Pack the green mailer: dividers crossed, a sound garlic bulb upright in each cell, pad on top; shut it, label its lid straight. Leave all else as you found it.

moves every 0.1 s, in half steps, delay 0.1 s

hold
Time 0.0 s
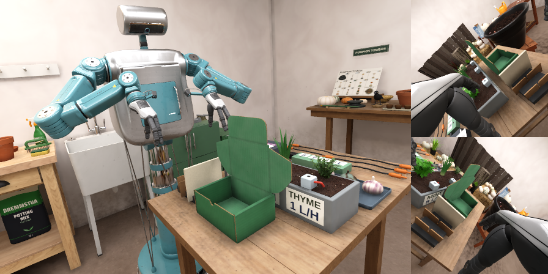C514 R449543440500600500554500416096t515488623i524605624m506606625e370519437 L508546477500600500446500584096t515512623i524395624m506394625e543520549

hold
Li501500500
Li502500500m501500500
Lm502500500
Li502500500
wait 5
Ri501500500
Ri502500500m501500500
Rm502500500
Rm502500500
hold
Ri501500500
hold
Ri501498501 Li500502501
R502488498504498491500t500505501i500491501m500494500 L494498493498504500500t500495501i500509501m500506500
R505472493511496475500t500511501i500486501m500488500 L486496483496508499500t500489501i500514501m500512500
R507458486519492463500t500512501i500488500m500488500 L476492473493512497500t500488501i500512500m500512500
R509450484521490457500t500513500i500490499m500488500 L466490464489516496500t500487500i500510499m500512500
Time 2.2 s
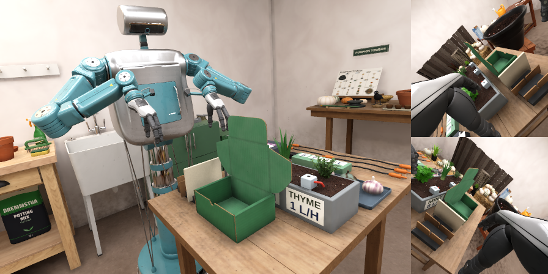C514 R450540439511599506556498417086t515495624i524594626m506598625e362518438 L506546475500600498449502586086t515505624i524406626m506402625e542520546

R511448483522490452500t500512500i500489500m500488500 L462488457487520497500t500488500i500511500m500512500
R511448485522490452500t500512500i500488500m500488500 L459486454487522495500t500488500i500512500m500512500
R511448483524492452500t500513500i500487500m500488500 L457486452487524495500t500487500i500513500m500512500
R513448483524492452500t500511500i500488500m500488500 L456488450485524497500t500489500i500512500m500512500
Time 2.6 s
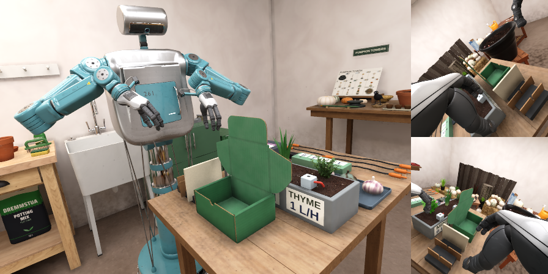C514 R453528436542588524561493421058t515510624i524581625m506584625e348514442 L498543465503599489463512592057t515490624i524419625m506416625e539521539

R513448485522490450500t500510500i500488500m500488500 L458488450485522497500t500490500i500512500m500512500e488496472
R515450484522490450500t500509500i500488500m500488500 L459488452485522497500t500491500i500512500m500512500e487494470
R515450484524490452500t500509500i500490500m500488500 L459486452485524497500t500491500i500508500m500512500
R515450484524490452500t500510500i500495500m500495500 L459488454485522497500t500490500i500505500m500505500
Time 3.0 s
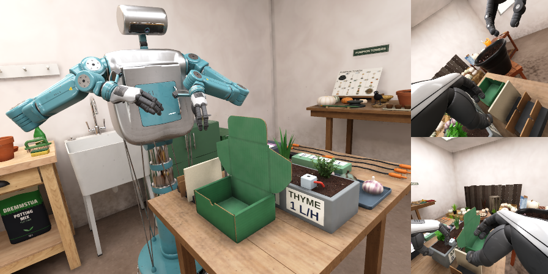C514 R457518434564566540562486423034t515520624i524568625m506571625e342512445 L490541455503598479477521595034t515480624i524432625m506429625e537521534

R515450484522492452500t500509500i500497500m500494500 L464488459487520497500t500491500i500503500m500505500
R515454486522492452500t500503499i500497499m500497499 L470490466489516496500t500497499i500504499m500503499
R514460489520492459500t501513496i499491498m500490497 L478492472491512498500t501487496i499509498m500510497
R510470490516494470500t500501500i499500500m500499500 L484496481494510499500t500499500i500501500m500501500
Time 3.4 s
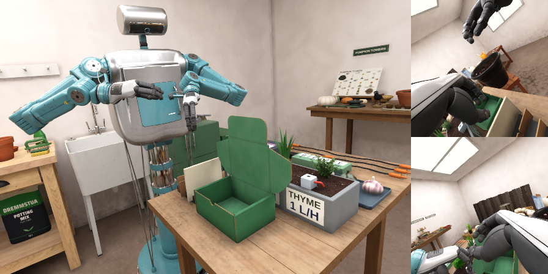C514 R461505431579529555561477424016t515530624i524561625m506562625e344519448 L482538445502595469493531595016t515470624i524439625m506437625e534520528

R505482495508498482500t501509498i499497499m500497499 L492498490t500491498i499503499m500503499
Rt499496502i500504501m500503501 Lt499504502i500496501m500497502
hold
Ri501503501 Li501497501
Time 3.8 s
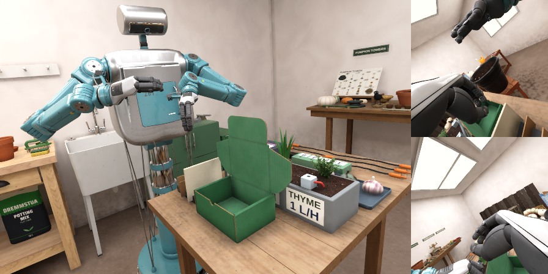C514 R462501430580517557560475424007t516537623i523558624m506559624e347523450 L480538443501595467496533594007t516463623i523442624m506440624e533520527

hold
hold
B500499501
B500495508
B499487521
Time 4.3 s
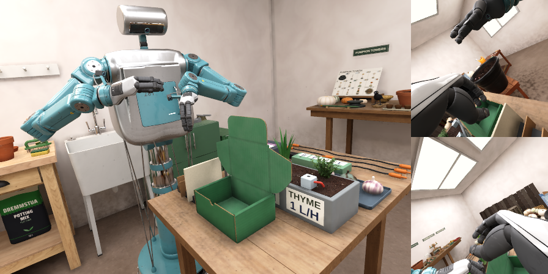C514 R462501430580517557560475424014t515532624i524561625m506561625e347523450 L480538443501595467496533594014t515468624i524439625m506439626e533520527

R500500498 B499477535
B498468547
B498462557
B499457565
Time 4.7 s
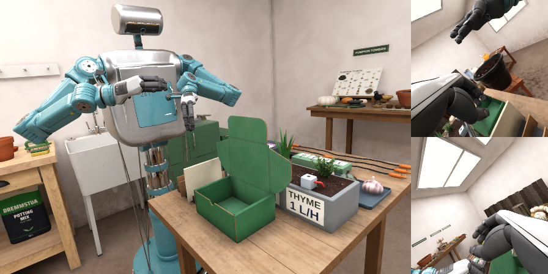C514 R465501430574517565567475430014t515532624i524561625m506561625e348523438 L482538444504595468487533594014t515468624i524439625m506439626e526520533

B500453570
B499452573
B499452573
B499454570
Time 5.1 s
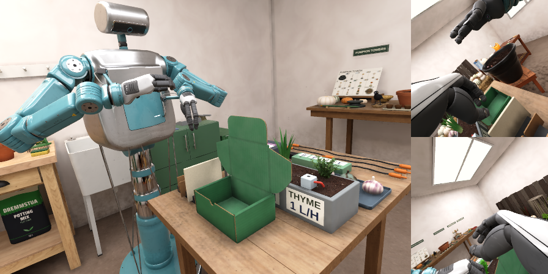C514 R471501428557517581582475448014t515532624i524561625m506561625e357523406 L484538446512595470465533588014t515468624i524439625m506439626e503520545

B499457564
B499463556
B500470546
B500478534
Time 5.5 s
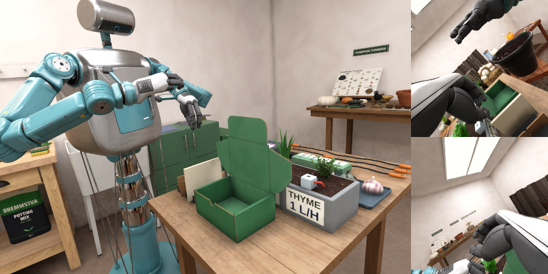C514 R476501429541517590590475464014t515532624i524561625m506561625e368523386 L486538449518595473449533580014t515468624i524439625m506439626e487520549

B499487521
hold
hold
hold
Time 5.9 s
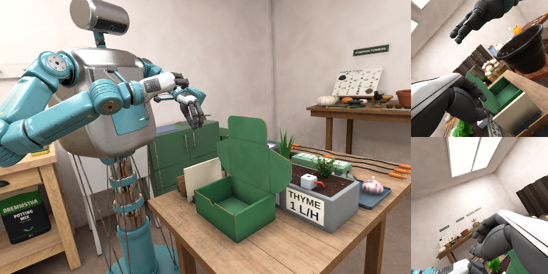C514 R478501429536517592592475469014t515532624i524561625m506561625e371523383 L486538450519595474445533577014t515468624i524439625m506439626e484520550

hold
hold
hold
hold
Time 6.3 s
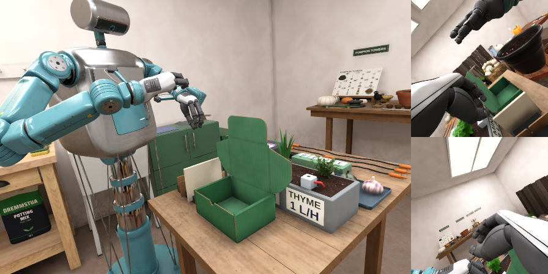C514 R478501429536517592592475469014t515532624i524561625m506561625e371523383 L486538450519595473445533577014t515468624i524439625m506439626e484520550

hold
hold
L500524498
L501550496
L503574495500502500500
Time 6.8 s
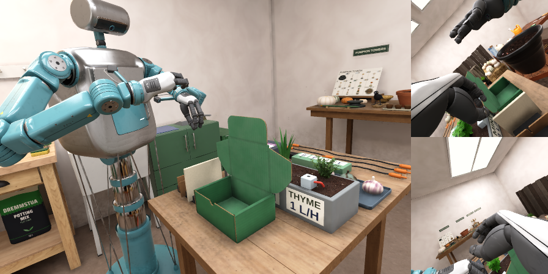C514 R478501429536517592592475469014t515532624i524561625m506561625e371523383 L486541450519595473445533577014t515468624i524439625m506439626e483523550

L503586493
L503592495e476530513
L501590496
L502580498500502500500
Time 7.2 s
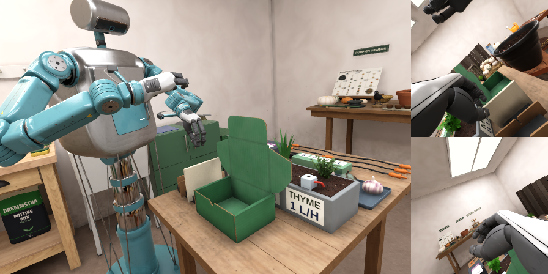C514 R478501429536517592592475469014t515532624i524561625m506561625e371523383 L487557448519595473446532578014t515468624i524439625m506439626e479528552

L500570498
L500552500
L500536500
L500518500
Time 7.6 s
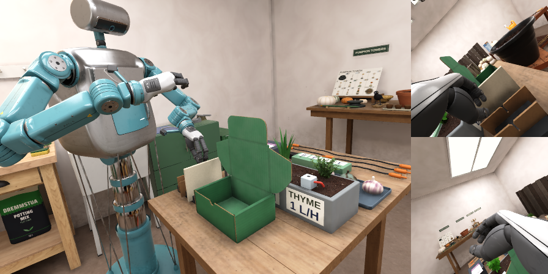C514 R478501429536517592592475469014t515532624i524561625m506561625e371523383 L487572448518595473447532578014t515468624i524439625m506439626e473533553

L500510500
hold
hold
hold
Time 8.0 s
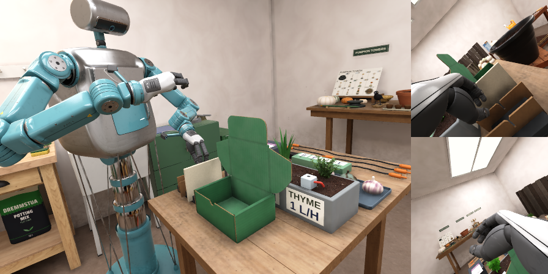C514 R478501429536517592592475469014t515532624i524561625m506561625e371523383 L487575448518595473447532578014t515468624i524439625m506439626e473534553

L504514491
L509530484498500498500
L509534486e493506487
L507530492
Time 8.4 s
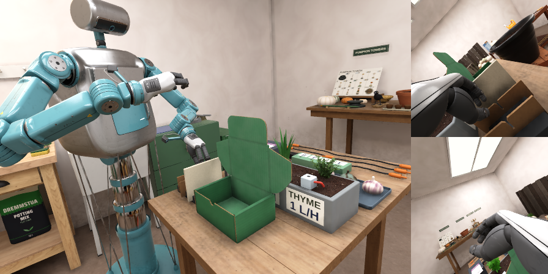C514 R478501429536517592592475469014t515532624i524561625m506561625e371523383 L489579446519594472447533578014t515468624i524439625m506439626e471535551

L503526497
L498524500
L498516500
hold
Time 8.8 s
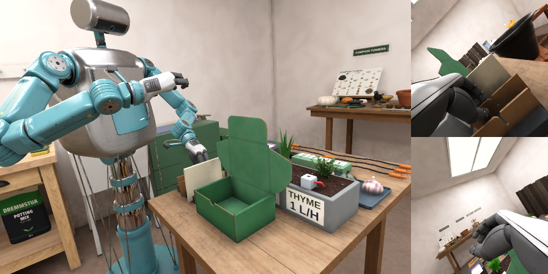C514 R478501429536517592592475469014t515532624i524561625m506561625e371523383 L489584445519594472447534578014t515468624i524439625m506439626e470536550

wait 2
Lt500494500i500505500m500506500
hold
Li500505500m500506500
Lt500495500i500505500m500506499
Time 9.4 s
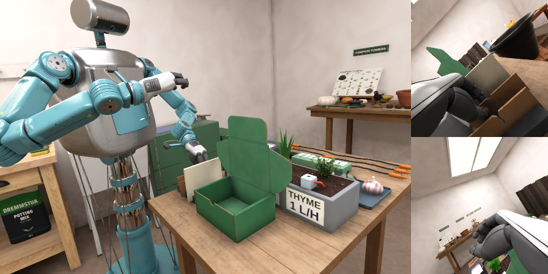C514 R478501429536517592592475469014t515532624i524561625m506561625e371523383 L489584445519594472447534578005t515463625i524443625m506444626e470536550

Lt500495500i500505500m500505499
Lt500499500m500501500
Lt501491497i499503499m500504498
Lt502483493i498506497m500507496
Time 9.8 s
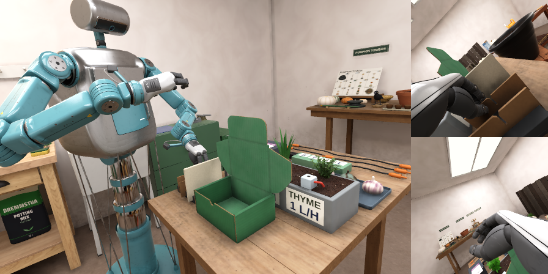C514 R478501429536517592592475469014t515532624i524561625m506561625e371523383 L489584445519594472447534578001t515462625i525446626m506446626e470536550

Lt503477490i497509495m499510494
Lm499510494
Lt502479491i497511496m499512494
hold
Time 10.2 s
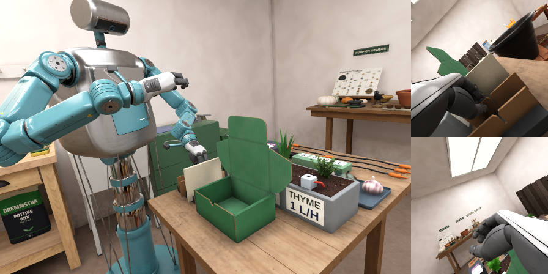C514 R478501429536517592592475469014t515532624i524561625m506561625e371523383 L489584445519594472447533578000t515459624i524446625m506446625e470536550

hold
hold
L500478500
L500454500
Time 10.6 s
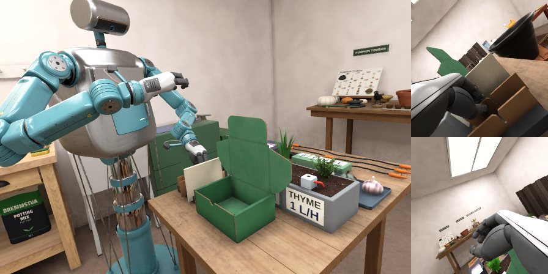C514 R478501429536517592592475469014t515532624i524561625m506561625e371523383 L489584445519594472447533578000t515459624i523447626m508447625e470536550

L502438500
L502432502500500502500e528474504
L506420509496506509500e540460516
L510412518492512520500
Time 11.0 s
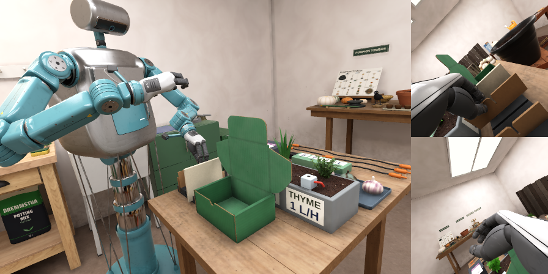C514 R478501429536517592592475469014t515532624i524561625m506561625e371523383 L489572445519594472447533578000t515459624i523447626m508447625e474532551

L518420529488518531500
L522432536484522540500
L524438538479522543500
L524442538474518542500
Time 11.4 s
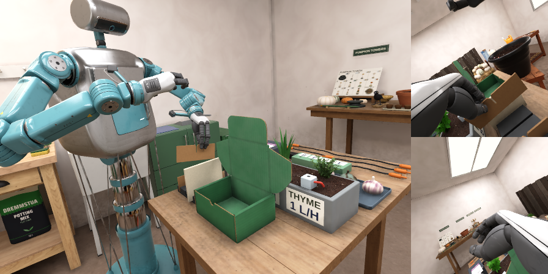C514 R478501429536517592592475469014t515532624i524561625m506561625e371523383 L492554452491592462450529582000t515460624i523447626m508447625e486517565

L522448536468508542500
L519454531464498541500
L514464526461492537500e496478546
L513470522460486533500e486500540
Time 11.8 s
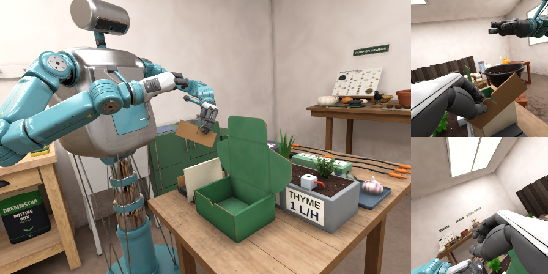C514 R478501429536517592592475469014t515532624i524561625m506561625e371523383 L494544457467577445447533578000t515459624i523447626m508447625e487510574

L511474520461480529500e465538536
L506478517461478529500e439582530
L501480514461478529500
R500502502 L499482515461476529500
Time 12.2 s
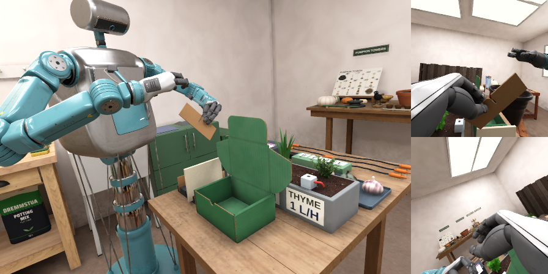C514 R478501429536517592592475469014t515532624i524561625m506561625e371523383 L497536461462545419427540556000t515460624i523447626m508447625e475523583

R507506515 L499480515463474526500
R512512528 L497482513463474526500
R516516535 L495482513463474526500
R516518537 L492482512465472526500
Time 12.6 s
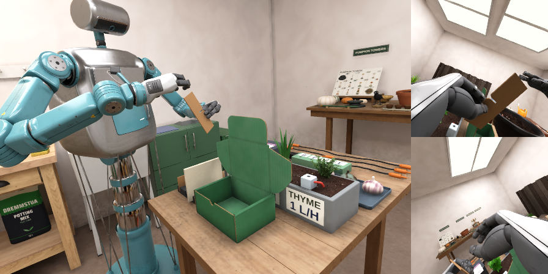C514 R480503433536517592592475469014t515532624i524561625m506561625e373525384 L497531464473514405412536530000t515460624i523447626m508447625e452542579

R516518537 L490482510464472524500
R516518537500498500500 L492482510466474524500
R516518535 L493488508476478520500
R518518535 L497490505485486514500t503479491i498509496m497512493
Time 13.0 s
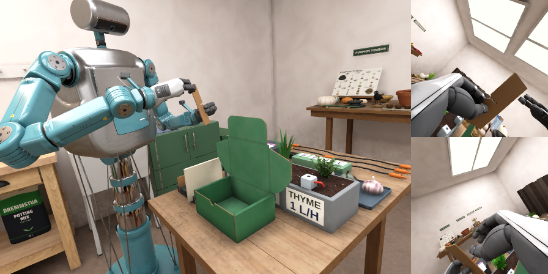C514 R483507442535517592592475470014t515532624i524561625m506561625e378528386 L496526466492487401403525504000t515460624i523447626m508447625e428552566

R515516532 L498494502489494506500
R511512524 L498498500
R507508513 L498500498498498500500i498510496m501509496
hold
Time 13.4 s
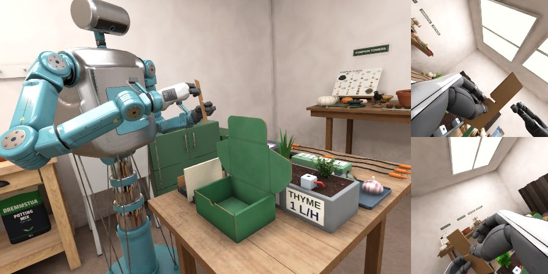C514 R486510448535517592592475470014t515532624i524561625m506561625e381530389 L495525467498480402402521498000t515460624i524446625m503448624e422553562

L500500500500500500500
hold
hold
R517502511501488506500
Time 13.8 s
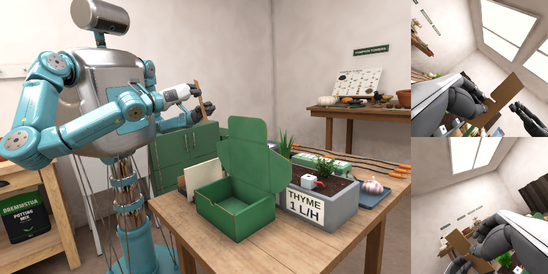C514 R486510448535517592592475470014t515532624i524561625m506561625e381530389 L496525467498480402402520498000t515460624i524447625m505448625e422553562

R531500522501478512500
R534498525501478512500
R524502526500482508500
R514502526499490504500
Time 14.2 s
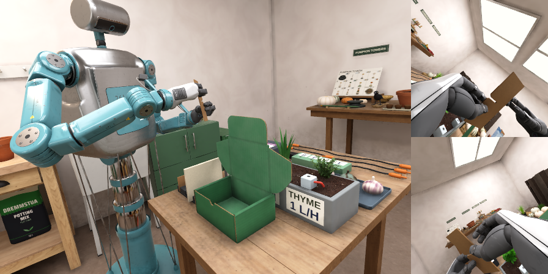C514 R491510452521519596597481482014t515532624i524561625m506561625e392529391 L496525467498480402402520498000t515460624i524447625m505448625e422553562

R507504523
R503502514
hold
hold
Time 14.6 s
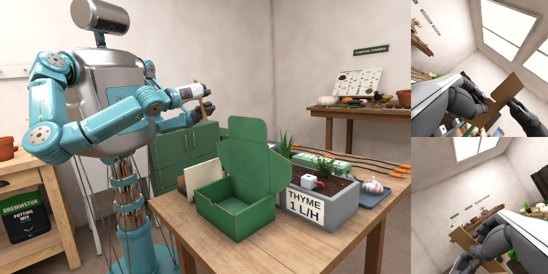C514 R492511456518519596597483485014t515532624i524561625m506561625e394529392 L496525467498480402402520498000t515460624i524447625m505448625e422553562

hold
Rt500506500i500495500m500496501
hold
Ri500495500m500496500
Rt500505500i500495500m500494500
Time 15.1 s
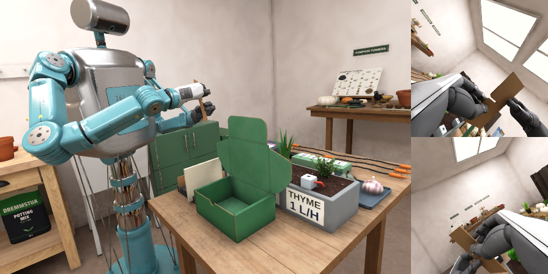C514 R492511456518519596597483485006t515537625i524557625m506558626e394529392 L496525467498480402402520498000t515460624i524447625m505448625e422553562

Rt500505500i500495500m500494500 Lt501479491m500510495
Rt500505500i500495500
Rt500505498i499498499m500499499
Rt501514494i498495497m500496496
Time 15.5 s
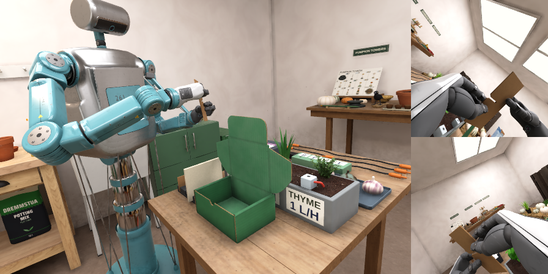C514 R492511456518519596597483485000t515538625i525553626m506554626e394529392 L496525467498480402402520498000t515460624i524447625m506448625e422553562

Rt502521490i497491495m499492494
Rt503522490i497490495m499490494
Ri498489496
Rt503520492 Lt501489496i499505498m500505498
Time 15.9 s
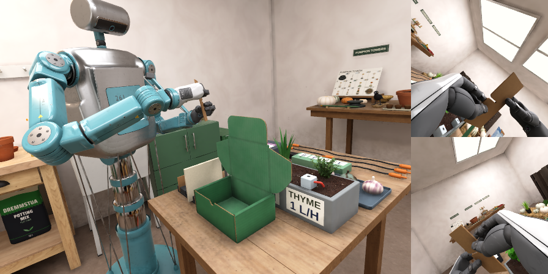C514 R492511456518519596597483485000t515541624i523554625m506554625e394529392 L496525467498480402402520498000t515460624i524447625m506448625e422553562

Ri498489496 Lt500499500i500501500m500501500
R500500500 Lt500501500i500499500m500499500
Lt500501500i500498500m500498500
Lt500501500i500497500m500497500
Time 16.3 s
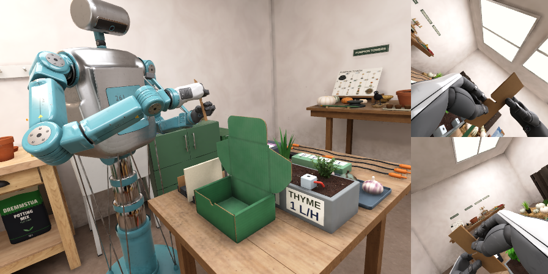C514 R492511456518519596597483485000t515541624i524553625m506554625e394529392 L496525467498480402402520498000t515462625i524446626m506447626e422553562

Lt500502500i500497500m500497500
Lt500506500i500494500m500493500
Lt500505500
hold
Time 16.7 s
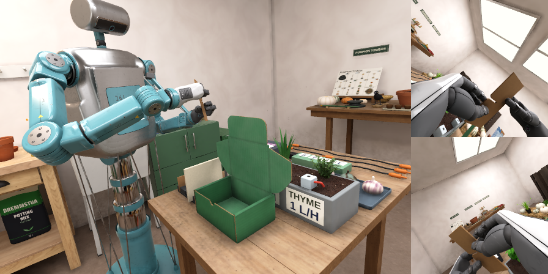C514 R492511456518519596597483485000t515541624i524553625m506554625e394529392 L496525467498480402402520498009t515465625i524441626m506441626e422553562

hold
Lm501500500
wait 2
Le497500497
Le487500486
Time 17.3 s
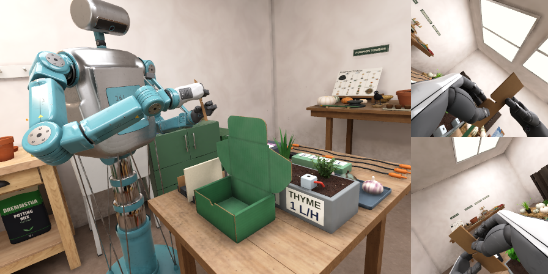C514 R492511456518519596597483485000t515541624i524553625m506554625e394529392 L496525467498480402402520498014t515468625i524439626m507439626e422553561

Le479502478
L500502510e473500481
L500506531e473498500
L505508550506500499500e486496528
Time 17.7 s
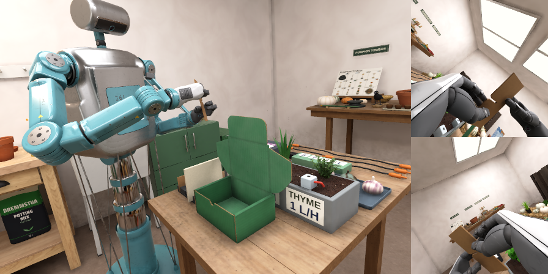C514 R492511456518519596597483485000t515541624i524553625m506554625e394529392 L496525468498480402402520498014t515468625i524439626m507439626e417553559

L513506561514500497500
R499502496498500500500 L520502555523500493500e548484592
R495506487492496500500 L523494538528500490500e554482578
R491508477485494499500 L524488527530500489500e534490534
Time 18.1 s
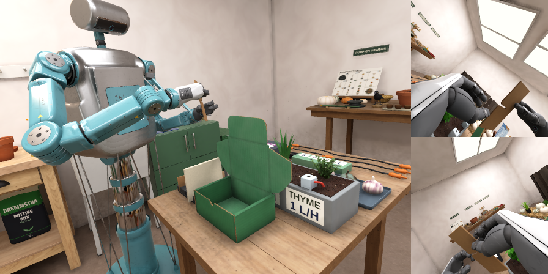C514 R492511456518521596597482486000t515541624i524553625m506554625e394528391 L498526480498493400403524501014t515468625i524439626m507439626e424550574

R487516478479492496500 L528486525534500489500e519498502
R484532491464488495500i497489495m500491496 L535486527542498487500e525500493
R482542504454484496500 L539486530548498486500
R483548508452484496500 L540488532550498487500
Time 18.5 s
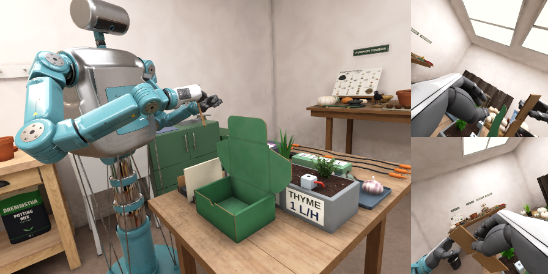C514 R488517453512540591597478497000t515541624i524553625m507554625e394524387 L504524485499521402405531508014t515468625i524439626m507439626e430550575

R481548508452484494500 L538486533550498485500
R481548508450482494500 L537486531550498485500
R481548508450482494500 L537486529550498485500
R481548508450484496500 L539488528550498485500
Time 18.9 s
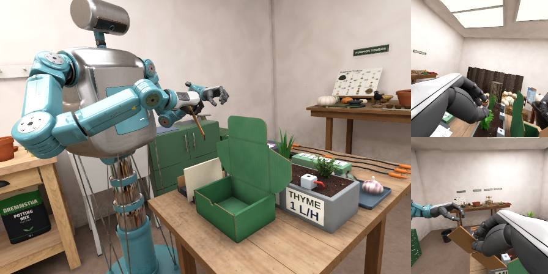C514 R485527453505566575596476515000t515541624i524552625m507554625e395521385 L512523492503551414408535518014t515468625i524439626m507439626e441546578

R480548511450484496500 L536486527550500485500
R480548511450482494500 L535488527550500485500
R480550512452482494500 L536488527550500485500
R480552512452484496500 L536488527550500485500
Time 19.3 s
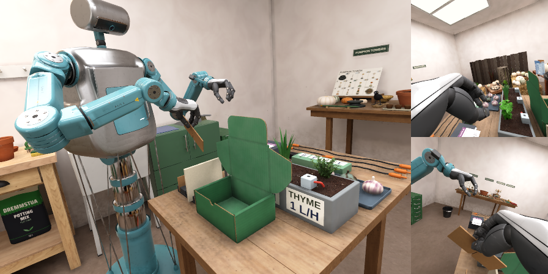C514 R480540454500591542591482538000t515541624i524552625m507554625e400518385 L521521500511581442412535532014t515468625i524439626m507439626e462534583

R480554512452484496500 L536490527550498485500
R480558512450482494500 L534490525548498486500
R482564510456484495500 L531492522542500487500
R485566507469488497500 L522494516531500491500
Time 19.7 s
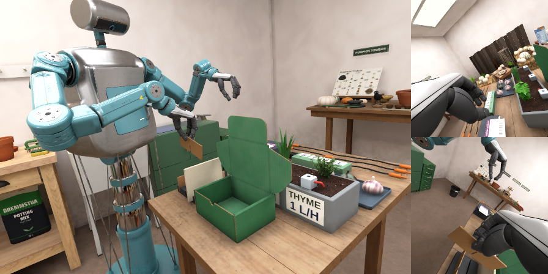C514 R476553455502600508585495553000t515541624i524552625m507554625e405519388 L529520507521594475415530543014t515468625i524439626m507439626e473524583

R491562504481494498500 L512498510519500494500
R497548503492498500500 L505498503
R498532502e497506503 L502500500502500500500
R500516500
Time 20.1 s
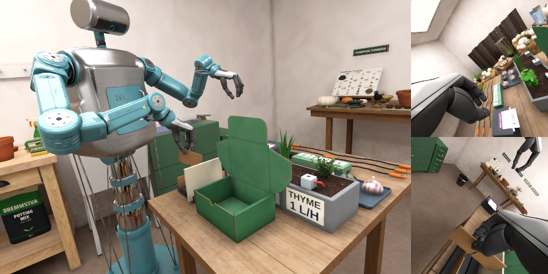C514 R474564456503600496583500556000t515541624i524552625m507554625e404522391 L531519509524596486416528547014t515468625i524439626m507439626e476522582

R500506498 L500500500
R500502500
Rt504521491i497490496m498490495
hold
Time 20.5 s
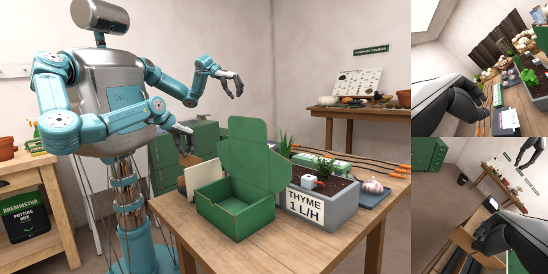C514 R474566456503600496583500556000t515541624i524552625m507554625e404522390 L531519509524596486416528547014t515468625i524439626m507439626e476522582

hold
R500502500500502498500
R500506498501504496500
R500510498503508493500
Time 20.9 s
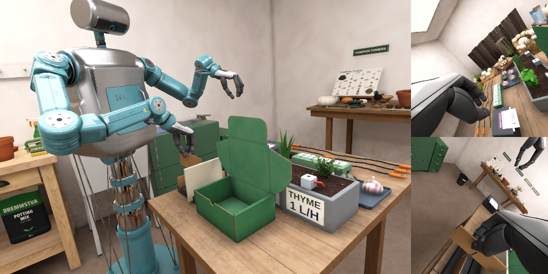C514 R474566456504600496583499556000t515541624i524553625m506554625e403523391 L532519509524596486416528547014t515468625i524439626m507439626e476522582

R500512498504510491500
R500510498503508493500
R500512498501504496500
R502512500502504498500
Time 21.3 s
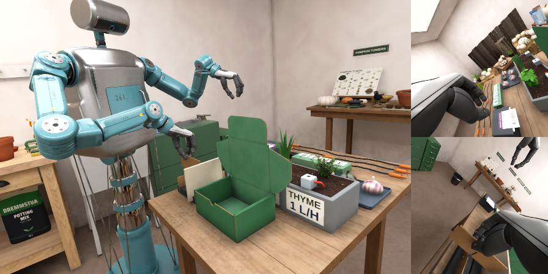C514 R474568455508600497586495551000t515541624i524553625m506554625e400525391 L531519509524596486416528547014t515468625i524439626m507439626e476522582

R500512500502502498500
R500510500
R500512498
R500512500
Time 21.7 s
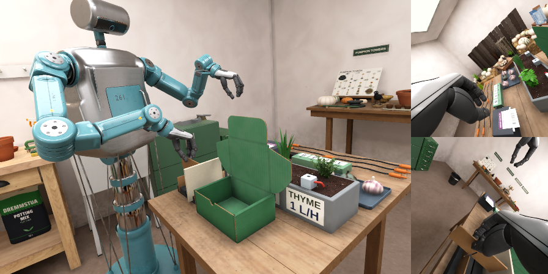C514 R474571455509600498587493550000t515541624i524553625m506554625e399526391 L531519509524596486416528547014t515468625i524439626m507439626e476522582

R500512500
R500512500
R500512500
R500514500
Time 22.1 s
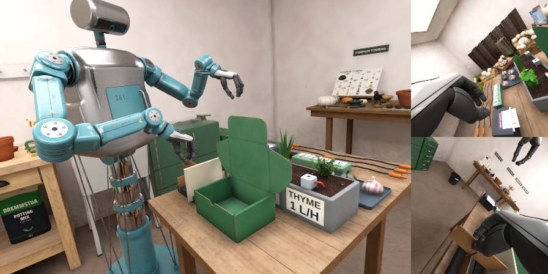C514 R475573455510600498586492550000t515541624i524553625m506554625e398527392 L531519509524596486416528547014t515468625i524439626m507439626e476522582

R500516500
R500516498
R498516498
R498516498
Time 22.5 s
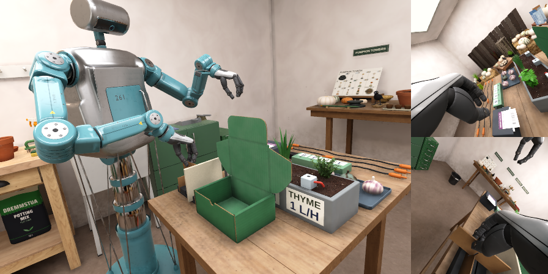C514 R475575455510599498586492550000t515541624i524553625m506553625e398528392 L531519509524596486416528547014t515468625i524439626m507439626e476522582

R500516498
R500518498
R498518498
R498516500
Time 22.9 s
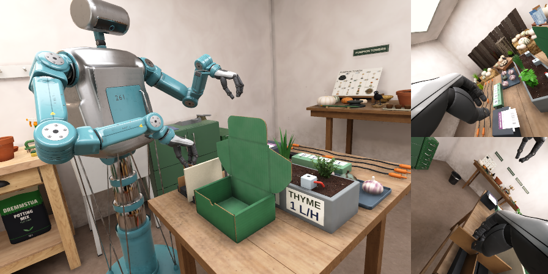C514 R475578455510599498586492550000t515541624i524553625m506553625e397529393 L531519509524596486416528547014t515468625i524439626m507439626e476522582

R498516498
R499516496
hold
hold
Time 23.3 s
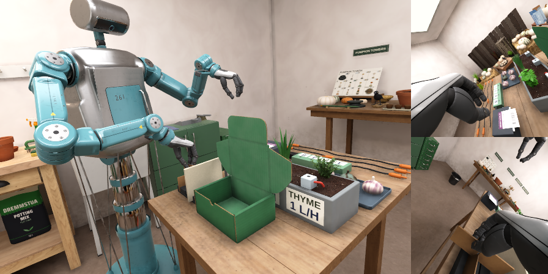C514 R475578456511599499586492550000t516541624i524554626m506553624e397529393 L531519510524596486416528547014t515468625i524439626m507439626e476522582

R502500500500500500500
Rt503520492i497488495m500492497
hold
hold
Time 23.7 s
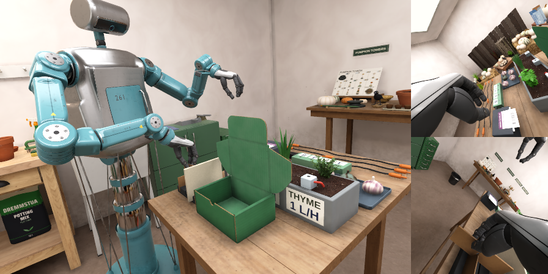C514 R475578456511599498586491550000t516541624i524553626m507553625e397529393 L532519509524596486416528547014t515468625i524439626m507439626e476522582

hold
hold
R500494498
R498482498
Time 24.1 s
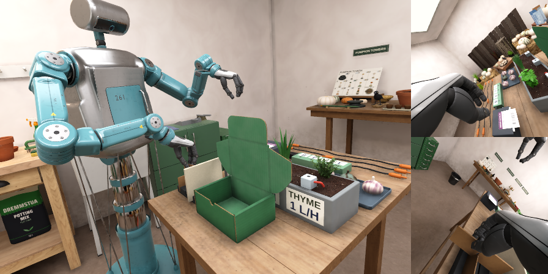C514 R475578456511599498586491550000t516541624i524553626m507553625e397529393 L531519509524596486416528547014t515468625i524439626m507439626e476522582

R500474500m498491495
R500472502
R500474502
R500474500
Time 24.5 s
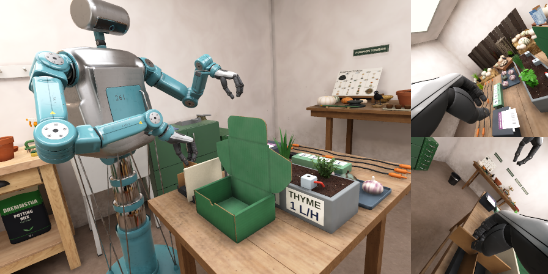C514 R475573456511599498586492550000t516541624i524553626m506554625e398527392 L531519509524596486416528547014t515468625i524439626m507439626e476522582

R500476498
R500480500
R500488500
R500494500
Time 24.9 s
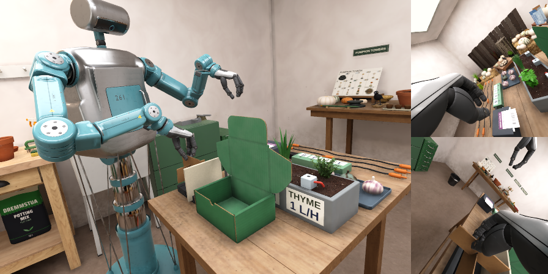C514 R475568456511599499586492550000t516541624i524553625m506554625e399526391 L531519509524596486416528547014t515468625i524439626m507439626e476522582

hold
hold
hold
R502504500505498503500
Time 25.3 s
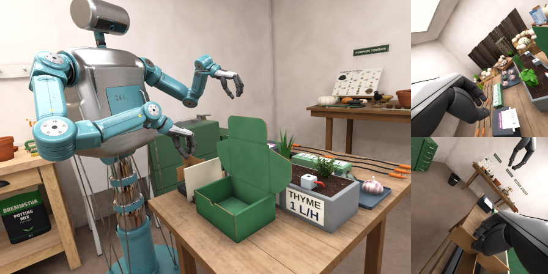C514 R475568456511599499586492550000t516541624i524553625m506554625e399526391 L531519509524596486416528547014t515468625i524439626m507439626e476522582

R501508496513494505500
R502508491516494507500
R501510494511496504500t502519492
R501510496
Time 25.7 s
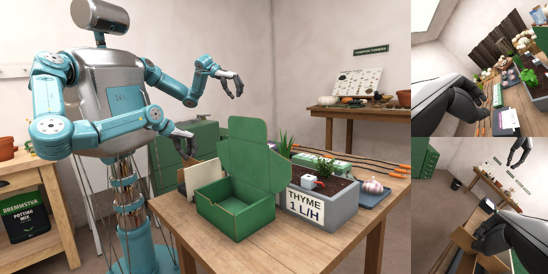C514 R475569455507599508585490552000t515541624i524553625m506554625e398524389 L531519509524596486416528547014t515468625i524439626m507439626e476522582

R498512500
R500512500
R500512500
R500512500
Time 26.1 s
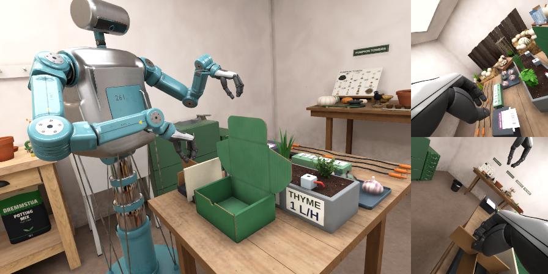C514 R475572455507599508585490552000t515541624i524553625m506554625e398525390 L531519509524596486416528547014t515468625i524439626m507439626e476522582

R498512502
R498512502
R500512500
R500514498
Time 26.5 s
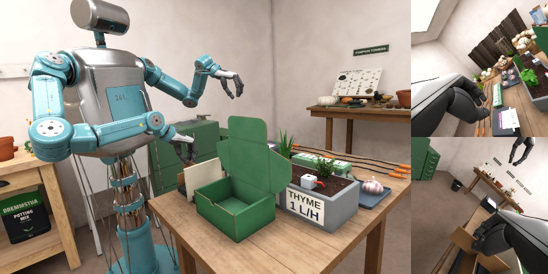C514 R475574455507599508585490552000t515541624i524553625m506554625e397526390 L531519509524596486416528547014t515468625i524439626m507439626e476522582

R500514500
R500512500
R500510502
R500512500
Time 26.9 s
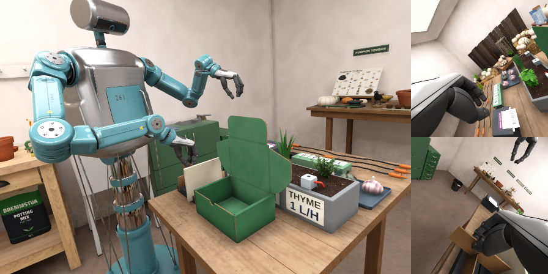C514 R475577455507599508585490552000t515541624i524553625m506554625e397527391 L531519509524596486416528547014t515468625i524439626m507439626e476522582

R500512500
R500512500
R500514500
R500512500
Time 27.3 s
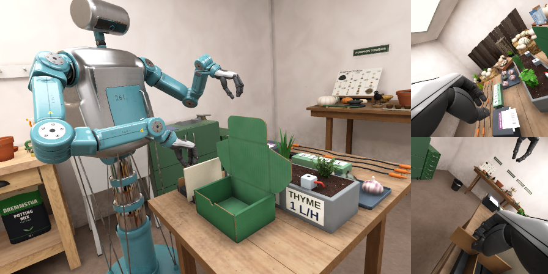C514 R475579455507599508585490552000t515541624i524553625m506554625e397528392 L531519509524596486416528547014t515468625i524439626m507439626e476522582

R500508500
R500508498
hold
R500508498500500502500
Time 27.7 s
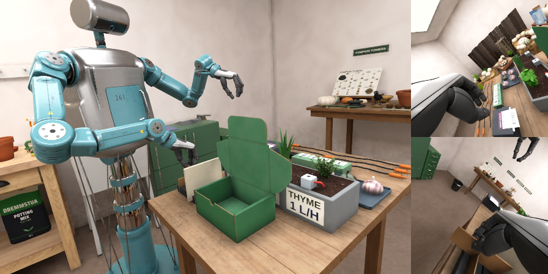C514 R475579456507599508584490553000t515541624i524553625m506553625e396528392 L531519509524596486416528547014t515468625i524439626m507439626e476522582

Ri496487494m500492496
hold
hold
hold
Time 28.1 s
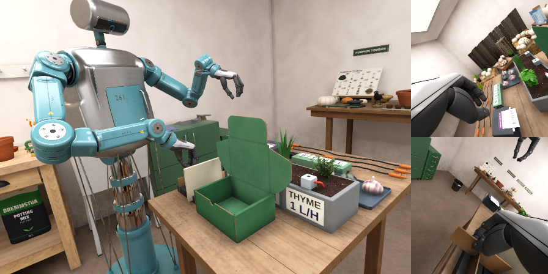C514 R475580456506599508584490553000t515541624i523553625m506554625e397528392 L531519509524596486416528547014t515468625i524439626m507439626e476522582

hold
hold
hold
hold
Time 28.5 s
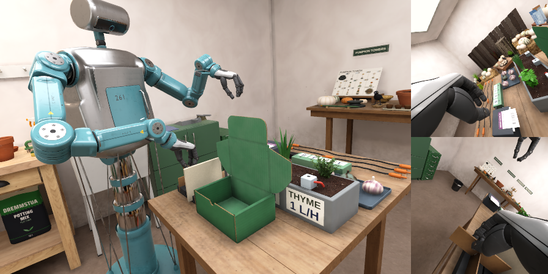C514 R475580456506599508584490553000t515541624i523553625m506554625e397528392 L531519509524596486416528547014t515468625i524439626m507439626e476522582

hold
hold
hold
hold
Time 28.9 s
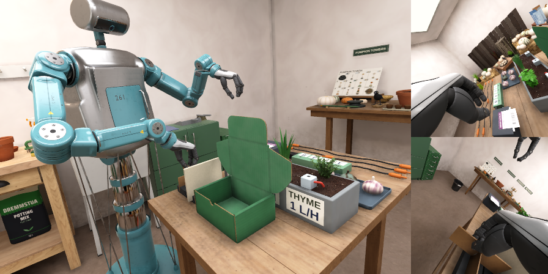C514 R475580456506599508584490553000t515541624i523553625m506554625e397528392 L531519509524596486416528547014t515468625i524439626m507439626e476522582

hold
hold
R501488496
R501470496
R502452500
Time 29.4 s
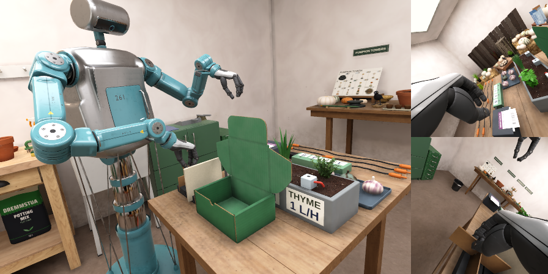C514 R475578455506599508585490552000t515541624i523553625m506554625e397527391 L531519509524596486416528547014t515468625i524439626m507439626e476522582

R500442500
R498422498
R495404495502500502500e515460474 L500498500
R486404483509496504500e502448463
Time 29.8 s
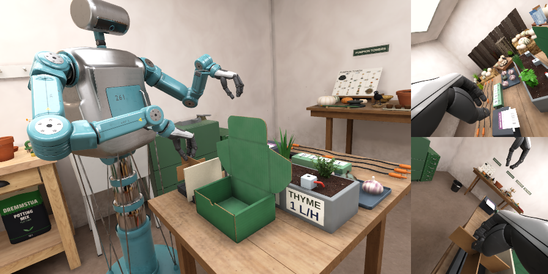C514 R474564455506599508585490552000t515541624i523553625m506554625e399521387 L531519509524596486416528547014t515468625i524439626m507439626e476522582

R480414463514494507500
R500430441508494509500
R530444422501496506500
R546462410497498505500
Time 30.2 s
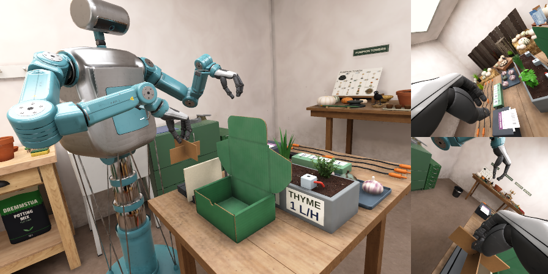C514 R473547446501599514583491555000t515541624i523553625m506554625e398510380 L531519509524596486416528547014t515468625i524439626m507439626e476522582

R544476402
R539490397498500498500
R535500398
R534506401499500496500
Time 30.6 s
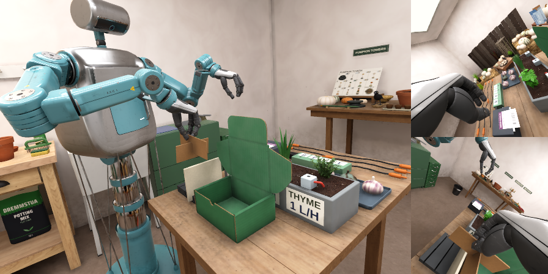C514 R483542425501599513583492555000t515541624i523553625m506554625e398505377 L531519509524596486416528547014t515468625i524439626m507439626e476522582

R532506409499500496500
R524504429497500497500
R517502453
R507502476
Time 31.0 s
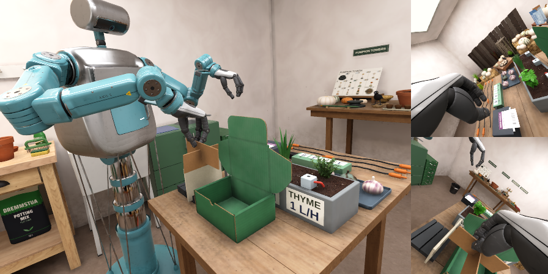C514 R489543408503599512583491556000t515541624i523553625m506554625e399504378 L531519509524596486416528547014t515468625i524439626m507439626e476522582

R503500493
hold
hold
hold
hold
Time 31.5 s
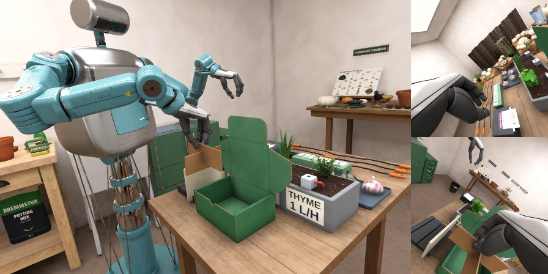C514 R490543406503599512583491556000t515541624i523553625m506554625e399504378 L531519509524596486416528547014t515468625i524439626m507439626e476522582

B504498500
B514492500
B524485499
R505506493 B528482499
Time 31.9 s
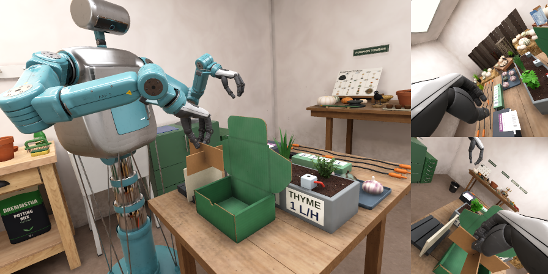C514 R492543403503599511583491556000t515541624i523553625m506554625e401504375 L533519507524596486416528547014t515468625i524439626m507439626e477522580

B523486500
Rt501519492i498488495
R496494509500500498500
hold
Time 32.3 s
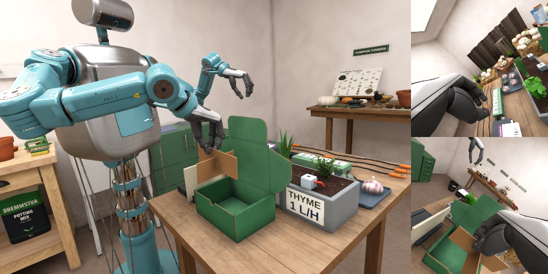C514 R497543395503599512583491556000t515541624i525552625m506554625e407505366 L539519498524596486416528547014t515468625i524439626m507439626e484522571

hold
Rt502519492i496490495m499490495
hold
hold
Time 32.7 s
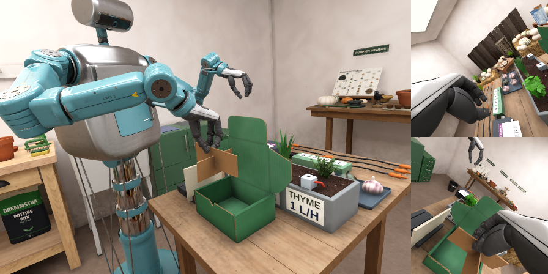C514 R497543395503599512583490555000t514541624i524553625m506554625e406505367 L539519498524596486416528547014t515468625i524439626m507439626e483522571

hold
hold
hold
hold
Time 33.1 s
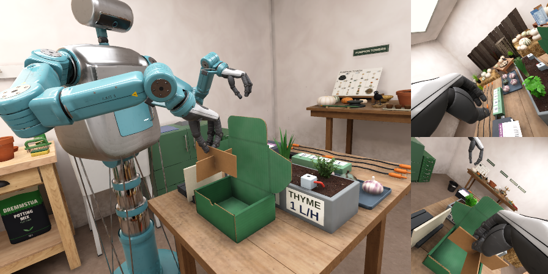C514 R497543395503599512583490555000t514541624i524553625m506554625e406505367 L539519498524596486416528547014t515468625i524439626m507439626e483522571

R503502503
R517518513
R534534523
R541550528
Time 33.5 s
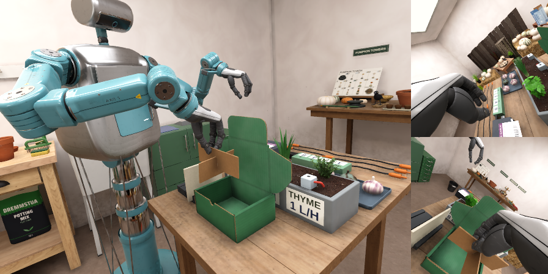C514 R499546397503599512583490556000t514541624i524553625m506554625e408505368 L539519499524596486416528547014t515468625i524439626m507439626e483522571

R540556526
R529554518
R517542511
R507524505
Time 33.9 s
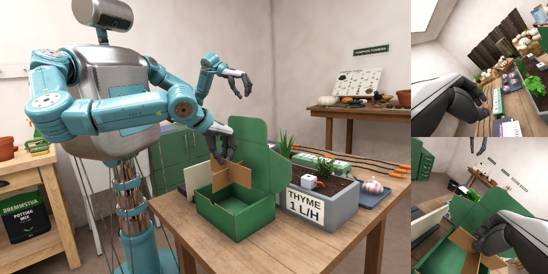C514 R507558402503599512583491556000t514541624i524553625m506554625e416511375 L539519499524596486416528547014t515468625i524439626m507439626e483522571

R502510502
R502502502
hold
hold
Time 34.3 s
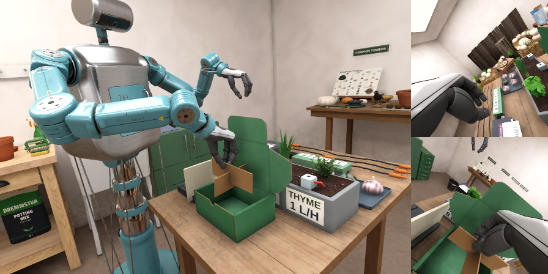C514 R507559403503599512583491555000t514541624i524553625m506554625e416512375 L539519499524596486416528547014t515468625i524439626m507439626e483522571

hold
R499516504491510496500
R500532508484518491500
R498548509489514494500
R498558502495506497500
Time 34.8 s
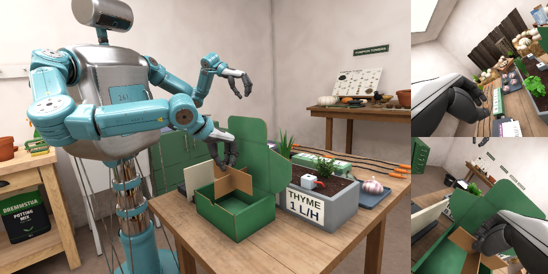C514 R507563403508600505586491550000t514541624i524553625m506554625e414514375 L539519499524596486416528547014t515468625i524439626m507439626e483522571

R500568500
R500564500
R500552500t503518492
R500538500
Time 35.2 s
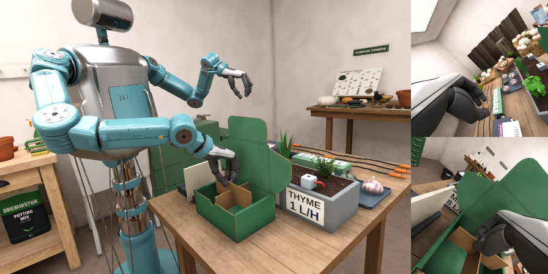C514 R507577403508600504587491548000t514541624i524553625m506554625e414519379 L539519499524596486416528547014t515468625i524439626m507439626e483522571

R500526500
R500520500
R500520498
R498526498
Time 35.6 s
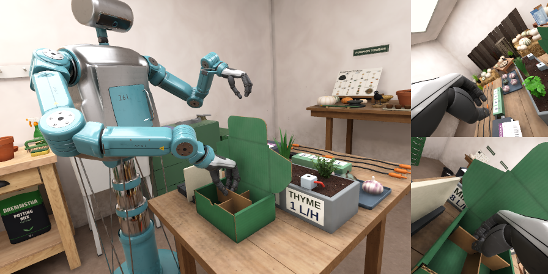C514 R508582404509600504587491548000t515541624i524553625m506554625e414521381 L539519499524596486416528547014t515468625i524439626m507439626e483522571

R500526498
R499530496
R498528492t502520491i498490496
hold
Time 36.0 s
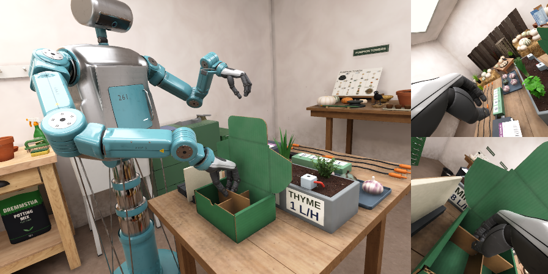C514 R508583404510599504587490548000t515541623i524553625m506554624e415522382 L538519499524596486416528547014t515468625i524439626m507439626e483522571

hold
R502502498500500500500
hold
hold
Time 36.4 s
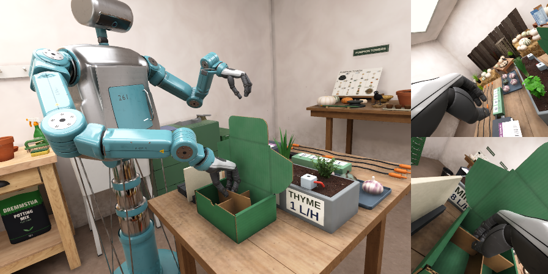C514 R508583404510599504587489549000t515541623i525553625m506554625e414522381 L539519499524596486416528547014t515468625i524439626m507439626e483522571

hold
hold
hold
R500500500
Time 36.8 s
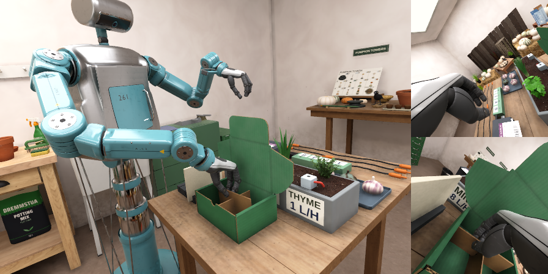C514 R508583404510599504587489548000t515541623i525553625m506554625e414522382 L539519499524596486416528547014t515468625i524439626m507439626e483522571

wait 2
R500502500
Rt502517494i497491497m499491496
Rt501507498i499496499m500496499
Rt500499500i500501500m500501500
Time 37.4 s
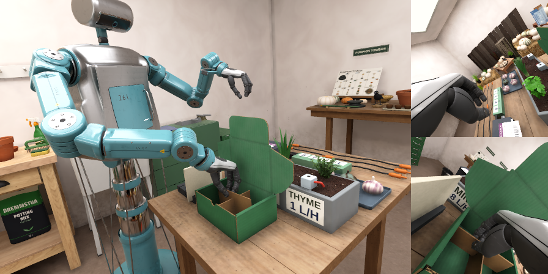C514 R508583404510599504587489549000t515541624i524553625m506554625e414522381 L539519499524596486416528547014t515468625i524439626m507439626e483522571

hold
Rt500499499i500502499m500502499
Rt500498500i500502500m500502500
Rt500496500i500506500m500505500
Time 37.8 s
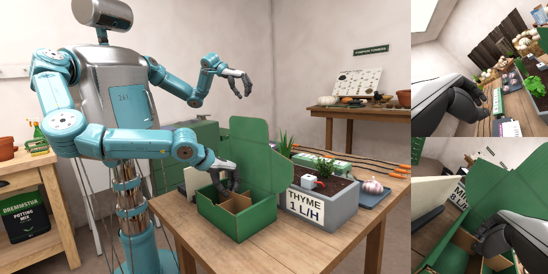C514 R508583404510599504587490549003t515539623i524555625m506556625e415522381 L539519499524596486416528547014t515468625i524439626m507439626e483522571

Rt500494500i500506500m500505500
Rt500495501
hold
hold
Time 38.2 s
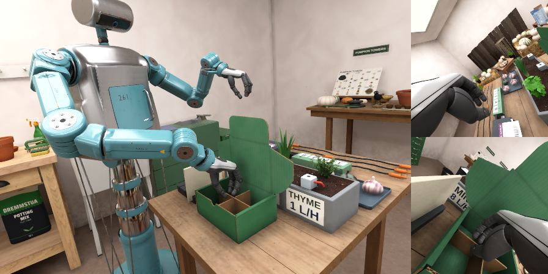C514 R508583404510599504587490548013t515533624i524561625m506561625e415522381 L539519499524596486416528547014t515468625i524439626m507439626e483522571

R500490498498500502500
R495478497
R495450497500500502500
R498424498
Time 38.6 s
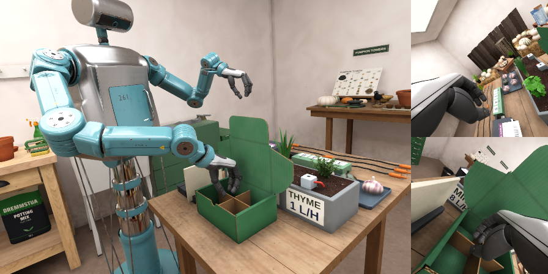C514 R507578404508600504587491549014t515532625i524561625m506561625e414520379 L539519499524596486416528547014t515468625i524439626m507439626e483522571

R495404495500502500500
R488396490500508498500i499500501
R473396479503516493500
R456404468504524491500
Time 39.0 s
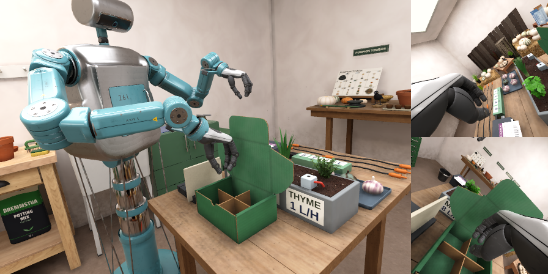C514 R505556401511599503590489543014t515532625i524562626m506561625e409512372 L539519499524596486416528547014t515468625i524439626m507439626e483522571

R446410460504530489500
R442416457503534487500
R442418457503536487500
R442416457503536487500
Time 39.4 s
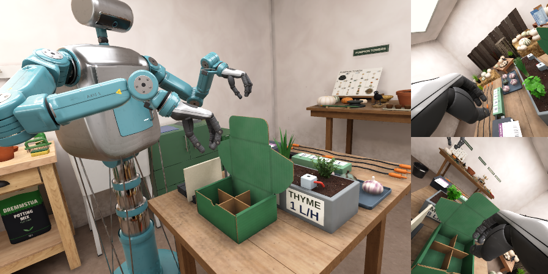C514 R493538392521598502596479520014t515532625i523561626m506561625e392506363 L539519499524596486416528547014t515468625i524439626m507439626e483522571

R442418457503534487500
R444424461504532489500e433450482
R459442470504524491500
R473460479503516493500
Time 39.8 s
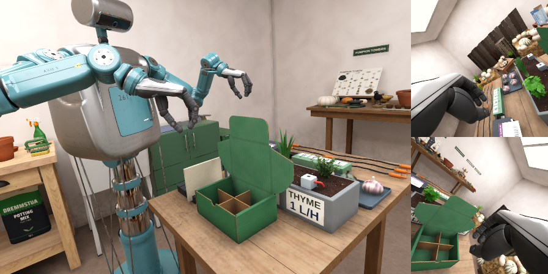C514 R482522384530595498595470497014t515532625i523561626m506561625e378496359 L539519499524596486416528547014t515468625i524439626m507439626e483522571

R485480489502510498500
R495492495
R500498498
hold
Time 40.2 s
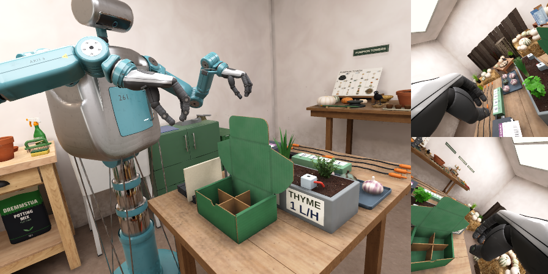C514 R480519382531595498595469493014t515532625i523561626m506561625e376494359 L539519499524596486416528547014t515468625i524439626m507439626e483522571

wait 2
B500502496
B501507488
B502512477
B502517466
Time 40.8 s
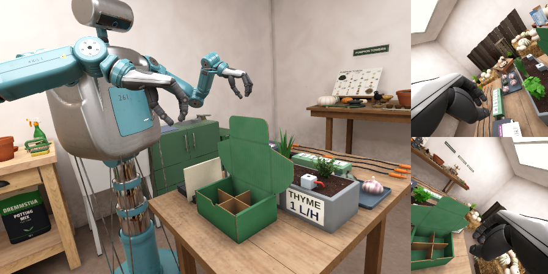C514 R479519381531595497595469491014t515532625i523561626m506561625e372494362 L540519496524596486417528549014t515468625i524439626m507439626e488522570

B503523457
B504527449
B505531441
B505534435
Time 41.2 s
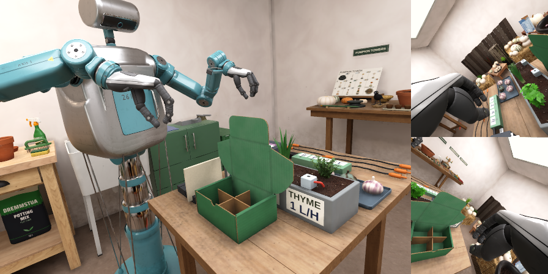C514 R468519380530595493592469478014t515532625i523561626m506561625e359494377 L545519485522596483425528560014t515468625i524439626m507439626e505522565

B506537430
B506539425
B507540422
B507541422
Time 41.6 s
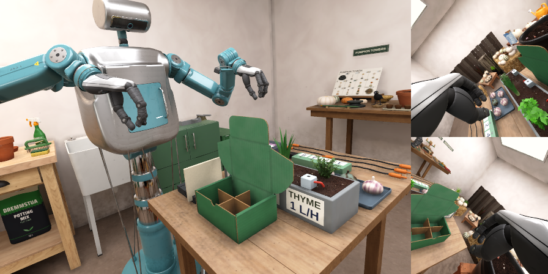C514 R452519380528595486585469458014t515532625i523561626m506561625e344494402 L550519466517596478440528575014t515468625i524439626m507439626e529522552

B507541422
B507540423
B507538426
B506536431
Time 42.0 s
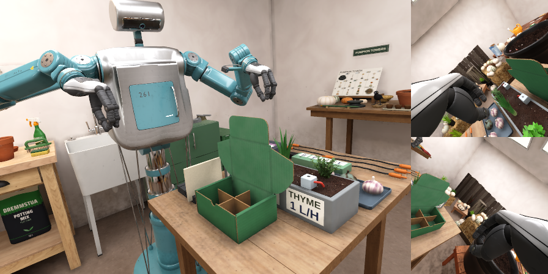C514 R435519385524595480573469439014t515532625i523561626m506561625e336494431 L551519445511596475459528587014t515468625i524439626m507439626e550522534

B505533437
B504530443
B504526451
B503521460
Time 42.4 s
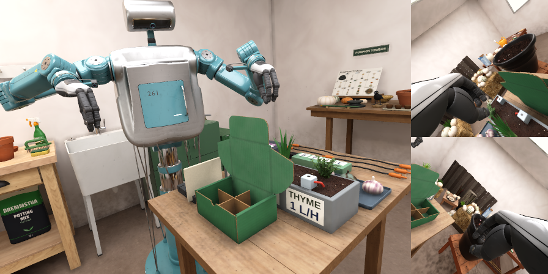C514 R423519391519595476560469426014t515532625i523561626m506561625e334494454 L548519429507596473476528593014t515468625i524439626m507439626e563522517

B502516469
B501511479
B501505490
hold
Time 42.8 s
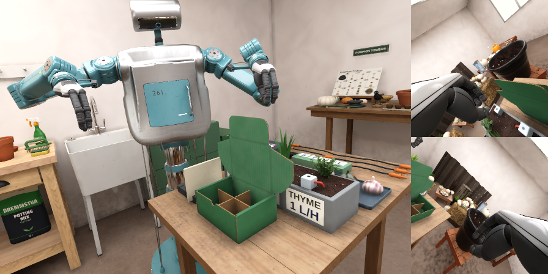C514 R418519395517595475554469421014t515532625i523561626m506561625e334494462 L545519421504596473484528595014t515468625i524439626m507439626e567522510

hold
hold
hold
hold
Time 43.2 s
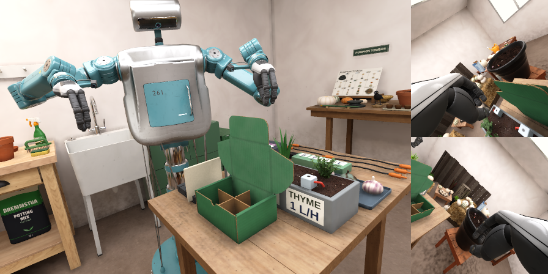C514 R417519394517595475554469421014t515532625i523561626m506561625e334495462 L545519421504596473484528595014t515468625i524439626m507439626e567522510

hold
L504498499i500501500
L525490495i499500500
L551482489502498498500
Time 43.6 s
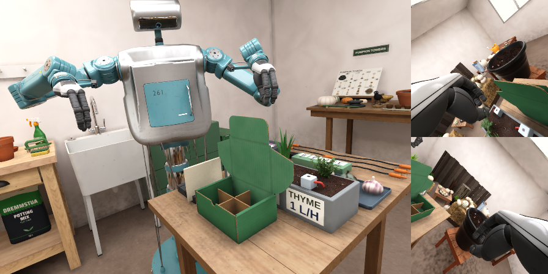C514 R417519394517595475554469421014t515532625i523561626m506561625e334495462 L546519421504596473485528595013t515468625i524439626m507439626e568521510

L578480483501494496500i500499500
L594482480501492496500
L602494480501490496500
L604506480501488496500
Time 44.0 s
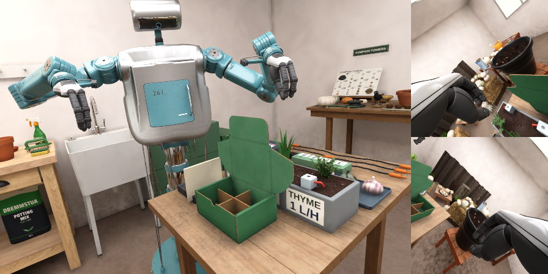C514 R417519394517595475554469421014t515532625i523561626m506561625e334495462 L563515418508596474481527594014t515468625i524438626m507439626e572516511

L603524482503484495500
L597540485503482495500
L589556487501480496500
L582566491502478498500
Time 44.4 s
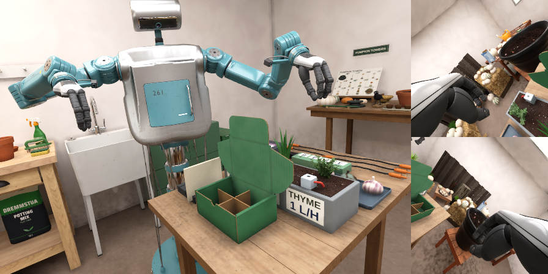C514 R417519394517595475554469421014t515532625i523561626m506561625e334495462 L585521414513597478471525592014t515468625i524438626m507439626e573515512

L576574492502478498500
L572580493503478497500
L568584493503478497500
L568582492502476498500
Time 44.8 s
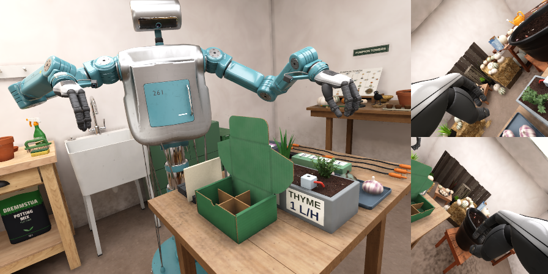C514 R417519394517595475554469421014t515532625i523561626m506561625e334495462 L602537413517597482457524587014t515468625i524438626m507439626e571518511

L568582492502476498500
L566584492502478498500
L558588494502482498500
L546590494502484498500
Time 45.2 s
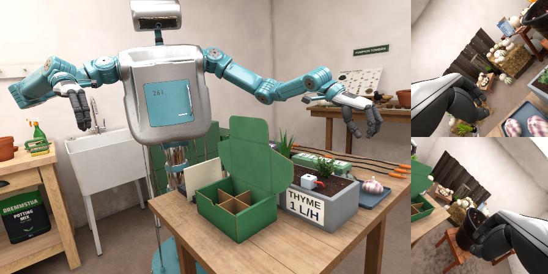C514 R417519394517595475554469421014t515532625i523561626m506561625e334495462 L616555412521597487443523579014t515468625i524438626m507439626e566520505

L530584496502488498500
L516576497
L507560496500498500500
L502544500
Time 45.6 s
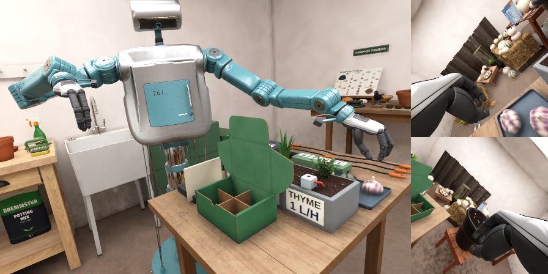C514 R417519394517595475554469421014t515532625i523561626m506561625e334495462 L622572412522597490438522576014t515468625i524438626m507439626e562520497

L500524498
L500512500
hold
hold
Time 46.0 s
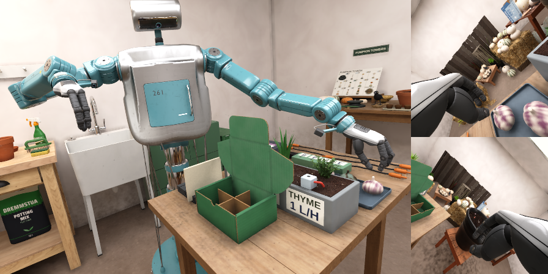C514 R417519394517595475554469421014t515532625i523561626m506561625e334495462 L623577412522597490438522575014t515468625i524438626m507439626e561520496

hold
L496518501
L492534500498498500500
L494534499
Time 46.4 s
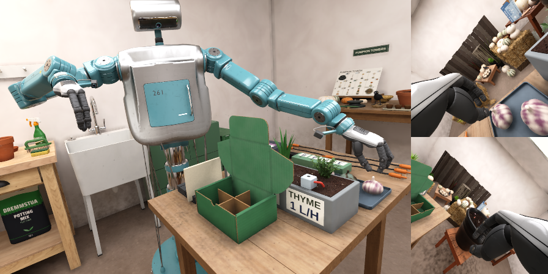C514 R417519394517595475554469421014t515532625i523561626m506561625e334495462 L622581412522597489438522575014t515468625i524438626m507439626e560520495

L498528500
L498524500
L498520500
L500512500
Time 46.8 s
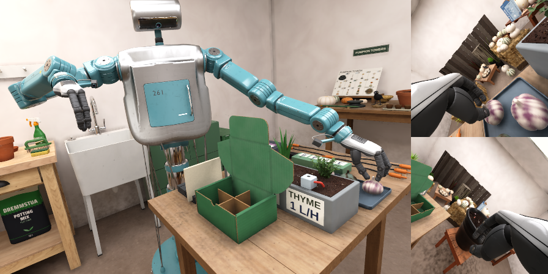C514 R417519394517595475554469421014t515532625i523561626m506561625e334495462 L621586412522597489437523575014t515468625i524438626m507439626e558519491

hold
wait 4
Lt500501500
Lt500494500i500506500m500506500
hold
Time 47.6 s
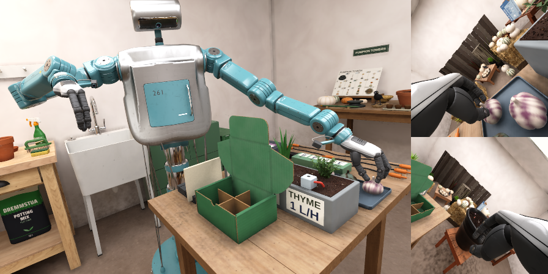C514 R417519394517595475554469421014t515532625i523561626m506561625e334495462 L621586412522597489437523575014t515468625i524438626m507439626e557518490

Li500506500m500506500
Lt500493499m500501499
Lt500493499i499501499
Lt501495499i499503499m499504499
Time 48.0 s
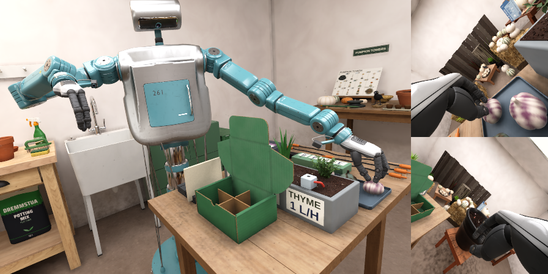C514 R417519394517595475554469421014t515532625i523561626m506561625e334495462 L621586412522597489437523575005t515463625i524443626m507443626e557518490

Lt501493497i499505498m499507498
Lt501490496i499507498m499509497
Lt501489496
L500502500
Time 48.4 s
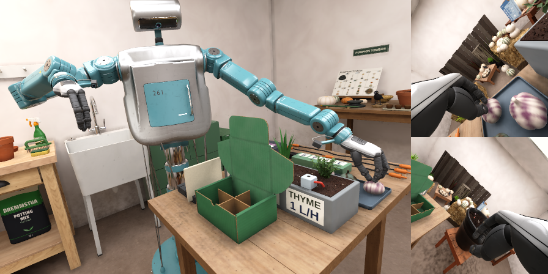C514 R417519394517595475554469421014t515532625i523561626m506561625e334495462 L621586412522597489437523575001t515461624i524446625m506444626e557518491

hold
Li499503499
hold
L500492500
L500470500
L502446498
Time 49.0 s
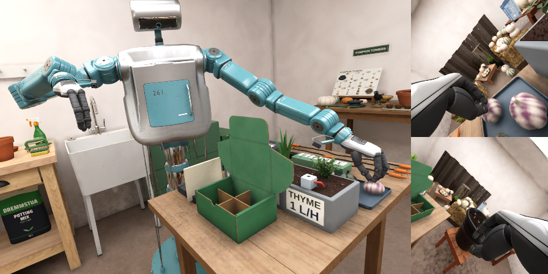C514 R417519394517595475554469421014t515532625i523561626m506561625e334495462 L621585412522597489437522575000t515460624i524446625m506445626e558520493

L500426500
L494412501500502498500
L488402501500504500500
L474400502498508500500e530490536
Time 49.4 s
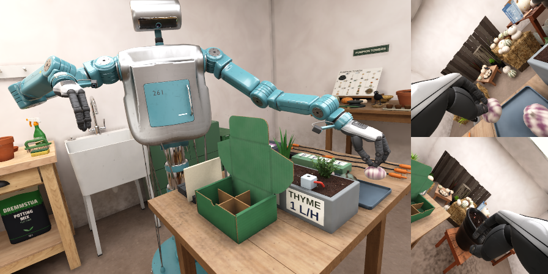C514 R417519394517595475554469421014t515532625i523561626m506561625e334495462 L621569412523597489438523575000t515460624i524446625m506445626e563521501

L456406503498516500500e529492539
L442414506498520502500e524494538
L434416506498522502500
L431416505498524500500
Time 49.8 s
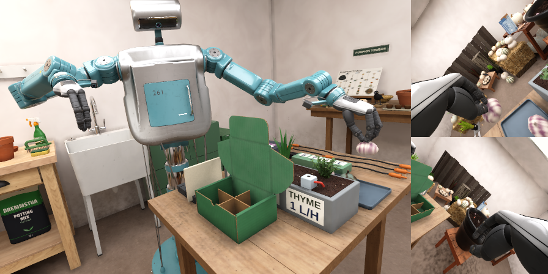C514 R417519394517595475554469421014t515532625i523561626m506561625e334494462 L611549413521597485447524581000t515460624i524446625m506445626e569520509

L429418505497524503500
L429418505497524503500
L429418505497524503500t499491497i499504499
L427420501497524503500
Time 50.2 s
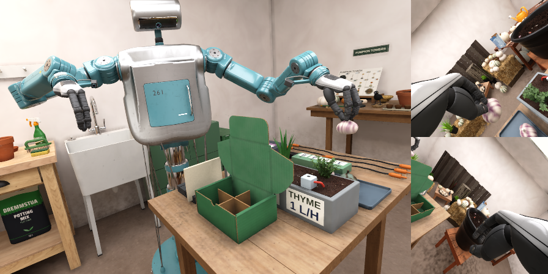C514 R417519394517595475554469421014t515532625i523561626m506561625e334494462 L597534414518597481459525588000t515460624i524446625m506445626e571518512

L423424496496522501500
L420432491496522501500
L415438486497522503500
L410446481497522503500
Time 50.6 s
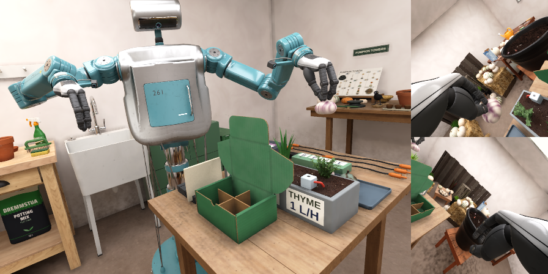C514 R417519394517595475554469421014t515532625i523561626m506561625e334494462 L579516412513596475476528593000t515460624i524446625m506445626e572514508

L406454473496520501500
L405464467494518499500
L404474463494518501500
L405482459494516501500
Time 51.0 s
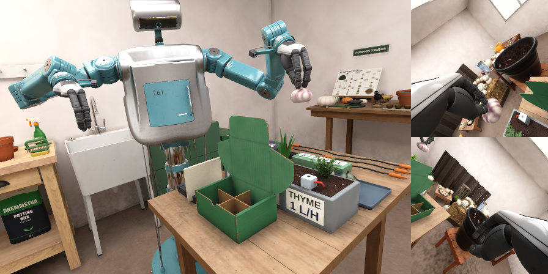C514 R417519394517595475554469421014t515532625i523561626m506561625e334494462 L559507406509595470490531595000t515460624i524446625m506445626e567513497

L407486457494514501500
L404496455494510501500
L404508455496504499500
L412530460498490500500
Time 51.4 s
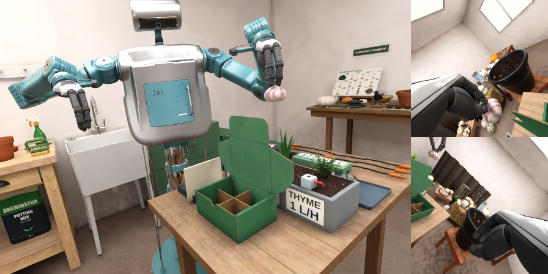C514 R417519394517595475554469421014t515532625i523561626m506561625e334494462 L541505397505594466498534594000t515460624i524446625m506445626e560513489

L421554468500472500500
L442574480504458501500
L465578491504450501500
L484580499506446501500
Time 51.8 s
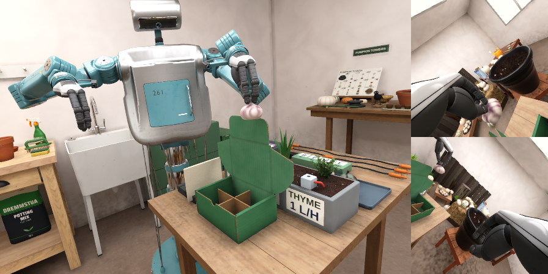C514 R417519394517595475554469421014t515532625i523561626m506561625e334494462 L524517390512595470477532592000t515460624i524446625m506445626e543519480

L495580505506446501500
L502580508508446500500
L504578509508446500500e451510490
L506578509508446500500e450504486
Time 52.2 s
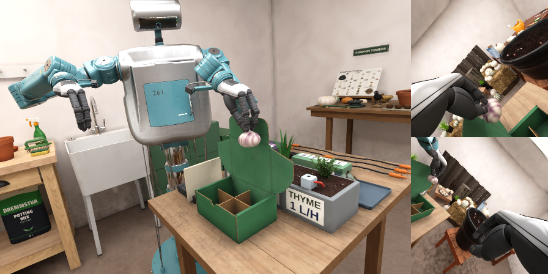C514 R417519394517595475554469421014t515532625i523561626m506561625e334494462 L523535391521596482442527577000t515460624i524446625m506445626e531524478

L506580507508448500500
L504582507506452501500
L504584507504462501500
L503576505504474501500t498491497i499504498m500507496e476494491
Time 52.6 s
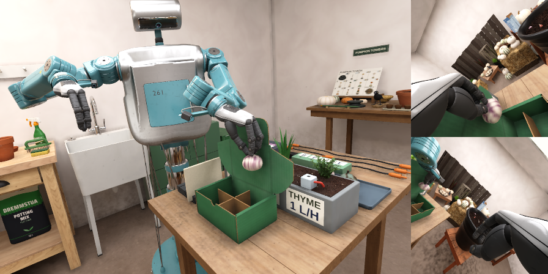C514 R417519394517595475554469421014t515532625i523561626m506561625e334495462 L524552394525597496418524552000t515460624i524446625m506445626e520524475

L502558502e492492493
L502536500500496500500e498498498
L500518500
Lt499494498i499501500m500506497
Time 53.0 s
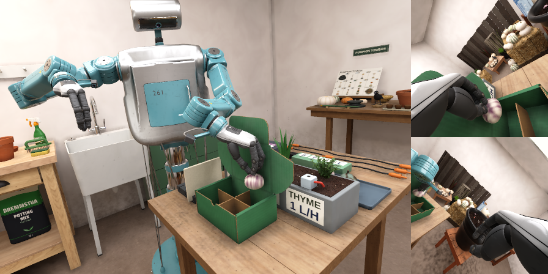C514 R417519394517595475554469421014t515532625i523561626m506561625e334495462 L525563394525597499413523545000t514461624i524447625m507445626e518523474

hold
hold
Li500503499
hold
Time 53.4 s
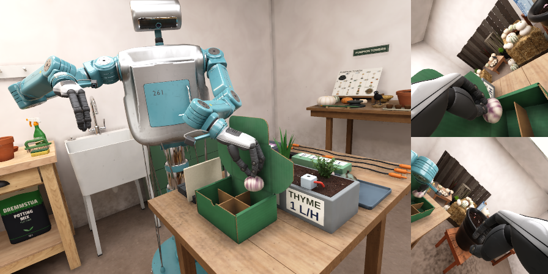C514 R417519394517595475554469421014t515532625i523561626m506561625e334495462 L525564394525597499413523545000t514461624i523446625m507445626e519523474

L496510501
L490526502e498498498
L488544503e499496496
L496554501t500493498i499502499e499492496
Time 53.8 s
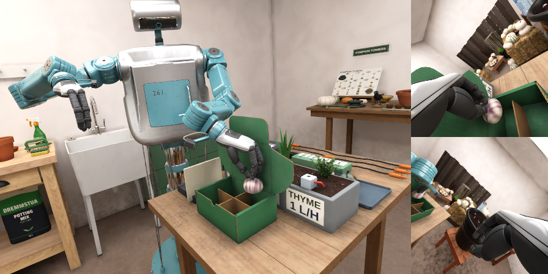C514 R417519394517595475554469421014t515532625i523561626m506561625e334495462 L523567394525597499414523545000t514461624i524447625m507445626e518523474

L500558500e495492495
L500558500t501492497e490490492
L500552500t501491497m499507497e486492493
L500538500t501490497i499503499e487494495
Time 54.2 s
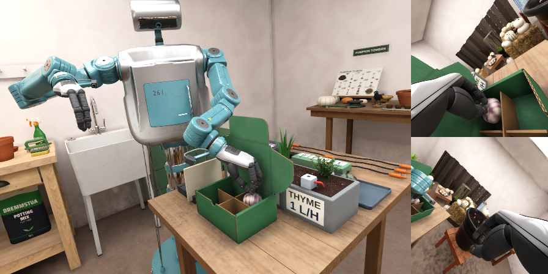C514 R417519394517595475554469421014t515532625i523561626m506561625e334495462 L523580395525597499414523545000t514461624i524447625m507445626e516521472

L500526500e487496497
L500518500t500492498e489494496
L500512500t500494498i499503499m499506497
hold
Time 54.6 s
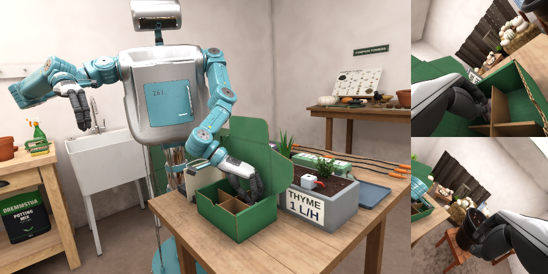C514 R417519394517595475554469421014t515532625i523561626m506561625e334494462 L523585395525597499413523545000t514460624i524447625m507445626e513520472

hold
hold
Lt500497499i500501500m500503499
Lt500499500i501500500m501500500
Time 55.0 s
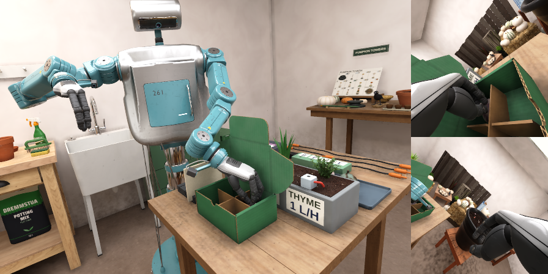C514 R417519394517595475554469421014t515532625i523561626m506561625e334495462 L523586395525597499413523545000t514461624i524446625m506445626e513520472

Lt500501500i500499500m500499500
Lt500502500i500498500m500498500
Lt500502500i500497500m499498500
Lt500503500i500497500m500497500
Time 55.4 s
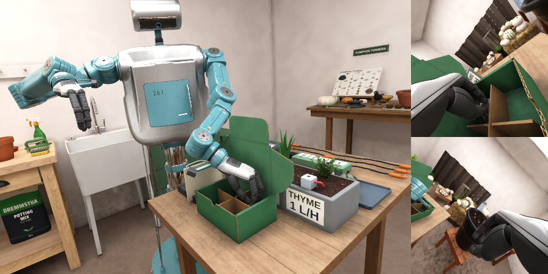C514 R417519394517595475554469421014t515532625i523561626m506561625e334494462 L523586395525597499414523545003t514462624i524445625m506443626e513520472

Lt500505500i500494500m500494499
Lt501505500m500496499
hold
hold
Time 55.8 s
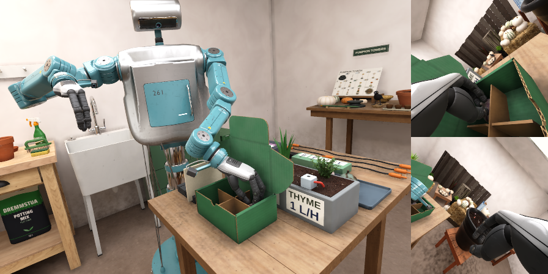C514 R417519394517595475554469421014t515532625i523561626m506561625e334494462 L523586395525597499414523545013t515467624i524439625m506438625e513520472

L500490500
L500468500e528494496
L500446500e544488495
L502430500e546484494
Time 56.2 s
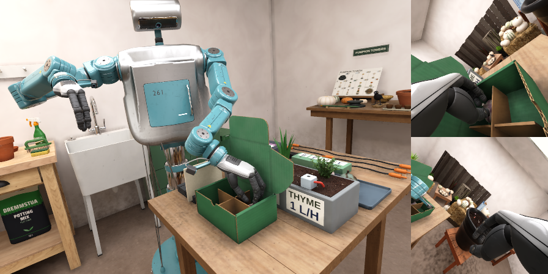C514 R417519394517595475554469421014t515532625i523561626m506561625e334495462 L523581394525597499414523545015t515468625i524438625m506438625e519519471

L500416500e544480495
L500404500500502500500
L500396498500510500500
L499394496498522498500
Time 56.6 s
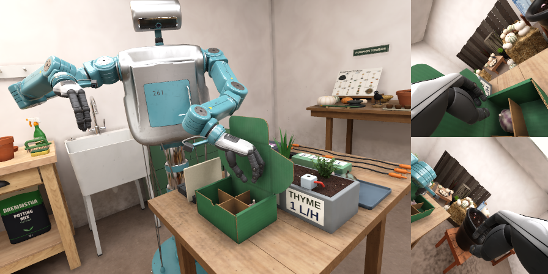C514 R417519394517595475554469421014t515532625i523561626m506561625e334495462 L523562394525597498414523546015t515468625i524438625m506438625e528514470

L499396494496536499500
L496404493494546499500e570470510
L496412491494550499500e568468514
L496420491494552499500e563474519
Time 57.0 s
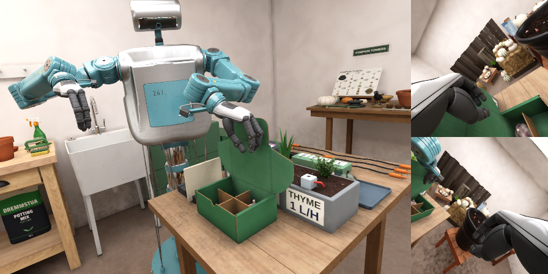C514 R417519394517595475554469421014t515532625i523561626m506561625e334495462 L523541393524596487431526567015t515468625i524438625m506438625e542508472

L498424490492554500500e558480522
L500424492492554500500
L507422494492552500500
L514420497494552499500
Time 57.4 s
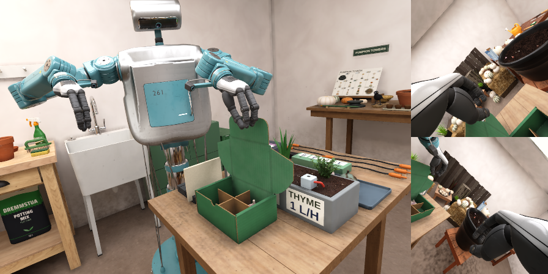C514 R417519394517595475554469421014t515532625i523561626m506561625e334495462 L522524390517595474462531587015t515468625i524438625m506438625e555503478

L530422506494550499500
L552428515494546499500
L575442527498534500500
L590464536502518500500e563470566
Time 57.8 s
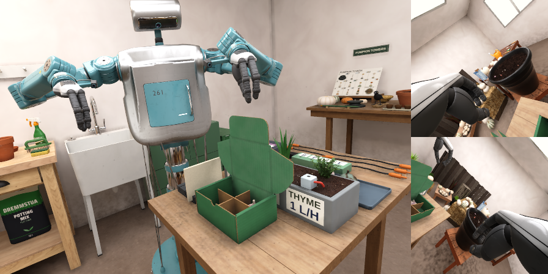C514 R417519394517595475554469421014t515532625i523561626m506561625e334494462 L530508392507594465494535593015t515468625i524438625m506438625e568496488

L593484543504502501500e556478570
L594500545504492501500e545486566
L594510547506486501500
L594520547506484501500
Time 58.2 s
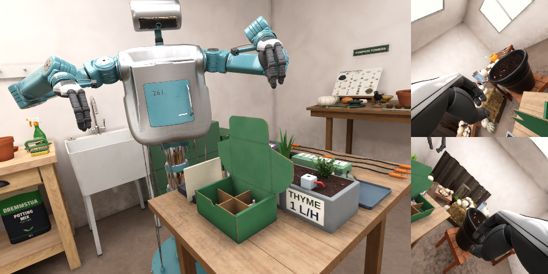C514 R417519394517595475554469421014t515532625i523561626m506561625e334495462 L550505402507594468495533594015t515468625i524438625m506438625e578493503

L590526548506482501500
L586534549508482500500
L582544550508480498500
L576552549506478499500
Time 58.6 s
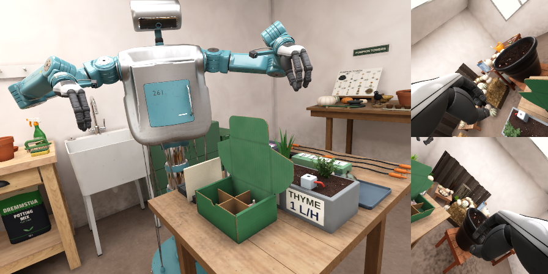C514 R417519394517595475554469421014t515532625i523561626m506561625e334495462 L569511413510596473483528594015t515468625i524438625m506438625e583492517

L570562548506478499500
L563568548506478501500
L557576547506476501500
L551580546506476499500
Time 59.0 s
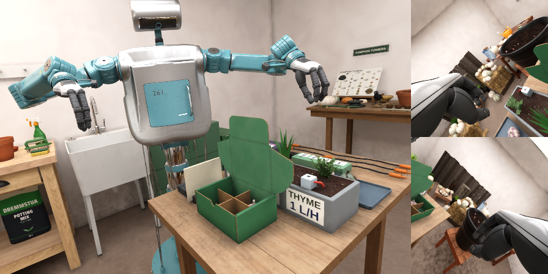C514 R417519394517595475554469421014t515532625i523561626m506561625e334495462 L583525424514597480467524591015t515468625i524438625m506438625e585491528

L544584544506476499500
L542586544506476499500
L544586544506476499500
L544586542504476499500
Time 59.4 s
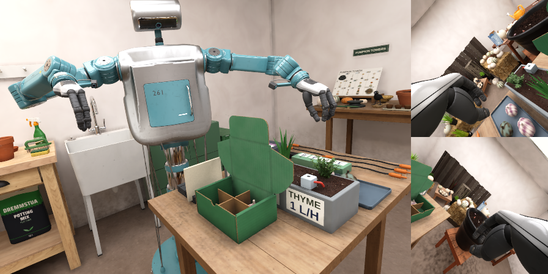C514 R417519394517595475554469421014t515532625i523561626m506561625e334495462 L593543434517598486452520585015t515468625i524438625m506438625e585493534

L539588539504478499500e497512505
L532592534504482501500
L523588524504488501500
L516582515502492500500
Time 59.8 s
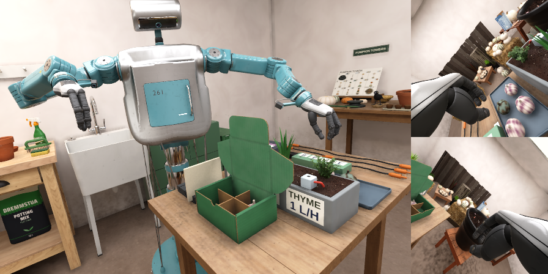C514 R417519394517595475554469421014t515532625i523561626m506561625e334494462 L601562442518598492440518578015t515468625i524438625m506438625e584497534

L508568507502494498500
L503552503
L500532500500500500500
L500516500
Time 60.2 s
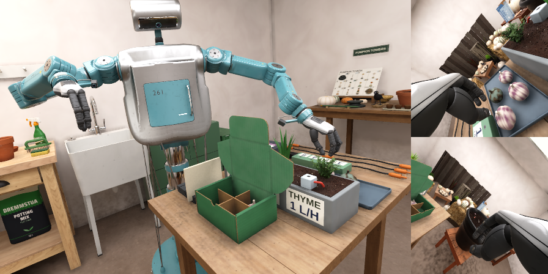C514 R417519394517595475554469421014t515532625i523561626m506561625e334494462 L602576443519598494437517576015t515468625i524438625m506438625e582503532

hold
hold
L500500500
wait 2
L498518500
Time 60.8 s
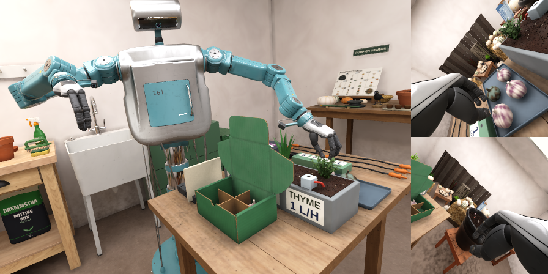C514 R417519394517595475554469421014t515532625i523561626m506561625e334494462 L602577443519598493437517576015t515468625i524438625m506438625e582503532

L498534498
L498536498
L498528500
L498524500
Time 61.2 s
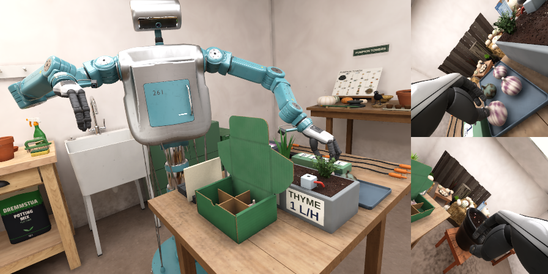C514 R417519394517595475554469421014t515532625i523561626m506561625e334494462 L602584443519598493437517576015t515468625i524438625m506438625e581507531

L500520500
L500512500
hold
hold
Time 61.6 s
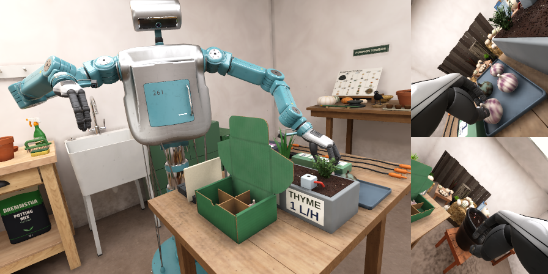C514 R417519394517595475554469421014t515532625i523561626m506561625e334494462 L602586443519598493437517576015t515468625i524438625m506438625e580509530

hold
Lt500494500i499505500m500505500
hold
Lt500494500i500505500m500505500
Lt500494500i500502500m500505500
Lt500494500i500501500m500505500
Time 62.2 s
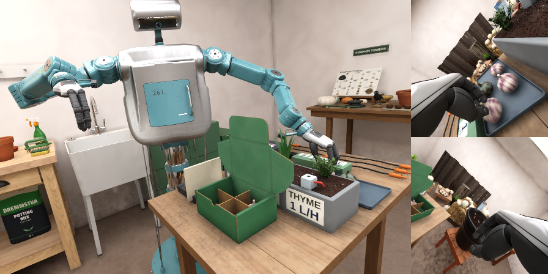C514 R417519394517595475554469421014t515532625i523561626m506561625e334494462 L602586443519598493437517576006t515464625i524442626m506443625e580509530

Lt500494500m500505500
Lt501495498i499504499m500502499
Lt501492496i499506498m500503497
Lt501488495i499507498m500505497
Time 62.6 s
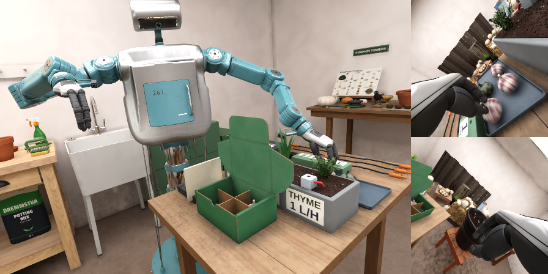C514 R417519394517595475554469421014t515532625i523561626m506561625e334494462 L602586443519598493437517576002t515461625i524443626m506445626e580509530

hold
hold
Lm499505497
Li498506498
hold
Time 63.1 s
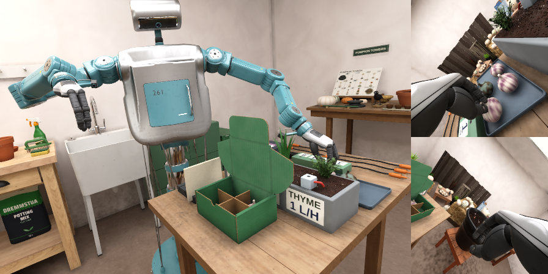C514 R417519394517595475554469421014t515532625i523561626m506561625e334494462 L602586443519598493437517576000t515460624i524444626m506446625e580509530

L500502500
L500490500
L500470500t501491497m500504498
L502442500t501493498i499505498m500503499
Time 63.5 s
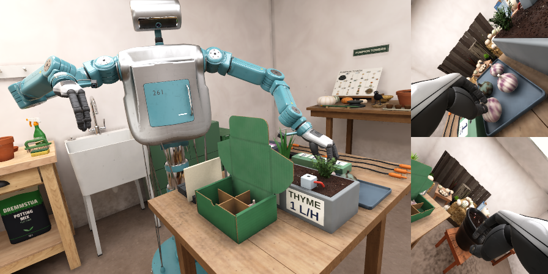C514 R417519394517595475554469421014t515532625i523561626m506561625e334494462 L602585444519598494437517576000t515460624i524444626m506446625e580507531

L500422500
L497408497500502500500t501492498
L492398490498504500500t501490497i499505498
L481396479498510500500t501489496i499506498m500504498
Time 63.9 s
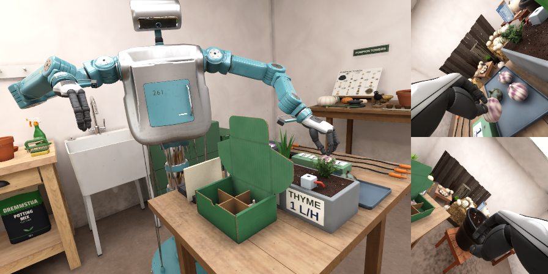C514 R417519394517595475554469421014t515532625i523561626m506561625e334494462 L601568443519598493438518576000t515460625i524444625m506446625e584498534

L469400468496518501500e510462500
L461406459496522501500e507472494
L458408456496524501500m500505498e503482487
L455410454494526501500
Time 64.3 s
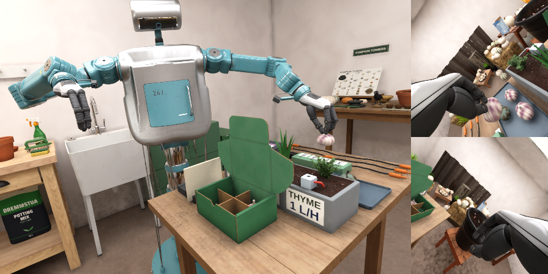C514 R417519394517595475554469421014t515532625i523561626m506561625e334495462 L596549437518598488447520582000t515459624i524445625m506446625e585493534

L453410455494526501500
L451412453494524499500
L449414452494524499500
L442420451494524501500
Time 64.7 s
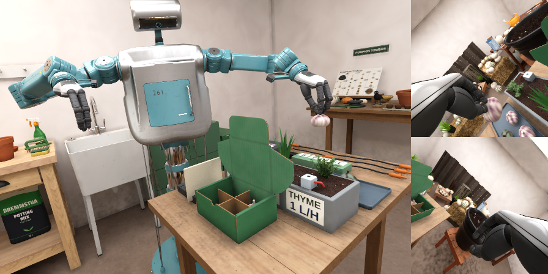C514 R417519394517595475554469421014t515532625i523561626m506561625e334494462 L584527425515597481465524591000t515459624i524445625m506446625e585491527

L436428450494524501500
L429436448494524499500
L423446447494522499500
L415456449492520502500e480502435
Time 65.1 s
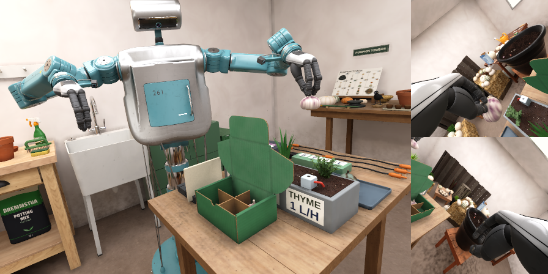C514 R417519394517595475554469421014t515532625i523561626m506561625e334494462 L572514415511596475479527594000t515459624i524445625m506446625e584492518

L409464450492520502500e478498437
L406474451494518499500
L404484451494516499500
L402494454494510499500
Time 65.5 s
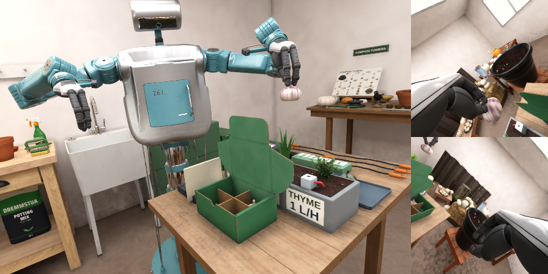C514 R417519394517595475554469421014t515532625i523561626m506561625e334495462 L551506403507595469494532595000t515459624i524445625m506446625e577493500

L399506458494504501500
L399524469498494500500
L406544479500478502500
L420564497504464501500
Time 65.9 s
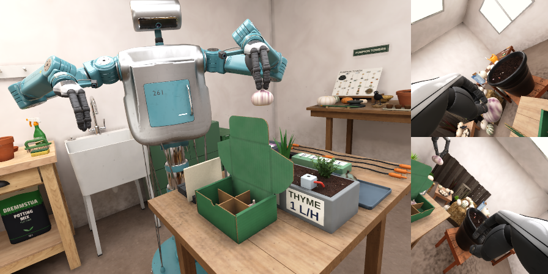C514 R417519394517595475554469421014t515532625i523561626m506561625e334495462 L530509394507594467494534594000t515459624i524445625m506446625e566498486

L437578513507452503500
L456582526509446502500e437536464
L472582531509446502500
L482580532511446502500t500491497i498507498
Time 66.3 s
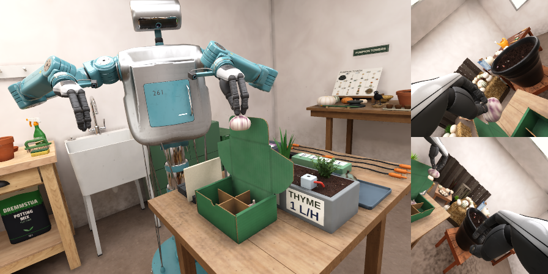C514 R417519394517595475554469421014t515532625i523561626m506561625e334494462 L518525397516596476461529587000t515459624i525445625m506446625e552506478

L487582535511444504500
L489582535511444502500
L489584535511446502500e440532488
L489584533511450502500e454516487
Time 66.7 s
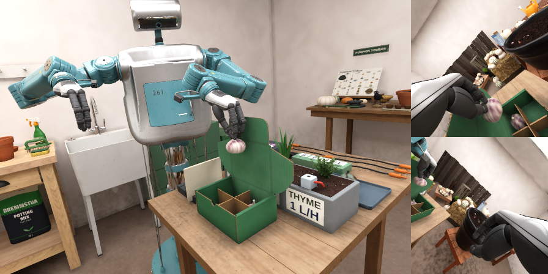C514 R417519394517595475554469421014t515532625i523561626m506561625e334494462 L515543405520597490428522566000t515460624i524445626m506446625e539515475

L491586526509460502500e463512492
L496578517504472501500e471516500
L498560509502486502500
L499538504
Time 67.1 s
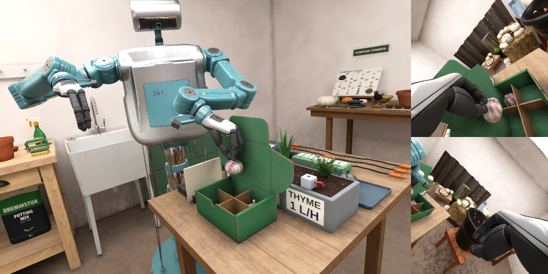C514 R417519394517595475554469421014t515532625i523561626m506561625e334494462 L513560411520598501413518546000t515460624i524445626m506446625e533518474

L500518500t501492498i498505498m500504498
Lt500494498m500503498
L500502500
Lt500493498
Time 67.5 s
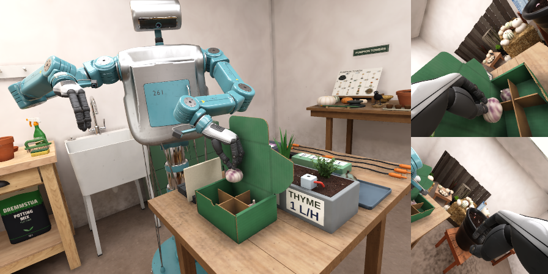C514 R417519394517595475554469421014t515532625i523561626m506561625e334494462 L513564411520598501413517545000t515461625i524445626m506447625e532519475

hold
hold
L497518503
L495538503
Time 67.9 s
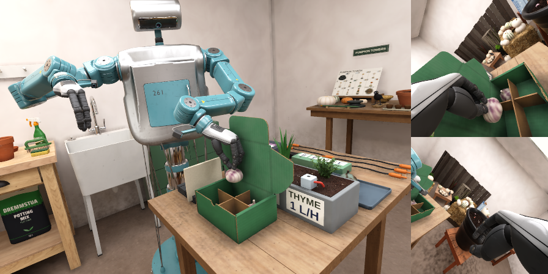C514 R417519394517595475554469421014t515532625i523561626m506561625e334494462 L513564411520598501413517545000t515461625i524445626m506446625e532520475

L495552503
L498558502
L500560500
L500556500
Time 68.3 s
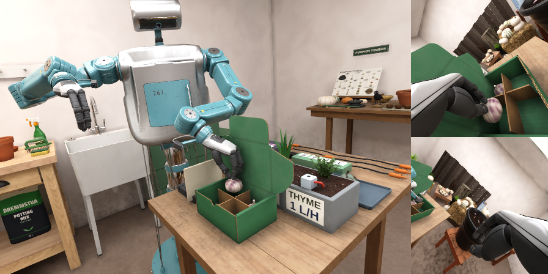C514 R417519394517595475554469421014t515532625i523561626m506561625e334494462 L513575411520598501413517545000t515461625i524445626m506446625e529524477

L498544500500500500500
L500532500m500502499
L500522500
L500514500
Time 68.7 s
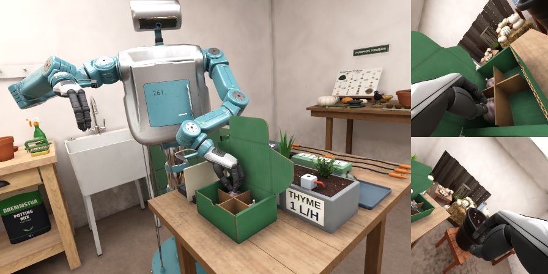C514 R417519394517595475554469421014t515532625i523561626m506561625e334494462 L513584411520598502413517545000t515461625i524445626m506446625e526526478

L500508500
hold
hold
hold
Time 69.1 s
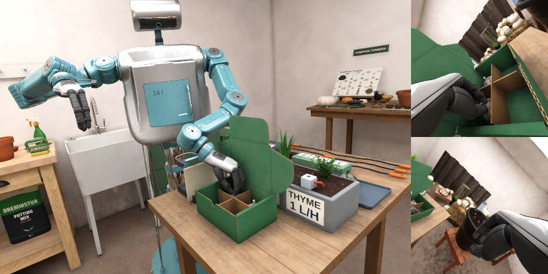C514 R417519394517595475554469421014t515532625i523561626m506561625e334494462 L513586411520598501413517545000t515461625i524445626m506446625e525527478

Lt500496499i500502499m500501499
Lt501500500i500501500m500501500
Lt500501500i500499500m500499500
Lt500502500i499498500m500498500
Lt500502500i499498500m500497500
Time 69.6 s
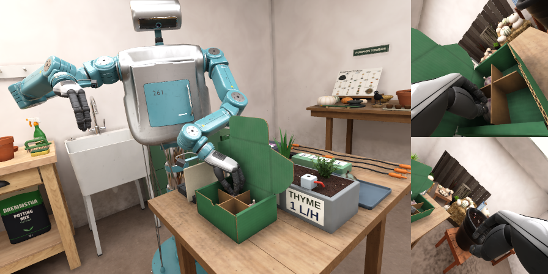C514 R417519394517595475554469421014t515532625i523561626m506561625e334494462 L513586411520598501413517545002t515462625i524444626m506446625e525527478

Lt500503500i500497500m500496500
Lt500506500i500494500m500492500
Li500494499m500492500
Li500497499m500496500
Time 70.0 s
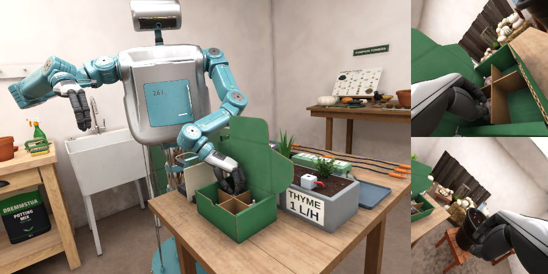C514 R417519394517595475554469421014t515532625i523561626m506561625e334494462 L513586411520598501413517545011t515466625i524439626m506440625e525527478

Lm500500501
L500488500i500501500m500502500e505492495
L498468500e512486491
L500446500
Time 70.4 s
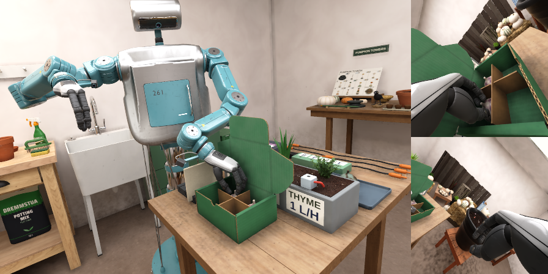C514 R417519394517595475554469421014t515532625i523561626m506561625e334494462 L513584412520598501413517545015t515468625i524438625m506438626e527525478

L500428500
L502412498
L502400498500502500500
L503394493498512498500e533458481
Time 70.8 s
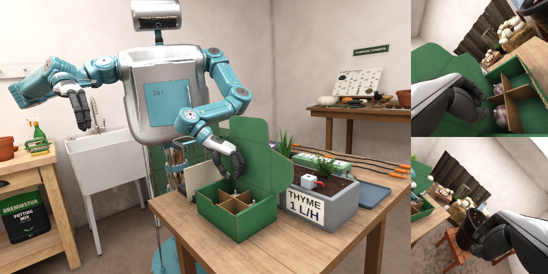C514 R417519394517595475554469421014t515532625i523561626m506561625e334494462 L513568411520598501413517546015t515468625i523438625m506438625e532520475

L505394485496524499500
L509398476495536497500
L510406469493544497500
L511414467491550498500
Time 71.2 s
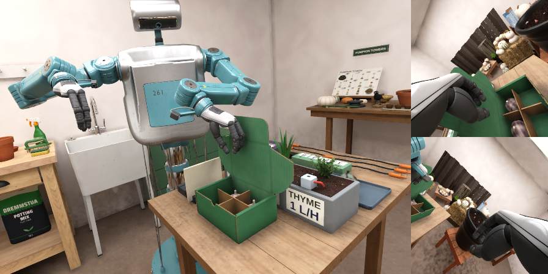C514 R417519394517595475554469421014t515532625i523561626m506561625e334494462 L514545407521598493424520562015t515468625i523438625m506438625e542510473

L513420465489554498500e564454513
L515420464489554496500e565454519
L517422466489554496500e560456522
L524422468489554498500
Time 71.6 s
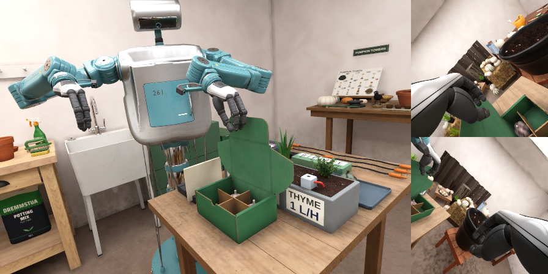C514 R417519394517595475554469421014t515532625i523561626m506561625e334494462 L517528399518596478454527584015t515468625i523438625m506438625e555501477

L535420472492554500500
L553422480492550500500
L574430492494542499500
L590448509496530499500
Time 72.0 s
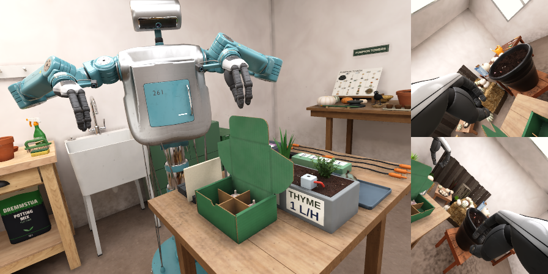C514 R417519394517595475554469421014t515532625i523561626m506561625e334494462 L523513394510594468485533593015t515468625i523438625m506438625e565495484

L598468526
L600488536502500500500e550480569
L599500542506492501500
L597512542506488501500
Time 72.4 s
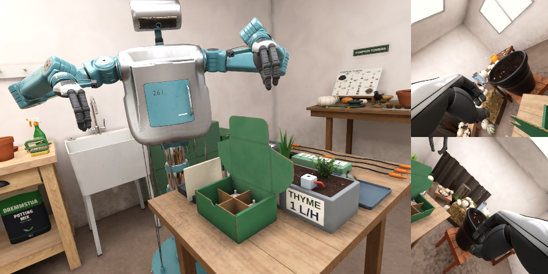C514 R417519394517595475554469421014t515532625i523561626m506561625e334495462 L546505400506594467497534594015t515468625i523438625m506438625e578489501

L597524542506486501500
L596534537506486501500
L593544531506486501500
L587556524506486501500
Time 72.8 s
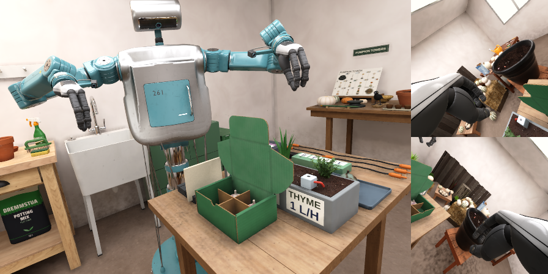C514 R417519394517595475554469421014t515532625i523561626m506561625e334495462 L566511409509595472487529595015t515468625i523438625m506438625e583489514

L581568517504488501500
L574578511504488501500
L566586504504488501500
L559590498502490502500e496518501
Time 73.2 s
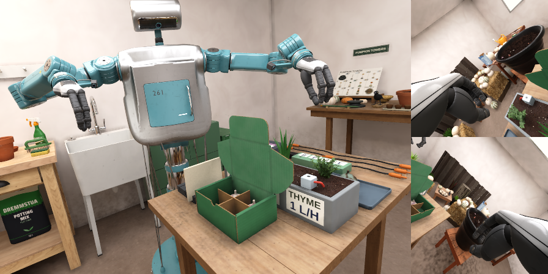C514 R417519394517595475554469421014t515532625i523561626m506561625e334495462 L583526413510597476478526594015t515468625i523438625m506438625e584492519

L552594493500492502500e494520493
L549596491500492502500
L547598492502492502500
L543598493502492502500
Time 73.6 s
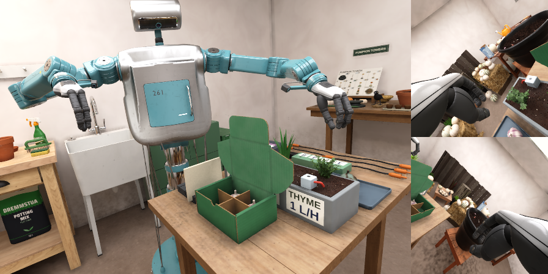C514 R417519394517595475554469421014t515532625i523561626m506561625e334495462 L595546412509597478472524593015t515468625i523438625m506438625e582497516

L538598494502494502500
L528594496
L516584497500498500500
L508570498
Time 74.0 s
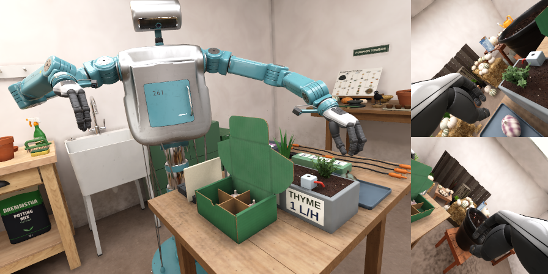C514 R417519394517595475554469421014t515532625i523561626m506561625e334495462 L602566411509597480468522592015t515468625i523438625m506438625e577505511

L504554499
L502534500500498500500
L500516500
L500504500
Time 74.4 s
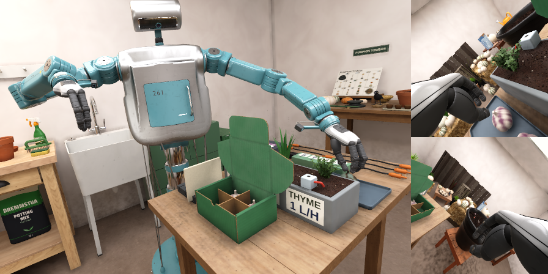C514 R417519394517595475554469421014t515532625i523561626m506561625e334495462 L603577411509598480467522592015t515468625i523438625m506438625e575509508

hold
hold
L500518500
L498534500
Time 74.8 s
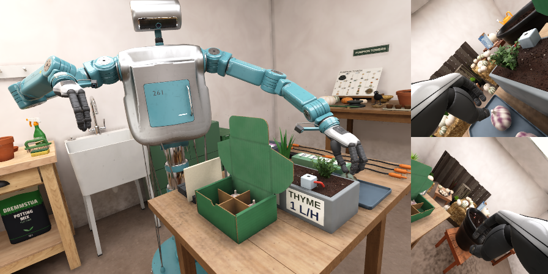C514 R417519394517595475554469421014t515532625i523561626m506561625e334495462 L603578411509597480467522592015t515468625i523438625m506438625e574510508

L496536501
L498528498498500498500
L500524500
L500520500
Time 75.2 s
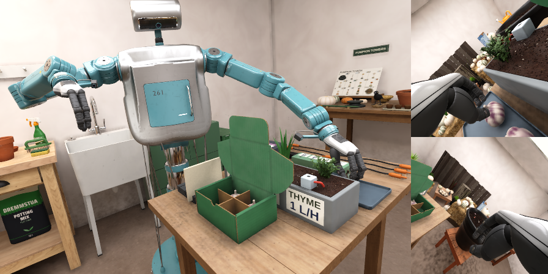C514 R417519394517595475554469421014t515532625i523561626m506561625e334495462 L602585411510597479467523592015t515468625i523438625m506438625e572513506

L500512500
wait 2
Lt500500499
Lt500495499i500502500m500503500
Lt500494499i500504500m500505500
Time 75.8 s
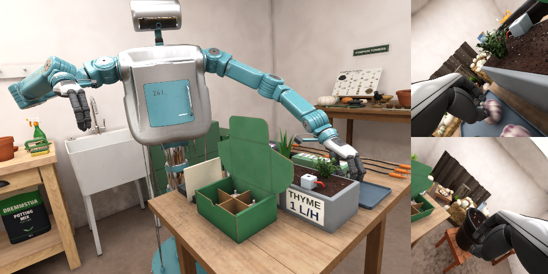C514 R417519394517595475554469421014t515532625i523561626m506561625e334495462 L602586411510597479467523592014t515468624i523438625m506439625e571514505

Lt500495500
Lt500496500i500504500m500505500
Lt500497500i500504500m500505500
Lt500496500i500499500m500501500
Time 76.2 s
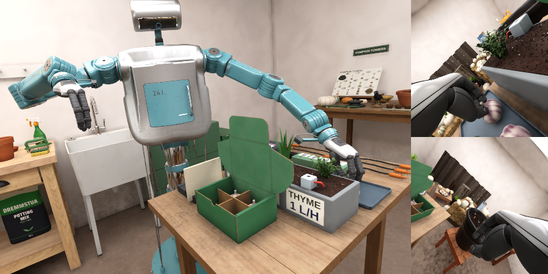C514 R417519394517595475554469421014t515532625i523561626m506561625e334495462 L602586411510597479467523592005t515463625i524442625m506444626e571514505

Lt500498500i500501500m500501500
Lt500495498i500502499m500502498
Lt501493497i499505498m500505497
Lt501490496i499506498m500506497
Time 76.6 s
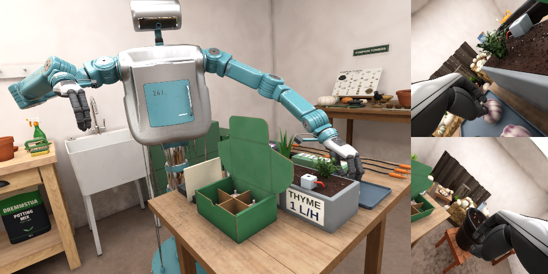C514 R417519394517595475554469421014t515532625i523561626m506561625e334495462 L602586411510597479467523592003t515462624i524443625m506444625e571514505

hold
hold
L500480500
L500456500
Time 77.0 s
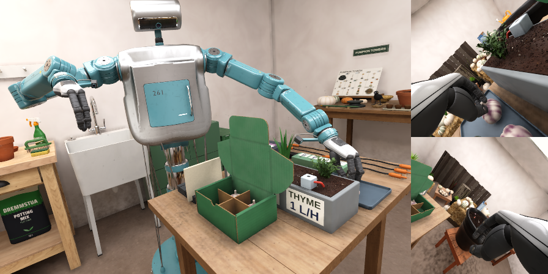C514 R417519394517595475554469421014t515532625i523561626m506561625e334495462 L602585411510597479467523592002t515461624i524443625m507445625e572513506

L502432500e529464522
L498416500e532456524
L494402501500502500500
L486396501
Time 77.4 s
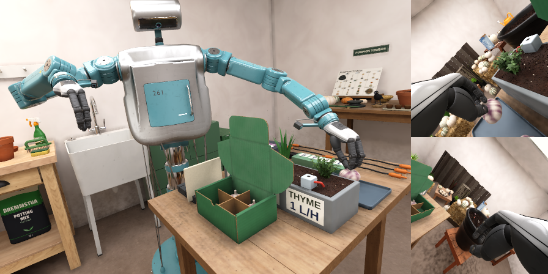C514 R417519394517595475554469421014t515532625i523561626m506561625e334494462 L602568411510597479468524592002t515461624i524443625m507445625e578505511

L472396504500504500500
L460398506500506500500
L455398508498508498500
L451402509498510498500
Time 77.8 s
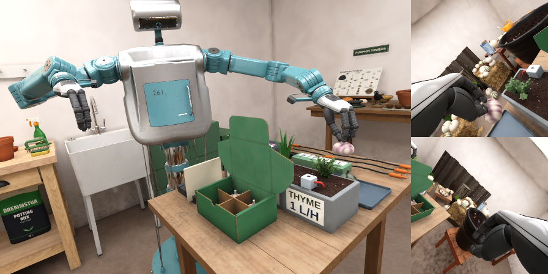C514 R417519394517595475554469421014t515532625i523561626m506561625e334494462 L595548412510597478471524593002t515461624i524443625m507445625e581499516

L451402509498510498500
L448404507500508498500
L441408502500508498500
L434414496498510498500
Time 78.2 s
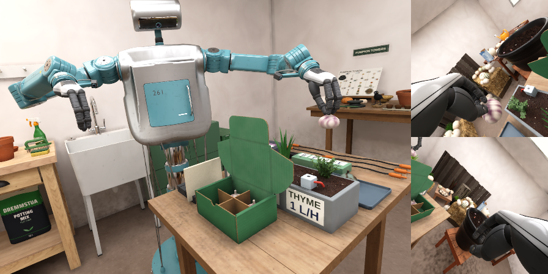C514 R417519394517595475554469421014t515532625i523561626m506561625e334494462 L583525413510596476478526594002t515461624i524443625m507445625e584491519

L426422487496512499500e496482474
L418432481496514499500e495482466
L411444474496514499500e488492453
L405454467496514501500e482500445
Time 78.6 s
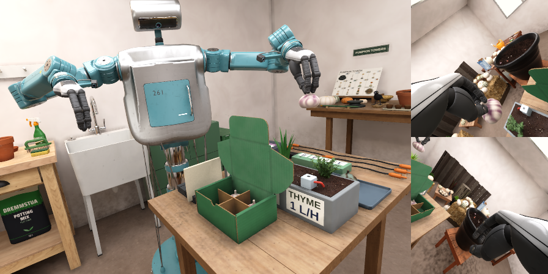C514 R417519395517595475554469421014t515532625i523561626m506561625e334495462 L566510409509596472487529595002t515461624i524443625m507445625e583488512

L404466461494514501500
L403478458494514499500
L402490454494514499500
L402498454494510501500
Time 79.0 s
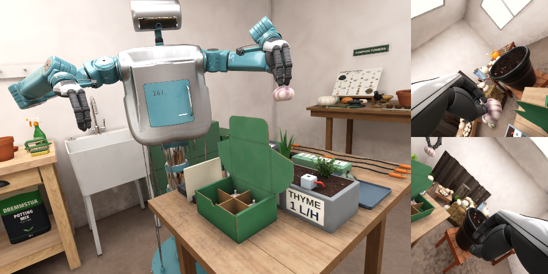C514 R417519394517595475554469421014t515532625i523561626m506561625e334495462 L545505399506594467497533594002t515461624i524443625m507445625e577490498

L404512453494504501500
L407526457496494501500
L414550461500480502500e437524436
L425570467503468503500
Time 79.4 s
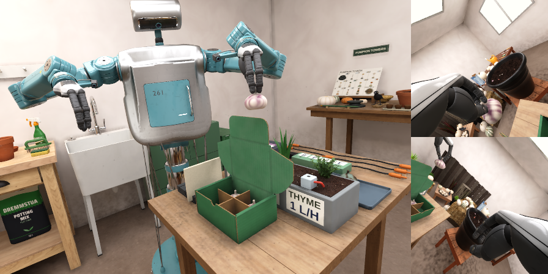C514 R417519394517595475554469421014t515532625i523561626m506561625e334494462 L525511390507594466492534594002t515461624i524443625m507445625e565494484

L442586476503458505500
L456596485505450505500
L469598490507446505500
L476598493507446505500e415538467
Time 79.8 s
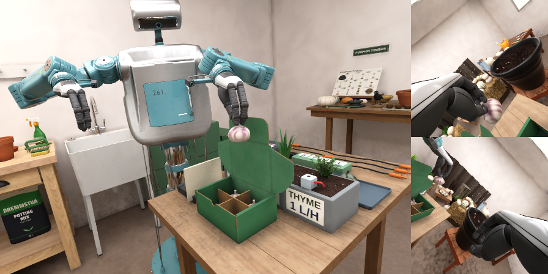C514 R417519394517595475554469421014t515532625i523561626m506561625e334494462 L516530386514595473459530586002t515461624i524443625m507445625e548504474

L480600494507446505500e412532470
L482600494507448505500e407530475
L485596495507458503500e413528484
L489590498505470503500e429524493
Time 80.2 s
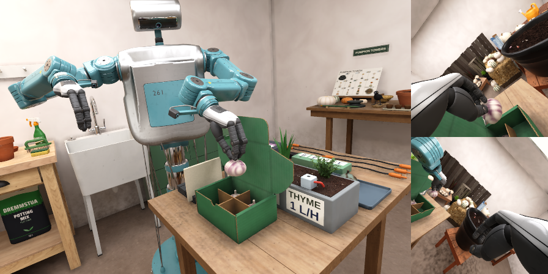C514 R417519394517595475554469421014t515532625i523561626m506561625e334495462 L512552385518597485430524567002t515461624i524443625m507445625e529510468

L494570499502482502500e451518500
L498550500e474512502
L500528500
L500512500
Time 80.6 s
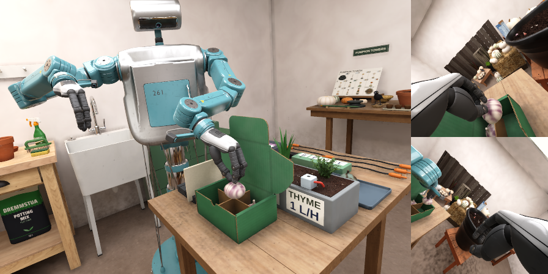C514 R417519394517595475554469421014t515532625i523561626m506561625e334495462 L511563385519597487424523562002t515461624i524443625m507445625e522513468

hold
hold
L499518504
L497538507
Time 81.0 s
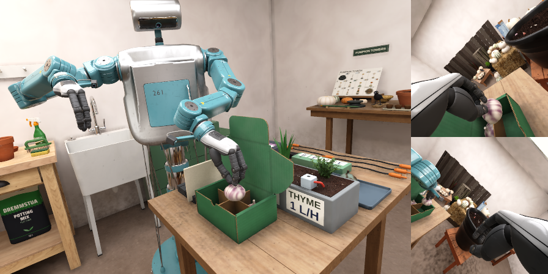C514 R417519394517595475554469421014t515532625i523561626m506561625e334494462 L511565385519597487425523562002t515461624i524443625m507445625e522514469

L495552505
L497558503e476510503
L498560500e475502497
L502556500e472498496
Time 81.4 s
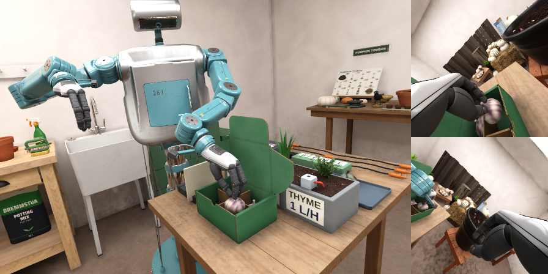C514 R417519394517595475554469421014t515532625i523561626m506561625e334494462 L510577386519597487425523562002t515461624i524443625m507445625e517516469

L502544500e473500498
L500530500e478502501
L500522502t501492498i499505498m499505498
L498516500
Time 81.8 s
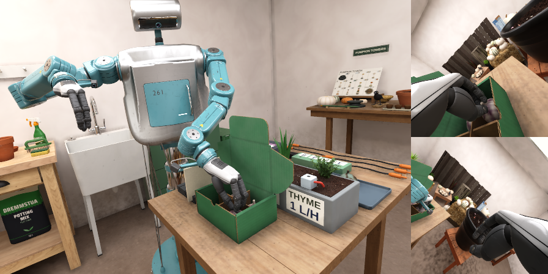C514 R417519394517595475554469421014t515532625i523561626m506561625e334494462 L510584386519597487425523562002t515461624i524443625m507445625e513516469

hold
Lt502495498i499505498m500501499
L500500500t502496499i499505499m500500501
hold
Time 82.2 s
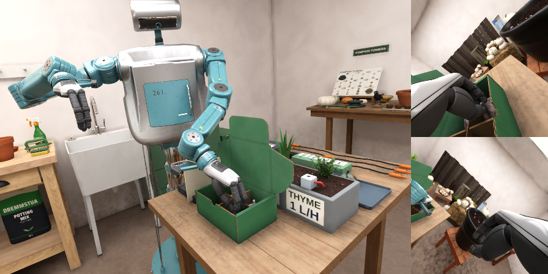C514 R417519394517595475554469421014t515532625i523561626m506561625e334494462 L510586386519597487425523562000t515460624i524444625m506448624e511517469

Lt501497499i499503499m500500501
Lt500499499i500501499m500500499
L500500500500498500500t500501500i500499500
Lt500501500i500498500m500499499
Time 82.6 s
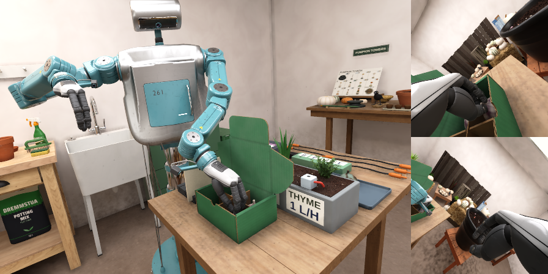C514 R417519394517595475554469421014t515532625i523561626m506561625e334494462 L510586386519597487424523561000t515461624i524443625m506448624e511516469

L500500500t500502500i500498500m500498500
Lt500503500i500497500m500497500
Lt500504500i500496500m500495500
hold
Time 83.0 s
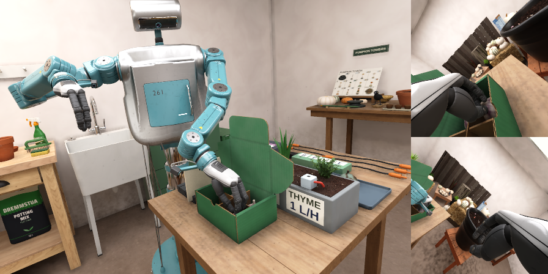C514 R417519394517595475554469421014t515532625i523561626m506561625e334494462 L510586386519597487424523561006t515463624i525440625m506445624e510516469

Lm500498500
hold
L500496500i500501500
L500478500
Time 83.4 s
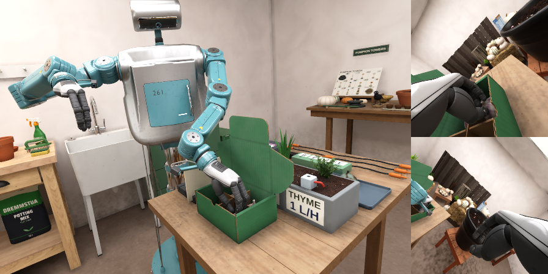C514 R417519394517595475554469421014t515532625i523561626m506561625e334494462 L510586386519597487424523561010t515465624i524438625m506442624e511516469

L500456500
L500434500
L500418500t500502501m500497501
L502404500500502500500
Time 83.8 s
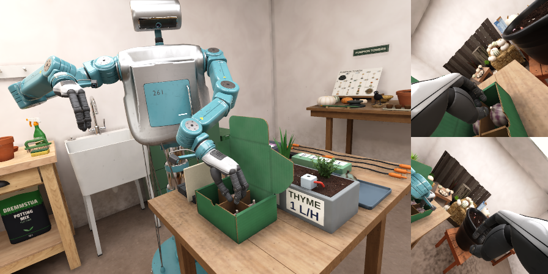C514 R417519394517595475554469421014t515532625i523561626m506561625e334494462 L510573386519597487424523561010t515465624i524439625m506442624e520514468

L502394500500506500500m500497501e555460490
L506390501498516498500t500501500i499500500m500498501e564456492
L511392502497528497500
L515394503495540497500
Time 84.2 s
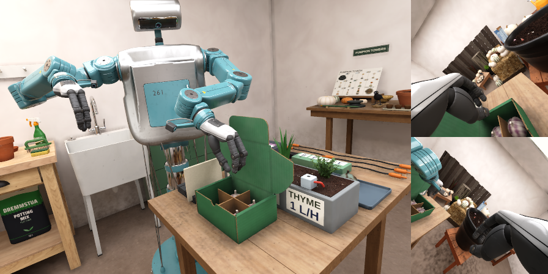C514 R417519394517595475554469421014t515532625i523561626m506561625e334494462 L512550386518597483432525569013t515467624i524439625m506439625e534505467

L519396504493548495500
L521398504493552495500e592454529
L524402505493554495500e587450534
L530402508493554495500e585450543
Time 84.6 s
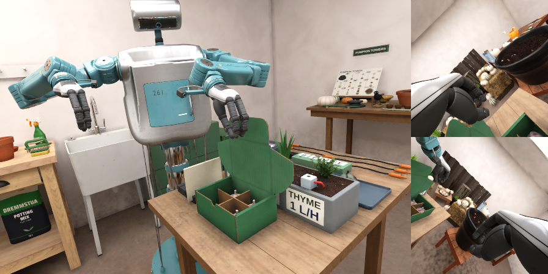C514 R417519394517595475554469421014t515532625i523561626m506561625e334494462 L516528387513595472463531588014t515467624i523439625m506439626e553496474

L542404514493552495500e583452552
L558412522495546495500
L572426530497536497500
L585448535500522498500
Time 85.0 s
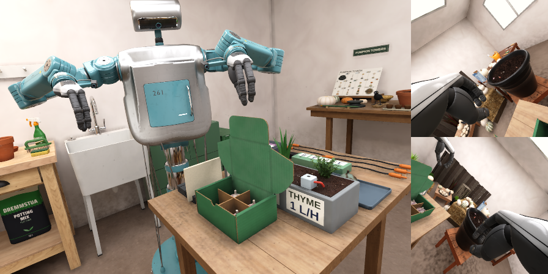C514 R417519394517595475554469421014t515532625i523561626m506561625e334495462 L527509391506593465495536593014t515467624i523439625m506439626e569487486

L595470541502508500500
L598488544504498501500
L598502546506490501500e539484567
L598510546508486500500
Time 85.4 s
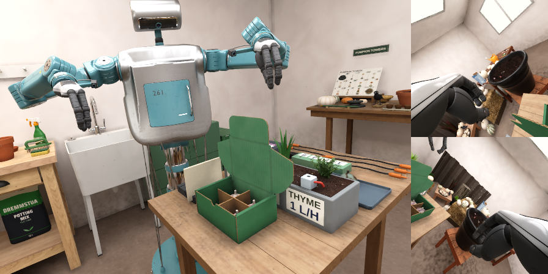C514 R417519394517595475554469421014t515532625i523561626m506561625e334495462 L545505399506594466497534594014t515467624i523439625m506439626e577484498

L596518547508486500500
L594534547508486500500
L589544544506486501500
L581558542506486501500
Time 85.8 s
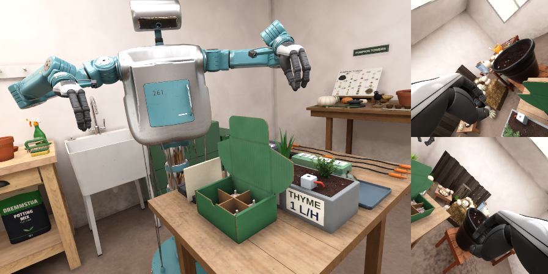C514 R417519394517595475554469421014t515532625i523561626m506561625e334495462 L567512411509596473486528595014t515467624i523439625m506439626e584483516

L574570539506486501500
L562582534506486501500
L553590529507488503500
L544598525507490503500
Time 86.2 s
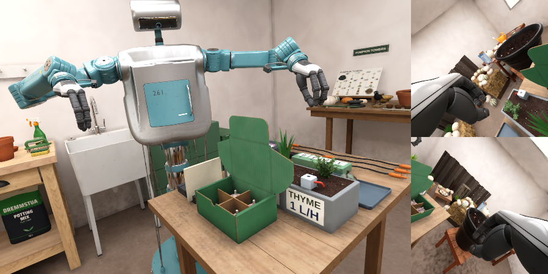C514 R417519394517595475554469421014t515532625i523561626m506561625e334495462 L581528419510597478476524594014t515467624i523439625m506439626e586486524

L536602523506492501500
L533602521504492501500
L531604520505492503500e497522503
L526604517504492501500e494524493
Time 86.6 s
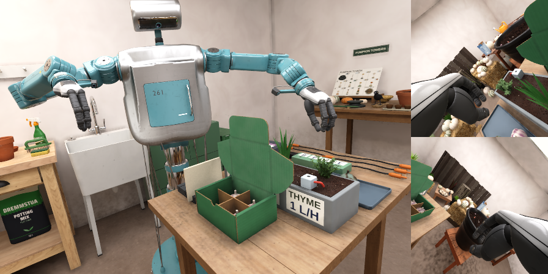C514 R417519394517595475554469421014t515532625i523561626m506561625e334495462 L589550424509598482470520594014t515467624i523439625m506439626e585491526

L521600514504494501500
L514592509502496502500
L508580507
L503562503
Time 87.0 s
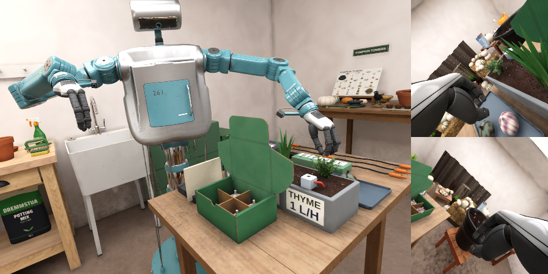C514 R417519394517595475554469421014t515532625i523561626m506561625e334494462 L592570427509598485467517593014t515467624i523439625m506439626e583498523

L500544502
L500524500
L500510500
L502502500
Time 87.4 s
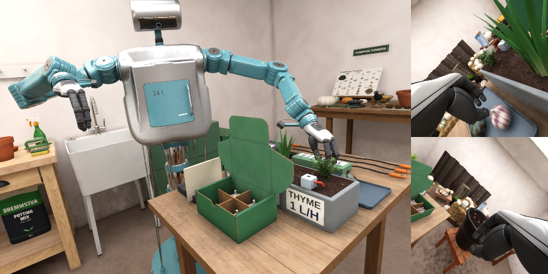C514 R417519394517595475554469421014t515532625i523561626m506561625e334494462 L592577427509598484467518593014t515467624i523439625m506439626e582501522

hold
hold
L500518498502498500500
L498534498
L498536498
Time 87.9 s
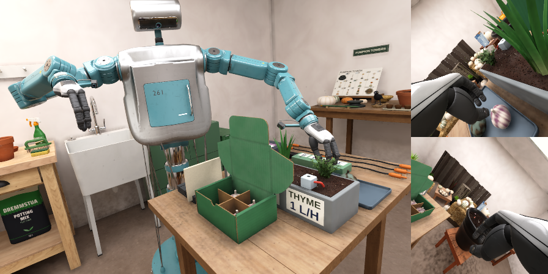C514 R417519394517595475554469421014t515532625i523561626m506561625e334495462 L592579427509599485467517593014t515467624i523439625m506439626e581503521

L500528500
L500524500
L500520500
L500512500
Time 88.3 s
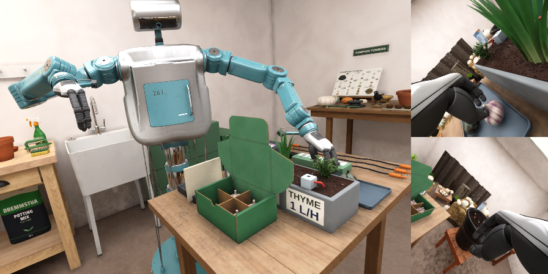C514 R417519394517595475554469421014t515532625i523561626m506561625e334495462 L592585427509599485467517593014t515467624i523439625m506439626e579506519

hold
hold
L500500500
Lt500497500i500502500m500503500
Lt500495500i500504500m500505500
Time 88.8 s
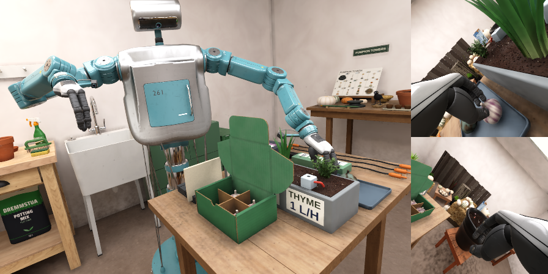C514 R417519394517595475554469421014t515532625i523561626m506561625e334494462 L592586427509598485467517593013t515467624i523439625m506439626e579507519

Li500504500m500506500
Lt500495500i500505500m500506500
Lt500495500i501500500m500506500
Lt500494500i500499500
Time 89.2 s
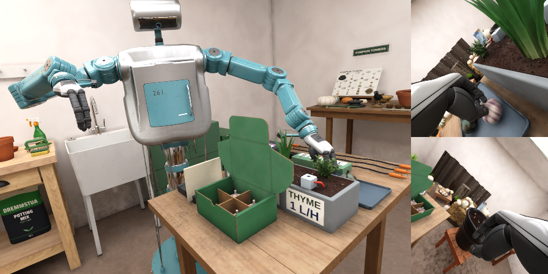C514 R417519394517595475554469421014t515532625i523561626m506561625e334494462 L592586427509598485467517593005t515463625i524442626m506445626e579507519

Lt500498499i500502499m500502498
Lt501494497i499504499m500503497
Lt501492497i499505499m500504497
Li499505499m500503499
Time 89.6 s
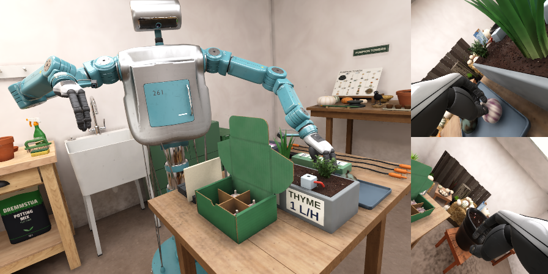C514 R417519394517595475554469421014t515532625i523561626m506561625e334495462 L592586427509598485467517593001t515461624i524443626m506447625e579507519

hold
Lt501491497i499506498m500503499
Lt501490497m500504499
L500498500
L500480500m500504498
L500458500t501492497m500503498
L500434500t501494498i499505499m499502499e519458510
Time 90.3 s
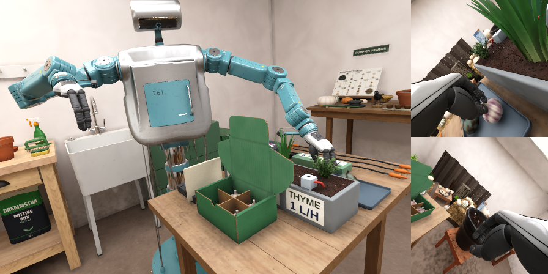C514 R417519394517595475554469421014t515532625i523561626m506561625e334495462 L592582427509599485467517593000t515461624i524443626m507447625e580504521

L500416500t501493498m499502499
L497402497t501492497i498506498
L490394494498502498500t501491497m500503499
L483392489498506498500t501491497i498507497m500502499
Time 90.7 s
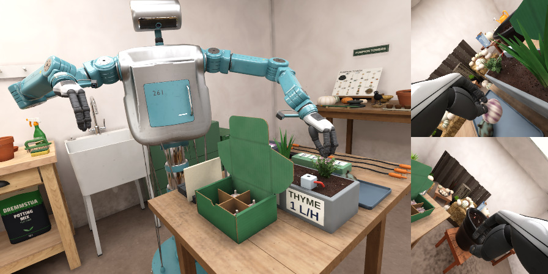C514 R417519394517595475554469421014t515532625i523561626m506561625e334495462 L591562426510598484467518593000t515460624i524443626m506449625e584494525

L476396485496508499500m500502499
L469396480496508499500
L467398479496508499500t501490497i499506498m500503498
L466398477496508499500
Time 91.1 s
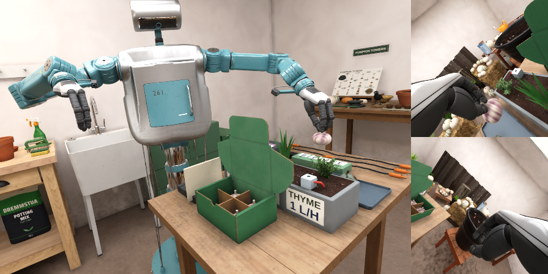C514 R417519394517595475554469421014t515532625i523561626m506561625e334495462 L585540422510598481473521594000t515460624i524444625m506449624e586488526

L462400477493510497500
L453404473493512497500e499476478
L444410469494512499500
L435422463494512499500
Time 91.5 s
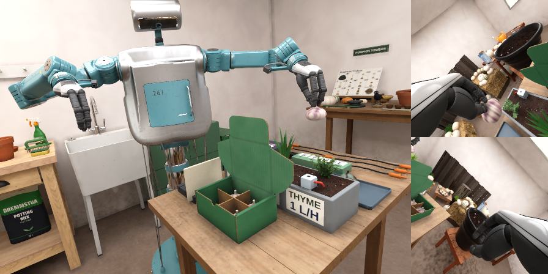C514 R417519394517595475554469421014t515532625i523561626m506561625e334495462 L575519416510597476481526595000t515459624i524444626m506450624e585484521

L426434461494514499500
L417446457494514499500
L410460454494514499500
L406474453492514500500
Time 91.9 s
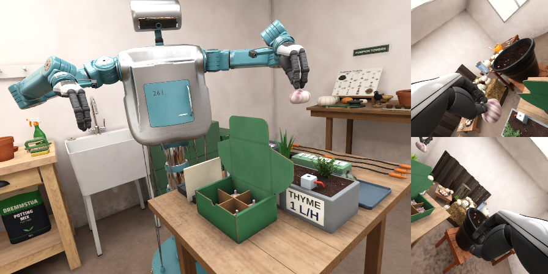C514 R417519394517595475554469421014t515532625i523561626m506561625e334495462 L558507406508595471491530595000t515459624i524444626m506450624e582483509

L404484453492514500500
L402494456494512499500e465500432
L401504458496508501500
L400518464497498503500
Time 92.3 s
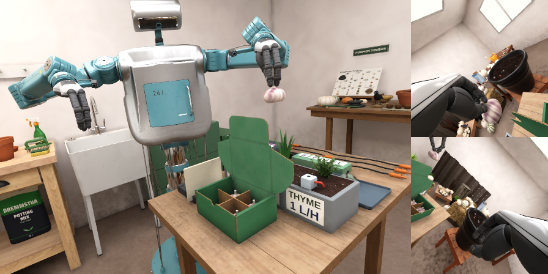C514 R417519394517595475554469421014t515532625i523561626m506561625e334495462 L537505396505594466499534594000t515459624i524444626m506450624e575484495

L402536472498488502500
L408554483502478502500t501495498i499505498m500501500
L417570495505468503500
L430582507507458505500e429536444
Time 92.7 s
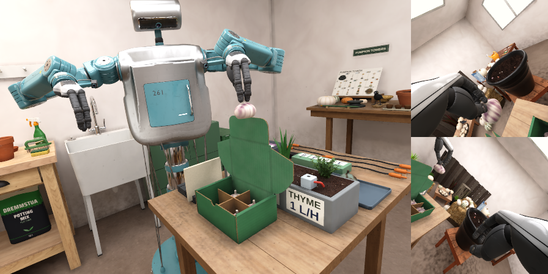C514 R417519394517595475554469421014t515532625i523561626m506561625e334495462 L518516392509595469484532593000t515459624i525444625m506450624e563491480

L442590517510452506500i498504499
L452594523510448506500
L456598526511446506500
L458598525511446504500t501495499
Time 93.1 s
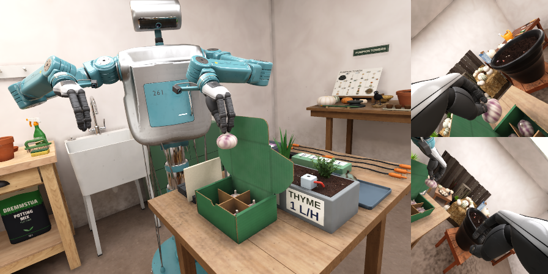C514 R417519394517595475554469421014t515532625i523561626m506561625e334495462 L508534396513597478453526585000t515459624i524443626m506450624e551498473

L460596525511448504500e412546480
L470594521509460502500e427540491
L479586515505472503500e443538500
L490570508502484502500i499505498
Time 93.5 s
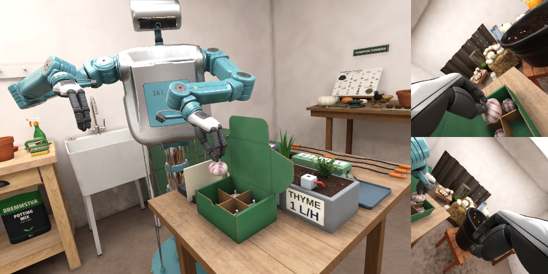C514 R417519394517595475554469421014t515532625i523561626m506561625e334494462 L500556401516598491425518564000t515458624i524443626m506450624e530510469

L497550503
L498528500500498500500
L500510500
L500502500
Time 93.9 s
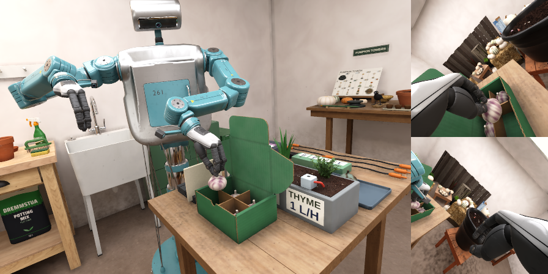C514 R417519394517595475554469421014t515532625i523561626m506561625e334494462 L500564402516598492423518562000t515459624i524443626m506450624e527514470

hold
hold
L495518503
L489536506
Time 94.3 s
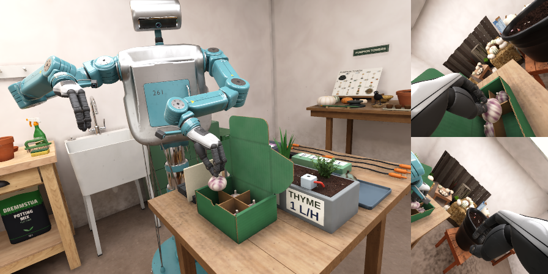C514 R417519394517595475554469421014t515532625i523561626m506561625e334494462 L499565402516598491423518562000t515459624i524443626m506450624e527514470

L491550504
L498556500
L500560500
L500556500
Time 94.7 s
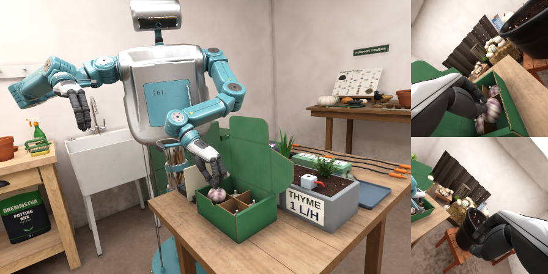C514 R417519394517595475554469421014t515532625i523561626m506561625e334494462 L498577402516598492423518562000t515459624i524443626m506451624e523519472

L500544500e486510503
L500532500
L500520500
L500516502
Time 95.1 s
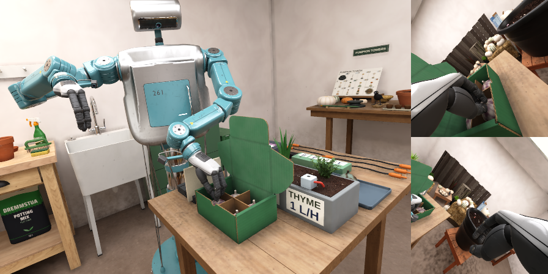C514 R417519394517595475554469421014t515532625i523561626m506561625e334495462 L498584402516598492423518562000t515459624i524443626m506451624e520521473

L500508500
hold
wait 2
Rt500497500i500503500m500503501 Lt501496499i499504499m500499500
Lt500501500i499501500m500495501
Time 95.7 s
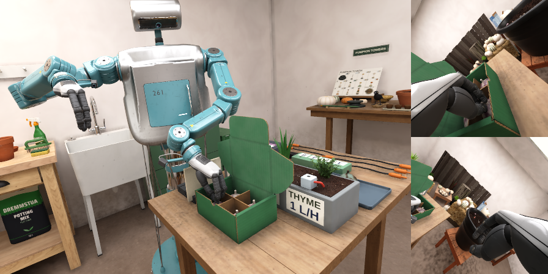C514 R417519394517595475554469421014t515532625i523561626m506561625e334495462 L498585402516598491423518562000t515459624i524443626m506451624e520521473

Rm500502500 Lt500507500i500497499m500490501
Lt500509500i500496499m501489501
Lt500509500i500496499m501489501
Lm501491502
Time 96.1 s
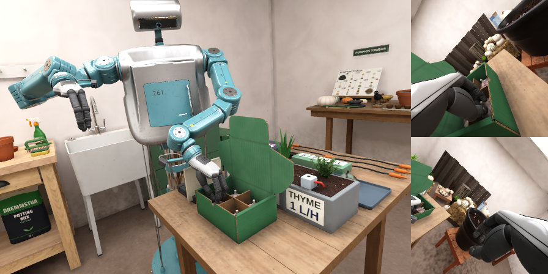C514 R417519394517595475554469421020t515530625i524564626m506564625e334495462 L498585402516598491423518562006t515463624i525440625m506444624e520521473

Li499500500
Lt500500501m500495501
L500488500i498502500m500497501
L500468500i499501500m500501500
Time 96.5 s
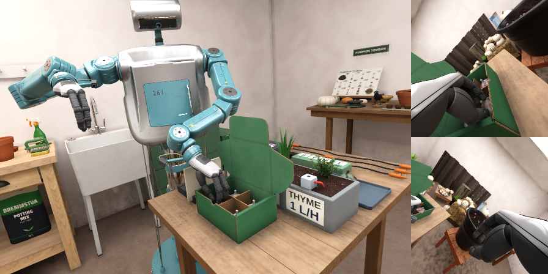C514 R417519394517595475554469421020t515530625i524564626m506564625e334495462 L498585402516598491423518562017t515468624i524437625m507435626e520521473

R511506506502500498500 L500444500i500501500m500503500
R532516516507500494500 L500426500
R555530527512498489500 L502412500m500503500e529466483
R572538538517498486500 L503400497500502500500e531458481
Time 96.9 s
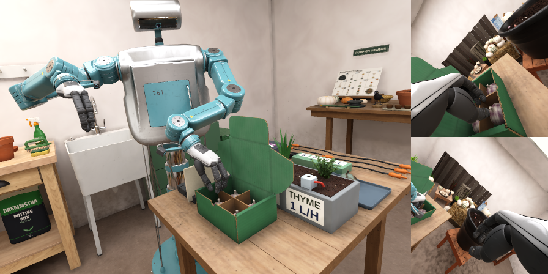C514 R422521397520595478553471420020t515530625i524564626m506564625e337498460 L498572402516598491423518562015t515468625i524438625m507437626e526516471

R581544544519498484500 L507394494500510500500e537454484
R583544543519498484500 L516392490498520498500e549452489
R585546543519498482500 L525396484495532495500e563450499
R585546543519498482500 L534400478490542494500e577450508
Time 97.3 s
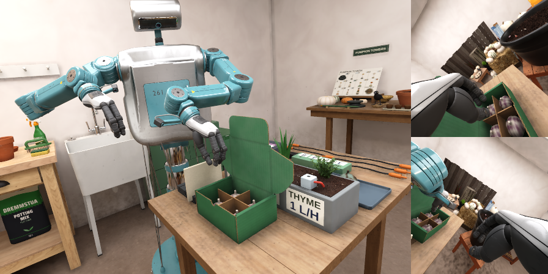C514 R439530407531595492551476417020t515530625i524564626m506564625e346509456 L501550401516598488431520569014t515468625i524438625m507439626e536506469

R585546545519498484500 L540404475491548496500e586448518
R585546543519498484500 L544404474491552496500
R585546543519498484500 L546404476489554494500
R583546543519498482500 L545406482489554496500
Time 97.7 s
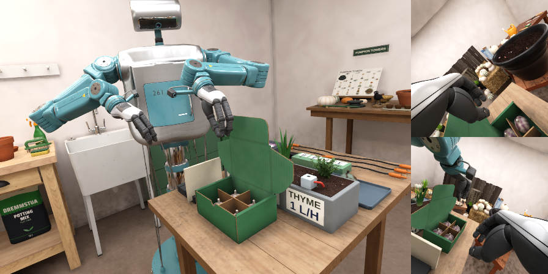C514 R458540417543590506549482415020t515530625i524564626m506564625e358521455 L509529395513596476461528588014t515468625i524438625m507439626e554495474

R581548542519498484500 L548408496493554497500
R580554540517498484500 L552408511497556497500e579448561
R573556535512498489500 L553412529500554498500e574448570
R561556528507500492500 L553420548502550500500e568456577
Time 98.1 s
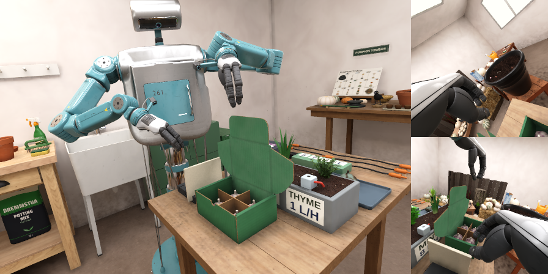C514 R475551426553583518549487414020t515530625i524564626m506564625e370532458 L519509395504595468499532595014t515468625i524438625m507439626e570485487

R545548519503500495500 L551432565504544501500e558462578
R530540514 L546444580508538500500
R518526506 L543454585512534499500
R509514502 L537464586512530499500
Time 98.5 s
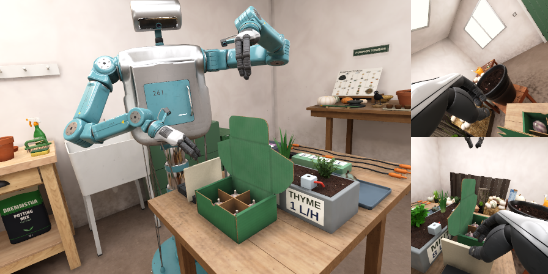C514 R484561430555581520549489414020t515530625i524564626m506564625e376537461 L529495410495596471528529591014t515468625i524438625m507439626e580478504

L530474573513522501500
L522484553510514500500
L513492530508510500500
L505498513
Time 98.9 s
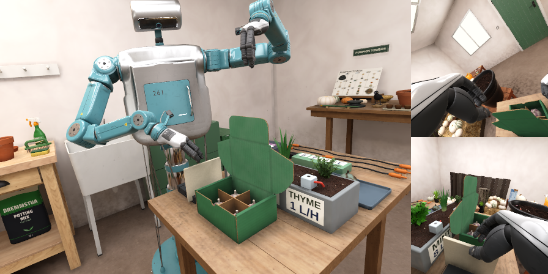C514 R485562431555581520549488414020t515530625i524564626m506564625e377538462 L535489424491597478541524588014t515468625i524438625m507439626e584477513

R500500500
L500502502
hold
hold
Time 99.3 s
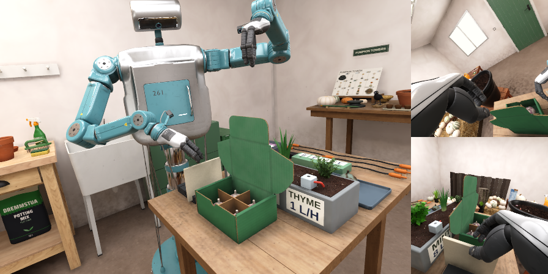C514 R485562431555581520549488414020t515530625i524564626m506564625e377538462 L535489426490597480543522588014t515468625i524438625m507439626e584476513

hold
R511516504502500500500
R520530508
R520534508
R518528506
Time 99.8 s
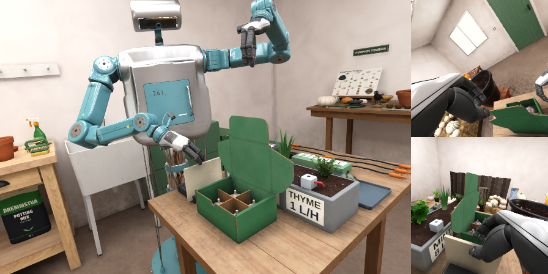C514 R488566432555581521549489414020t515530625i524564626m506564625e380539463 L535489426490597480543522588014t515468625i524438625m507439626e584477513

R516522507
R513518505
R507512503
hold
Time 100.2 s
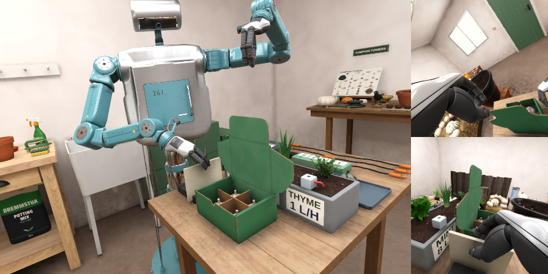C514 R491570433555581521549489414020t515530625i524564626m506564625e382541465 L535489426490597480543522588014t515468625i524438625m507439626e584477513

hold
hold
Rt500506500i500493500m500495500
hold
Rt500506500i500493499m500495500
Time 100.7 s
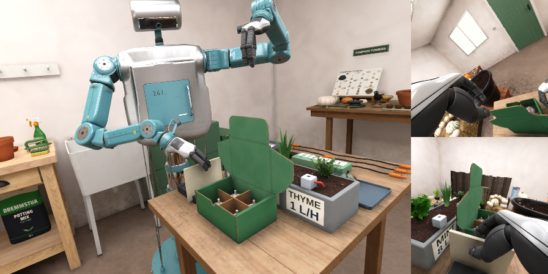C514 R491570433555581521549489414015t515532625i524561626m506562625e382541465 L535489426490597480543522588014t515468625i524438625m507439626e584477513

Rt500505500i500493499m500495500
Rt500505500i500494500m500495500
Rt500501500i500499500m500495500
Rt500503499i500498499m500499500
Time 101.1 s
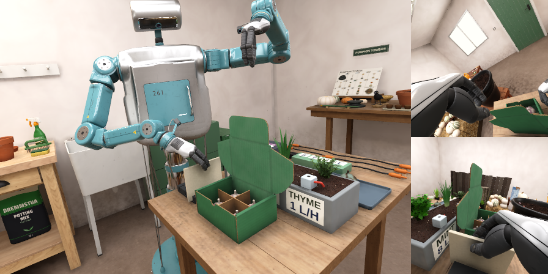C514 R491570433555581521549489414006t515536625i524555626m506556626e382541465 L535489426490597480543522588014t515468625i524438625m507439626e584477513

Rt501509497i499496498m500498498
Rt502516495i498493498m500496497
Rt502518493i498491496m499493496
Rt502517494
Ri498490496
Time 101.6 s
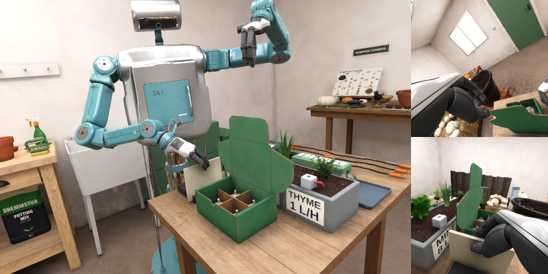C514 R491570433555581521549489414003t515538624i524555626m506556625e382541465 L535489426490597480542522588014t515468625i524438625m507439626e584477513

hold
hold
R500480500
R500458498502502500500e499488486
R494446493512512497500e499490488
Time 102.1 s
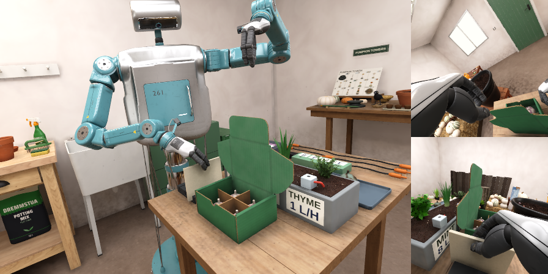C514 R491568433555581521549489413003t515537624i524555626m506556625e382540464 L535489426490597480543522588014t515468625i524438625m507439626e584476513

R487444486522524495500e503498495
R482446481529532494500e506502501
R481446478535538492500e513502501
R483456469537540492500
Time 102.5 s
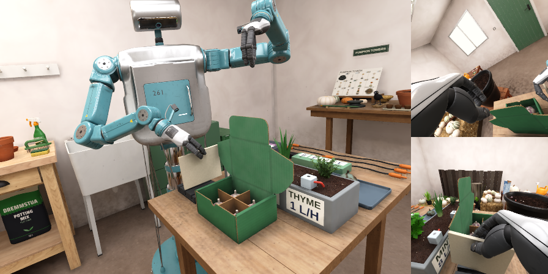C514 R488556430562575523532503405003t514537624i524554625m506556625e383540463 L535489426490597480543522588014t515468625i524438625m507439626e584476513

R487470460537540492500
R495486450538540494500
R500500443536540494500
R501508436535540492500
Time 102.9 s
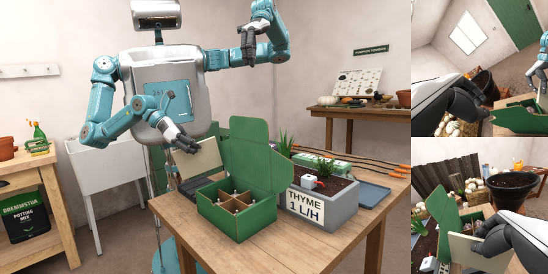C514 R486550421572565523504530405003t514537624i524554625m506556625e391540462 L535489426490597480542522588014t515468625i524438625m507439626e584476513

R503512436535540492500e532488479
R505514436537540492500e523474462
R507516439537540492500e519468457
R512518442535540492500e524466460
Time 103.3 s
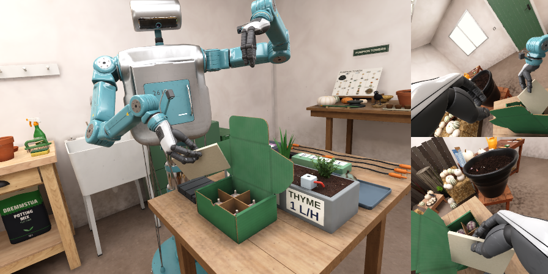C514 R488552408581556518482552416003t514537624i524554625m506556625e395538458 L535489426490597480542522588014t515468625i524438625m507439626e584476513

R517522447536540494500e536472470
R525526456536540494500e552480483
R531532463535540492500e562484493
R538536469535540492500e567480498
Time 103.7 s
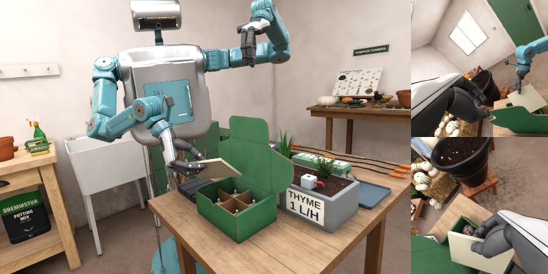C514 R493557396588548506462575446003t514537624i524554625m506556625e407531452 L535489426490597480542522588014t515468625i524438625m507439626e584476513

R542538477535538492500e564474492
R538532486528530496500e547472488
R527526490518522498500e528474488
R513514495510514498500e512482489 L500498500
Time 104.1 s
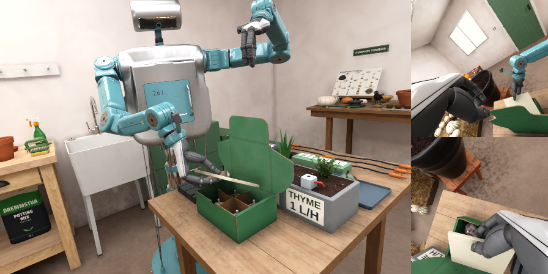C514 R501564391590544495456586475003t514537624i524554625m506556625e417525450 L535489426490597480542522588014t515468625i524438625m507439626e584476513

R503506497e501490494
Re499496496
R500500500
hold
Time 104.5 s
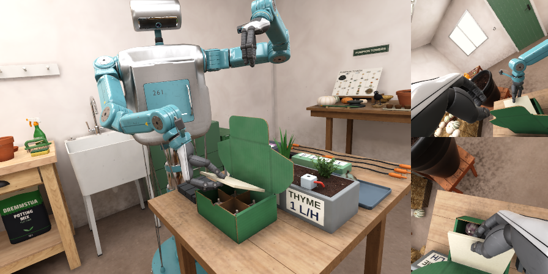C514 R502565390590544492456587479003t514537624i524554625m506556625e417524449 L535489426490597480543522588014t515468625i524438625m507439626e584476513

hold
R504512501507502496500e503494495
R508524500515502495500e508484490
R508526500513502495500e510486492
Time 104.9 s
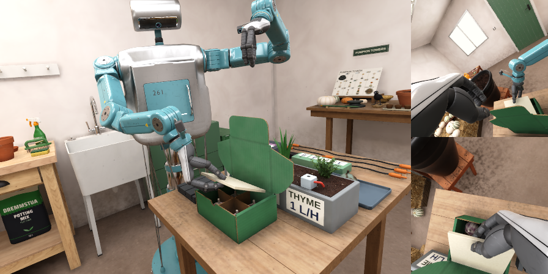C514 R503568391590542494457589484003t514537624i524554625m506556625e418522448 L535489426490597480542522588014t515468625i524438625m507439626e584476513

R506522501e507492496
R505520503502500500500e506496499
R503518503e504496499
R502510502
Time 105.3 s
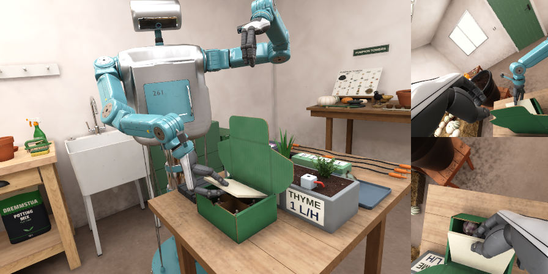C514 R504572391591542494458590487003t514537624i524554625m506556625e420521448 L535489426490597480543522588014t515468625i524438625m507439626e584476513

hold
hold
R500500500
hold
hold
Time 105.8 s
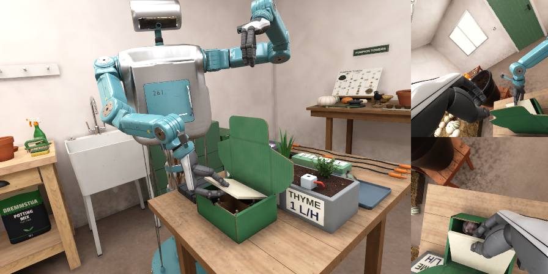C514 R504572391590542494457590487003t514537624i524554625m506556625e420521447 L535489426490597480543522588014t515468625i524438625m507439626e584476513

hold
Rt502514495i498492497m500494497
Rt501506498i499497499m500497499 Lt500503500i500497500m500497500
Rt500499500i500501500m500501500
Rt500499500 Lt500503499
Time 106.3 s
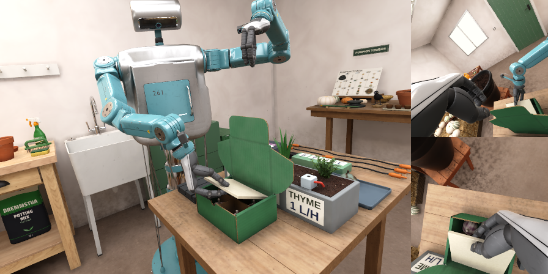C514 R504572391591542494458590487004t514536625i524555626m506556625e420521448 L535489426490597480542522588016t515469625i524437625m507437626e584476513

Rt500499500i500502500m500502500
Rt500499500i500503500m500503500
Rt500497500i500505500m500506500
Rt500496499i500504500m500506500
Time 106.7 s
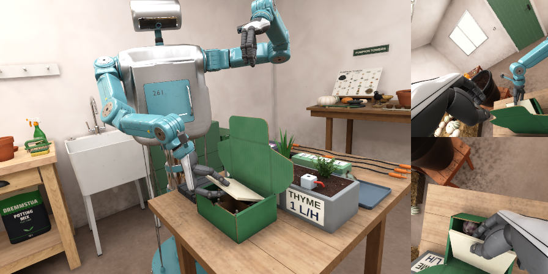C514 R504572391591542494458590487008t514534625i524557626m506557625e420521447 L535489426490597480542522588020t515471624i524435626m507436626e584476513

Rt500497500m500507501
Rt500499500m499507501
R496506499
R481504490m499506501 L493500497500506500500
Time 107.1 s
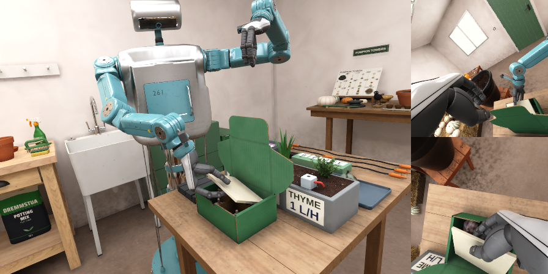C514 R505571391591542494458590487014t514531625i524561626m506560624e420520447 L535489426490597480542522588020t515471624i524435626m507436626e584476513

R461500480m500507501e466498485 L487500497500512500500
R438484477e439500481 L479502496502518502500
R428460481m500504501e422504482 L474502495504522501500
R427442485494488501500t501500500i500501500m501497500 L473500498504524501500
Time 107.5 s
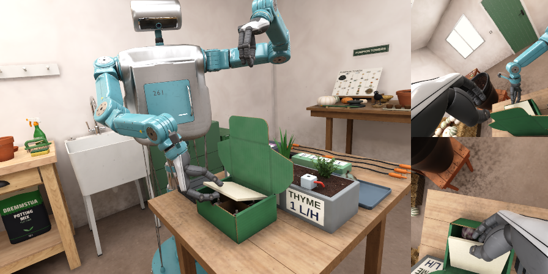C514 R495569387591542494457590487017t514531625i524561626m505566625e409521444 L532489425488598482551522583020t515471624i524435626m507436626e583477510

R431436482485472505500m501495500 L471502498502524502500
R444436479477462507500t501501500 L471502496502524502500
R456444477475456509500 L472502496504526501500
R462450477474454512500 L472502496505526503500
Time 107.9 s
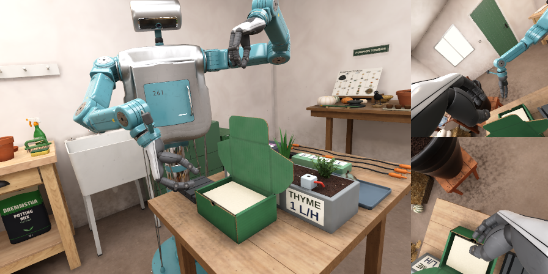C514 R482556384589546507459585467015t515532625i524561626m506562625e398516439 L525490425484598487565520573020t515471624i524435626m507436626e580478503

R465452479474454512500 L471502496505526503500
R465452481473454510500 L471502496504526501500
R465452479473456510500 L471502496502526502500
R467452479473456510500 L471502496502524502500
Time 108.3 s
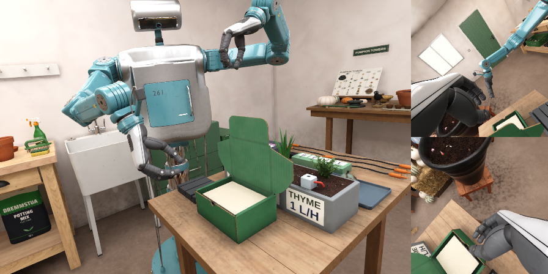C514 R474546380579556526468573439014t515532625i524562626m506561625e393509436 L519490424480598494578519560020t515471624i524435626m507436626e576479496

R467450480474454512500 L471502496504524501500
R467450480474454512500 L471500496504526501500
R465452481474454512500 L471500496504526501500
R467452480473454510500 L471502496503526503500
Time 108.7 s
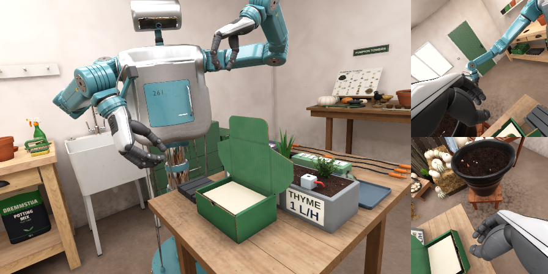C514 R466536376563568538487557419014t515532625i524562626m506561625e391501433 L513490423479598500588519544020t515471624i524435626m507436626e571479488

R467450480473454510500 L471502496503524503500
R468450482474456512500 L471502496504524501500
R468452484474456512500 L471500496504526501500e469488468
R468452484473454510500 L471502496502526502500e466492466
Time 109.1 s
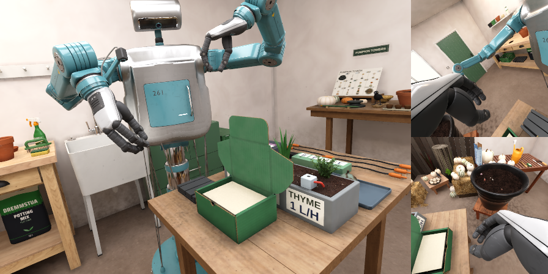C514 R459526372544580541512540409014t515532625i524562626m506561625e390494431 L506491423478597507594520528020t515471624i524435626m507436626e565479481

R466452485473454510500 L471502496502526502500e465494469
R466452485474454512500 L469502497504526501500e460494468
R468450484474454512500 L471502496504524501500e458494466
R468452484474454512500 L471502496504524501500
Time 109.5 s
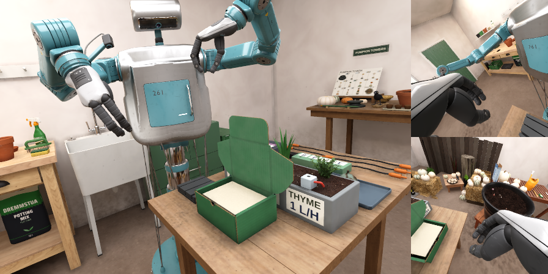C514 R452517369527589537537526411014t515532625i524562626m506561625e389488430 L501491422478597513597520512020t515471624i524435626m507436626e559478475

R466452485473456510500 L471502496502526502500
R466452485473456510500 L469502497502526502500
R465452487474454512500 L469502497504524501500
R466452487474454512500 L471502496504524501500
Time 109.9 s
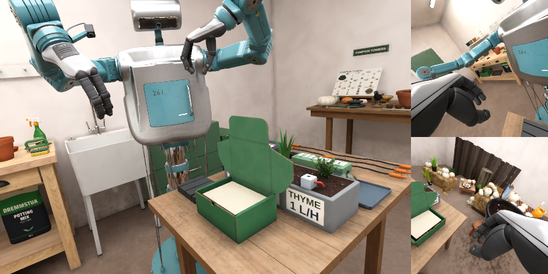C514 R443506364508597522567512426014t515532625i524562626m506561625e389479429 L494491421480596520597522492020t515471624i524435626m507436626e546476467

R466454487474454512500 L472502496502524502500
R466454487474454512500 L475500497502522502500
R467456489473456510500 L479500498502518502500
R472464492477464509500 L485500499502512500500
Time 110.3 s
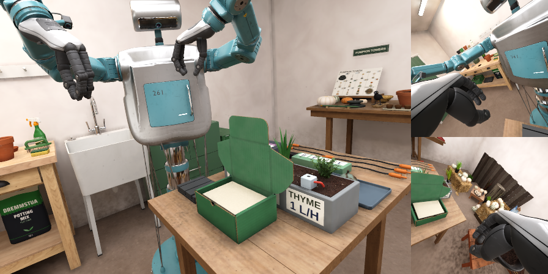C514 R435496361495600503587506451014t515532625i524562626m506561625e390472429 L488491421483595526594523476020t515471624i524435626m507436626e535474463

R478474492485474507500 L489500498502508500500
R489484496493486504500
R498494498
L500502500
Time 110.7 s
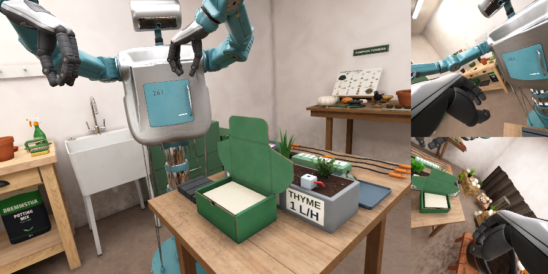C514 R431491359492599492594505465014t515532625i524562626m506561625e390469429 L486491421484595528593524472020t515471624i524435626m507436626e532473461

hold
L500500500
B500498504
B500494512
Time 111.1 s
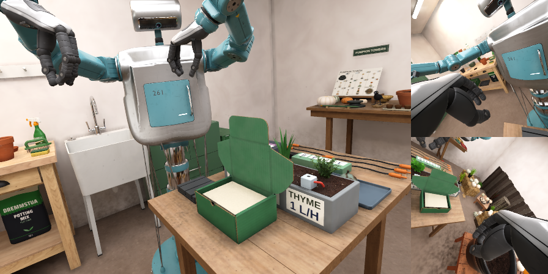C514 R431491359492599492594505465014t515532625i524562626m506561625e390469429 L486492421484595528593524472020t515471624i524435626m507436626e532473462

B499488522
B499483532
B499478541
B500474549
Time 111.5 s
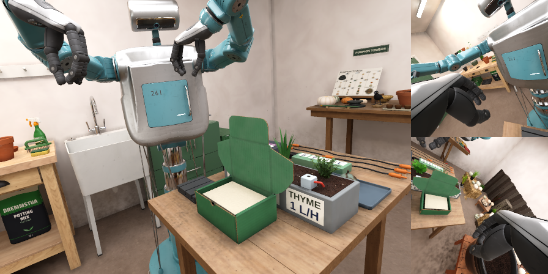C514 R437491357492599492596505471014t515532625i524562626m506561625e392469425 L488491422482595526595524478020t515471624i524435626m507436626e532473466

B500470557
B500467564
B499464569
B500462573
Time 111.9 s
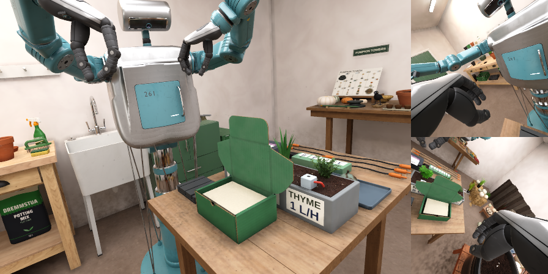C514 R457491354494599491599505491014t515532625i524562626m506561625e400469409 L494491427477595522597524497020t515471624i524435626m507436626e527473481

B500460576
B500459579
B500458579
B500459578
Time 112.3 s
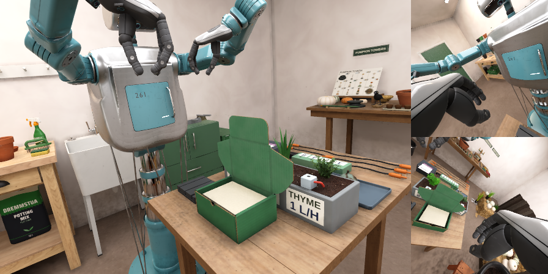C514 R481491355496599490599505514014t515532625i524562626m506561625e413469396 L500492435473595516595524520020t515471624i524435626m507436626e519473495

B500460576
B500462574
B500464569
B500467563
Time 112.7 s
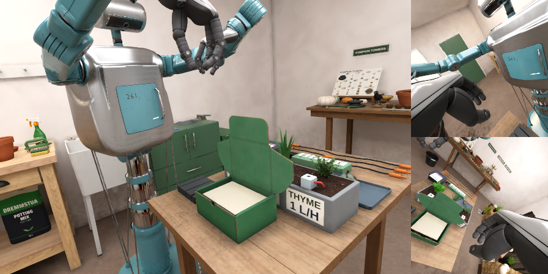C514 R503491362499599489593505537014t515532625i524562626m506561625e427468386 L503491444470595510588524541020t515471624i524435626m507436626e509473507

B500470556
B500474549
B499479541
B499484532
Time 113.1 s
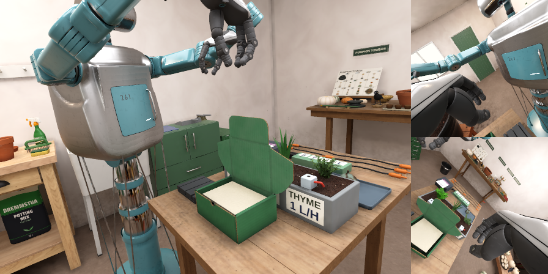C514 R518491369501599489586505551014t515532625i524562626m506561625e439469381 L504491450469595505580524555020t515471624i524435626m507436626e500473513

B499489522
B500494511
hold
hold
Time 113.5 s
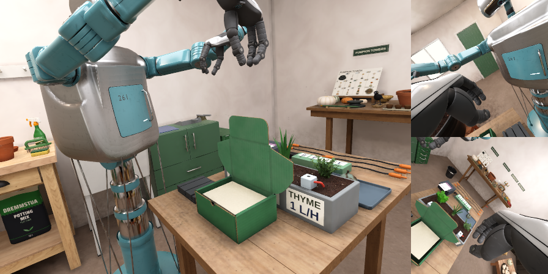C514 R523491372501599489583505556014t515532625i524562626m506561625e442469379 L505491453468595503577524560020t515471624i524435626m507436626e498473514

hold
hold
hold
hold
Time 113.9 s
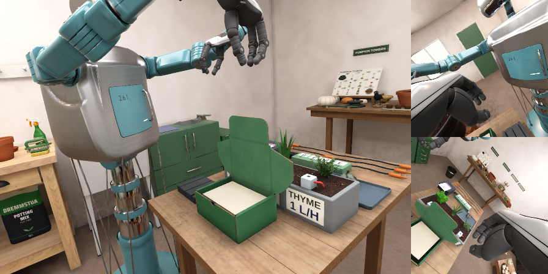C514 R523491372502599489583505556014t515532625i524562626m506561625e442469380 L505491453468595503577524559020t515471624i524435626m507436626e498473514

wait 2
R500502500 L500502500
R500512500e504516501 L500510500e501522494
R502524500e506534501 L502524500e502544491
R502538500e508548498 L502536500e504558491
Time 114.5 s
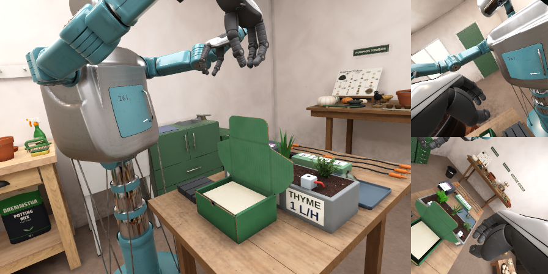C514 R523493372502599489583505556014t515532625i524562626m506561625e442472379 L505494453468595503577524560020t515471624i524435626m507436626e498478513

R502546500e505556495 L502546500e505564493
R500544500e505554493 L500544500e505558495
R498538500e505548495 L498538500e507552496
R500536500e505546495 L500536500e505548497
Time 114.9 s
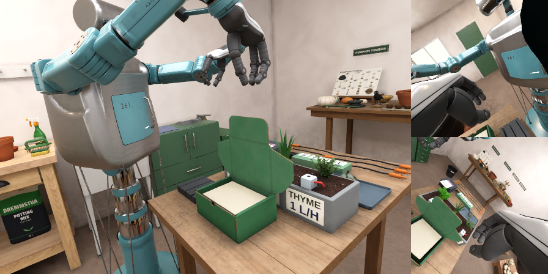C514 R523503372501599489583505556014t515532625i524562626m506561625e443484378 L505503453468595503577524560020t515471624i524435626m507436626e499490512

R502534500e505540495 L502532500e505544497
R500534498e505540495 L502532500e508542498
R500532500e505542495 L500534500e508542500
R500532500e505542495 L500534500500500502500e508542500
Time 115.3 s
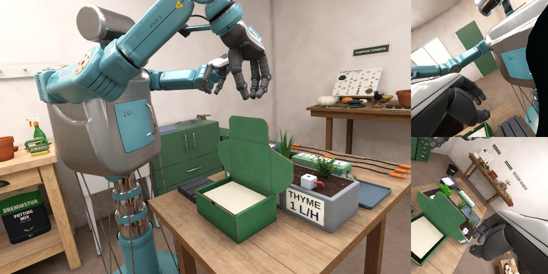C514 R523509372501599489583505556014t515532625i524562626m506561625e444491377 L505510453468595503577524559020t515471624i524435626m507436626e500497512

R500534500500500502500e505542495 L500534500e508542500
R500536500e505544493 L500534500e510544500
R500536500e507548492 L500536500e510548500
R500538500e507552492 L500538500e510550500
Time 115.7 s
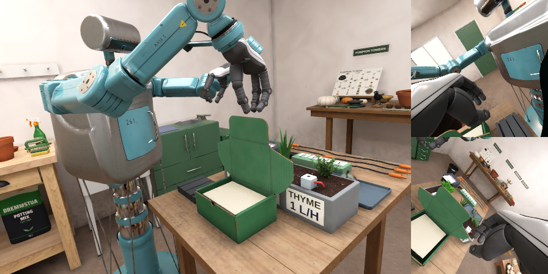C514 R523518372501599489583506556014t515532625i524562626m506561625e445503376 L505518453468595503577524560020t515471624i524435626m507436626e502509512

R500540500e507554492 L500540500e510552500
R500540500e506554490 L500540500e510552500
R500540500e506554490 L500540500e510552500
R500538500e507554492 L500538500e510552500
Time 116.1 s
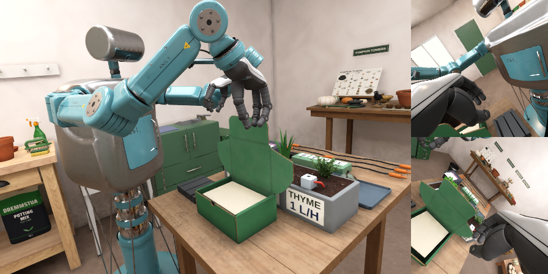C514 R523526372501599489583506556014t515532625i524562626m506561625e447514374 L505527453468595503577524559020t515471624i524435626m507436626e504521512

R500540500e507554492 L500540500e512554497
R498538500e509554492 L498538500e512554497
R498530500e509550492 L498532500e512548497
R498518500500500498500e509538494 L498520500500500498500e512536497
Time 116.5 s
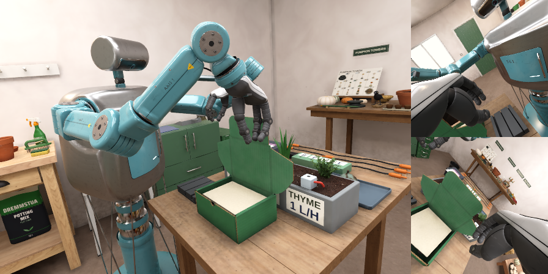C514 R523534372501599489583506556014t515532625i524562626m506561625e448526372 L505535453468595503577524560020t515471624i524435626m507436626e507532512

Re508518498
L498500500
hold
hold
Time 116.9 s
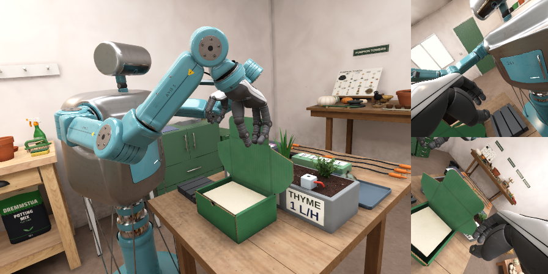C514 R523534372502599489583505556014t515532625i524562626m506561625e449528372 L504535453469595503577524559020t515471624i524435626m507436626e508534512

hold
R523508513t500498500i500502500m500502500 L508510480e500484492
R549514528t500496500i500503500m500503500 L515518456e497464478
R574520539t500497500m500503500 L525526435500500502500e489446457
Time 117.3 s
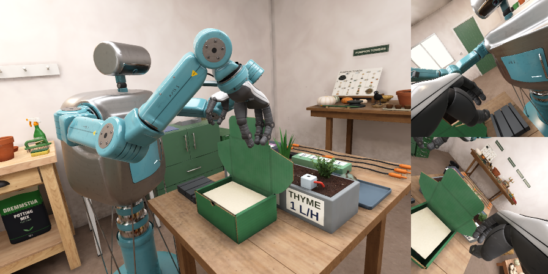C514 R528536375501599489583505556017t515531625i524563626m506563625e452526375 L506537448468595503577524559020t515471624i524435626m507436626e507530510

R585524541 L527534427e478438437
R573532535 L516540441e476460448
R552538524 L503544465e486490472
R529546510 L495544485e500514500
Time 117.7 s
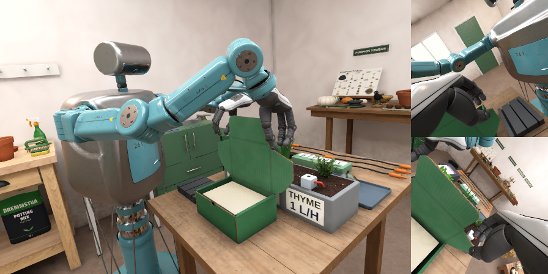C514 R542543383501599489583505556021t515529625i524564626m506565625e460519387 L510545437467594503577524559020t515471624i524435626m507436626e503522500

R512548499 L490542494e508526517
R503544493 L490536500
R501532496 L490528502
R500518498 L492516502
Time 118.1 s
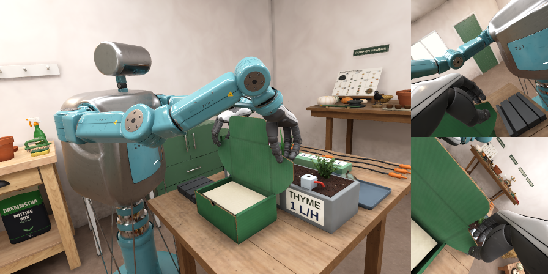C514 R544551382501599489583505556021t515529625i524564626m506565625e460523387 L508552436468595503577524560020t515471624i524435626m507436626e505526502

hold
hold
hold
Rt500504500i500496500m500497500 Lt500498500i500503500m500504499
Rt500506500i500494500m500495500 Lt500496500i500505500m500506499
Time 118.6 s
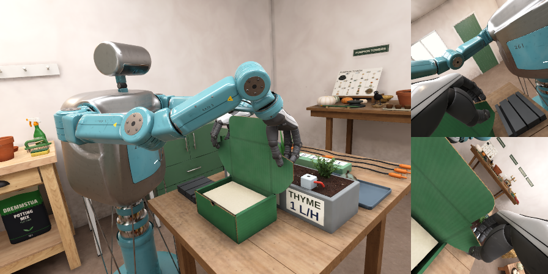C514 R544552382502599489583505556020t515530625i524564626m506564625e460525386 L507554436468595503577524560020t515471624i524436626m507436626e505528503

Rt500506500m500495500 Li500505500
Rt500506500i500494500m500495500 Lt500496500i500506500m500505500
Rt500505500i500494500m500495500 Lt500497500i500506500m500504500
Rt500505500i500494500m500495500 Lt500497500i500506499m500505500
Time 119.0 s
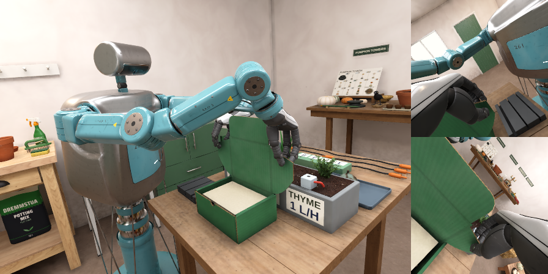C514 R544552382502599489583505556006t515537625i524557626m506558625e460525386 L507554436468595503577524560008t515466624i524443626m507443625e505528503

Rt500506500i500494500m500495500 Lt500496500i500506499m500505500
Rt500504500i500497500m500495500 Lt500496500i500505500m500505500
Rt501506498i499496498m500498499 Lt500496500
Rt501514494i497492496m500495496 Lt500499500i499500500m500501500
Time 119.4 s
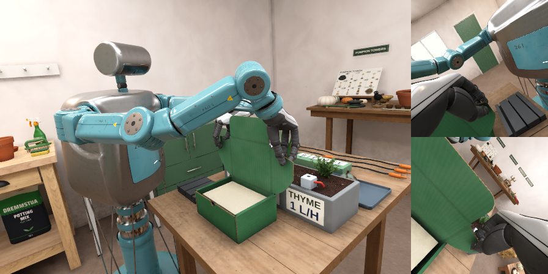C514 R544552382502599489583505556000t515538626i524553626m506554626e460525387 L507554436468595503577524560001t515463624i524448626m507447626e505528503

Rt503522490i497491495m499493495 Lt501492498i499503498m499504498
Rt503524490i497491495m499493496 Lt502485494i498507496m499508495
Rt503522491 Lt502480492i498509496m499510494
Ri498489495
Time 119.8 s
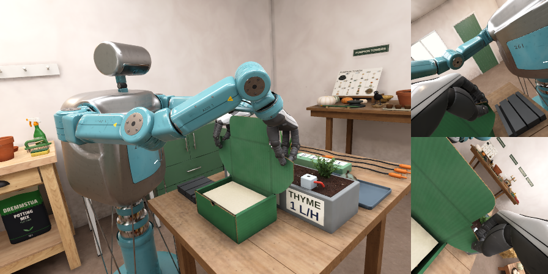C514 R544552382502599489583505556000t515541624i523553626m506553624e460525386 L507554436468595503577524560000t515461624i524448625m507448625e505528503

Li497510496m498510495
hold
hold
R495498497498512500500 L495498497500488498500
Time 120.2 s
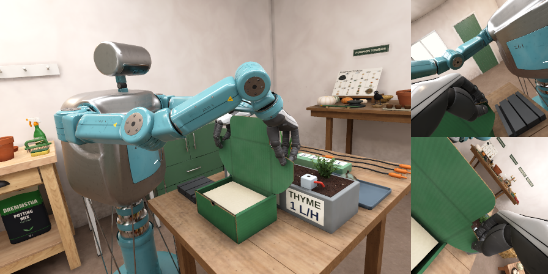C514 R544552382502599489583505556000t515541624i525553626m506553624e460525386 L507554436468595503577524559000t515461624i523449625m505448625e505528503

R489496494500526500500 L490498492499476496500
R485498495500536500500 L485498489500464498500
R485498495502542500500 L483498487500458498500
R483500496502546500500 L484500485500454500500
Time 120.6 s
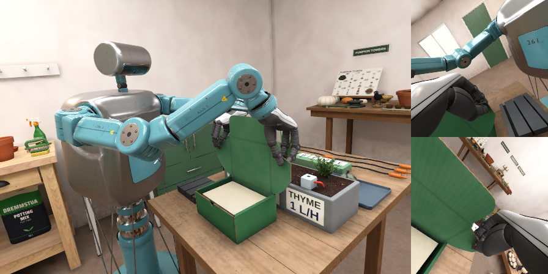C514 R541552380499599488594505534000t514541624i525552625m506554625e456533382 L504553434470595496561522576000t515461624i523449625m505448625e509533514

R483500498502546500500 L486500483500454500500
R482502500502546500500 L486500481498452500500
R482500502502546500500 L488500480498452498500
R482500504502546500500 L491500479498454498500e506494536
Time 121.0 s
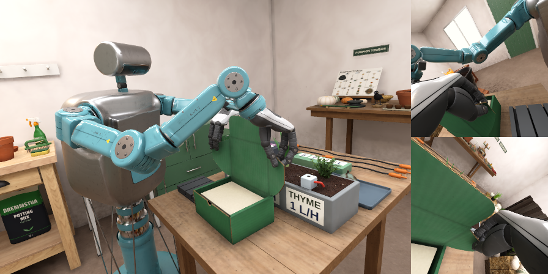C514 R538552380497599490600503501000t513541624i524551625m506555625e453539380 L501553430474596486532522592000t515462624i523449625m505449625e510536523

R482500504502546502500t506520492i497491496m500489495 L493500477500454498500
R482502504502546502500 L495502477500452498500
R483502506502546502500 L495502478500452498500
R484502510502546500500 L497502478500454498500
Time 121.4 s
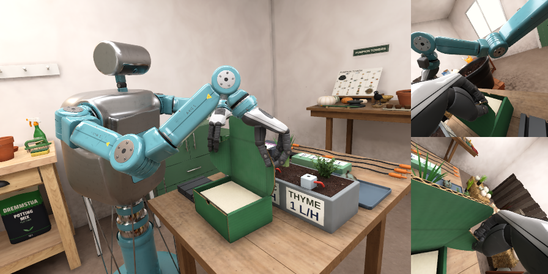C514 R534552380494600493595504468000t514541624i524551625m508555625e453541380 L500554425481596479500522598000t515462624i523449625m505449625e511533528

R484502510502546500500 L499502478500454498500
R483502508504546499500 L497504476499454496500t501481492
R481502508506546499500 L496506474501454494500
R479504507507546496500 L496506474502454491500
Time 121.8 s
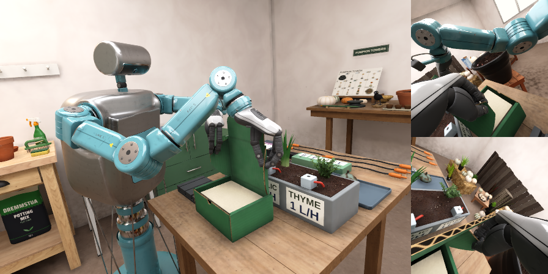C514 R530553381494600498579504438000t514541624i524552625m508555625e454543383 L500554420492596474468522592000t515462624i523449625m505450625e511531524

R479504507507546494500t506521491 L498506474502454489500
R481504508509546494500e504506507 L500506473501454487500
R484502510511544494500e496480482 L498506474501456487500t500481492m501507496
R482504504511536494500e487472466 L497508478501466487500
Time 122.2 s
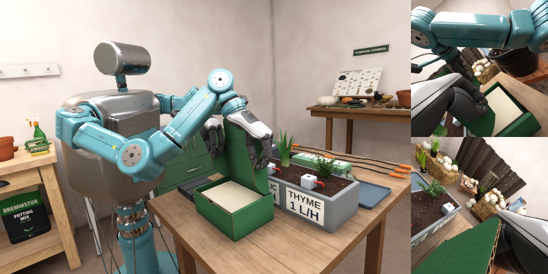C514 R527554383499600506555505416000t514541624i525552625m508555625e454543383 L501555415508597476441524577000t515462624i523449625m505450624e509529513

R481506498511526494500e481484467 L494508483503476485500
R483508496512514489500e478506474 L491512486507486484500
R484510493513506485500 L489514488509494484500
R483514489513502483500 L485518487512498481500
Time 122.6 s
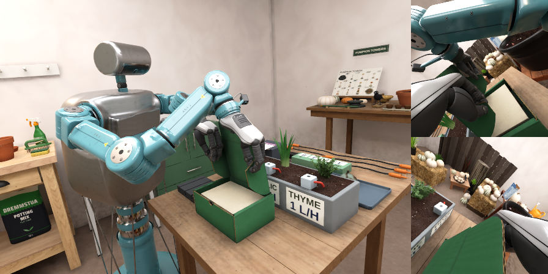C514 R524555383507599512544508411000t515541624i525552625m508555625e451542378 L500557412520596480435528571000t515462624i523449625m507450625e506528506

R481516488514500481500 L483520487514500479500
R481518486516500478500 L481524488516500478500
R481520486516498478500 L481524488516502478500
R483522485511492477500 L482526492518508480500e481486469
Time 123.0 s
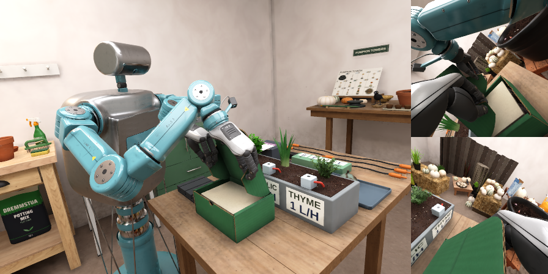C514 R520559380523594524546511412000t515541624i525552625m508555625e440552371 L496561410536593492440530574000t515462624i523449625m507450625e501526496

R484522483509486474500 L483526496521514481500e485488477
R486524483507484474500t506521491 L483528498523516483500e485504479
R488524484507486474500 L483528498523514485500e486518481
R491518488506488478500 L487522499518512490500e489514486
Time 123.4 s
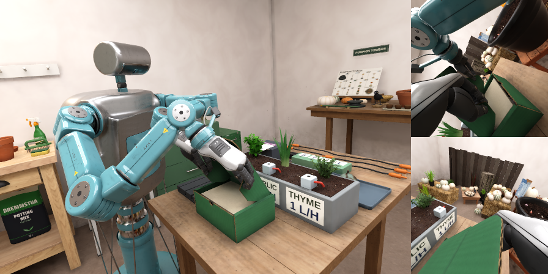C514 R517563377537587533557506418000t515541624i525552625m508554625e426561367 L492566409547588502451524584000t515462624i523449625m507449625e498526491

R494512491503492485500 L492514500513508493500e492506490
R497506497500496492500 L496508501507504496500
hold
hold
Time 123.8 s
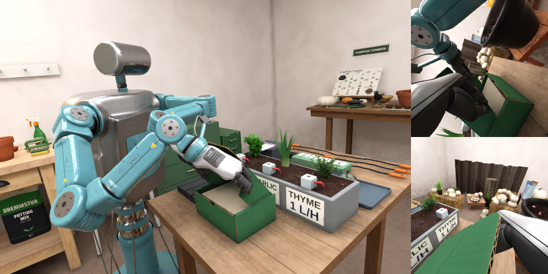C514 R516565376542583535560503420000t516541624i525553625m508553624e420564366 L491568409550586506455520587000t515461623i523449625m507449625e497526489

hold
R502500498 Lt500490497i499505498m499504498
Lt500501500i500501500m500501500
L500500498i500499500m500499500
L497496497t500501500i500498500m500498500
L488482492t500501500i500497500m500498500
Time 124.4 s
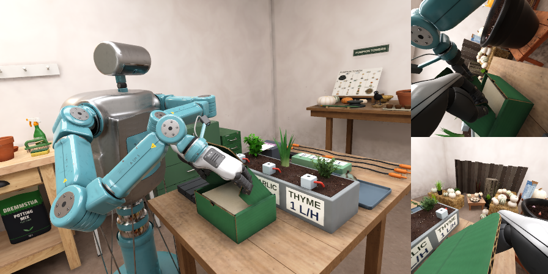C514 R517565376542584535560503420000t516541624i525553625m508553624e420564366 L491568409550586506455520587001t514464624i523448625m507447625e497526489

L477466487500502500500t500502500i500497500m500497500
L466460493503508495500t500509500i500490500m500489500
L459466509508516488500t501514500i500485500m500484500
L457476530512528481500t501518500i500481500m499481500
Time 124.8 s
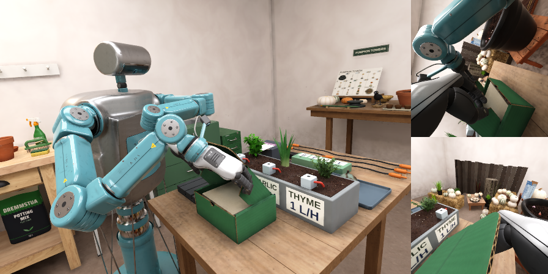C514 R517565376542584535560503420000t516541624i525553625m508553624e420564366 L485560408554584505462520590017t514471624i523439625m507438625e494522486

L458488544517538476500t501519500i500480500m499481500e514468517
L469498546519542475500t500519500i500481500m499482500e517476523
L480506539519542475500t500519500i501481500m500482500e520502526
L494510530519542473500t500515500i501485500m500485500e523524530
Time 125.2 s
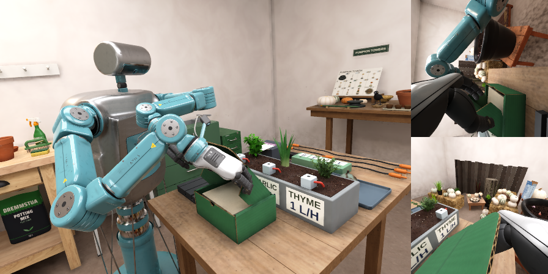C514 R517565376542584535560503420000t516541624i525553625m508553624e420564366 L478559417569573497493511599063t515493624i523415625m506415626e498518491

L503512524521542473500t500508500m500491500e524534534
L508512519521542473500e524536538
L510514518519542473500e523530540
Rm498492497 L512514518519542473500e523508542
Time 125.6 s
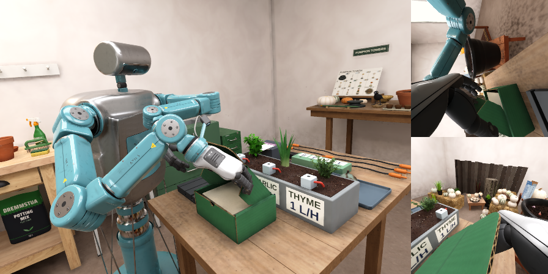C514 R517565376542584535560503420000t516541624i525553625m508553624e420564366 L479561421579559483525495597080t515501624i524406625m506406626e503525499

L512514518519542473500
L514514517519542473500
L514514517521542473500
L519514512521540473500
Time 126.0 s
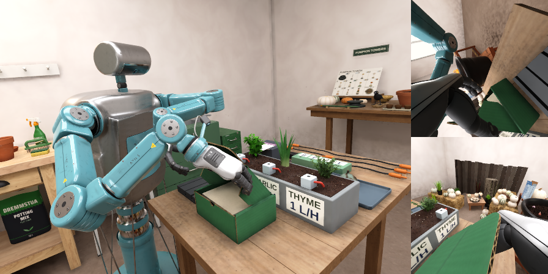C514 R517565376542584535560503420000t516541624i525553625m506553625e420564366 L482563424581547465550474582080t515501624i524406625m506406626e507521508

L522512506519540473500
L528512498519542473500
L533512493519542475500
L531510491516534478500
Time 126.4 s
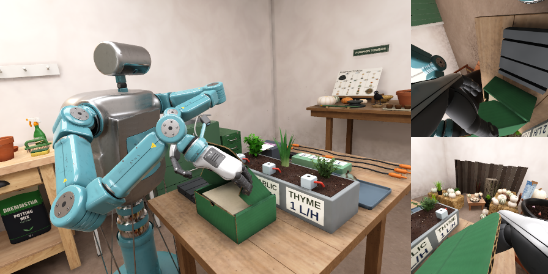C514 R517565376542584535560503420000t516541624i525553625m506553625e420564366 L488566423576538447565452559080t515501624i524406625m506406626e509513515

L527506490513526483500
L517504492508516490500
L507502496505508495500
L504502499
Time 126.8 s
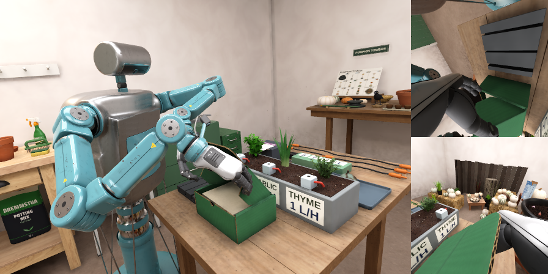C514 R517565376542584535560503420000t516541624i525553625m506553625e420564366 L491567422571535439568443546080t515501624i524406625m506406626e509509516

hold
hold
hold
L504500483
L511500467
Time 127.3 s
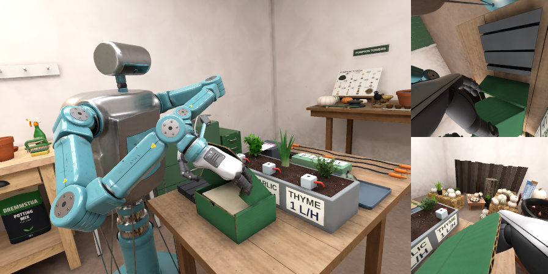C514 R517565376542584535560503420000t516541624i525553625m506553625e420564366 L492567421571535439567442546080t515501624i524406625m506406626e509508516

L517500464498500500500e491496475
L520500469
L519500473
L515500476
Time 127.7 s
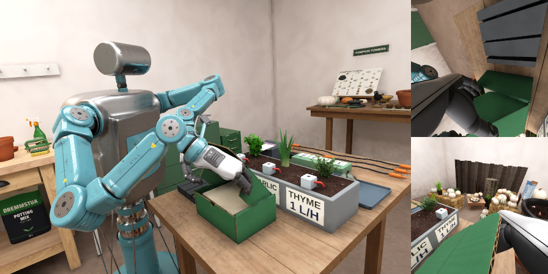C514 R517565376542584535560503420000t516541624i525553625m506553625e420564366 L495567415571535439567443547080t515501624i524406625m506406626e507508512

L509500486
hold
hold
hold
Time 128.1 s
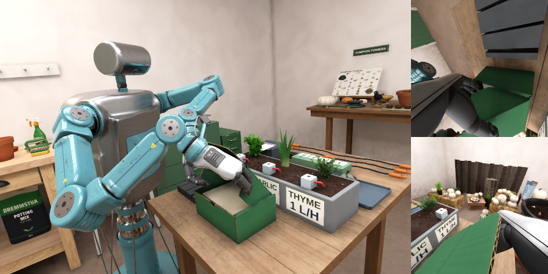C514 R517565376542584535560503420000t516541624i525553625m506553625e420564366 L497567412571535439567443547080t515501624i524406625m506406626e507508510

Lt500493500i500506500m500505500
Lt500488500i500511500m500511500
Lt500487500i500512500m500512500
Lt500488500i500512500m500512500
Lt500497500i499501500m500500499
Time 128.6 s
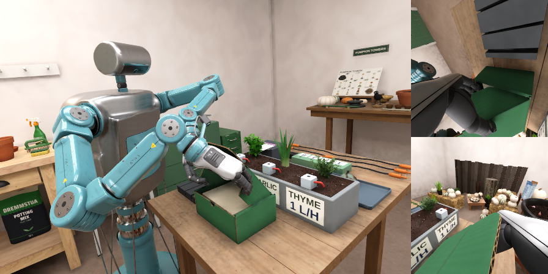C514 R517565376542584535560503420000t516541624i525553625m506553625e420564366 L497567412571535439567443547063t515493624i524414625m506415626e507508510

L500500500t501491500i499503500m500500499
Lt501484499i499506500m500501499
Lt501483499i499508500m500504499
Lt501481498i499511499m500507499
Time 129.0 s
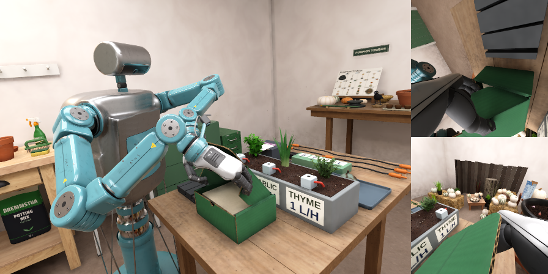C514 R517565376542584535560503420000t516541624i525553625m506553625e420564366 L497567412572534439567443547059t515491624i524414625m506419625e507508511

Li499512499
hold
Lt501482498i500512499
hold
Rt502511496i498495498m500496498
R500500500t500501500i500499500m500499500
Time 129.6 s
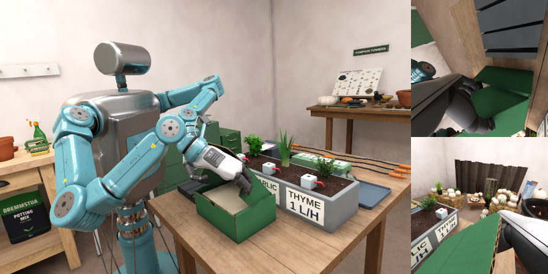C514 R516565376542584535560503420000t515539625i525554626m507554625e420564366 L497567412572534439567443547056t515491624i524415625m506423624e507508510

Rt500499500i500501500m500501500
R498498500t500499500i500502500m500502500 L498500500502500500500
R493488495t501499500i500502500m500503500
R483472487t501498500i500503500m500503500
R480460474498498500500t500491500i500509500m500508500
R487456458496492499500t500485499i500514500m500513500
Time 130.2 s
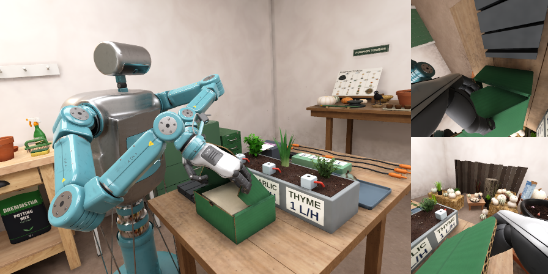C514 R514561374542584535560503420005t516537625i525556626m507557625e419561363 L497567412572534440567442547056t515490624i524415625m506424624e507508510

R506450452491484498500t500482499i500516500m500517500
R530438457487474495500t500482500i499518500m500518500
R549426479480466494500i499513500
R557418508478462492500
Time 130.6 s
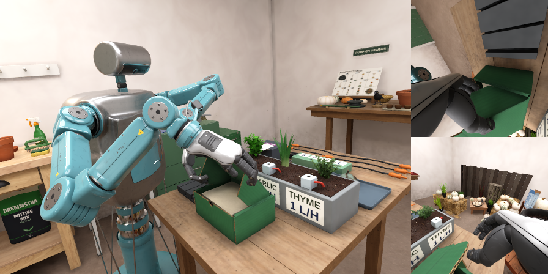C514 R517549365539585534571496430044t515517624i524576626m507576625e424552361 L497567412572534440567442547056t515490624i524415625m506424624e507507510

R553420536477460491500
R540428555476456491500
R515446570474454491500
R487468583473454489500
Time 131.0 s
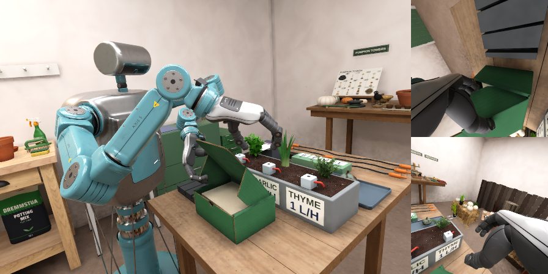C514 R527533373534589531588481457053t515513625i524580626m507580625e435543363 L497567412572534440567442547056t515490624i524415625m506424624e507507510

R464490590476456491500
R450504591478460492500
R446512583482466494500
R450514572487474495500
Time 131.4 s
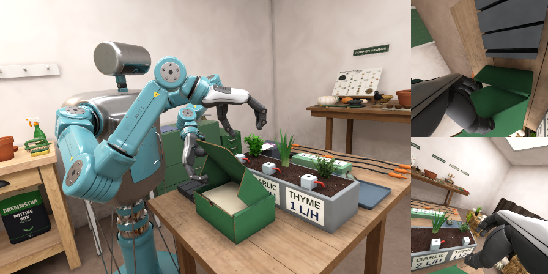C514 R519531392532592524595470491053t515513625i524580626m507580625e432547362 L497567412572534440567442547056t515490624i524415625m506424624e507507510

R455514559491480498500
R460516552494484499500
R468514540496490499500
R479510525498494500500
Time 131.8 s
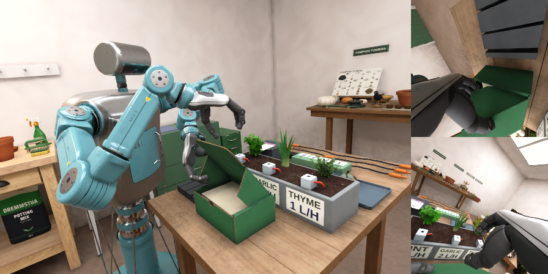C514 R509534404531592522594467506053t515513625i524580626m507580625e429550362 L497567412572534440567442547056t515490624i524415625m506424624e507507510

R488504511498496500500
hold
hold
hold
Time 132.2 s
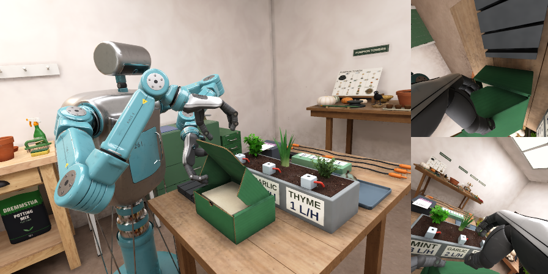C514 R507535406531593522594467509053t515513625i524580626m507580625e428550362 L497567412572534440567442547056t515490624i524415625m506424624e507507510

R490508494502502500500e481502490
R479514488503502497500
R479514488502502498500
R486512491
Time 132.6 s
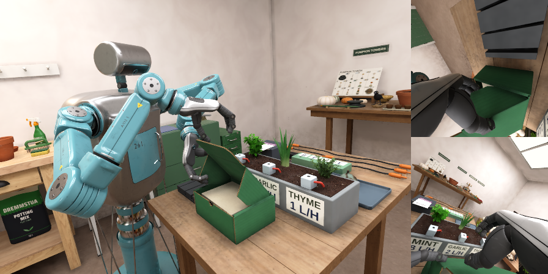C514 R504537404532592522594466507053t515513625i524580626m507580625e423551360 L497567412572534440567442547056t515490624i524415625m506424624e507508510

R486514491503500497500
R483516487505500493500
R481516488505500493500
R483514489505500493500
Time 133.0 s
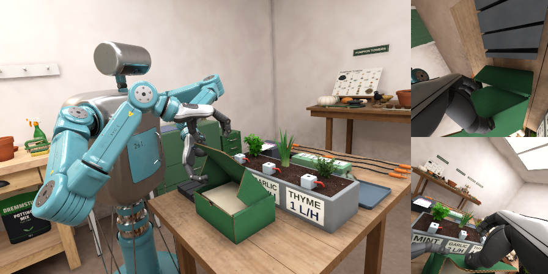C514 R501540402536590525592462506050t517515625i524580626m507580625e416555358 L497567412572534440567442547055t515490624i524415625m506423624e507508510

R488516490505500493500t498497499
R488518492505500493500t497495499
R488520492505500493500t496494500
R490520492503500493500t496492500
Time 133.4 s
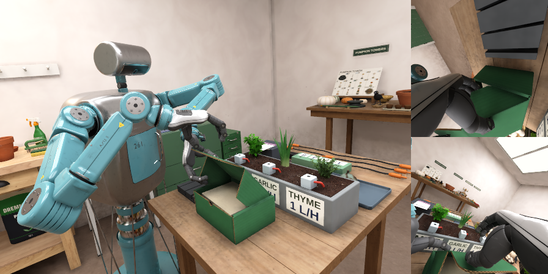C514 R498542401541587528590457504048t517517624i524580626m507580625e408558358 L497567412572534440566442547055t514489624i525414625m507423624e507508510

R492522493503500493500
R495524495505500493500t495491500
R495526495505500493500t495490500
R495524497505500493500t495490500 Lt503484499i498514500m499503500
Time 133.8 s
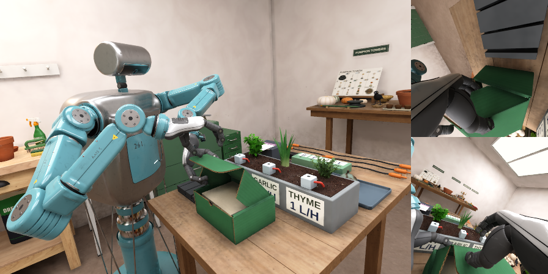C514 R497546400545584531588452503050t517516624i524580626m507580625e402562359 L497567412572534440566442547055t514489624i525414625m507422624e507508510

R498524498505500493500t495489500
R500524500505500493500
R502524500505500493500
R502524502505500493500
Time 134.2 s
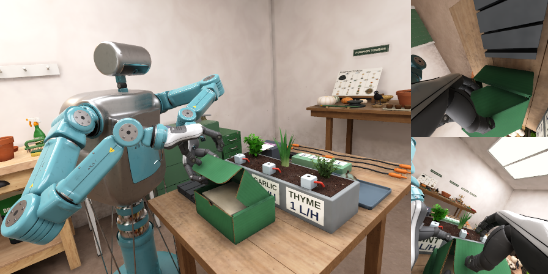C514 R497550400549580534585447501057t513509624i524580626m507580625e396565361 L497567412572534440566442547055t515489624i524414625m506423624e507508510

R505522503505500493500t499496501
R507520505504500491500t499498501
R507520505506500490500t500500501
R507518505505500493500t501501500
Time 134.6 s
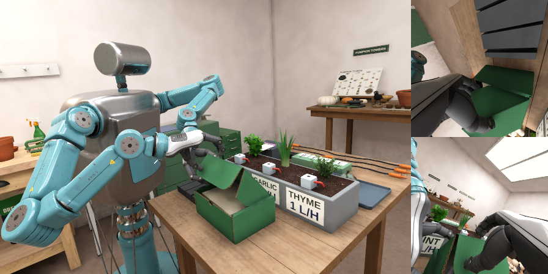C514 R498553400553576536582443499059t513507625i524580626m507580625e394568363 L497567412572534440566442547055t516489624i524415625m506424624e507508510

R507512505503500495500t501502500
Rt501503500
R502504502t502503500 Lt500483498i499512499
Rt502504500
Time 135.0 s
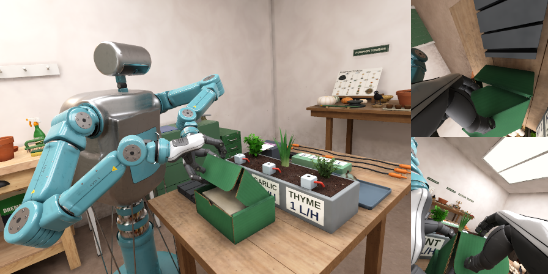C514 R498555401555574538581441498057t513509625i524580626m507580625e393571365 L497567412572534440566442547055t516489624i524415625m506424624e507508510

Rt502504500
Rt502505500 Lt500487499i499508500
Lt500495500i500503500m501500500
Rt502505500 Lt500501500i500499500m500499500
Rt502505499 Lt500501500i500498500m500498500
Rt502505499 Lt500501500i500498500m499497500
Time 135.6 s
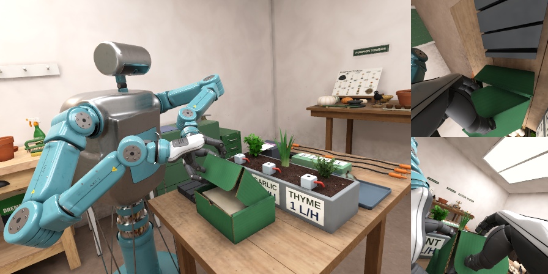C514 R498555401555574538581441498055t514511625i524580626m507581625e393571365 L497567412572534440567442547057t516492624i525415625m506424624e507507510

Rt502505499 Lt500501500i500497500m500497500
Lt499504500i500495500m500492500
Lt499509500i500490500m500485501
Rt501503500m499500500 Lt499513499i499489500m500483501
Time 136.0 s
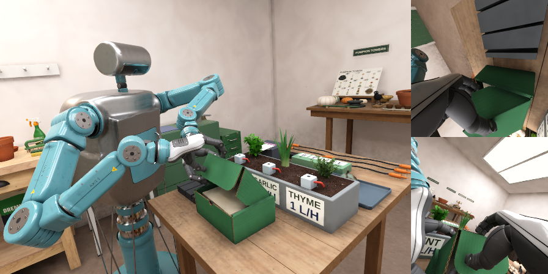C514 R498555401555574538581441498052t516514624i524580626m507581625e393571365 L497567412572534440567442547066t516496624i525411625m506418624e507507510

Lt499508500i499494500
Rt500502501m499499500 Lt500502500m501494500
Rt500501501
Rm500498500 L498502502t500498500
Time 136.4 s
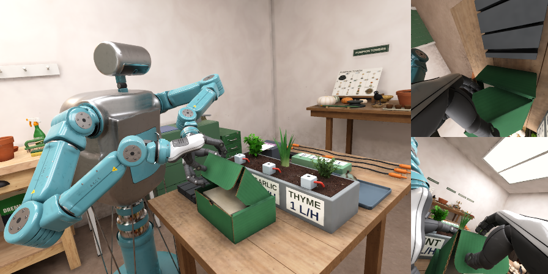C514 R499555401555574538581441498052t516514624i524580626m506582625e393571365 L497567412572534440567442547087t515505624i524402625m506404625e507507510

L490502512
Rt499500500 L481504525500500502500
L482506530503494512500
Rm500498499 L491508526505486523500
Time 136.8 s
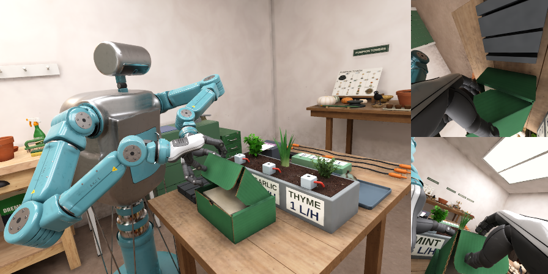C514 R499555401555574538581441498052t516514625i524580626m506582626e393571365 L494567415572536440568443547085t515503624i524403625m507403625e508508512

Rt499499500m500497499 L502510520509480533500
L507512515510478539500
Rt498499500 L513512512510476539500
L513512512510478539500
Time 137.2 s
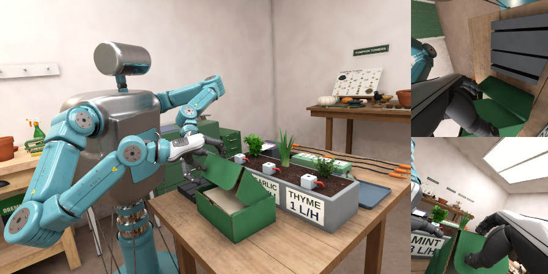C514 R499555401555574538581441498052t516514625i524580626m506581625e393571365 L494570420568556453572458554085t515503624i524403625m507403625e508508515

Rt498499500 L510514508507482531500
L507514505504488520500
L504514501502494510500
Rm500499500 L504514499
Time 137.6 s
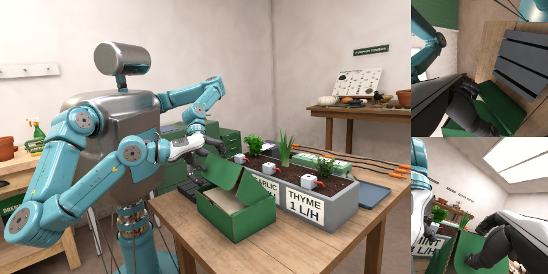C514 R499555401555574538581441498053t515513625i524580626m506580625e393571365 L496574422560571463573469561085t515503624i524403625m507403625e509509516

hold
hold
hold
R496516499506506490500t500499499
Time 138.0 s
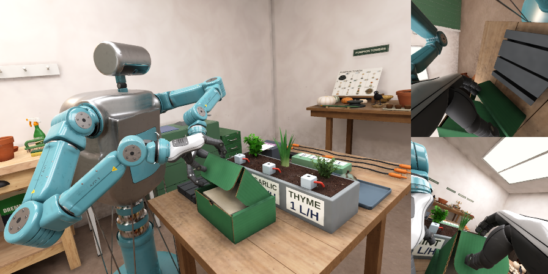C514 R498555401555574538581441498053t515513625i524580626m506580625e393571365 L496575422560571463573471561085t515503624i524403625m506404625e509510517

R492532500512510479500
R487540499515508474500 Lm501498501
R489540496517504474500
R486540493517500474500m500499500
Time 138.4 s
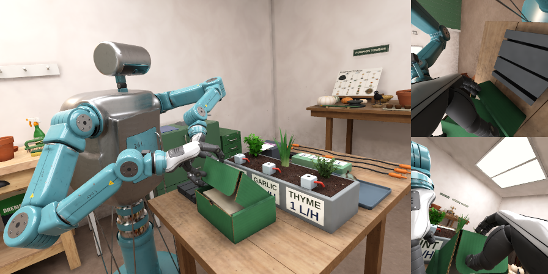C514 R497560401567562541571431489053t514512624i524580626m506581625e381577372 L496575422560571463573471561085t515503624i524403625m506404625e509510517

R486538493515500474500t501500501
R491530496514500479500
R492526493511502483500t502500501 Lm501497500
R491522488508502488500e501430449
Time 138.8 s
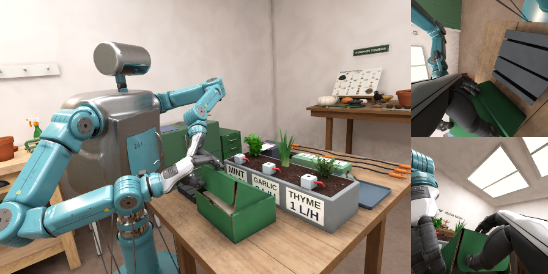C514 R495566400576546547559421481054t514512624i524580626m507581625e375565363 L496575422560571463573471561085t515503624i524403625m506404625e509510517

R490516490507502492500e503454469
R494508493503500495500t501501500e501478487
R497504497t501502500e500496498
R500502498
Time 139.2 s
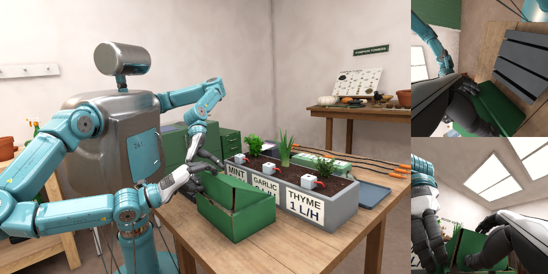C514 R493568398578540548555419479056t515511625i524580626m507582626e375559359 L496575422560571463573471562085t515503624i524403625m506403625e509510517

Rt500503500m499497500
hold
Rm499496500
Rt500503500m499496499 Lm501497500
R502502498
Rt500504500
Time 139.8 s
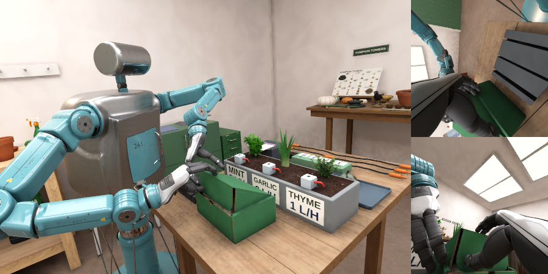C514 R493568398578540548555419479055t515511625i524580626m506582626e375559359 L496575422560571463573471562085t515503624i524403625m506403625e509510517

Rm500496499 Lm502497501
hold
hold
R499506494503502497500
R494508491m499496499
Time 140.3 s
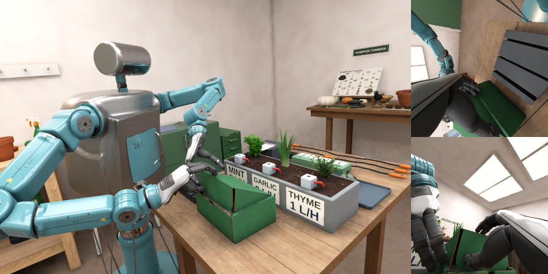C514 R493569398578540548555419479054t515512625i524580626m507581626e375559359 L496574422560571463573471562085t515503624i524403625m507403626e509510517

R494506493495502507500t500504499
R500502500488500521500
R505500505487498523500m500496499 Lm501496500
R501502504488498521500t501502500m500497499e487602581
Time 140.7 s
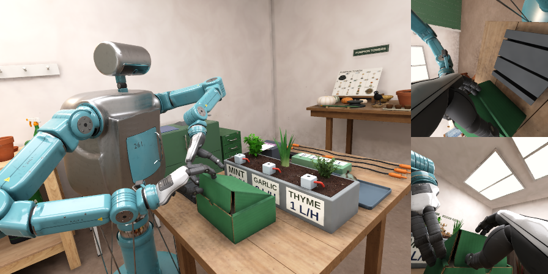C514 R492569397575549545561423482051t515515624i524580626m506580625e373562362 L496574422560571463573471562085t515503624i524403625m507403626e509510517

R498506500488500521500t501501500
R499510496485502526500t501499500
R502512498484500528500t500497501
R502516498487500525500 Lm500497500
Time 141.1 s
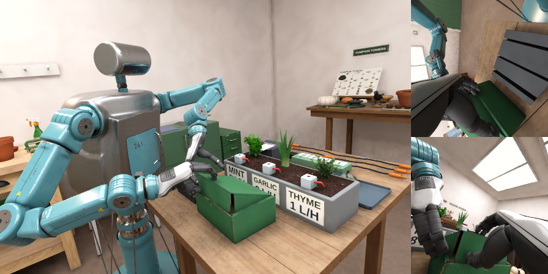C514 R492571397565565540573432490050t515515624i524580626m506579624e375575372 L496575422560571463573471562085t515503624i524403625m507403625e509510517

R500518498490502521500m500499500
R500512498494502511500t500499500m500500501
hold
hold
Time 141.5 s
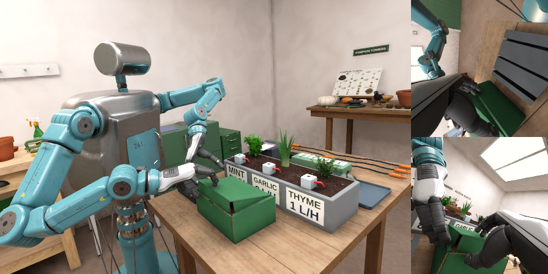C514 R491574397558574535580441493052t515513625i524580626m507580625e376576372 L496575422560571463573471561085t515503624i524403625m506403625e509510517

R498512498497498507500
R495522497494498511500m499500501
R495526495494500511500
R495524497496500509500 Lm501496500
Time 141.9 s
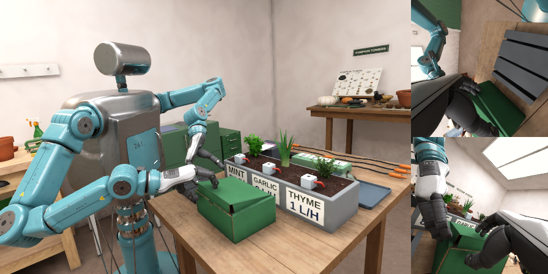C514 R490577396554578533583444496053t515513625i524580626m506581626e376575371 L496575422560571463573471561085t515503624i524403625m506403625e509510517

R498522498495500507500m500499500
R500520498497500505500m500498499
R500514498
R500510498
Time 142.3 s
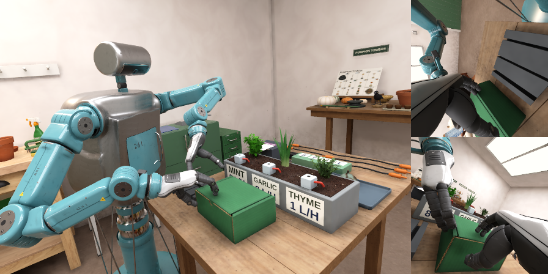C514 R490581396550581531585448497054t515513625i524580626m506582626e376575371 L496575422560571463573471561085t515503624i524403625m506403625e509510517

Rm500497499
R502500500 L502502500
R502484500 L500484502502498500500
R504466499501500496500m500497500 L499462504500496502500e495468505
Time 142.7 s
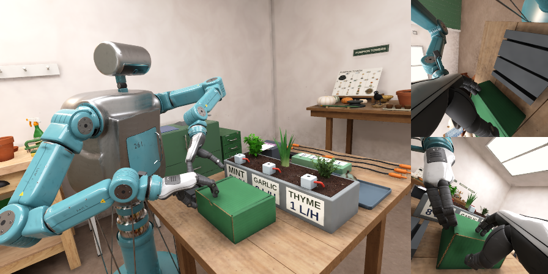C514 R490581396550581531585448497053t515513625i524580626m506581625e377574371 L496574422560571463573471562086t515503624i524403625m507402625e509509517

R509452496506498482500m500499500 L496442509498484511500m500501500
R517448494514496468500m500501501 L495434515494470520500m499503500
R527448490523504464500e503516516 L498430517490458529500
R532452487533512470500e518538537 L500428520487450535500
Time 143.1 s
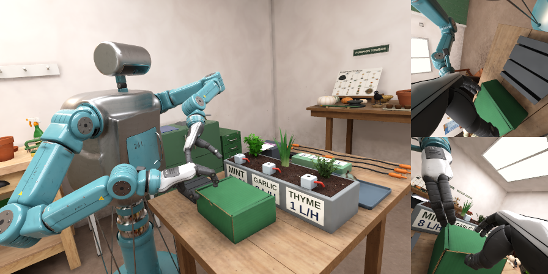C514 R493571395561570537577436494053t515513625i524581626m506580625e377575371 L495562425557576470565480573086t515503624i524403625m507401625e509503522

R530462489539520490500m500501500e536560562 L504430526486448538500m500501500
R525478491539528512500 L509432531486448538500
R521488491540530524500 L522440544486448538500
R518490490540532526500 L535448558488448537500
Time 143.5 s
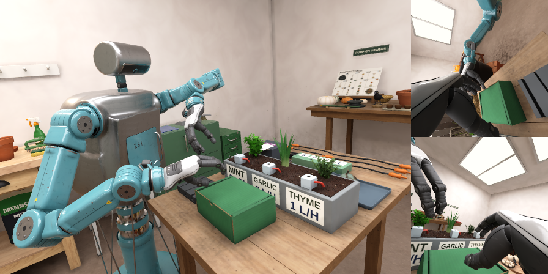C514 R499563393569557543572440464053t515513625i524580626m506581626e387587385 L496548431544588481535503594085t515503624i524403625m506403625e509500532

R518490490541532528500 L548462571487450535500
R516490490541532528500 L558474580489454533500e496510597
R516490490540530526500 L563480583488458531500
R517492492540530526500 L565480582490460529500
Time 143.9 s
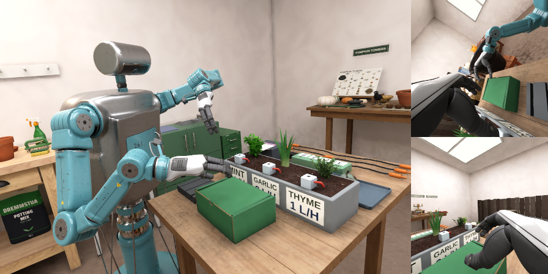C514 R503561391568558545569471434053t515513625i524581626m506581626e402591394 L506540447526595484497517598085t515503624i524403625m506403625e508502552

R517494492536528525500 L562484581492462528500
R515492493531526522500 L557484574491464526500e477512574
R511494494524520517500e536494505 L543488558494472520500e479506554
R507498496517512511500e535494501 L529492539497480513500e485502534
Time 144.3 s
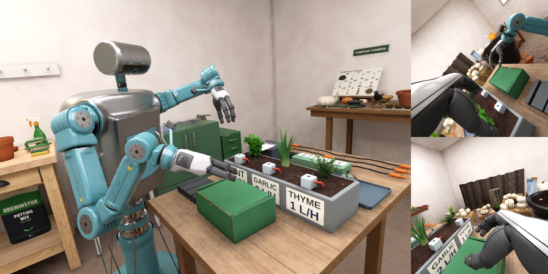C514 R506560390567558547558498419053t515513625i524581626m507581626e413590396 L516537462512598482470521593085t515503624i524403625m506403625e504505565

R503500497510506506500 L514498519497490507500
L507500505
L502496500500500500500
hold
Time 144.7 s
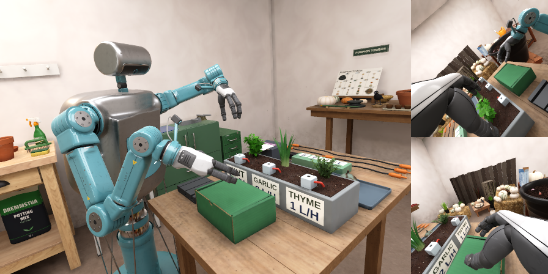C514 R507559389567557547553508415053t515513625i524581626m507581626e418589396 L520536467508598481460521589085t515503624i524403625m506403625e502506570

hold
R500500500
R500492500e500492502 L498492500e503506497
R498476500e500480508 L498478500e503508495
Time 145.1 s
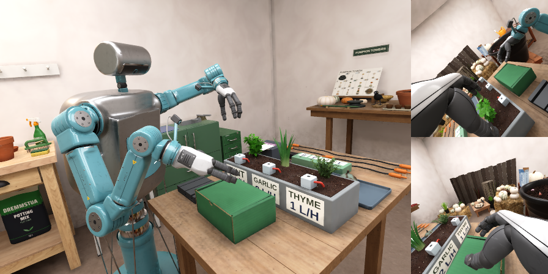C514 R507559389567557547553508416053t515513625i524581626m507581626e418588397 L520535467508598481460521589085t515503624i524403625m506403625e502506570

R498462500500500498500e499464513 L498464500e503500493
R498452500e501456512 L498454500500500498500e500490492
R500446500e508450509 L498446500e500484490
R500450500e506452507 L500450500e498480490
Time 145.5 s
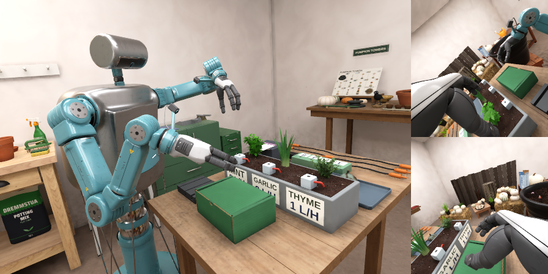C514 R506548389567557547553507416053t515513625i524581626m507581626e419579399 L520525467509598481460521589085t515503624i524403625m506403625e502504568

R500458500e500456508 L500458500e496476493
R500462500e496458509 L500462500e496476493
R500460500e498456509 L500460500e496474493
R500460500e498456509 L500460500e494474493
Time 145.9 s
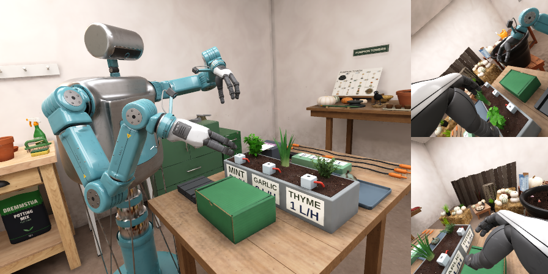C514 R506540389567557547553507416053t515513625i524581626m507581626e419572400 L520517468509598481460521589085t515503624i524403625m506403625e502501567

R500460500e498456509 L500458500e496474493
R500462500e498456509 L502462500e496474493
R500462500e498456509 L502462500e496476491
R502462500e500456508 L502460500e496478491
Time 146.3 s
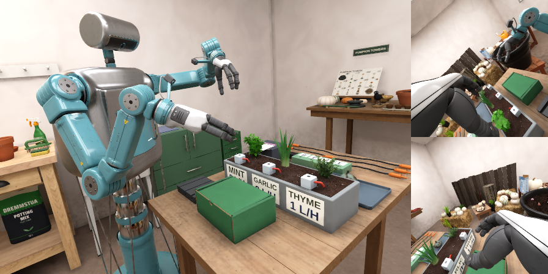C514 R506531389567557547553507416053t515513625i524581626m507581626e418560402 L520507467509598481460521589085t515503624i524403625m506403625e500494565

R502464500e500456508 L502464500e497482488
R502472500e495462513 L502474498500500502500e496486491
R500486500e495474513 L500488500e498498490
R500498500500500502500e498490509 L500498500e499506494
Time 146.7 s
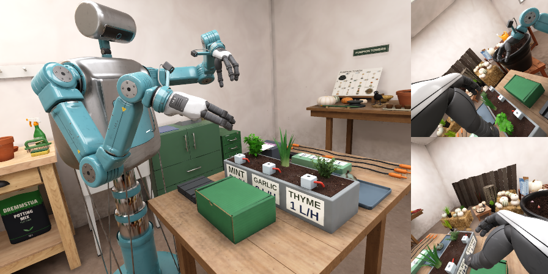C514 R507525389567557547553507416053t515513625i524581626m507581626e417552405 L520502467508598481460520589085t515503624i524403625m506403625e500491563

Le501506494
hold
hold
hold
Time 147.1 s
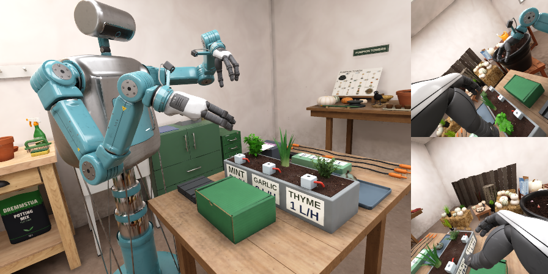C514 R507525389567557547553508416053t515513625i524581626m507581626e417552405 L520502467508598481460520589085t515503624i524403625m506403625e500492563

B503505505
B509516518
B516529532
R508500509498500500500 B520536539
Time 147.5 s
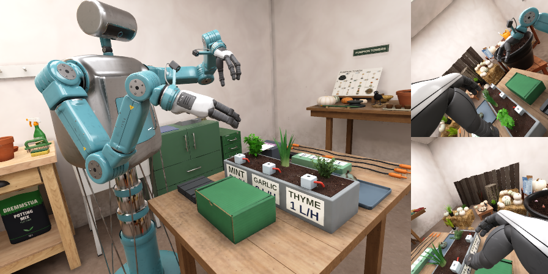C514 R517525399564557551557508418053t515513625i524581626m507581626e427552411 L526502477509598482456520587085t515503624i524403625m506403625e501492572

B519535537
L498498498 B513525527
B505510511
hold
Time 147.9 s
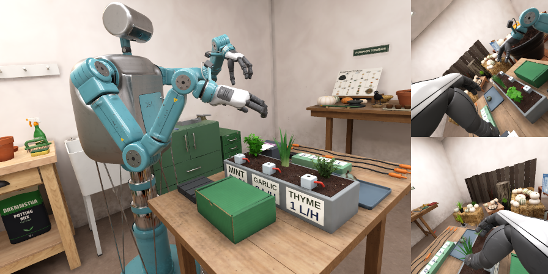C514 R534525419560558555564507423053t515513625i524580626m507581626e443552422 L537502499510598482449521583085t515503624i524403625m506403625e503492589

hold
hold
hold
hold
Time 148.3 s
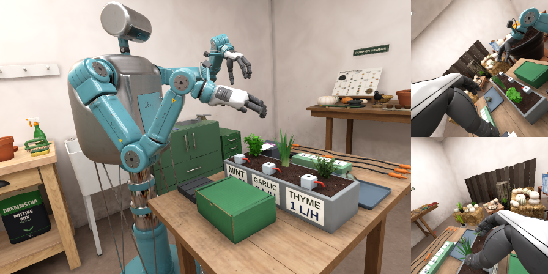C514 R533525417560558555564507423053t515513625i524581626m507581626e442552421 L536502496510598482449520584085t515503624i524403625m506403625e503492588

hold
hold
hold
hold
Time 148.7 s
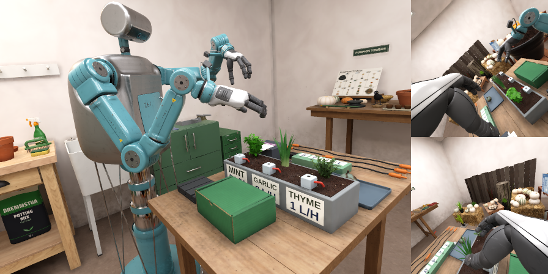C514 R533525418560558555564507423053t515513625i524581626m507581626e442552421 L536502497510598482449521584085t515503624i524403625m506403625e503492588

R502500498498500498500i500499500m500499500 L500502502t500499500i500501500
R514498487483502496500t500506500i500494500m500493500e491494467 L502508508500496500500t500493500i500507500m500506500
R526496478465504491500t500512500i500488500m500488500e487488439 L504516518500492500500t500488500i500512500m500512500
R536492470448504489500i500488500m500487500e490486445 L504526526500488498500t500488500i500513500m500512500
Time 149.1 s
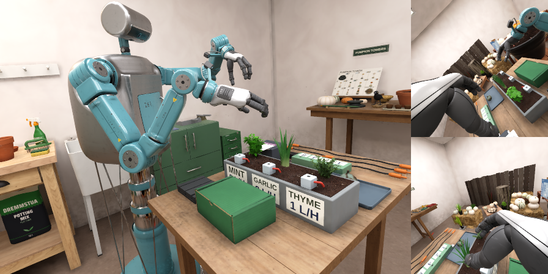C514 R535525416562561550563499422048t515515625i524577626m506578626e441552419 L536503498510598482447521583078t515499624i524407625m506406625e503492589

R542490468440504486500t500511500i500491500m500488500e496486464 L507532531500486498500t500488500i500512500m500512500
R543482472435502483500t500504500i500493500m500494500 L508536537498484498500t500489500i500512500m500512500
R538480477435500481500t500504500m500496500 L507540541498482498500t500489500i500512500m500512500
R535476484435498481500t500500499i500498499m500498499 L507542541500482498500t500490500i500512500m500512500
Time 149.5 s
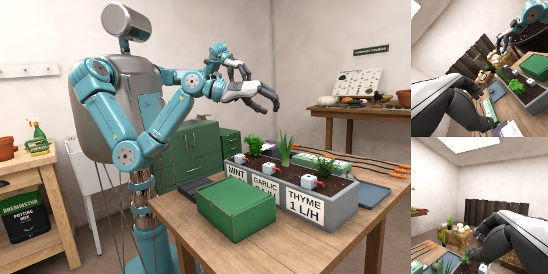C514 R545522408572568515558454433024t515526625i524565626m506565626e440548409 L538511506514597483438522575045t515484624i524424625m506423625e497496598

R533474493435498483500t500506499i500496499m500497499 L509542541500482498500t500491500i500512500m500512500
R529470504437496483500t500502500i500499500m500500499 L508540539500482498500t500491500i500511500m500512500
R527470513437494483500t500503500i500498500m500499500 L508538537498482500500t500490500i500505500m500506500
R525470519437492483500t501507498i499497499m500497499 L507532531498484500500t500497500i500501500m500501500
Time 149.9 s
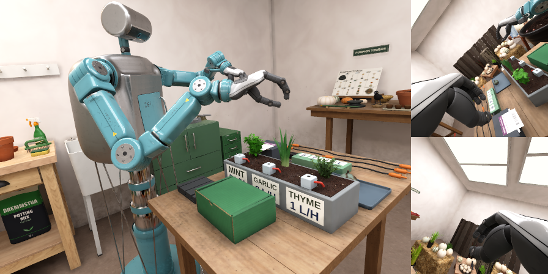C514 R552515407580558486551421465018t515529624i524562625m506563625e441546406 L539520515517597484428524566021t515473625i524437625m506437626e491499605

R522470528437490483500t500501500i500501500m500501500 L506526527500488498500t500496499i500503499m500503499
R519472539437488481500e503490485 L502518520500492498500t500499500i500502500m500502500
R516476548437486483500t499497501e503492487 L501512514500494500500t500498499m500502499
R514480556437484483500m500501501e505494493 L501506506t500492498i499503499m500503498
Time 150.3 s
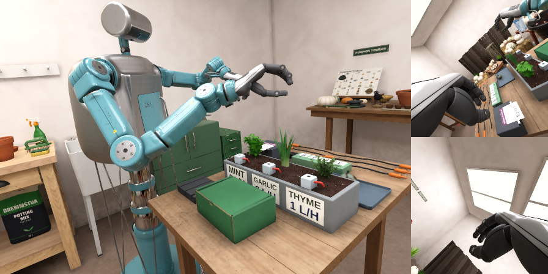C514 R556509414589536471540409510018t515531624i524563625m506564625e442545403 L540524519519597485424525560016t515470624i524439625m506438625e488500608

R512482563437482483500 Lt499500500i500499500m500501500
R507488570437482483500 Lt500496499i500502499m500502499
R504494575439480484500 L500500500t501492498i500504499m500504499
R501502582439478484500 Lt500501501i500499501m500499501
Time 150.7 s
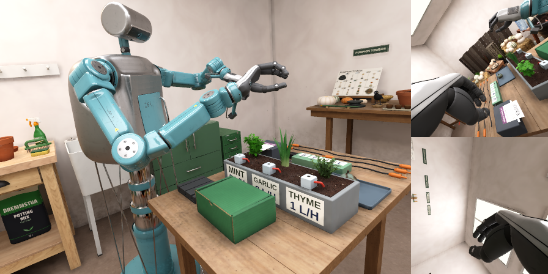C514 R558505427595513471527418550018t515530624i524563625m507564626e443544403 L540524519519597485424524560011t515466623i523440625m506440624e488501608

R500506584439478484500 Lt500500501i500499501m500500501
R496514587439476484500 Lt499506502i500497501m500497502
R490520588439474484500
R486530589440474486500
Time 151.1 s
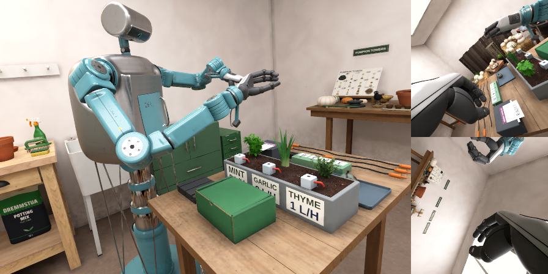C514 R557507448599489489504452587018t515530624i524563625m507564626e445544405 L540524519519597485424524560012t515467624i523439625m506439625e488501608

R484536589440472486500 Lm500499500
R483542583440472488500
R481546582440472488500
R478554576441470490500e524474489
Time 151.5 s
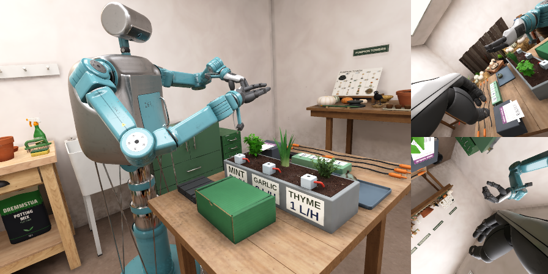C514 R553515468596479517482495598018t515530624i524563625m507564626e449540403 L540524519519597485424524560014t515468624i523439625m506439625e488500608

R476558571441470490500e527472492
R475560565441470492500e529468492
R476564558441472492500e530466498
R474566551439472493500e533464499
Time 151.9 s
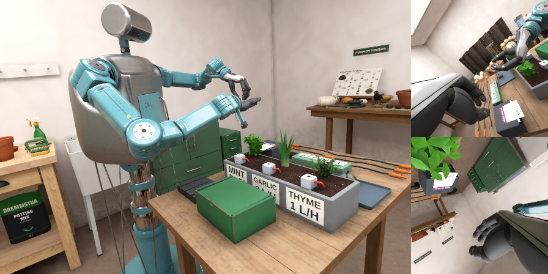C514 R547529483588486545463538585018t515530624i524563625m507564626e455534402 L540524519519597485424524560014t515468624i523439625m506439625e488500608

R474564542439472493500
R478562531440472495500
R480560523438474497500
R483554514436476497500
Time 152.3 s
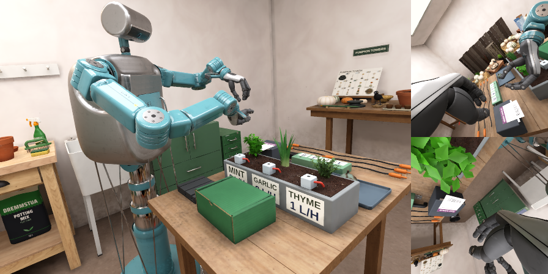C514 R542541490578503562453569556018t515530624i524563625m507564626e460528403 L540524519519597485424524560014t515468624i523439625m506439625e488500608

R483548508436478497500
R487538499436482499500
R490528490434484500500
R494516483434488500500
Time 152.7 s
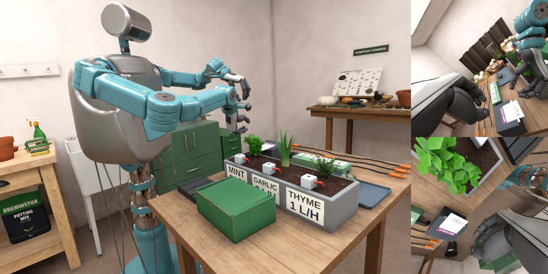C514 R538553491568536564450587505018t515530624i524563625m507564626e471514408 L540524519519597485424524560014t515468624i523439625m506439625e488500608

R498512482436490497500
R510534490450496494500
R520562500466500493500
R524576509484500491500
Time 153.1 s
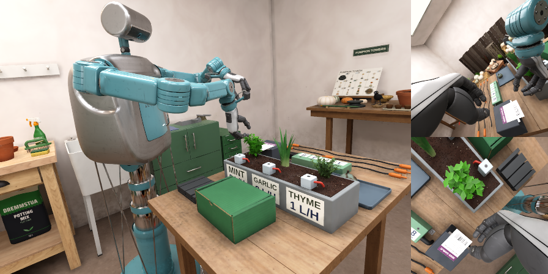C514 R540561488568554550454584470018t515530624i524563625m507564626e476508417 L540524519519597485424524560014t515468624i523439625m506439625e488500608

R524570515498500492500
R517554515505500493500
R512538510505500495500
R508522507
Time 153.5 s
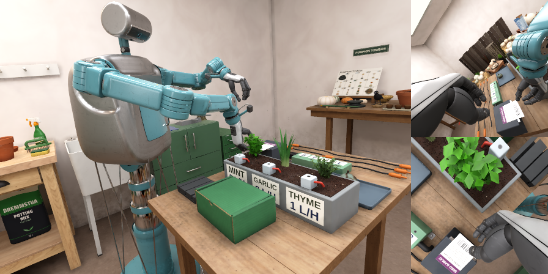C514 R544573490570551550459586471018t515530624i524563625m507564626e476514423 L540524519519597485424524560014t515468624i523439625m506439625e488500608

hold
R500502500
hold
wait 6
R508516507
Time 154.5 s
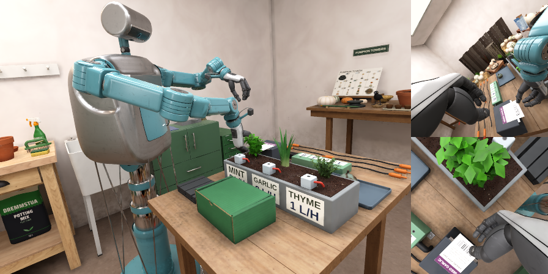C514 R545574491570550550459586471018t515530624i524563625m507564626e476515423 L540524519519597485424524560014t515468624i523439625m506439625e488500608

R517530513500502498500
R524528517
R526514517
R522500516
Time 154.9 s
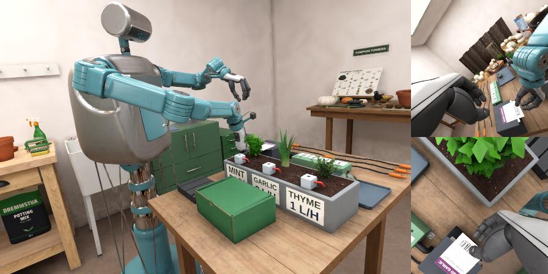C514 R549579494571550550459587471018t515530624i524563625m507564626e476517431 L540524519519597485424524560014t515468624i523439625m506439625e488500608

R515492511
R507492505
R502496502
hold
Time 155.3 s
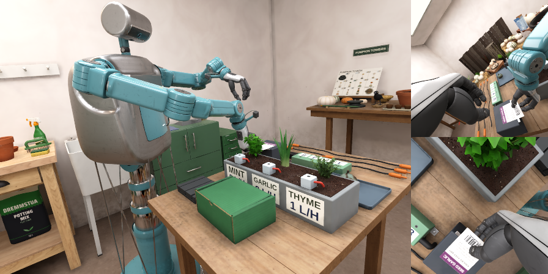C514 R551578495571550550459587471018t515530624i524563625m507564626e477516434 L540524519519597485424524560014t515468624i523439625m506439625e488500608

hold
Rt500502500i500497500m500497500
Rt500505500i500495500m500494500
Ri500495500
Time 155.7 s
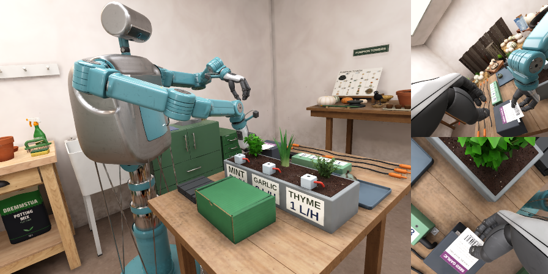C514 R551578495571550550459587471015t515532624i524561625m507561626e477516434 L540524519519597485424524560014t515468624i523439625m506439625e488500608

Rt500504500i500495500m500494500
Rt500504500i500495500m500494500
Rt500504500i500495500m500494500
Rt500504500i500494500m500494499
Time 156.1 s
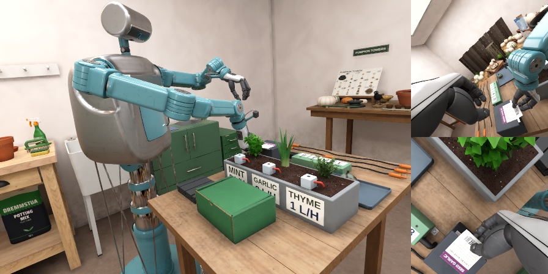C514 R551578495571550550459587471003t515537624i524555626m507554626e477516434 L540524519519597485424524560014t515468624i523439625m506439625e488500608

Rt500504500
hold
Rt500503499i499498499
Rt500506497i499497498m499497498
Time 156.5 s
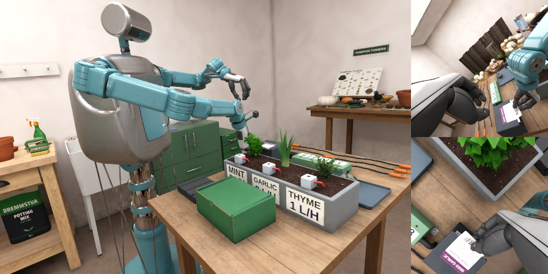C514 R551578495571550550459587471000t515539625i524552626m507552626e477516434 L540524519519597485424524560014t515468624i523439625m506439625e488500608

hold
Rt501507498i499496499m499495498
R500498500
R500486500
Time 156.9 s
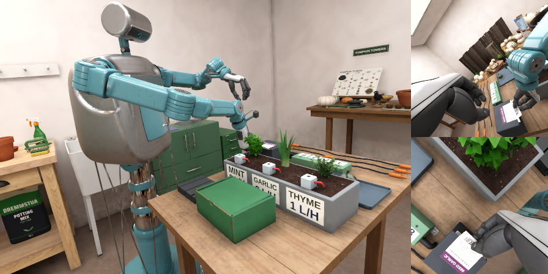C514 R551578495571550550459587471000t515539624i524551625m506551625e477516434 L540524519519597485424524560014t515468624i523439625m506439625e488500608

R500472500
R500464500
R500464498
R500464498
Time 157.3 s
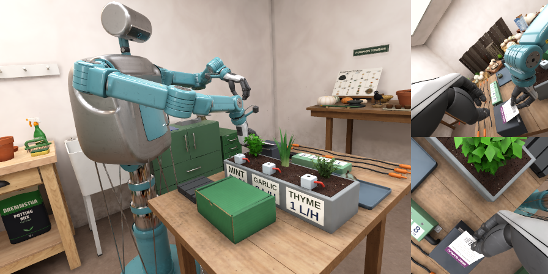C514 R551571495571550549459587471000t515539624i524551626m506550625e478513432 L540524519519597485424524560014t515468624i523439625m506439625e488500608

R500462500
R500450502
R500436498500498500500 L502500498
R497420484500496500500 L509498477505500503500
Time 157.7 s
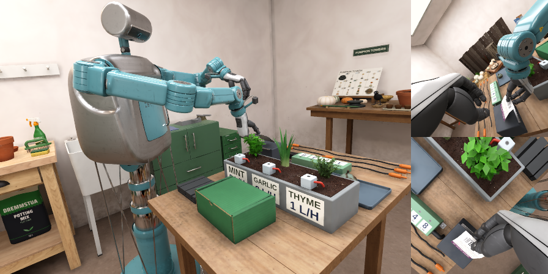C514 R551560495571550550460587471000t515539624i524551626m506550625e479508429 L540524519519597485424524560014t515468624i523439625m506439625e488500608

R495412466498492502500 L520496453510500508500
R489420441498484502500 L531492428515500511500
R485436419497478503500 L539490414517500513500
R483442410497476505500 L538490412517500513500
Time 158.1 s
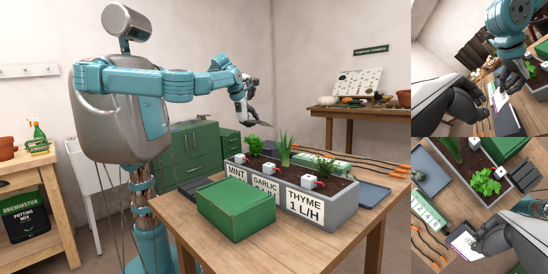C514 R549544484565552556462586465000t515539624i524551626m506550625e478500416 L546523506511599494422512562014t515468624i523439625m506439625e501500591

R482446408497474505500 L534492419517500513500
R481446410497474505500t500507498 L524494442512500508500
R483446410497476505500 L516496462507500505500
R481448414497476503500 L508498482
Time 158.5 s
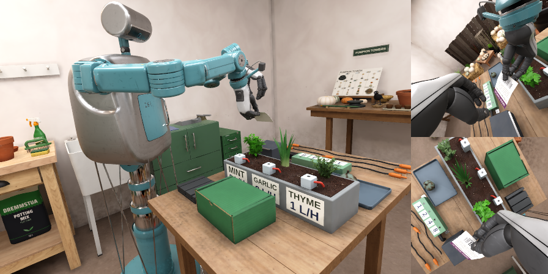C514 R545532464552555565466584457000t515539624i524551626m506550625e473494401 L552522493504600503422501563014t515468624i523439625m506439625e508497573

R485454421497478503500 L503500493502500500500
R489466441497484503500 Le500494502
R494478462498490502500
R496490480498494502500
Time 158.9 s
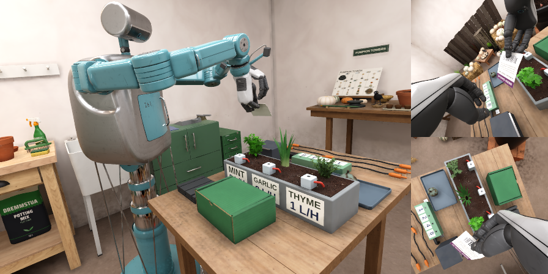C514 R542525451543557570471582451000t515539624i524551626m506550625e468490394 L552522493504600504422500563014t515468624i523439625m506439625e509496572

R498496492
hold
hold
hold
B500500496
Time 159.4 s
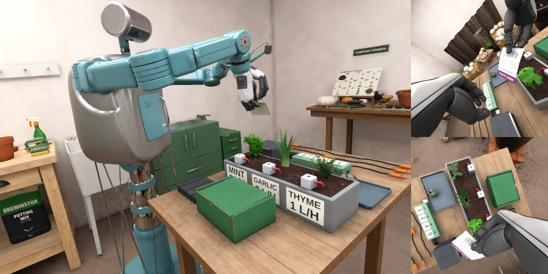C514 R542524450541558571471582451000t515539624i524551626m506550625e468489394 L552522493504600504422500563014t515468624i523439625m506439625e509496572

B500500486
B500500472
B501500458
B501499445
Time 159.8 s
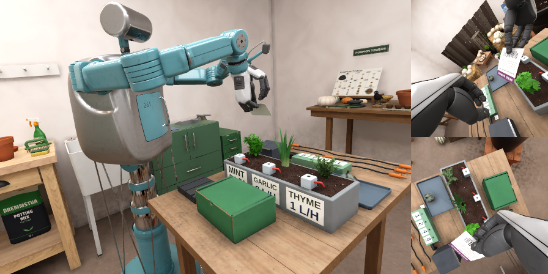C514 R537524440547558567467582453000t515539624i524551626m506550625e460489390 L551522482504600504427500568014t515468624i523439625m506439625e514496564

B501499436
L500498498 B501500431
B500500430
B500499431
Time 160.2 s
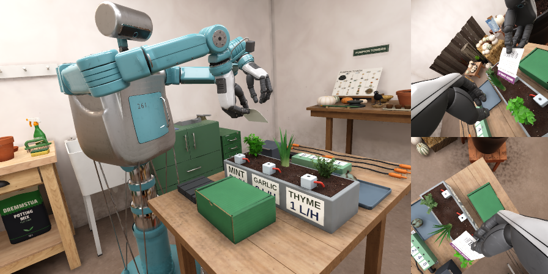C514 R523524415560558556458582461000t515539624i524551626m506550625e437489382 L545522452505600503443500582014t515468624i523439625m506439625e526496540

B501499435
B501500443
B501500454
B500500467
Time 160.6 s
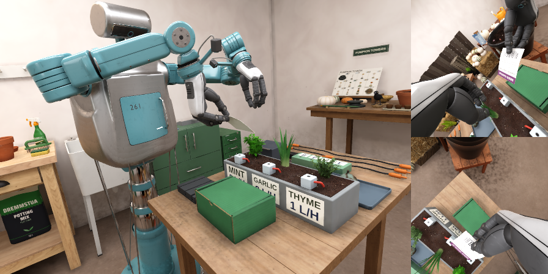C514 R506524396569557545452582469000t515539624i524551626m506550625e416490378 L535522429505600502458500591014t515468624i523439625m506439625e531496519

B500500482
hold
hold
hold
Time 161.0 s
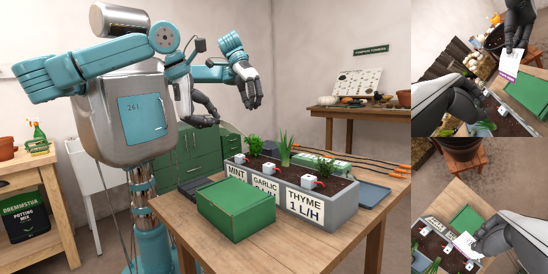C514 R503524393570558542451582470000t515539624i524551626m506550625e412490378 L533522425505600502461500592014t515468624i523439625m506439625e532496515

Rt499507498m500497499
hold
hold
hold
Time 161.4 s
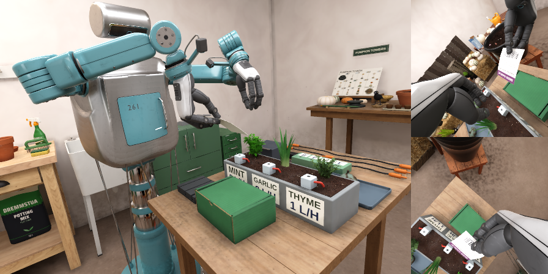C514 R503524393570558542451582470000t515539625i524551626m506551626e412489378 L533522425505600502461500592014t515468624i523439625m506439625e532496515

R500518500 L494520491
R500538500 L485544479
R502558500 L477566468
R502570500498500498500 L474578465
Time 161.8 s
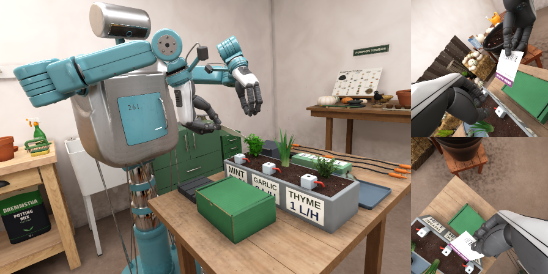C514 R503531393570558542451582470000t515539625i524551626m506551626e412493378 L530530421505600502461500592014t515468624i523439625m506439625e530500513

R502578500 L474584465
R502580500 L478582466500498500500
R502582500 L483576469
R502580500498498498500 L486570474
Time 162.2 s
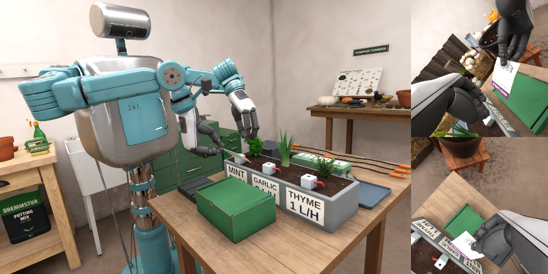C514 R504548393570558542451582469000t515539625i524551626m506551626e411501379 L525547414505600503460500592014t515468624i523439625m506439625e526508507

R502570502 L491566477e484524485
R502558502 L493562479
R502542500 L495548485
R500528500 L496534491
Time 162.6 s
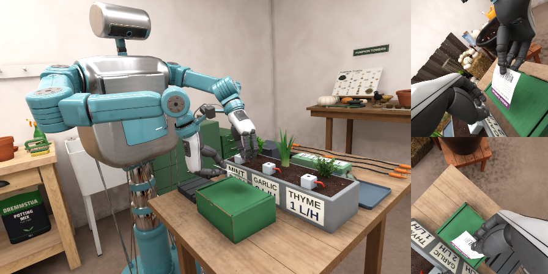C514 R504560393570557542452582468000t515539625i524551626m506551626e411506380 L524559410505600503460500592014t515468624i523439625m506439625e523512504

R500514500 L499518494
R500506500
L500502498
hold
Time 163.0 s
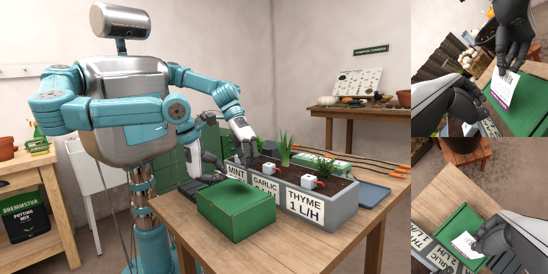C514 R505563393570557542452582468000t515539625i524551626m506551626e411508381 L524562409505600502460500592014t515468624i523439625m506439625e522514503

hold
hold
R502512500502498502500
R502526500505498503500 L498502500
R502532500 L495514495
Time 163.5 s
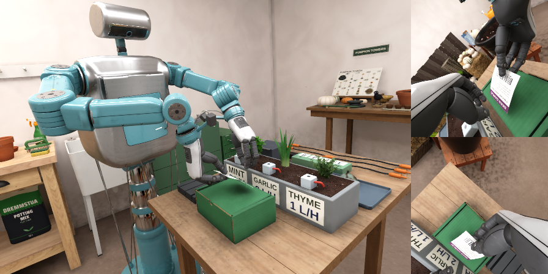C514 R505565393569558543452582469000t515539625i524551626m506551626e412509382 L524562409505600502460500592014t515468624i523439625m506439625e522515503

R500528498 L489528488
R498526498 L486534485
R498522498 L487536486
R498514500 L489532486
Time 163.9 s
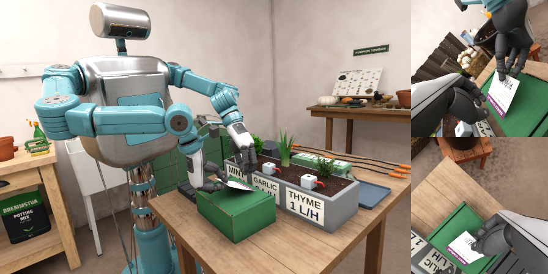C514 R504571393569558544451582470000t515539625i524551626m506551626e412512383 L521568406505600502460500592014t515468624i523439625m506439625e519518500

L491528488498500502500
L492520491
L495516497
L496514499
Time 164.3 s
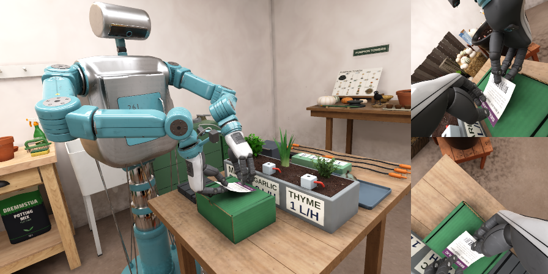C514 R504572393569558544451582470000t515539625i524551626m506551626e412512383 L519573404504600502460500592014t515468624i523439625m506439625e516520498

L496514499
L498512498
L500508498
L500506500
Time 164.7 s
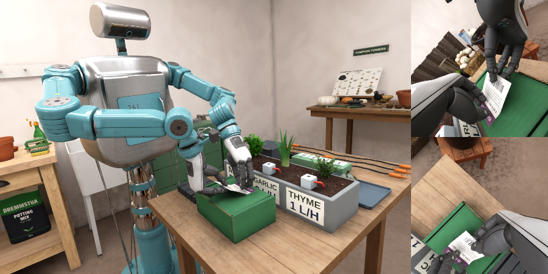C514 R504572393569558544451582470000t515539625i524551626m506551626e412512383 L519576404504600502460500592014t515468624i523439625m506439625e516521498

R502500500 L500506500
Ri499498499m500496498
hold
hold
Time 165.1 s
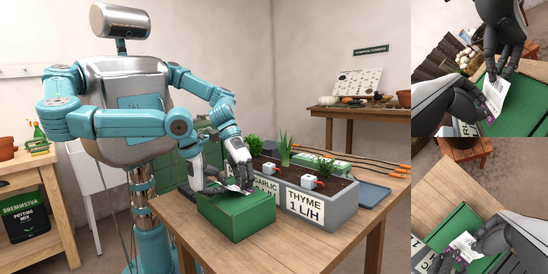C514 R504572393569558544451582469000t515539625i524551626m506551626e412512383 L519576404504600502460500592014t514468624i523439625m506439625e515521498

Lt501499500
Rt500506498i500498499m500497498
Rt500502500i500499500m500499500 Lt502499500
Rt500499500i500501500m500501500
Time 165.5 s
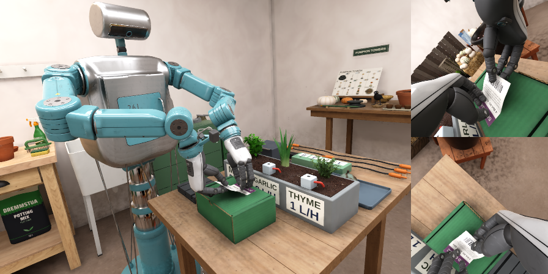C514 R504572393569558544451582469000t515539624i524551625m507551626e412512383 L519576404504600502460500592014t514468624i523439625m506439625e515521498

Rt500498500i500501500m500501500
Rt500498500i500502500m500502500
Rt500497500i500503500m500503500
Rt500495500i500507500m500508500
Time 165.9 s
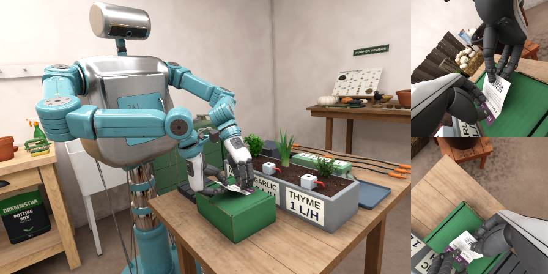C514 R504572393569558544451582469000t515537625i524553626m507552626e412512383 L519576404504600502460500592014t515468624i523439625m506439625e515521498

Rt500494500i500508500m500512500
Rt500497500m499511499 Lt502499500
R500500498m499508499
Rm500501500
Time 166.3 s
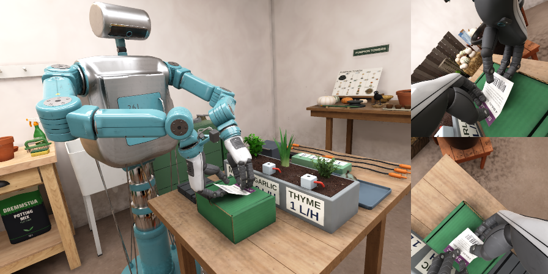C514 R505572393569558544451582469016t515532625i524561626m506564625e413512383 L519576404504600502460500592014t515468624i523439625m506439625e515521498

Ri500501499m500497500
hold
R497496497492500512500
R495490495487500523500
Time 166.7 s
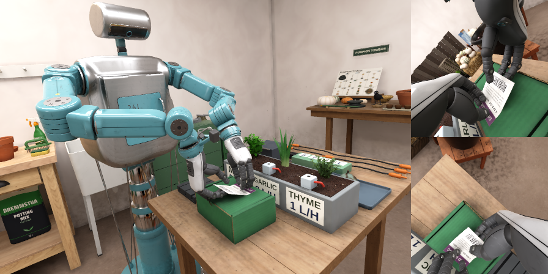C514 R504572393569558543450581469015t515532625i524562625m506562625e414511384 L519576404504600502460500592013t516467624i523439625m506439625e515521498

R490486492485500526500i500499500
R481484490488500521500 Lt500501501
R472482486 Lt499501501i501499500
R465478479500500500500
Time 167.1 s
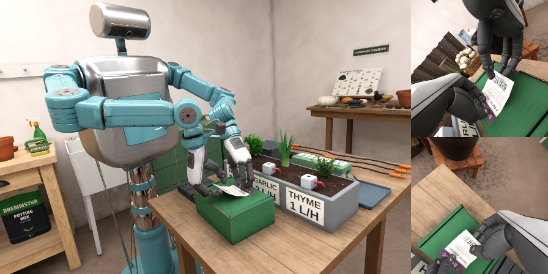C514 R501569391558572537438569462015t515532625i524561625m506562625e417507384 L519576403504600501460500592012t517466624i523439625m506439625e515521497

R458470474503500495500 Lt498502501
R455464471505500493500
R462470477505500493500 Lt497503500
R474480485
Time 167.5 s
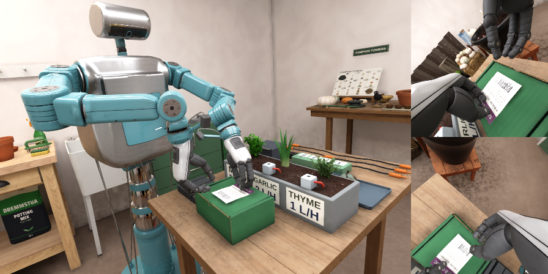C514 R492563385561570538441572463014t515532625i524561625m506562625e405504377 L519576403504600501460500592012t517466625i524438625m506439625e515521497

R488490492502498498500
R495496497 Lt497503500
Lt497504500
R500500500
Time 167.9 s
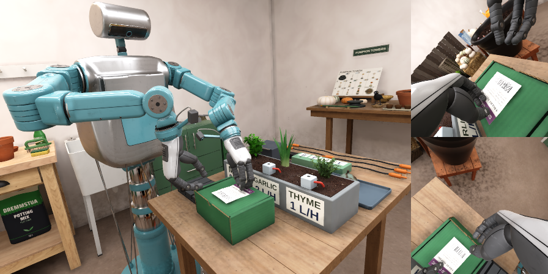C514 R489561384562568539442573464014t515532625i524561625m506562625e403504376 L518576403504600501460500592013t516467624i524438625m506439625e515521497

R502500500 Lt497504501
Li499501500
R500498498t500497499i500503500m500502500 L503504503
R486484491t500492499i500508500m500508500 L500496502
R472470484t500486500i500514501m500513501 L498488498502500498500
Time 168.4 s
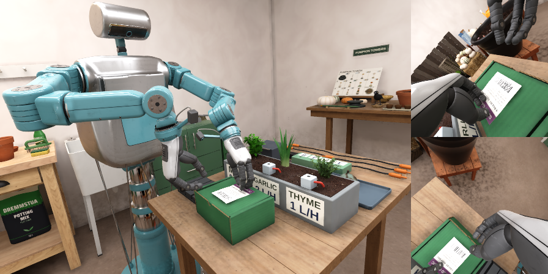C514 R489560384562568539442573464017t515531624i524563625m506563625e401503376 L519576403504600502460500592014t515468624i523439625m506439625e515521498

R463462479t500483500i500516500m500516500 L488488490500502498500t499501500
R460460478i500512500 L478496482t501498500
R465464481 L480506484500502500500
R474472485 L485510489t502498500
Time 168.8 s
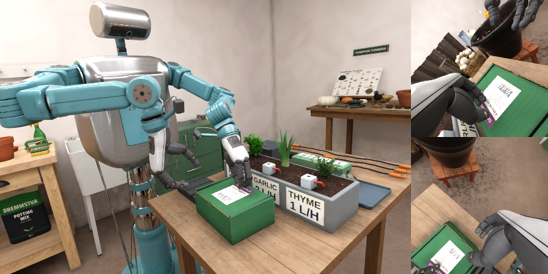C514 R481552379562568539443573464049t515515624i524579625m506579625e394499373 L516575401505600502461500592015t514469625i523439625m506439625e513521495

R486486491 L495512497
L498510498
L500508500
L500506500t501499499
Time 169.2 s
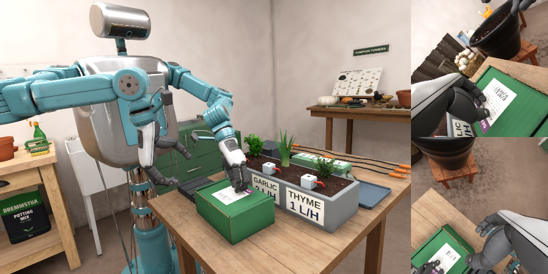C514 R479549378562568539442573464052t515513624i524580625m506580625e392498373 L514576400505600502462500592014t514468625i523439625m506439625e513521494

L498498500
L493488497e503488495
L483488489
L472494486
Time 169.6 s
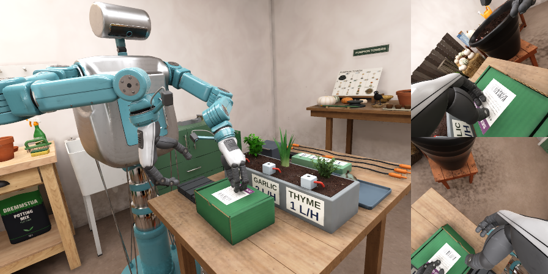C514 R479549377562568539442573464052t515513624i524580625m506580625e392498373 L514575399505600502462500592013t515467624i523439625m506439625e512520493

L475506487
R500500500 L483510489
L493512495
L498510498
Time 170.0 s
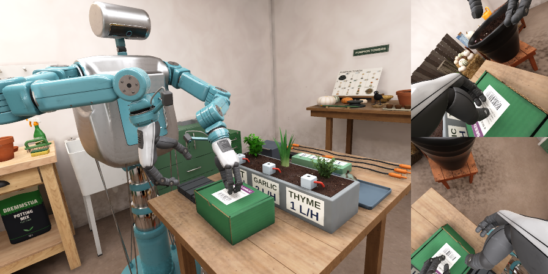C514 R479549378562568539442573464052t515513624i524580625m506580625e392498373 L509576397505600502462500592013t515467624i523439625m506439625e510521490

L500506500
Li501499500
L498494498t500500501
L493486497
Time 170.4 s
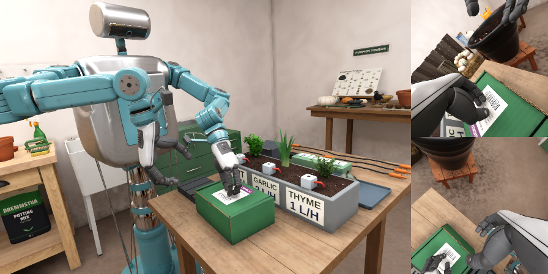C514 R479549378562568539442573464052t515513624i524580625m506580625e392498373 L509577397505600502462500592013t515467624i524439625m506439625e510521490

L481486490
L472496486
L476506485
L483510489
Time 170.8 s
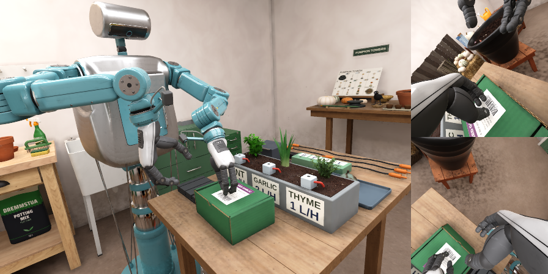C514 R479549378562568539442573464052t515513624i524580625m506580625e392498373 L505575394505600502462500592014t515467625i524438625m506439625e507521488

L493512495
L498510498
hold
L500504502
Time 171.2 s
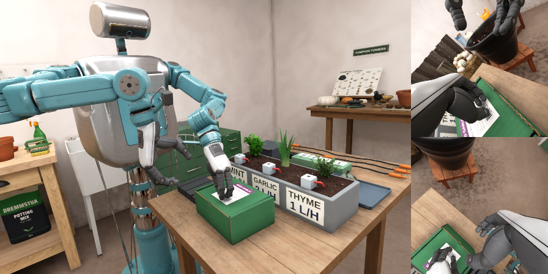C514 R479549378562568539442573464052t515513624i524580625m506580625e392498373 L503577393505600502462500592014t515468625i524438625m506439625e506521487

Lt500500499
hold
L502500502t500503499i500498500m500498500
L502478502t500509500i500493500m500492500
L501454506t500516500i500487500m500487500
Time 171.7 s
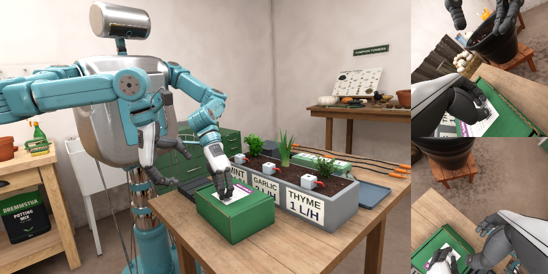C514 R479549378562568539442573464052t515513624i524580625m506580625e392498373 L503575394505600502461500592018t515470624i524436625m506436625e506521487

L497438525t500515500i500486500m500486500e534476517
L496434548t500510500
L496430566t500504500
L494428577
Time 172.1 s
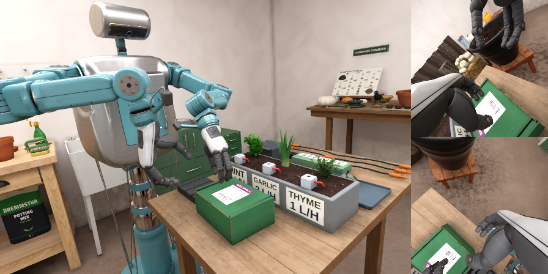C514 R479549378562568539442573464052t515513624i524580625m506580625e392498373 L502561403505600501462501592046t515484624i524423625m507423625e515517494

L495430579
L495434573
L496450556
L498468537
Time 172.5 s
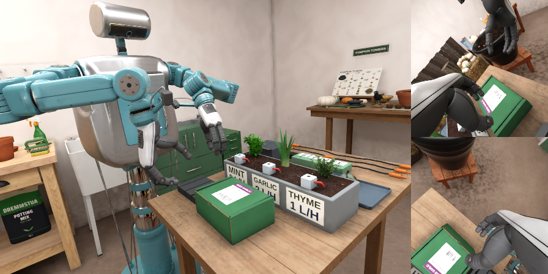C514 R479549378562568539442573464052t515513624i524580625m506580625e392498373 L501548417505600501462501592047t515484624i524422625m507422625e523513504

L500484518
hold
L500500500502500500500
hold
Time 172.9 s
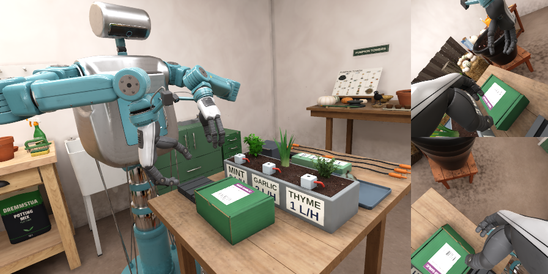C514 R479549378562568539442573464052t515513624i524580625m506580625e392498373 L501546420505600502462500592047t515484624i524422625m507422625e524512505

L500500500
hold
hold
hold
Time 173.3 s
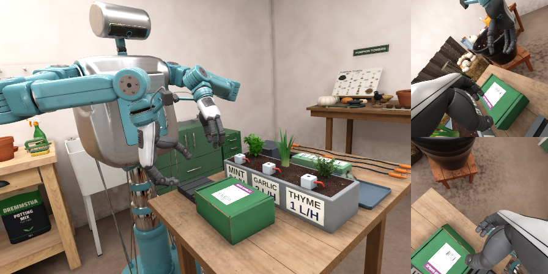C514 R479549378562568539442573464052t515513624i524580625m506580625e392498373 L501546420505600502462500592047t515484624i524422625m507422625e524512505

hold
hold
hold
hold
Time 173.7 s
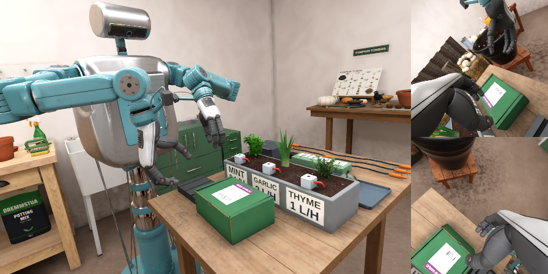C514 R479549378562568539442573464052t515513624i524580625m506580625e392498373 L501546420505600502462500592047t515484624i524422625m507422625e524512505

done
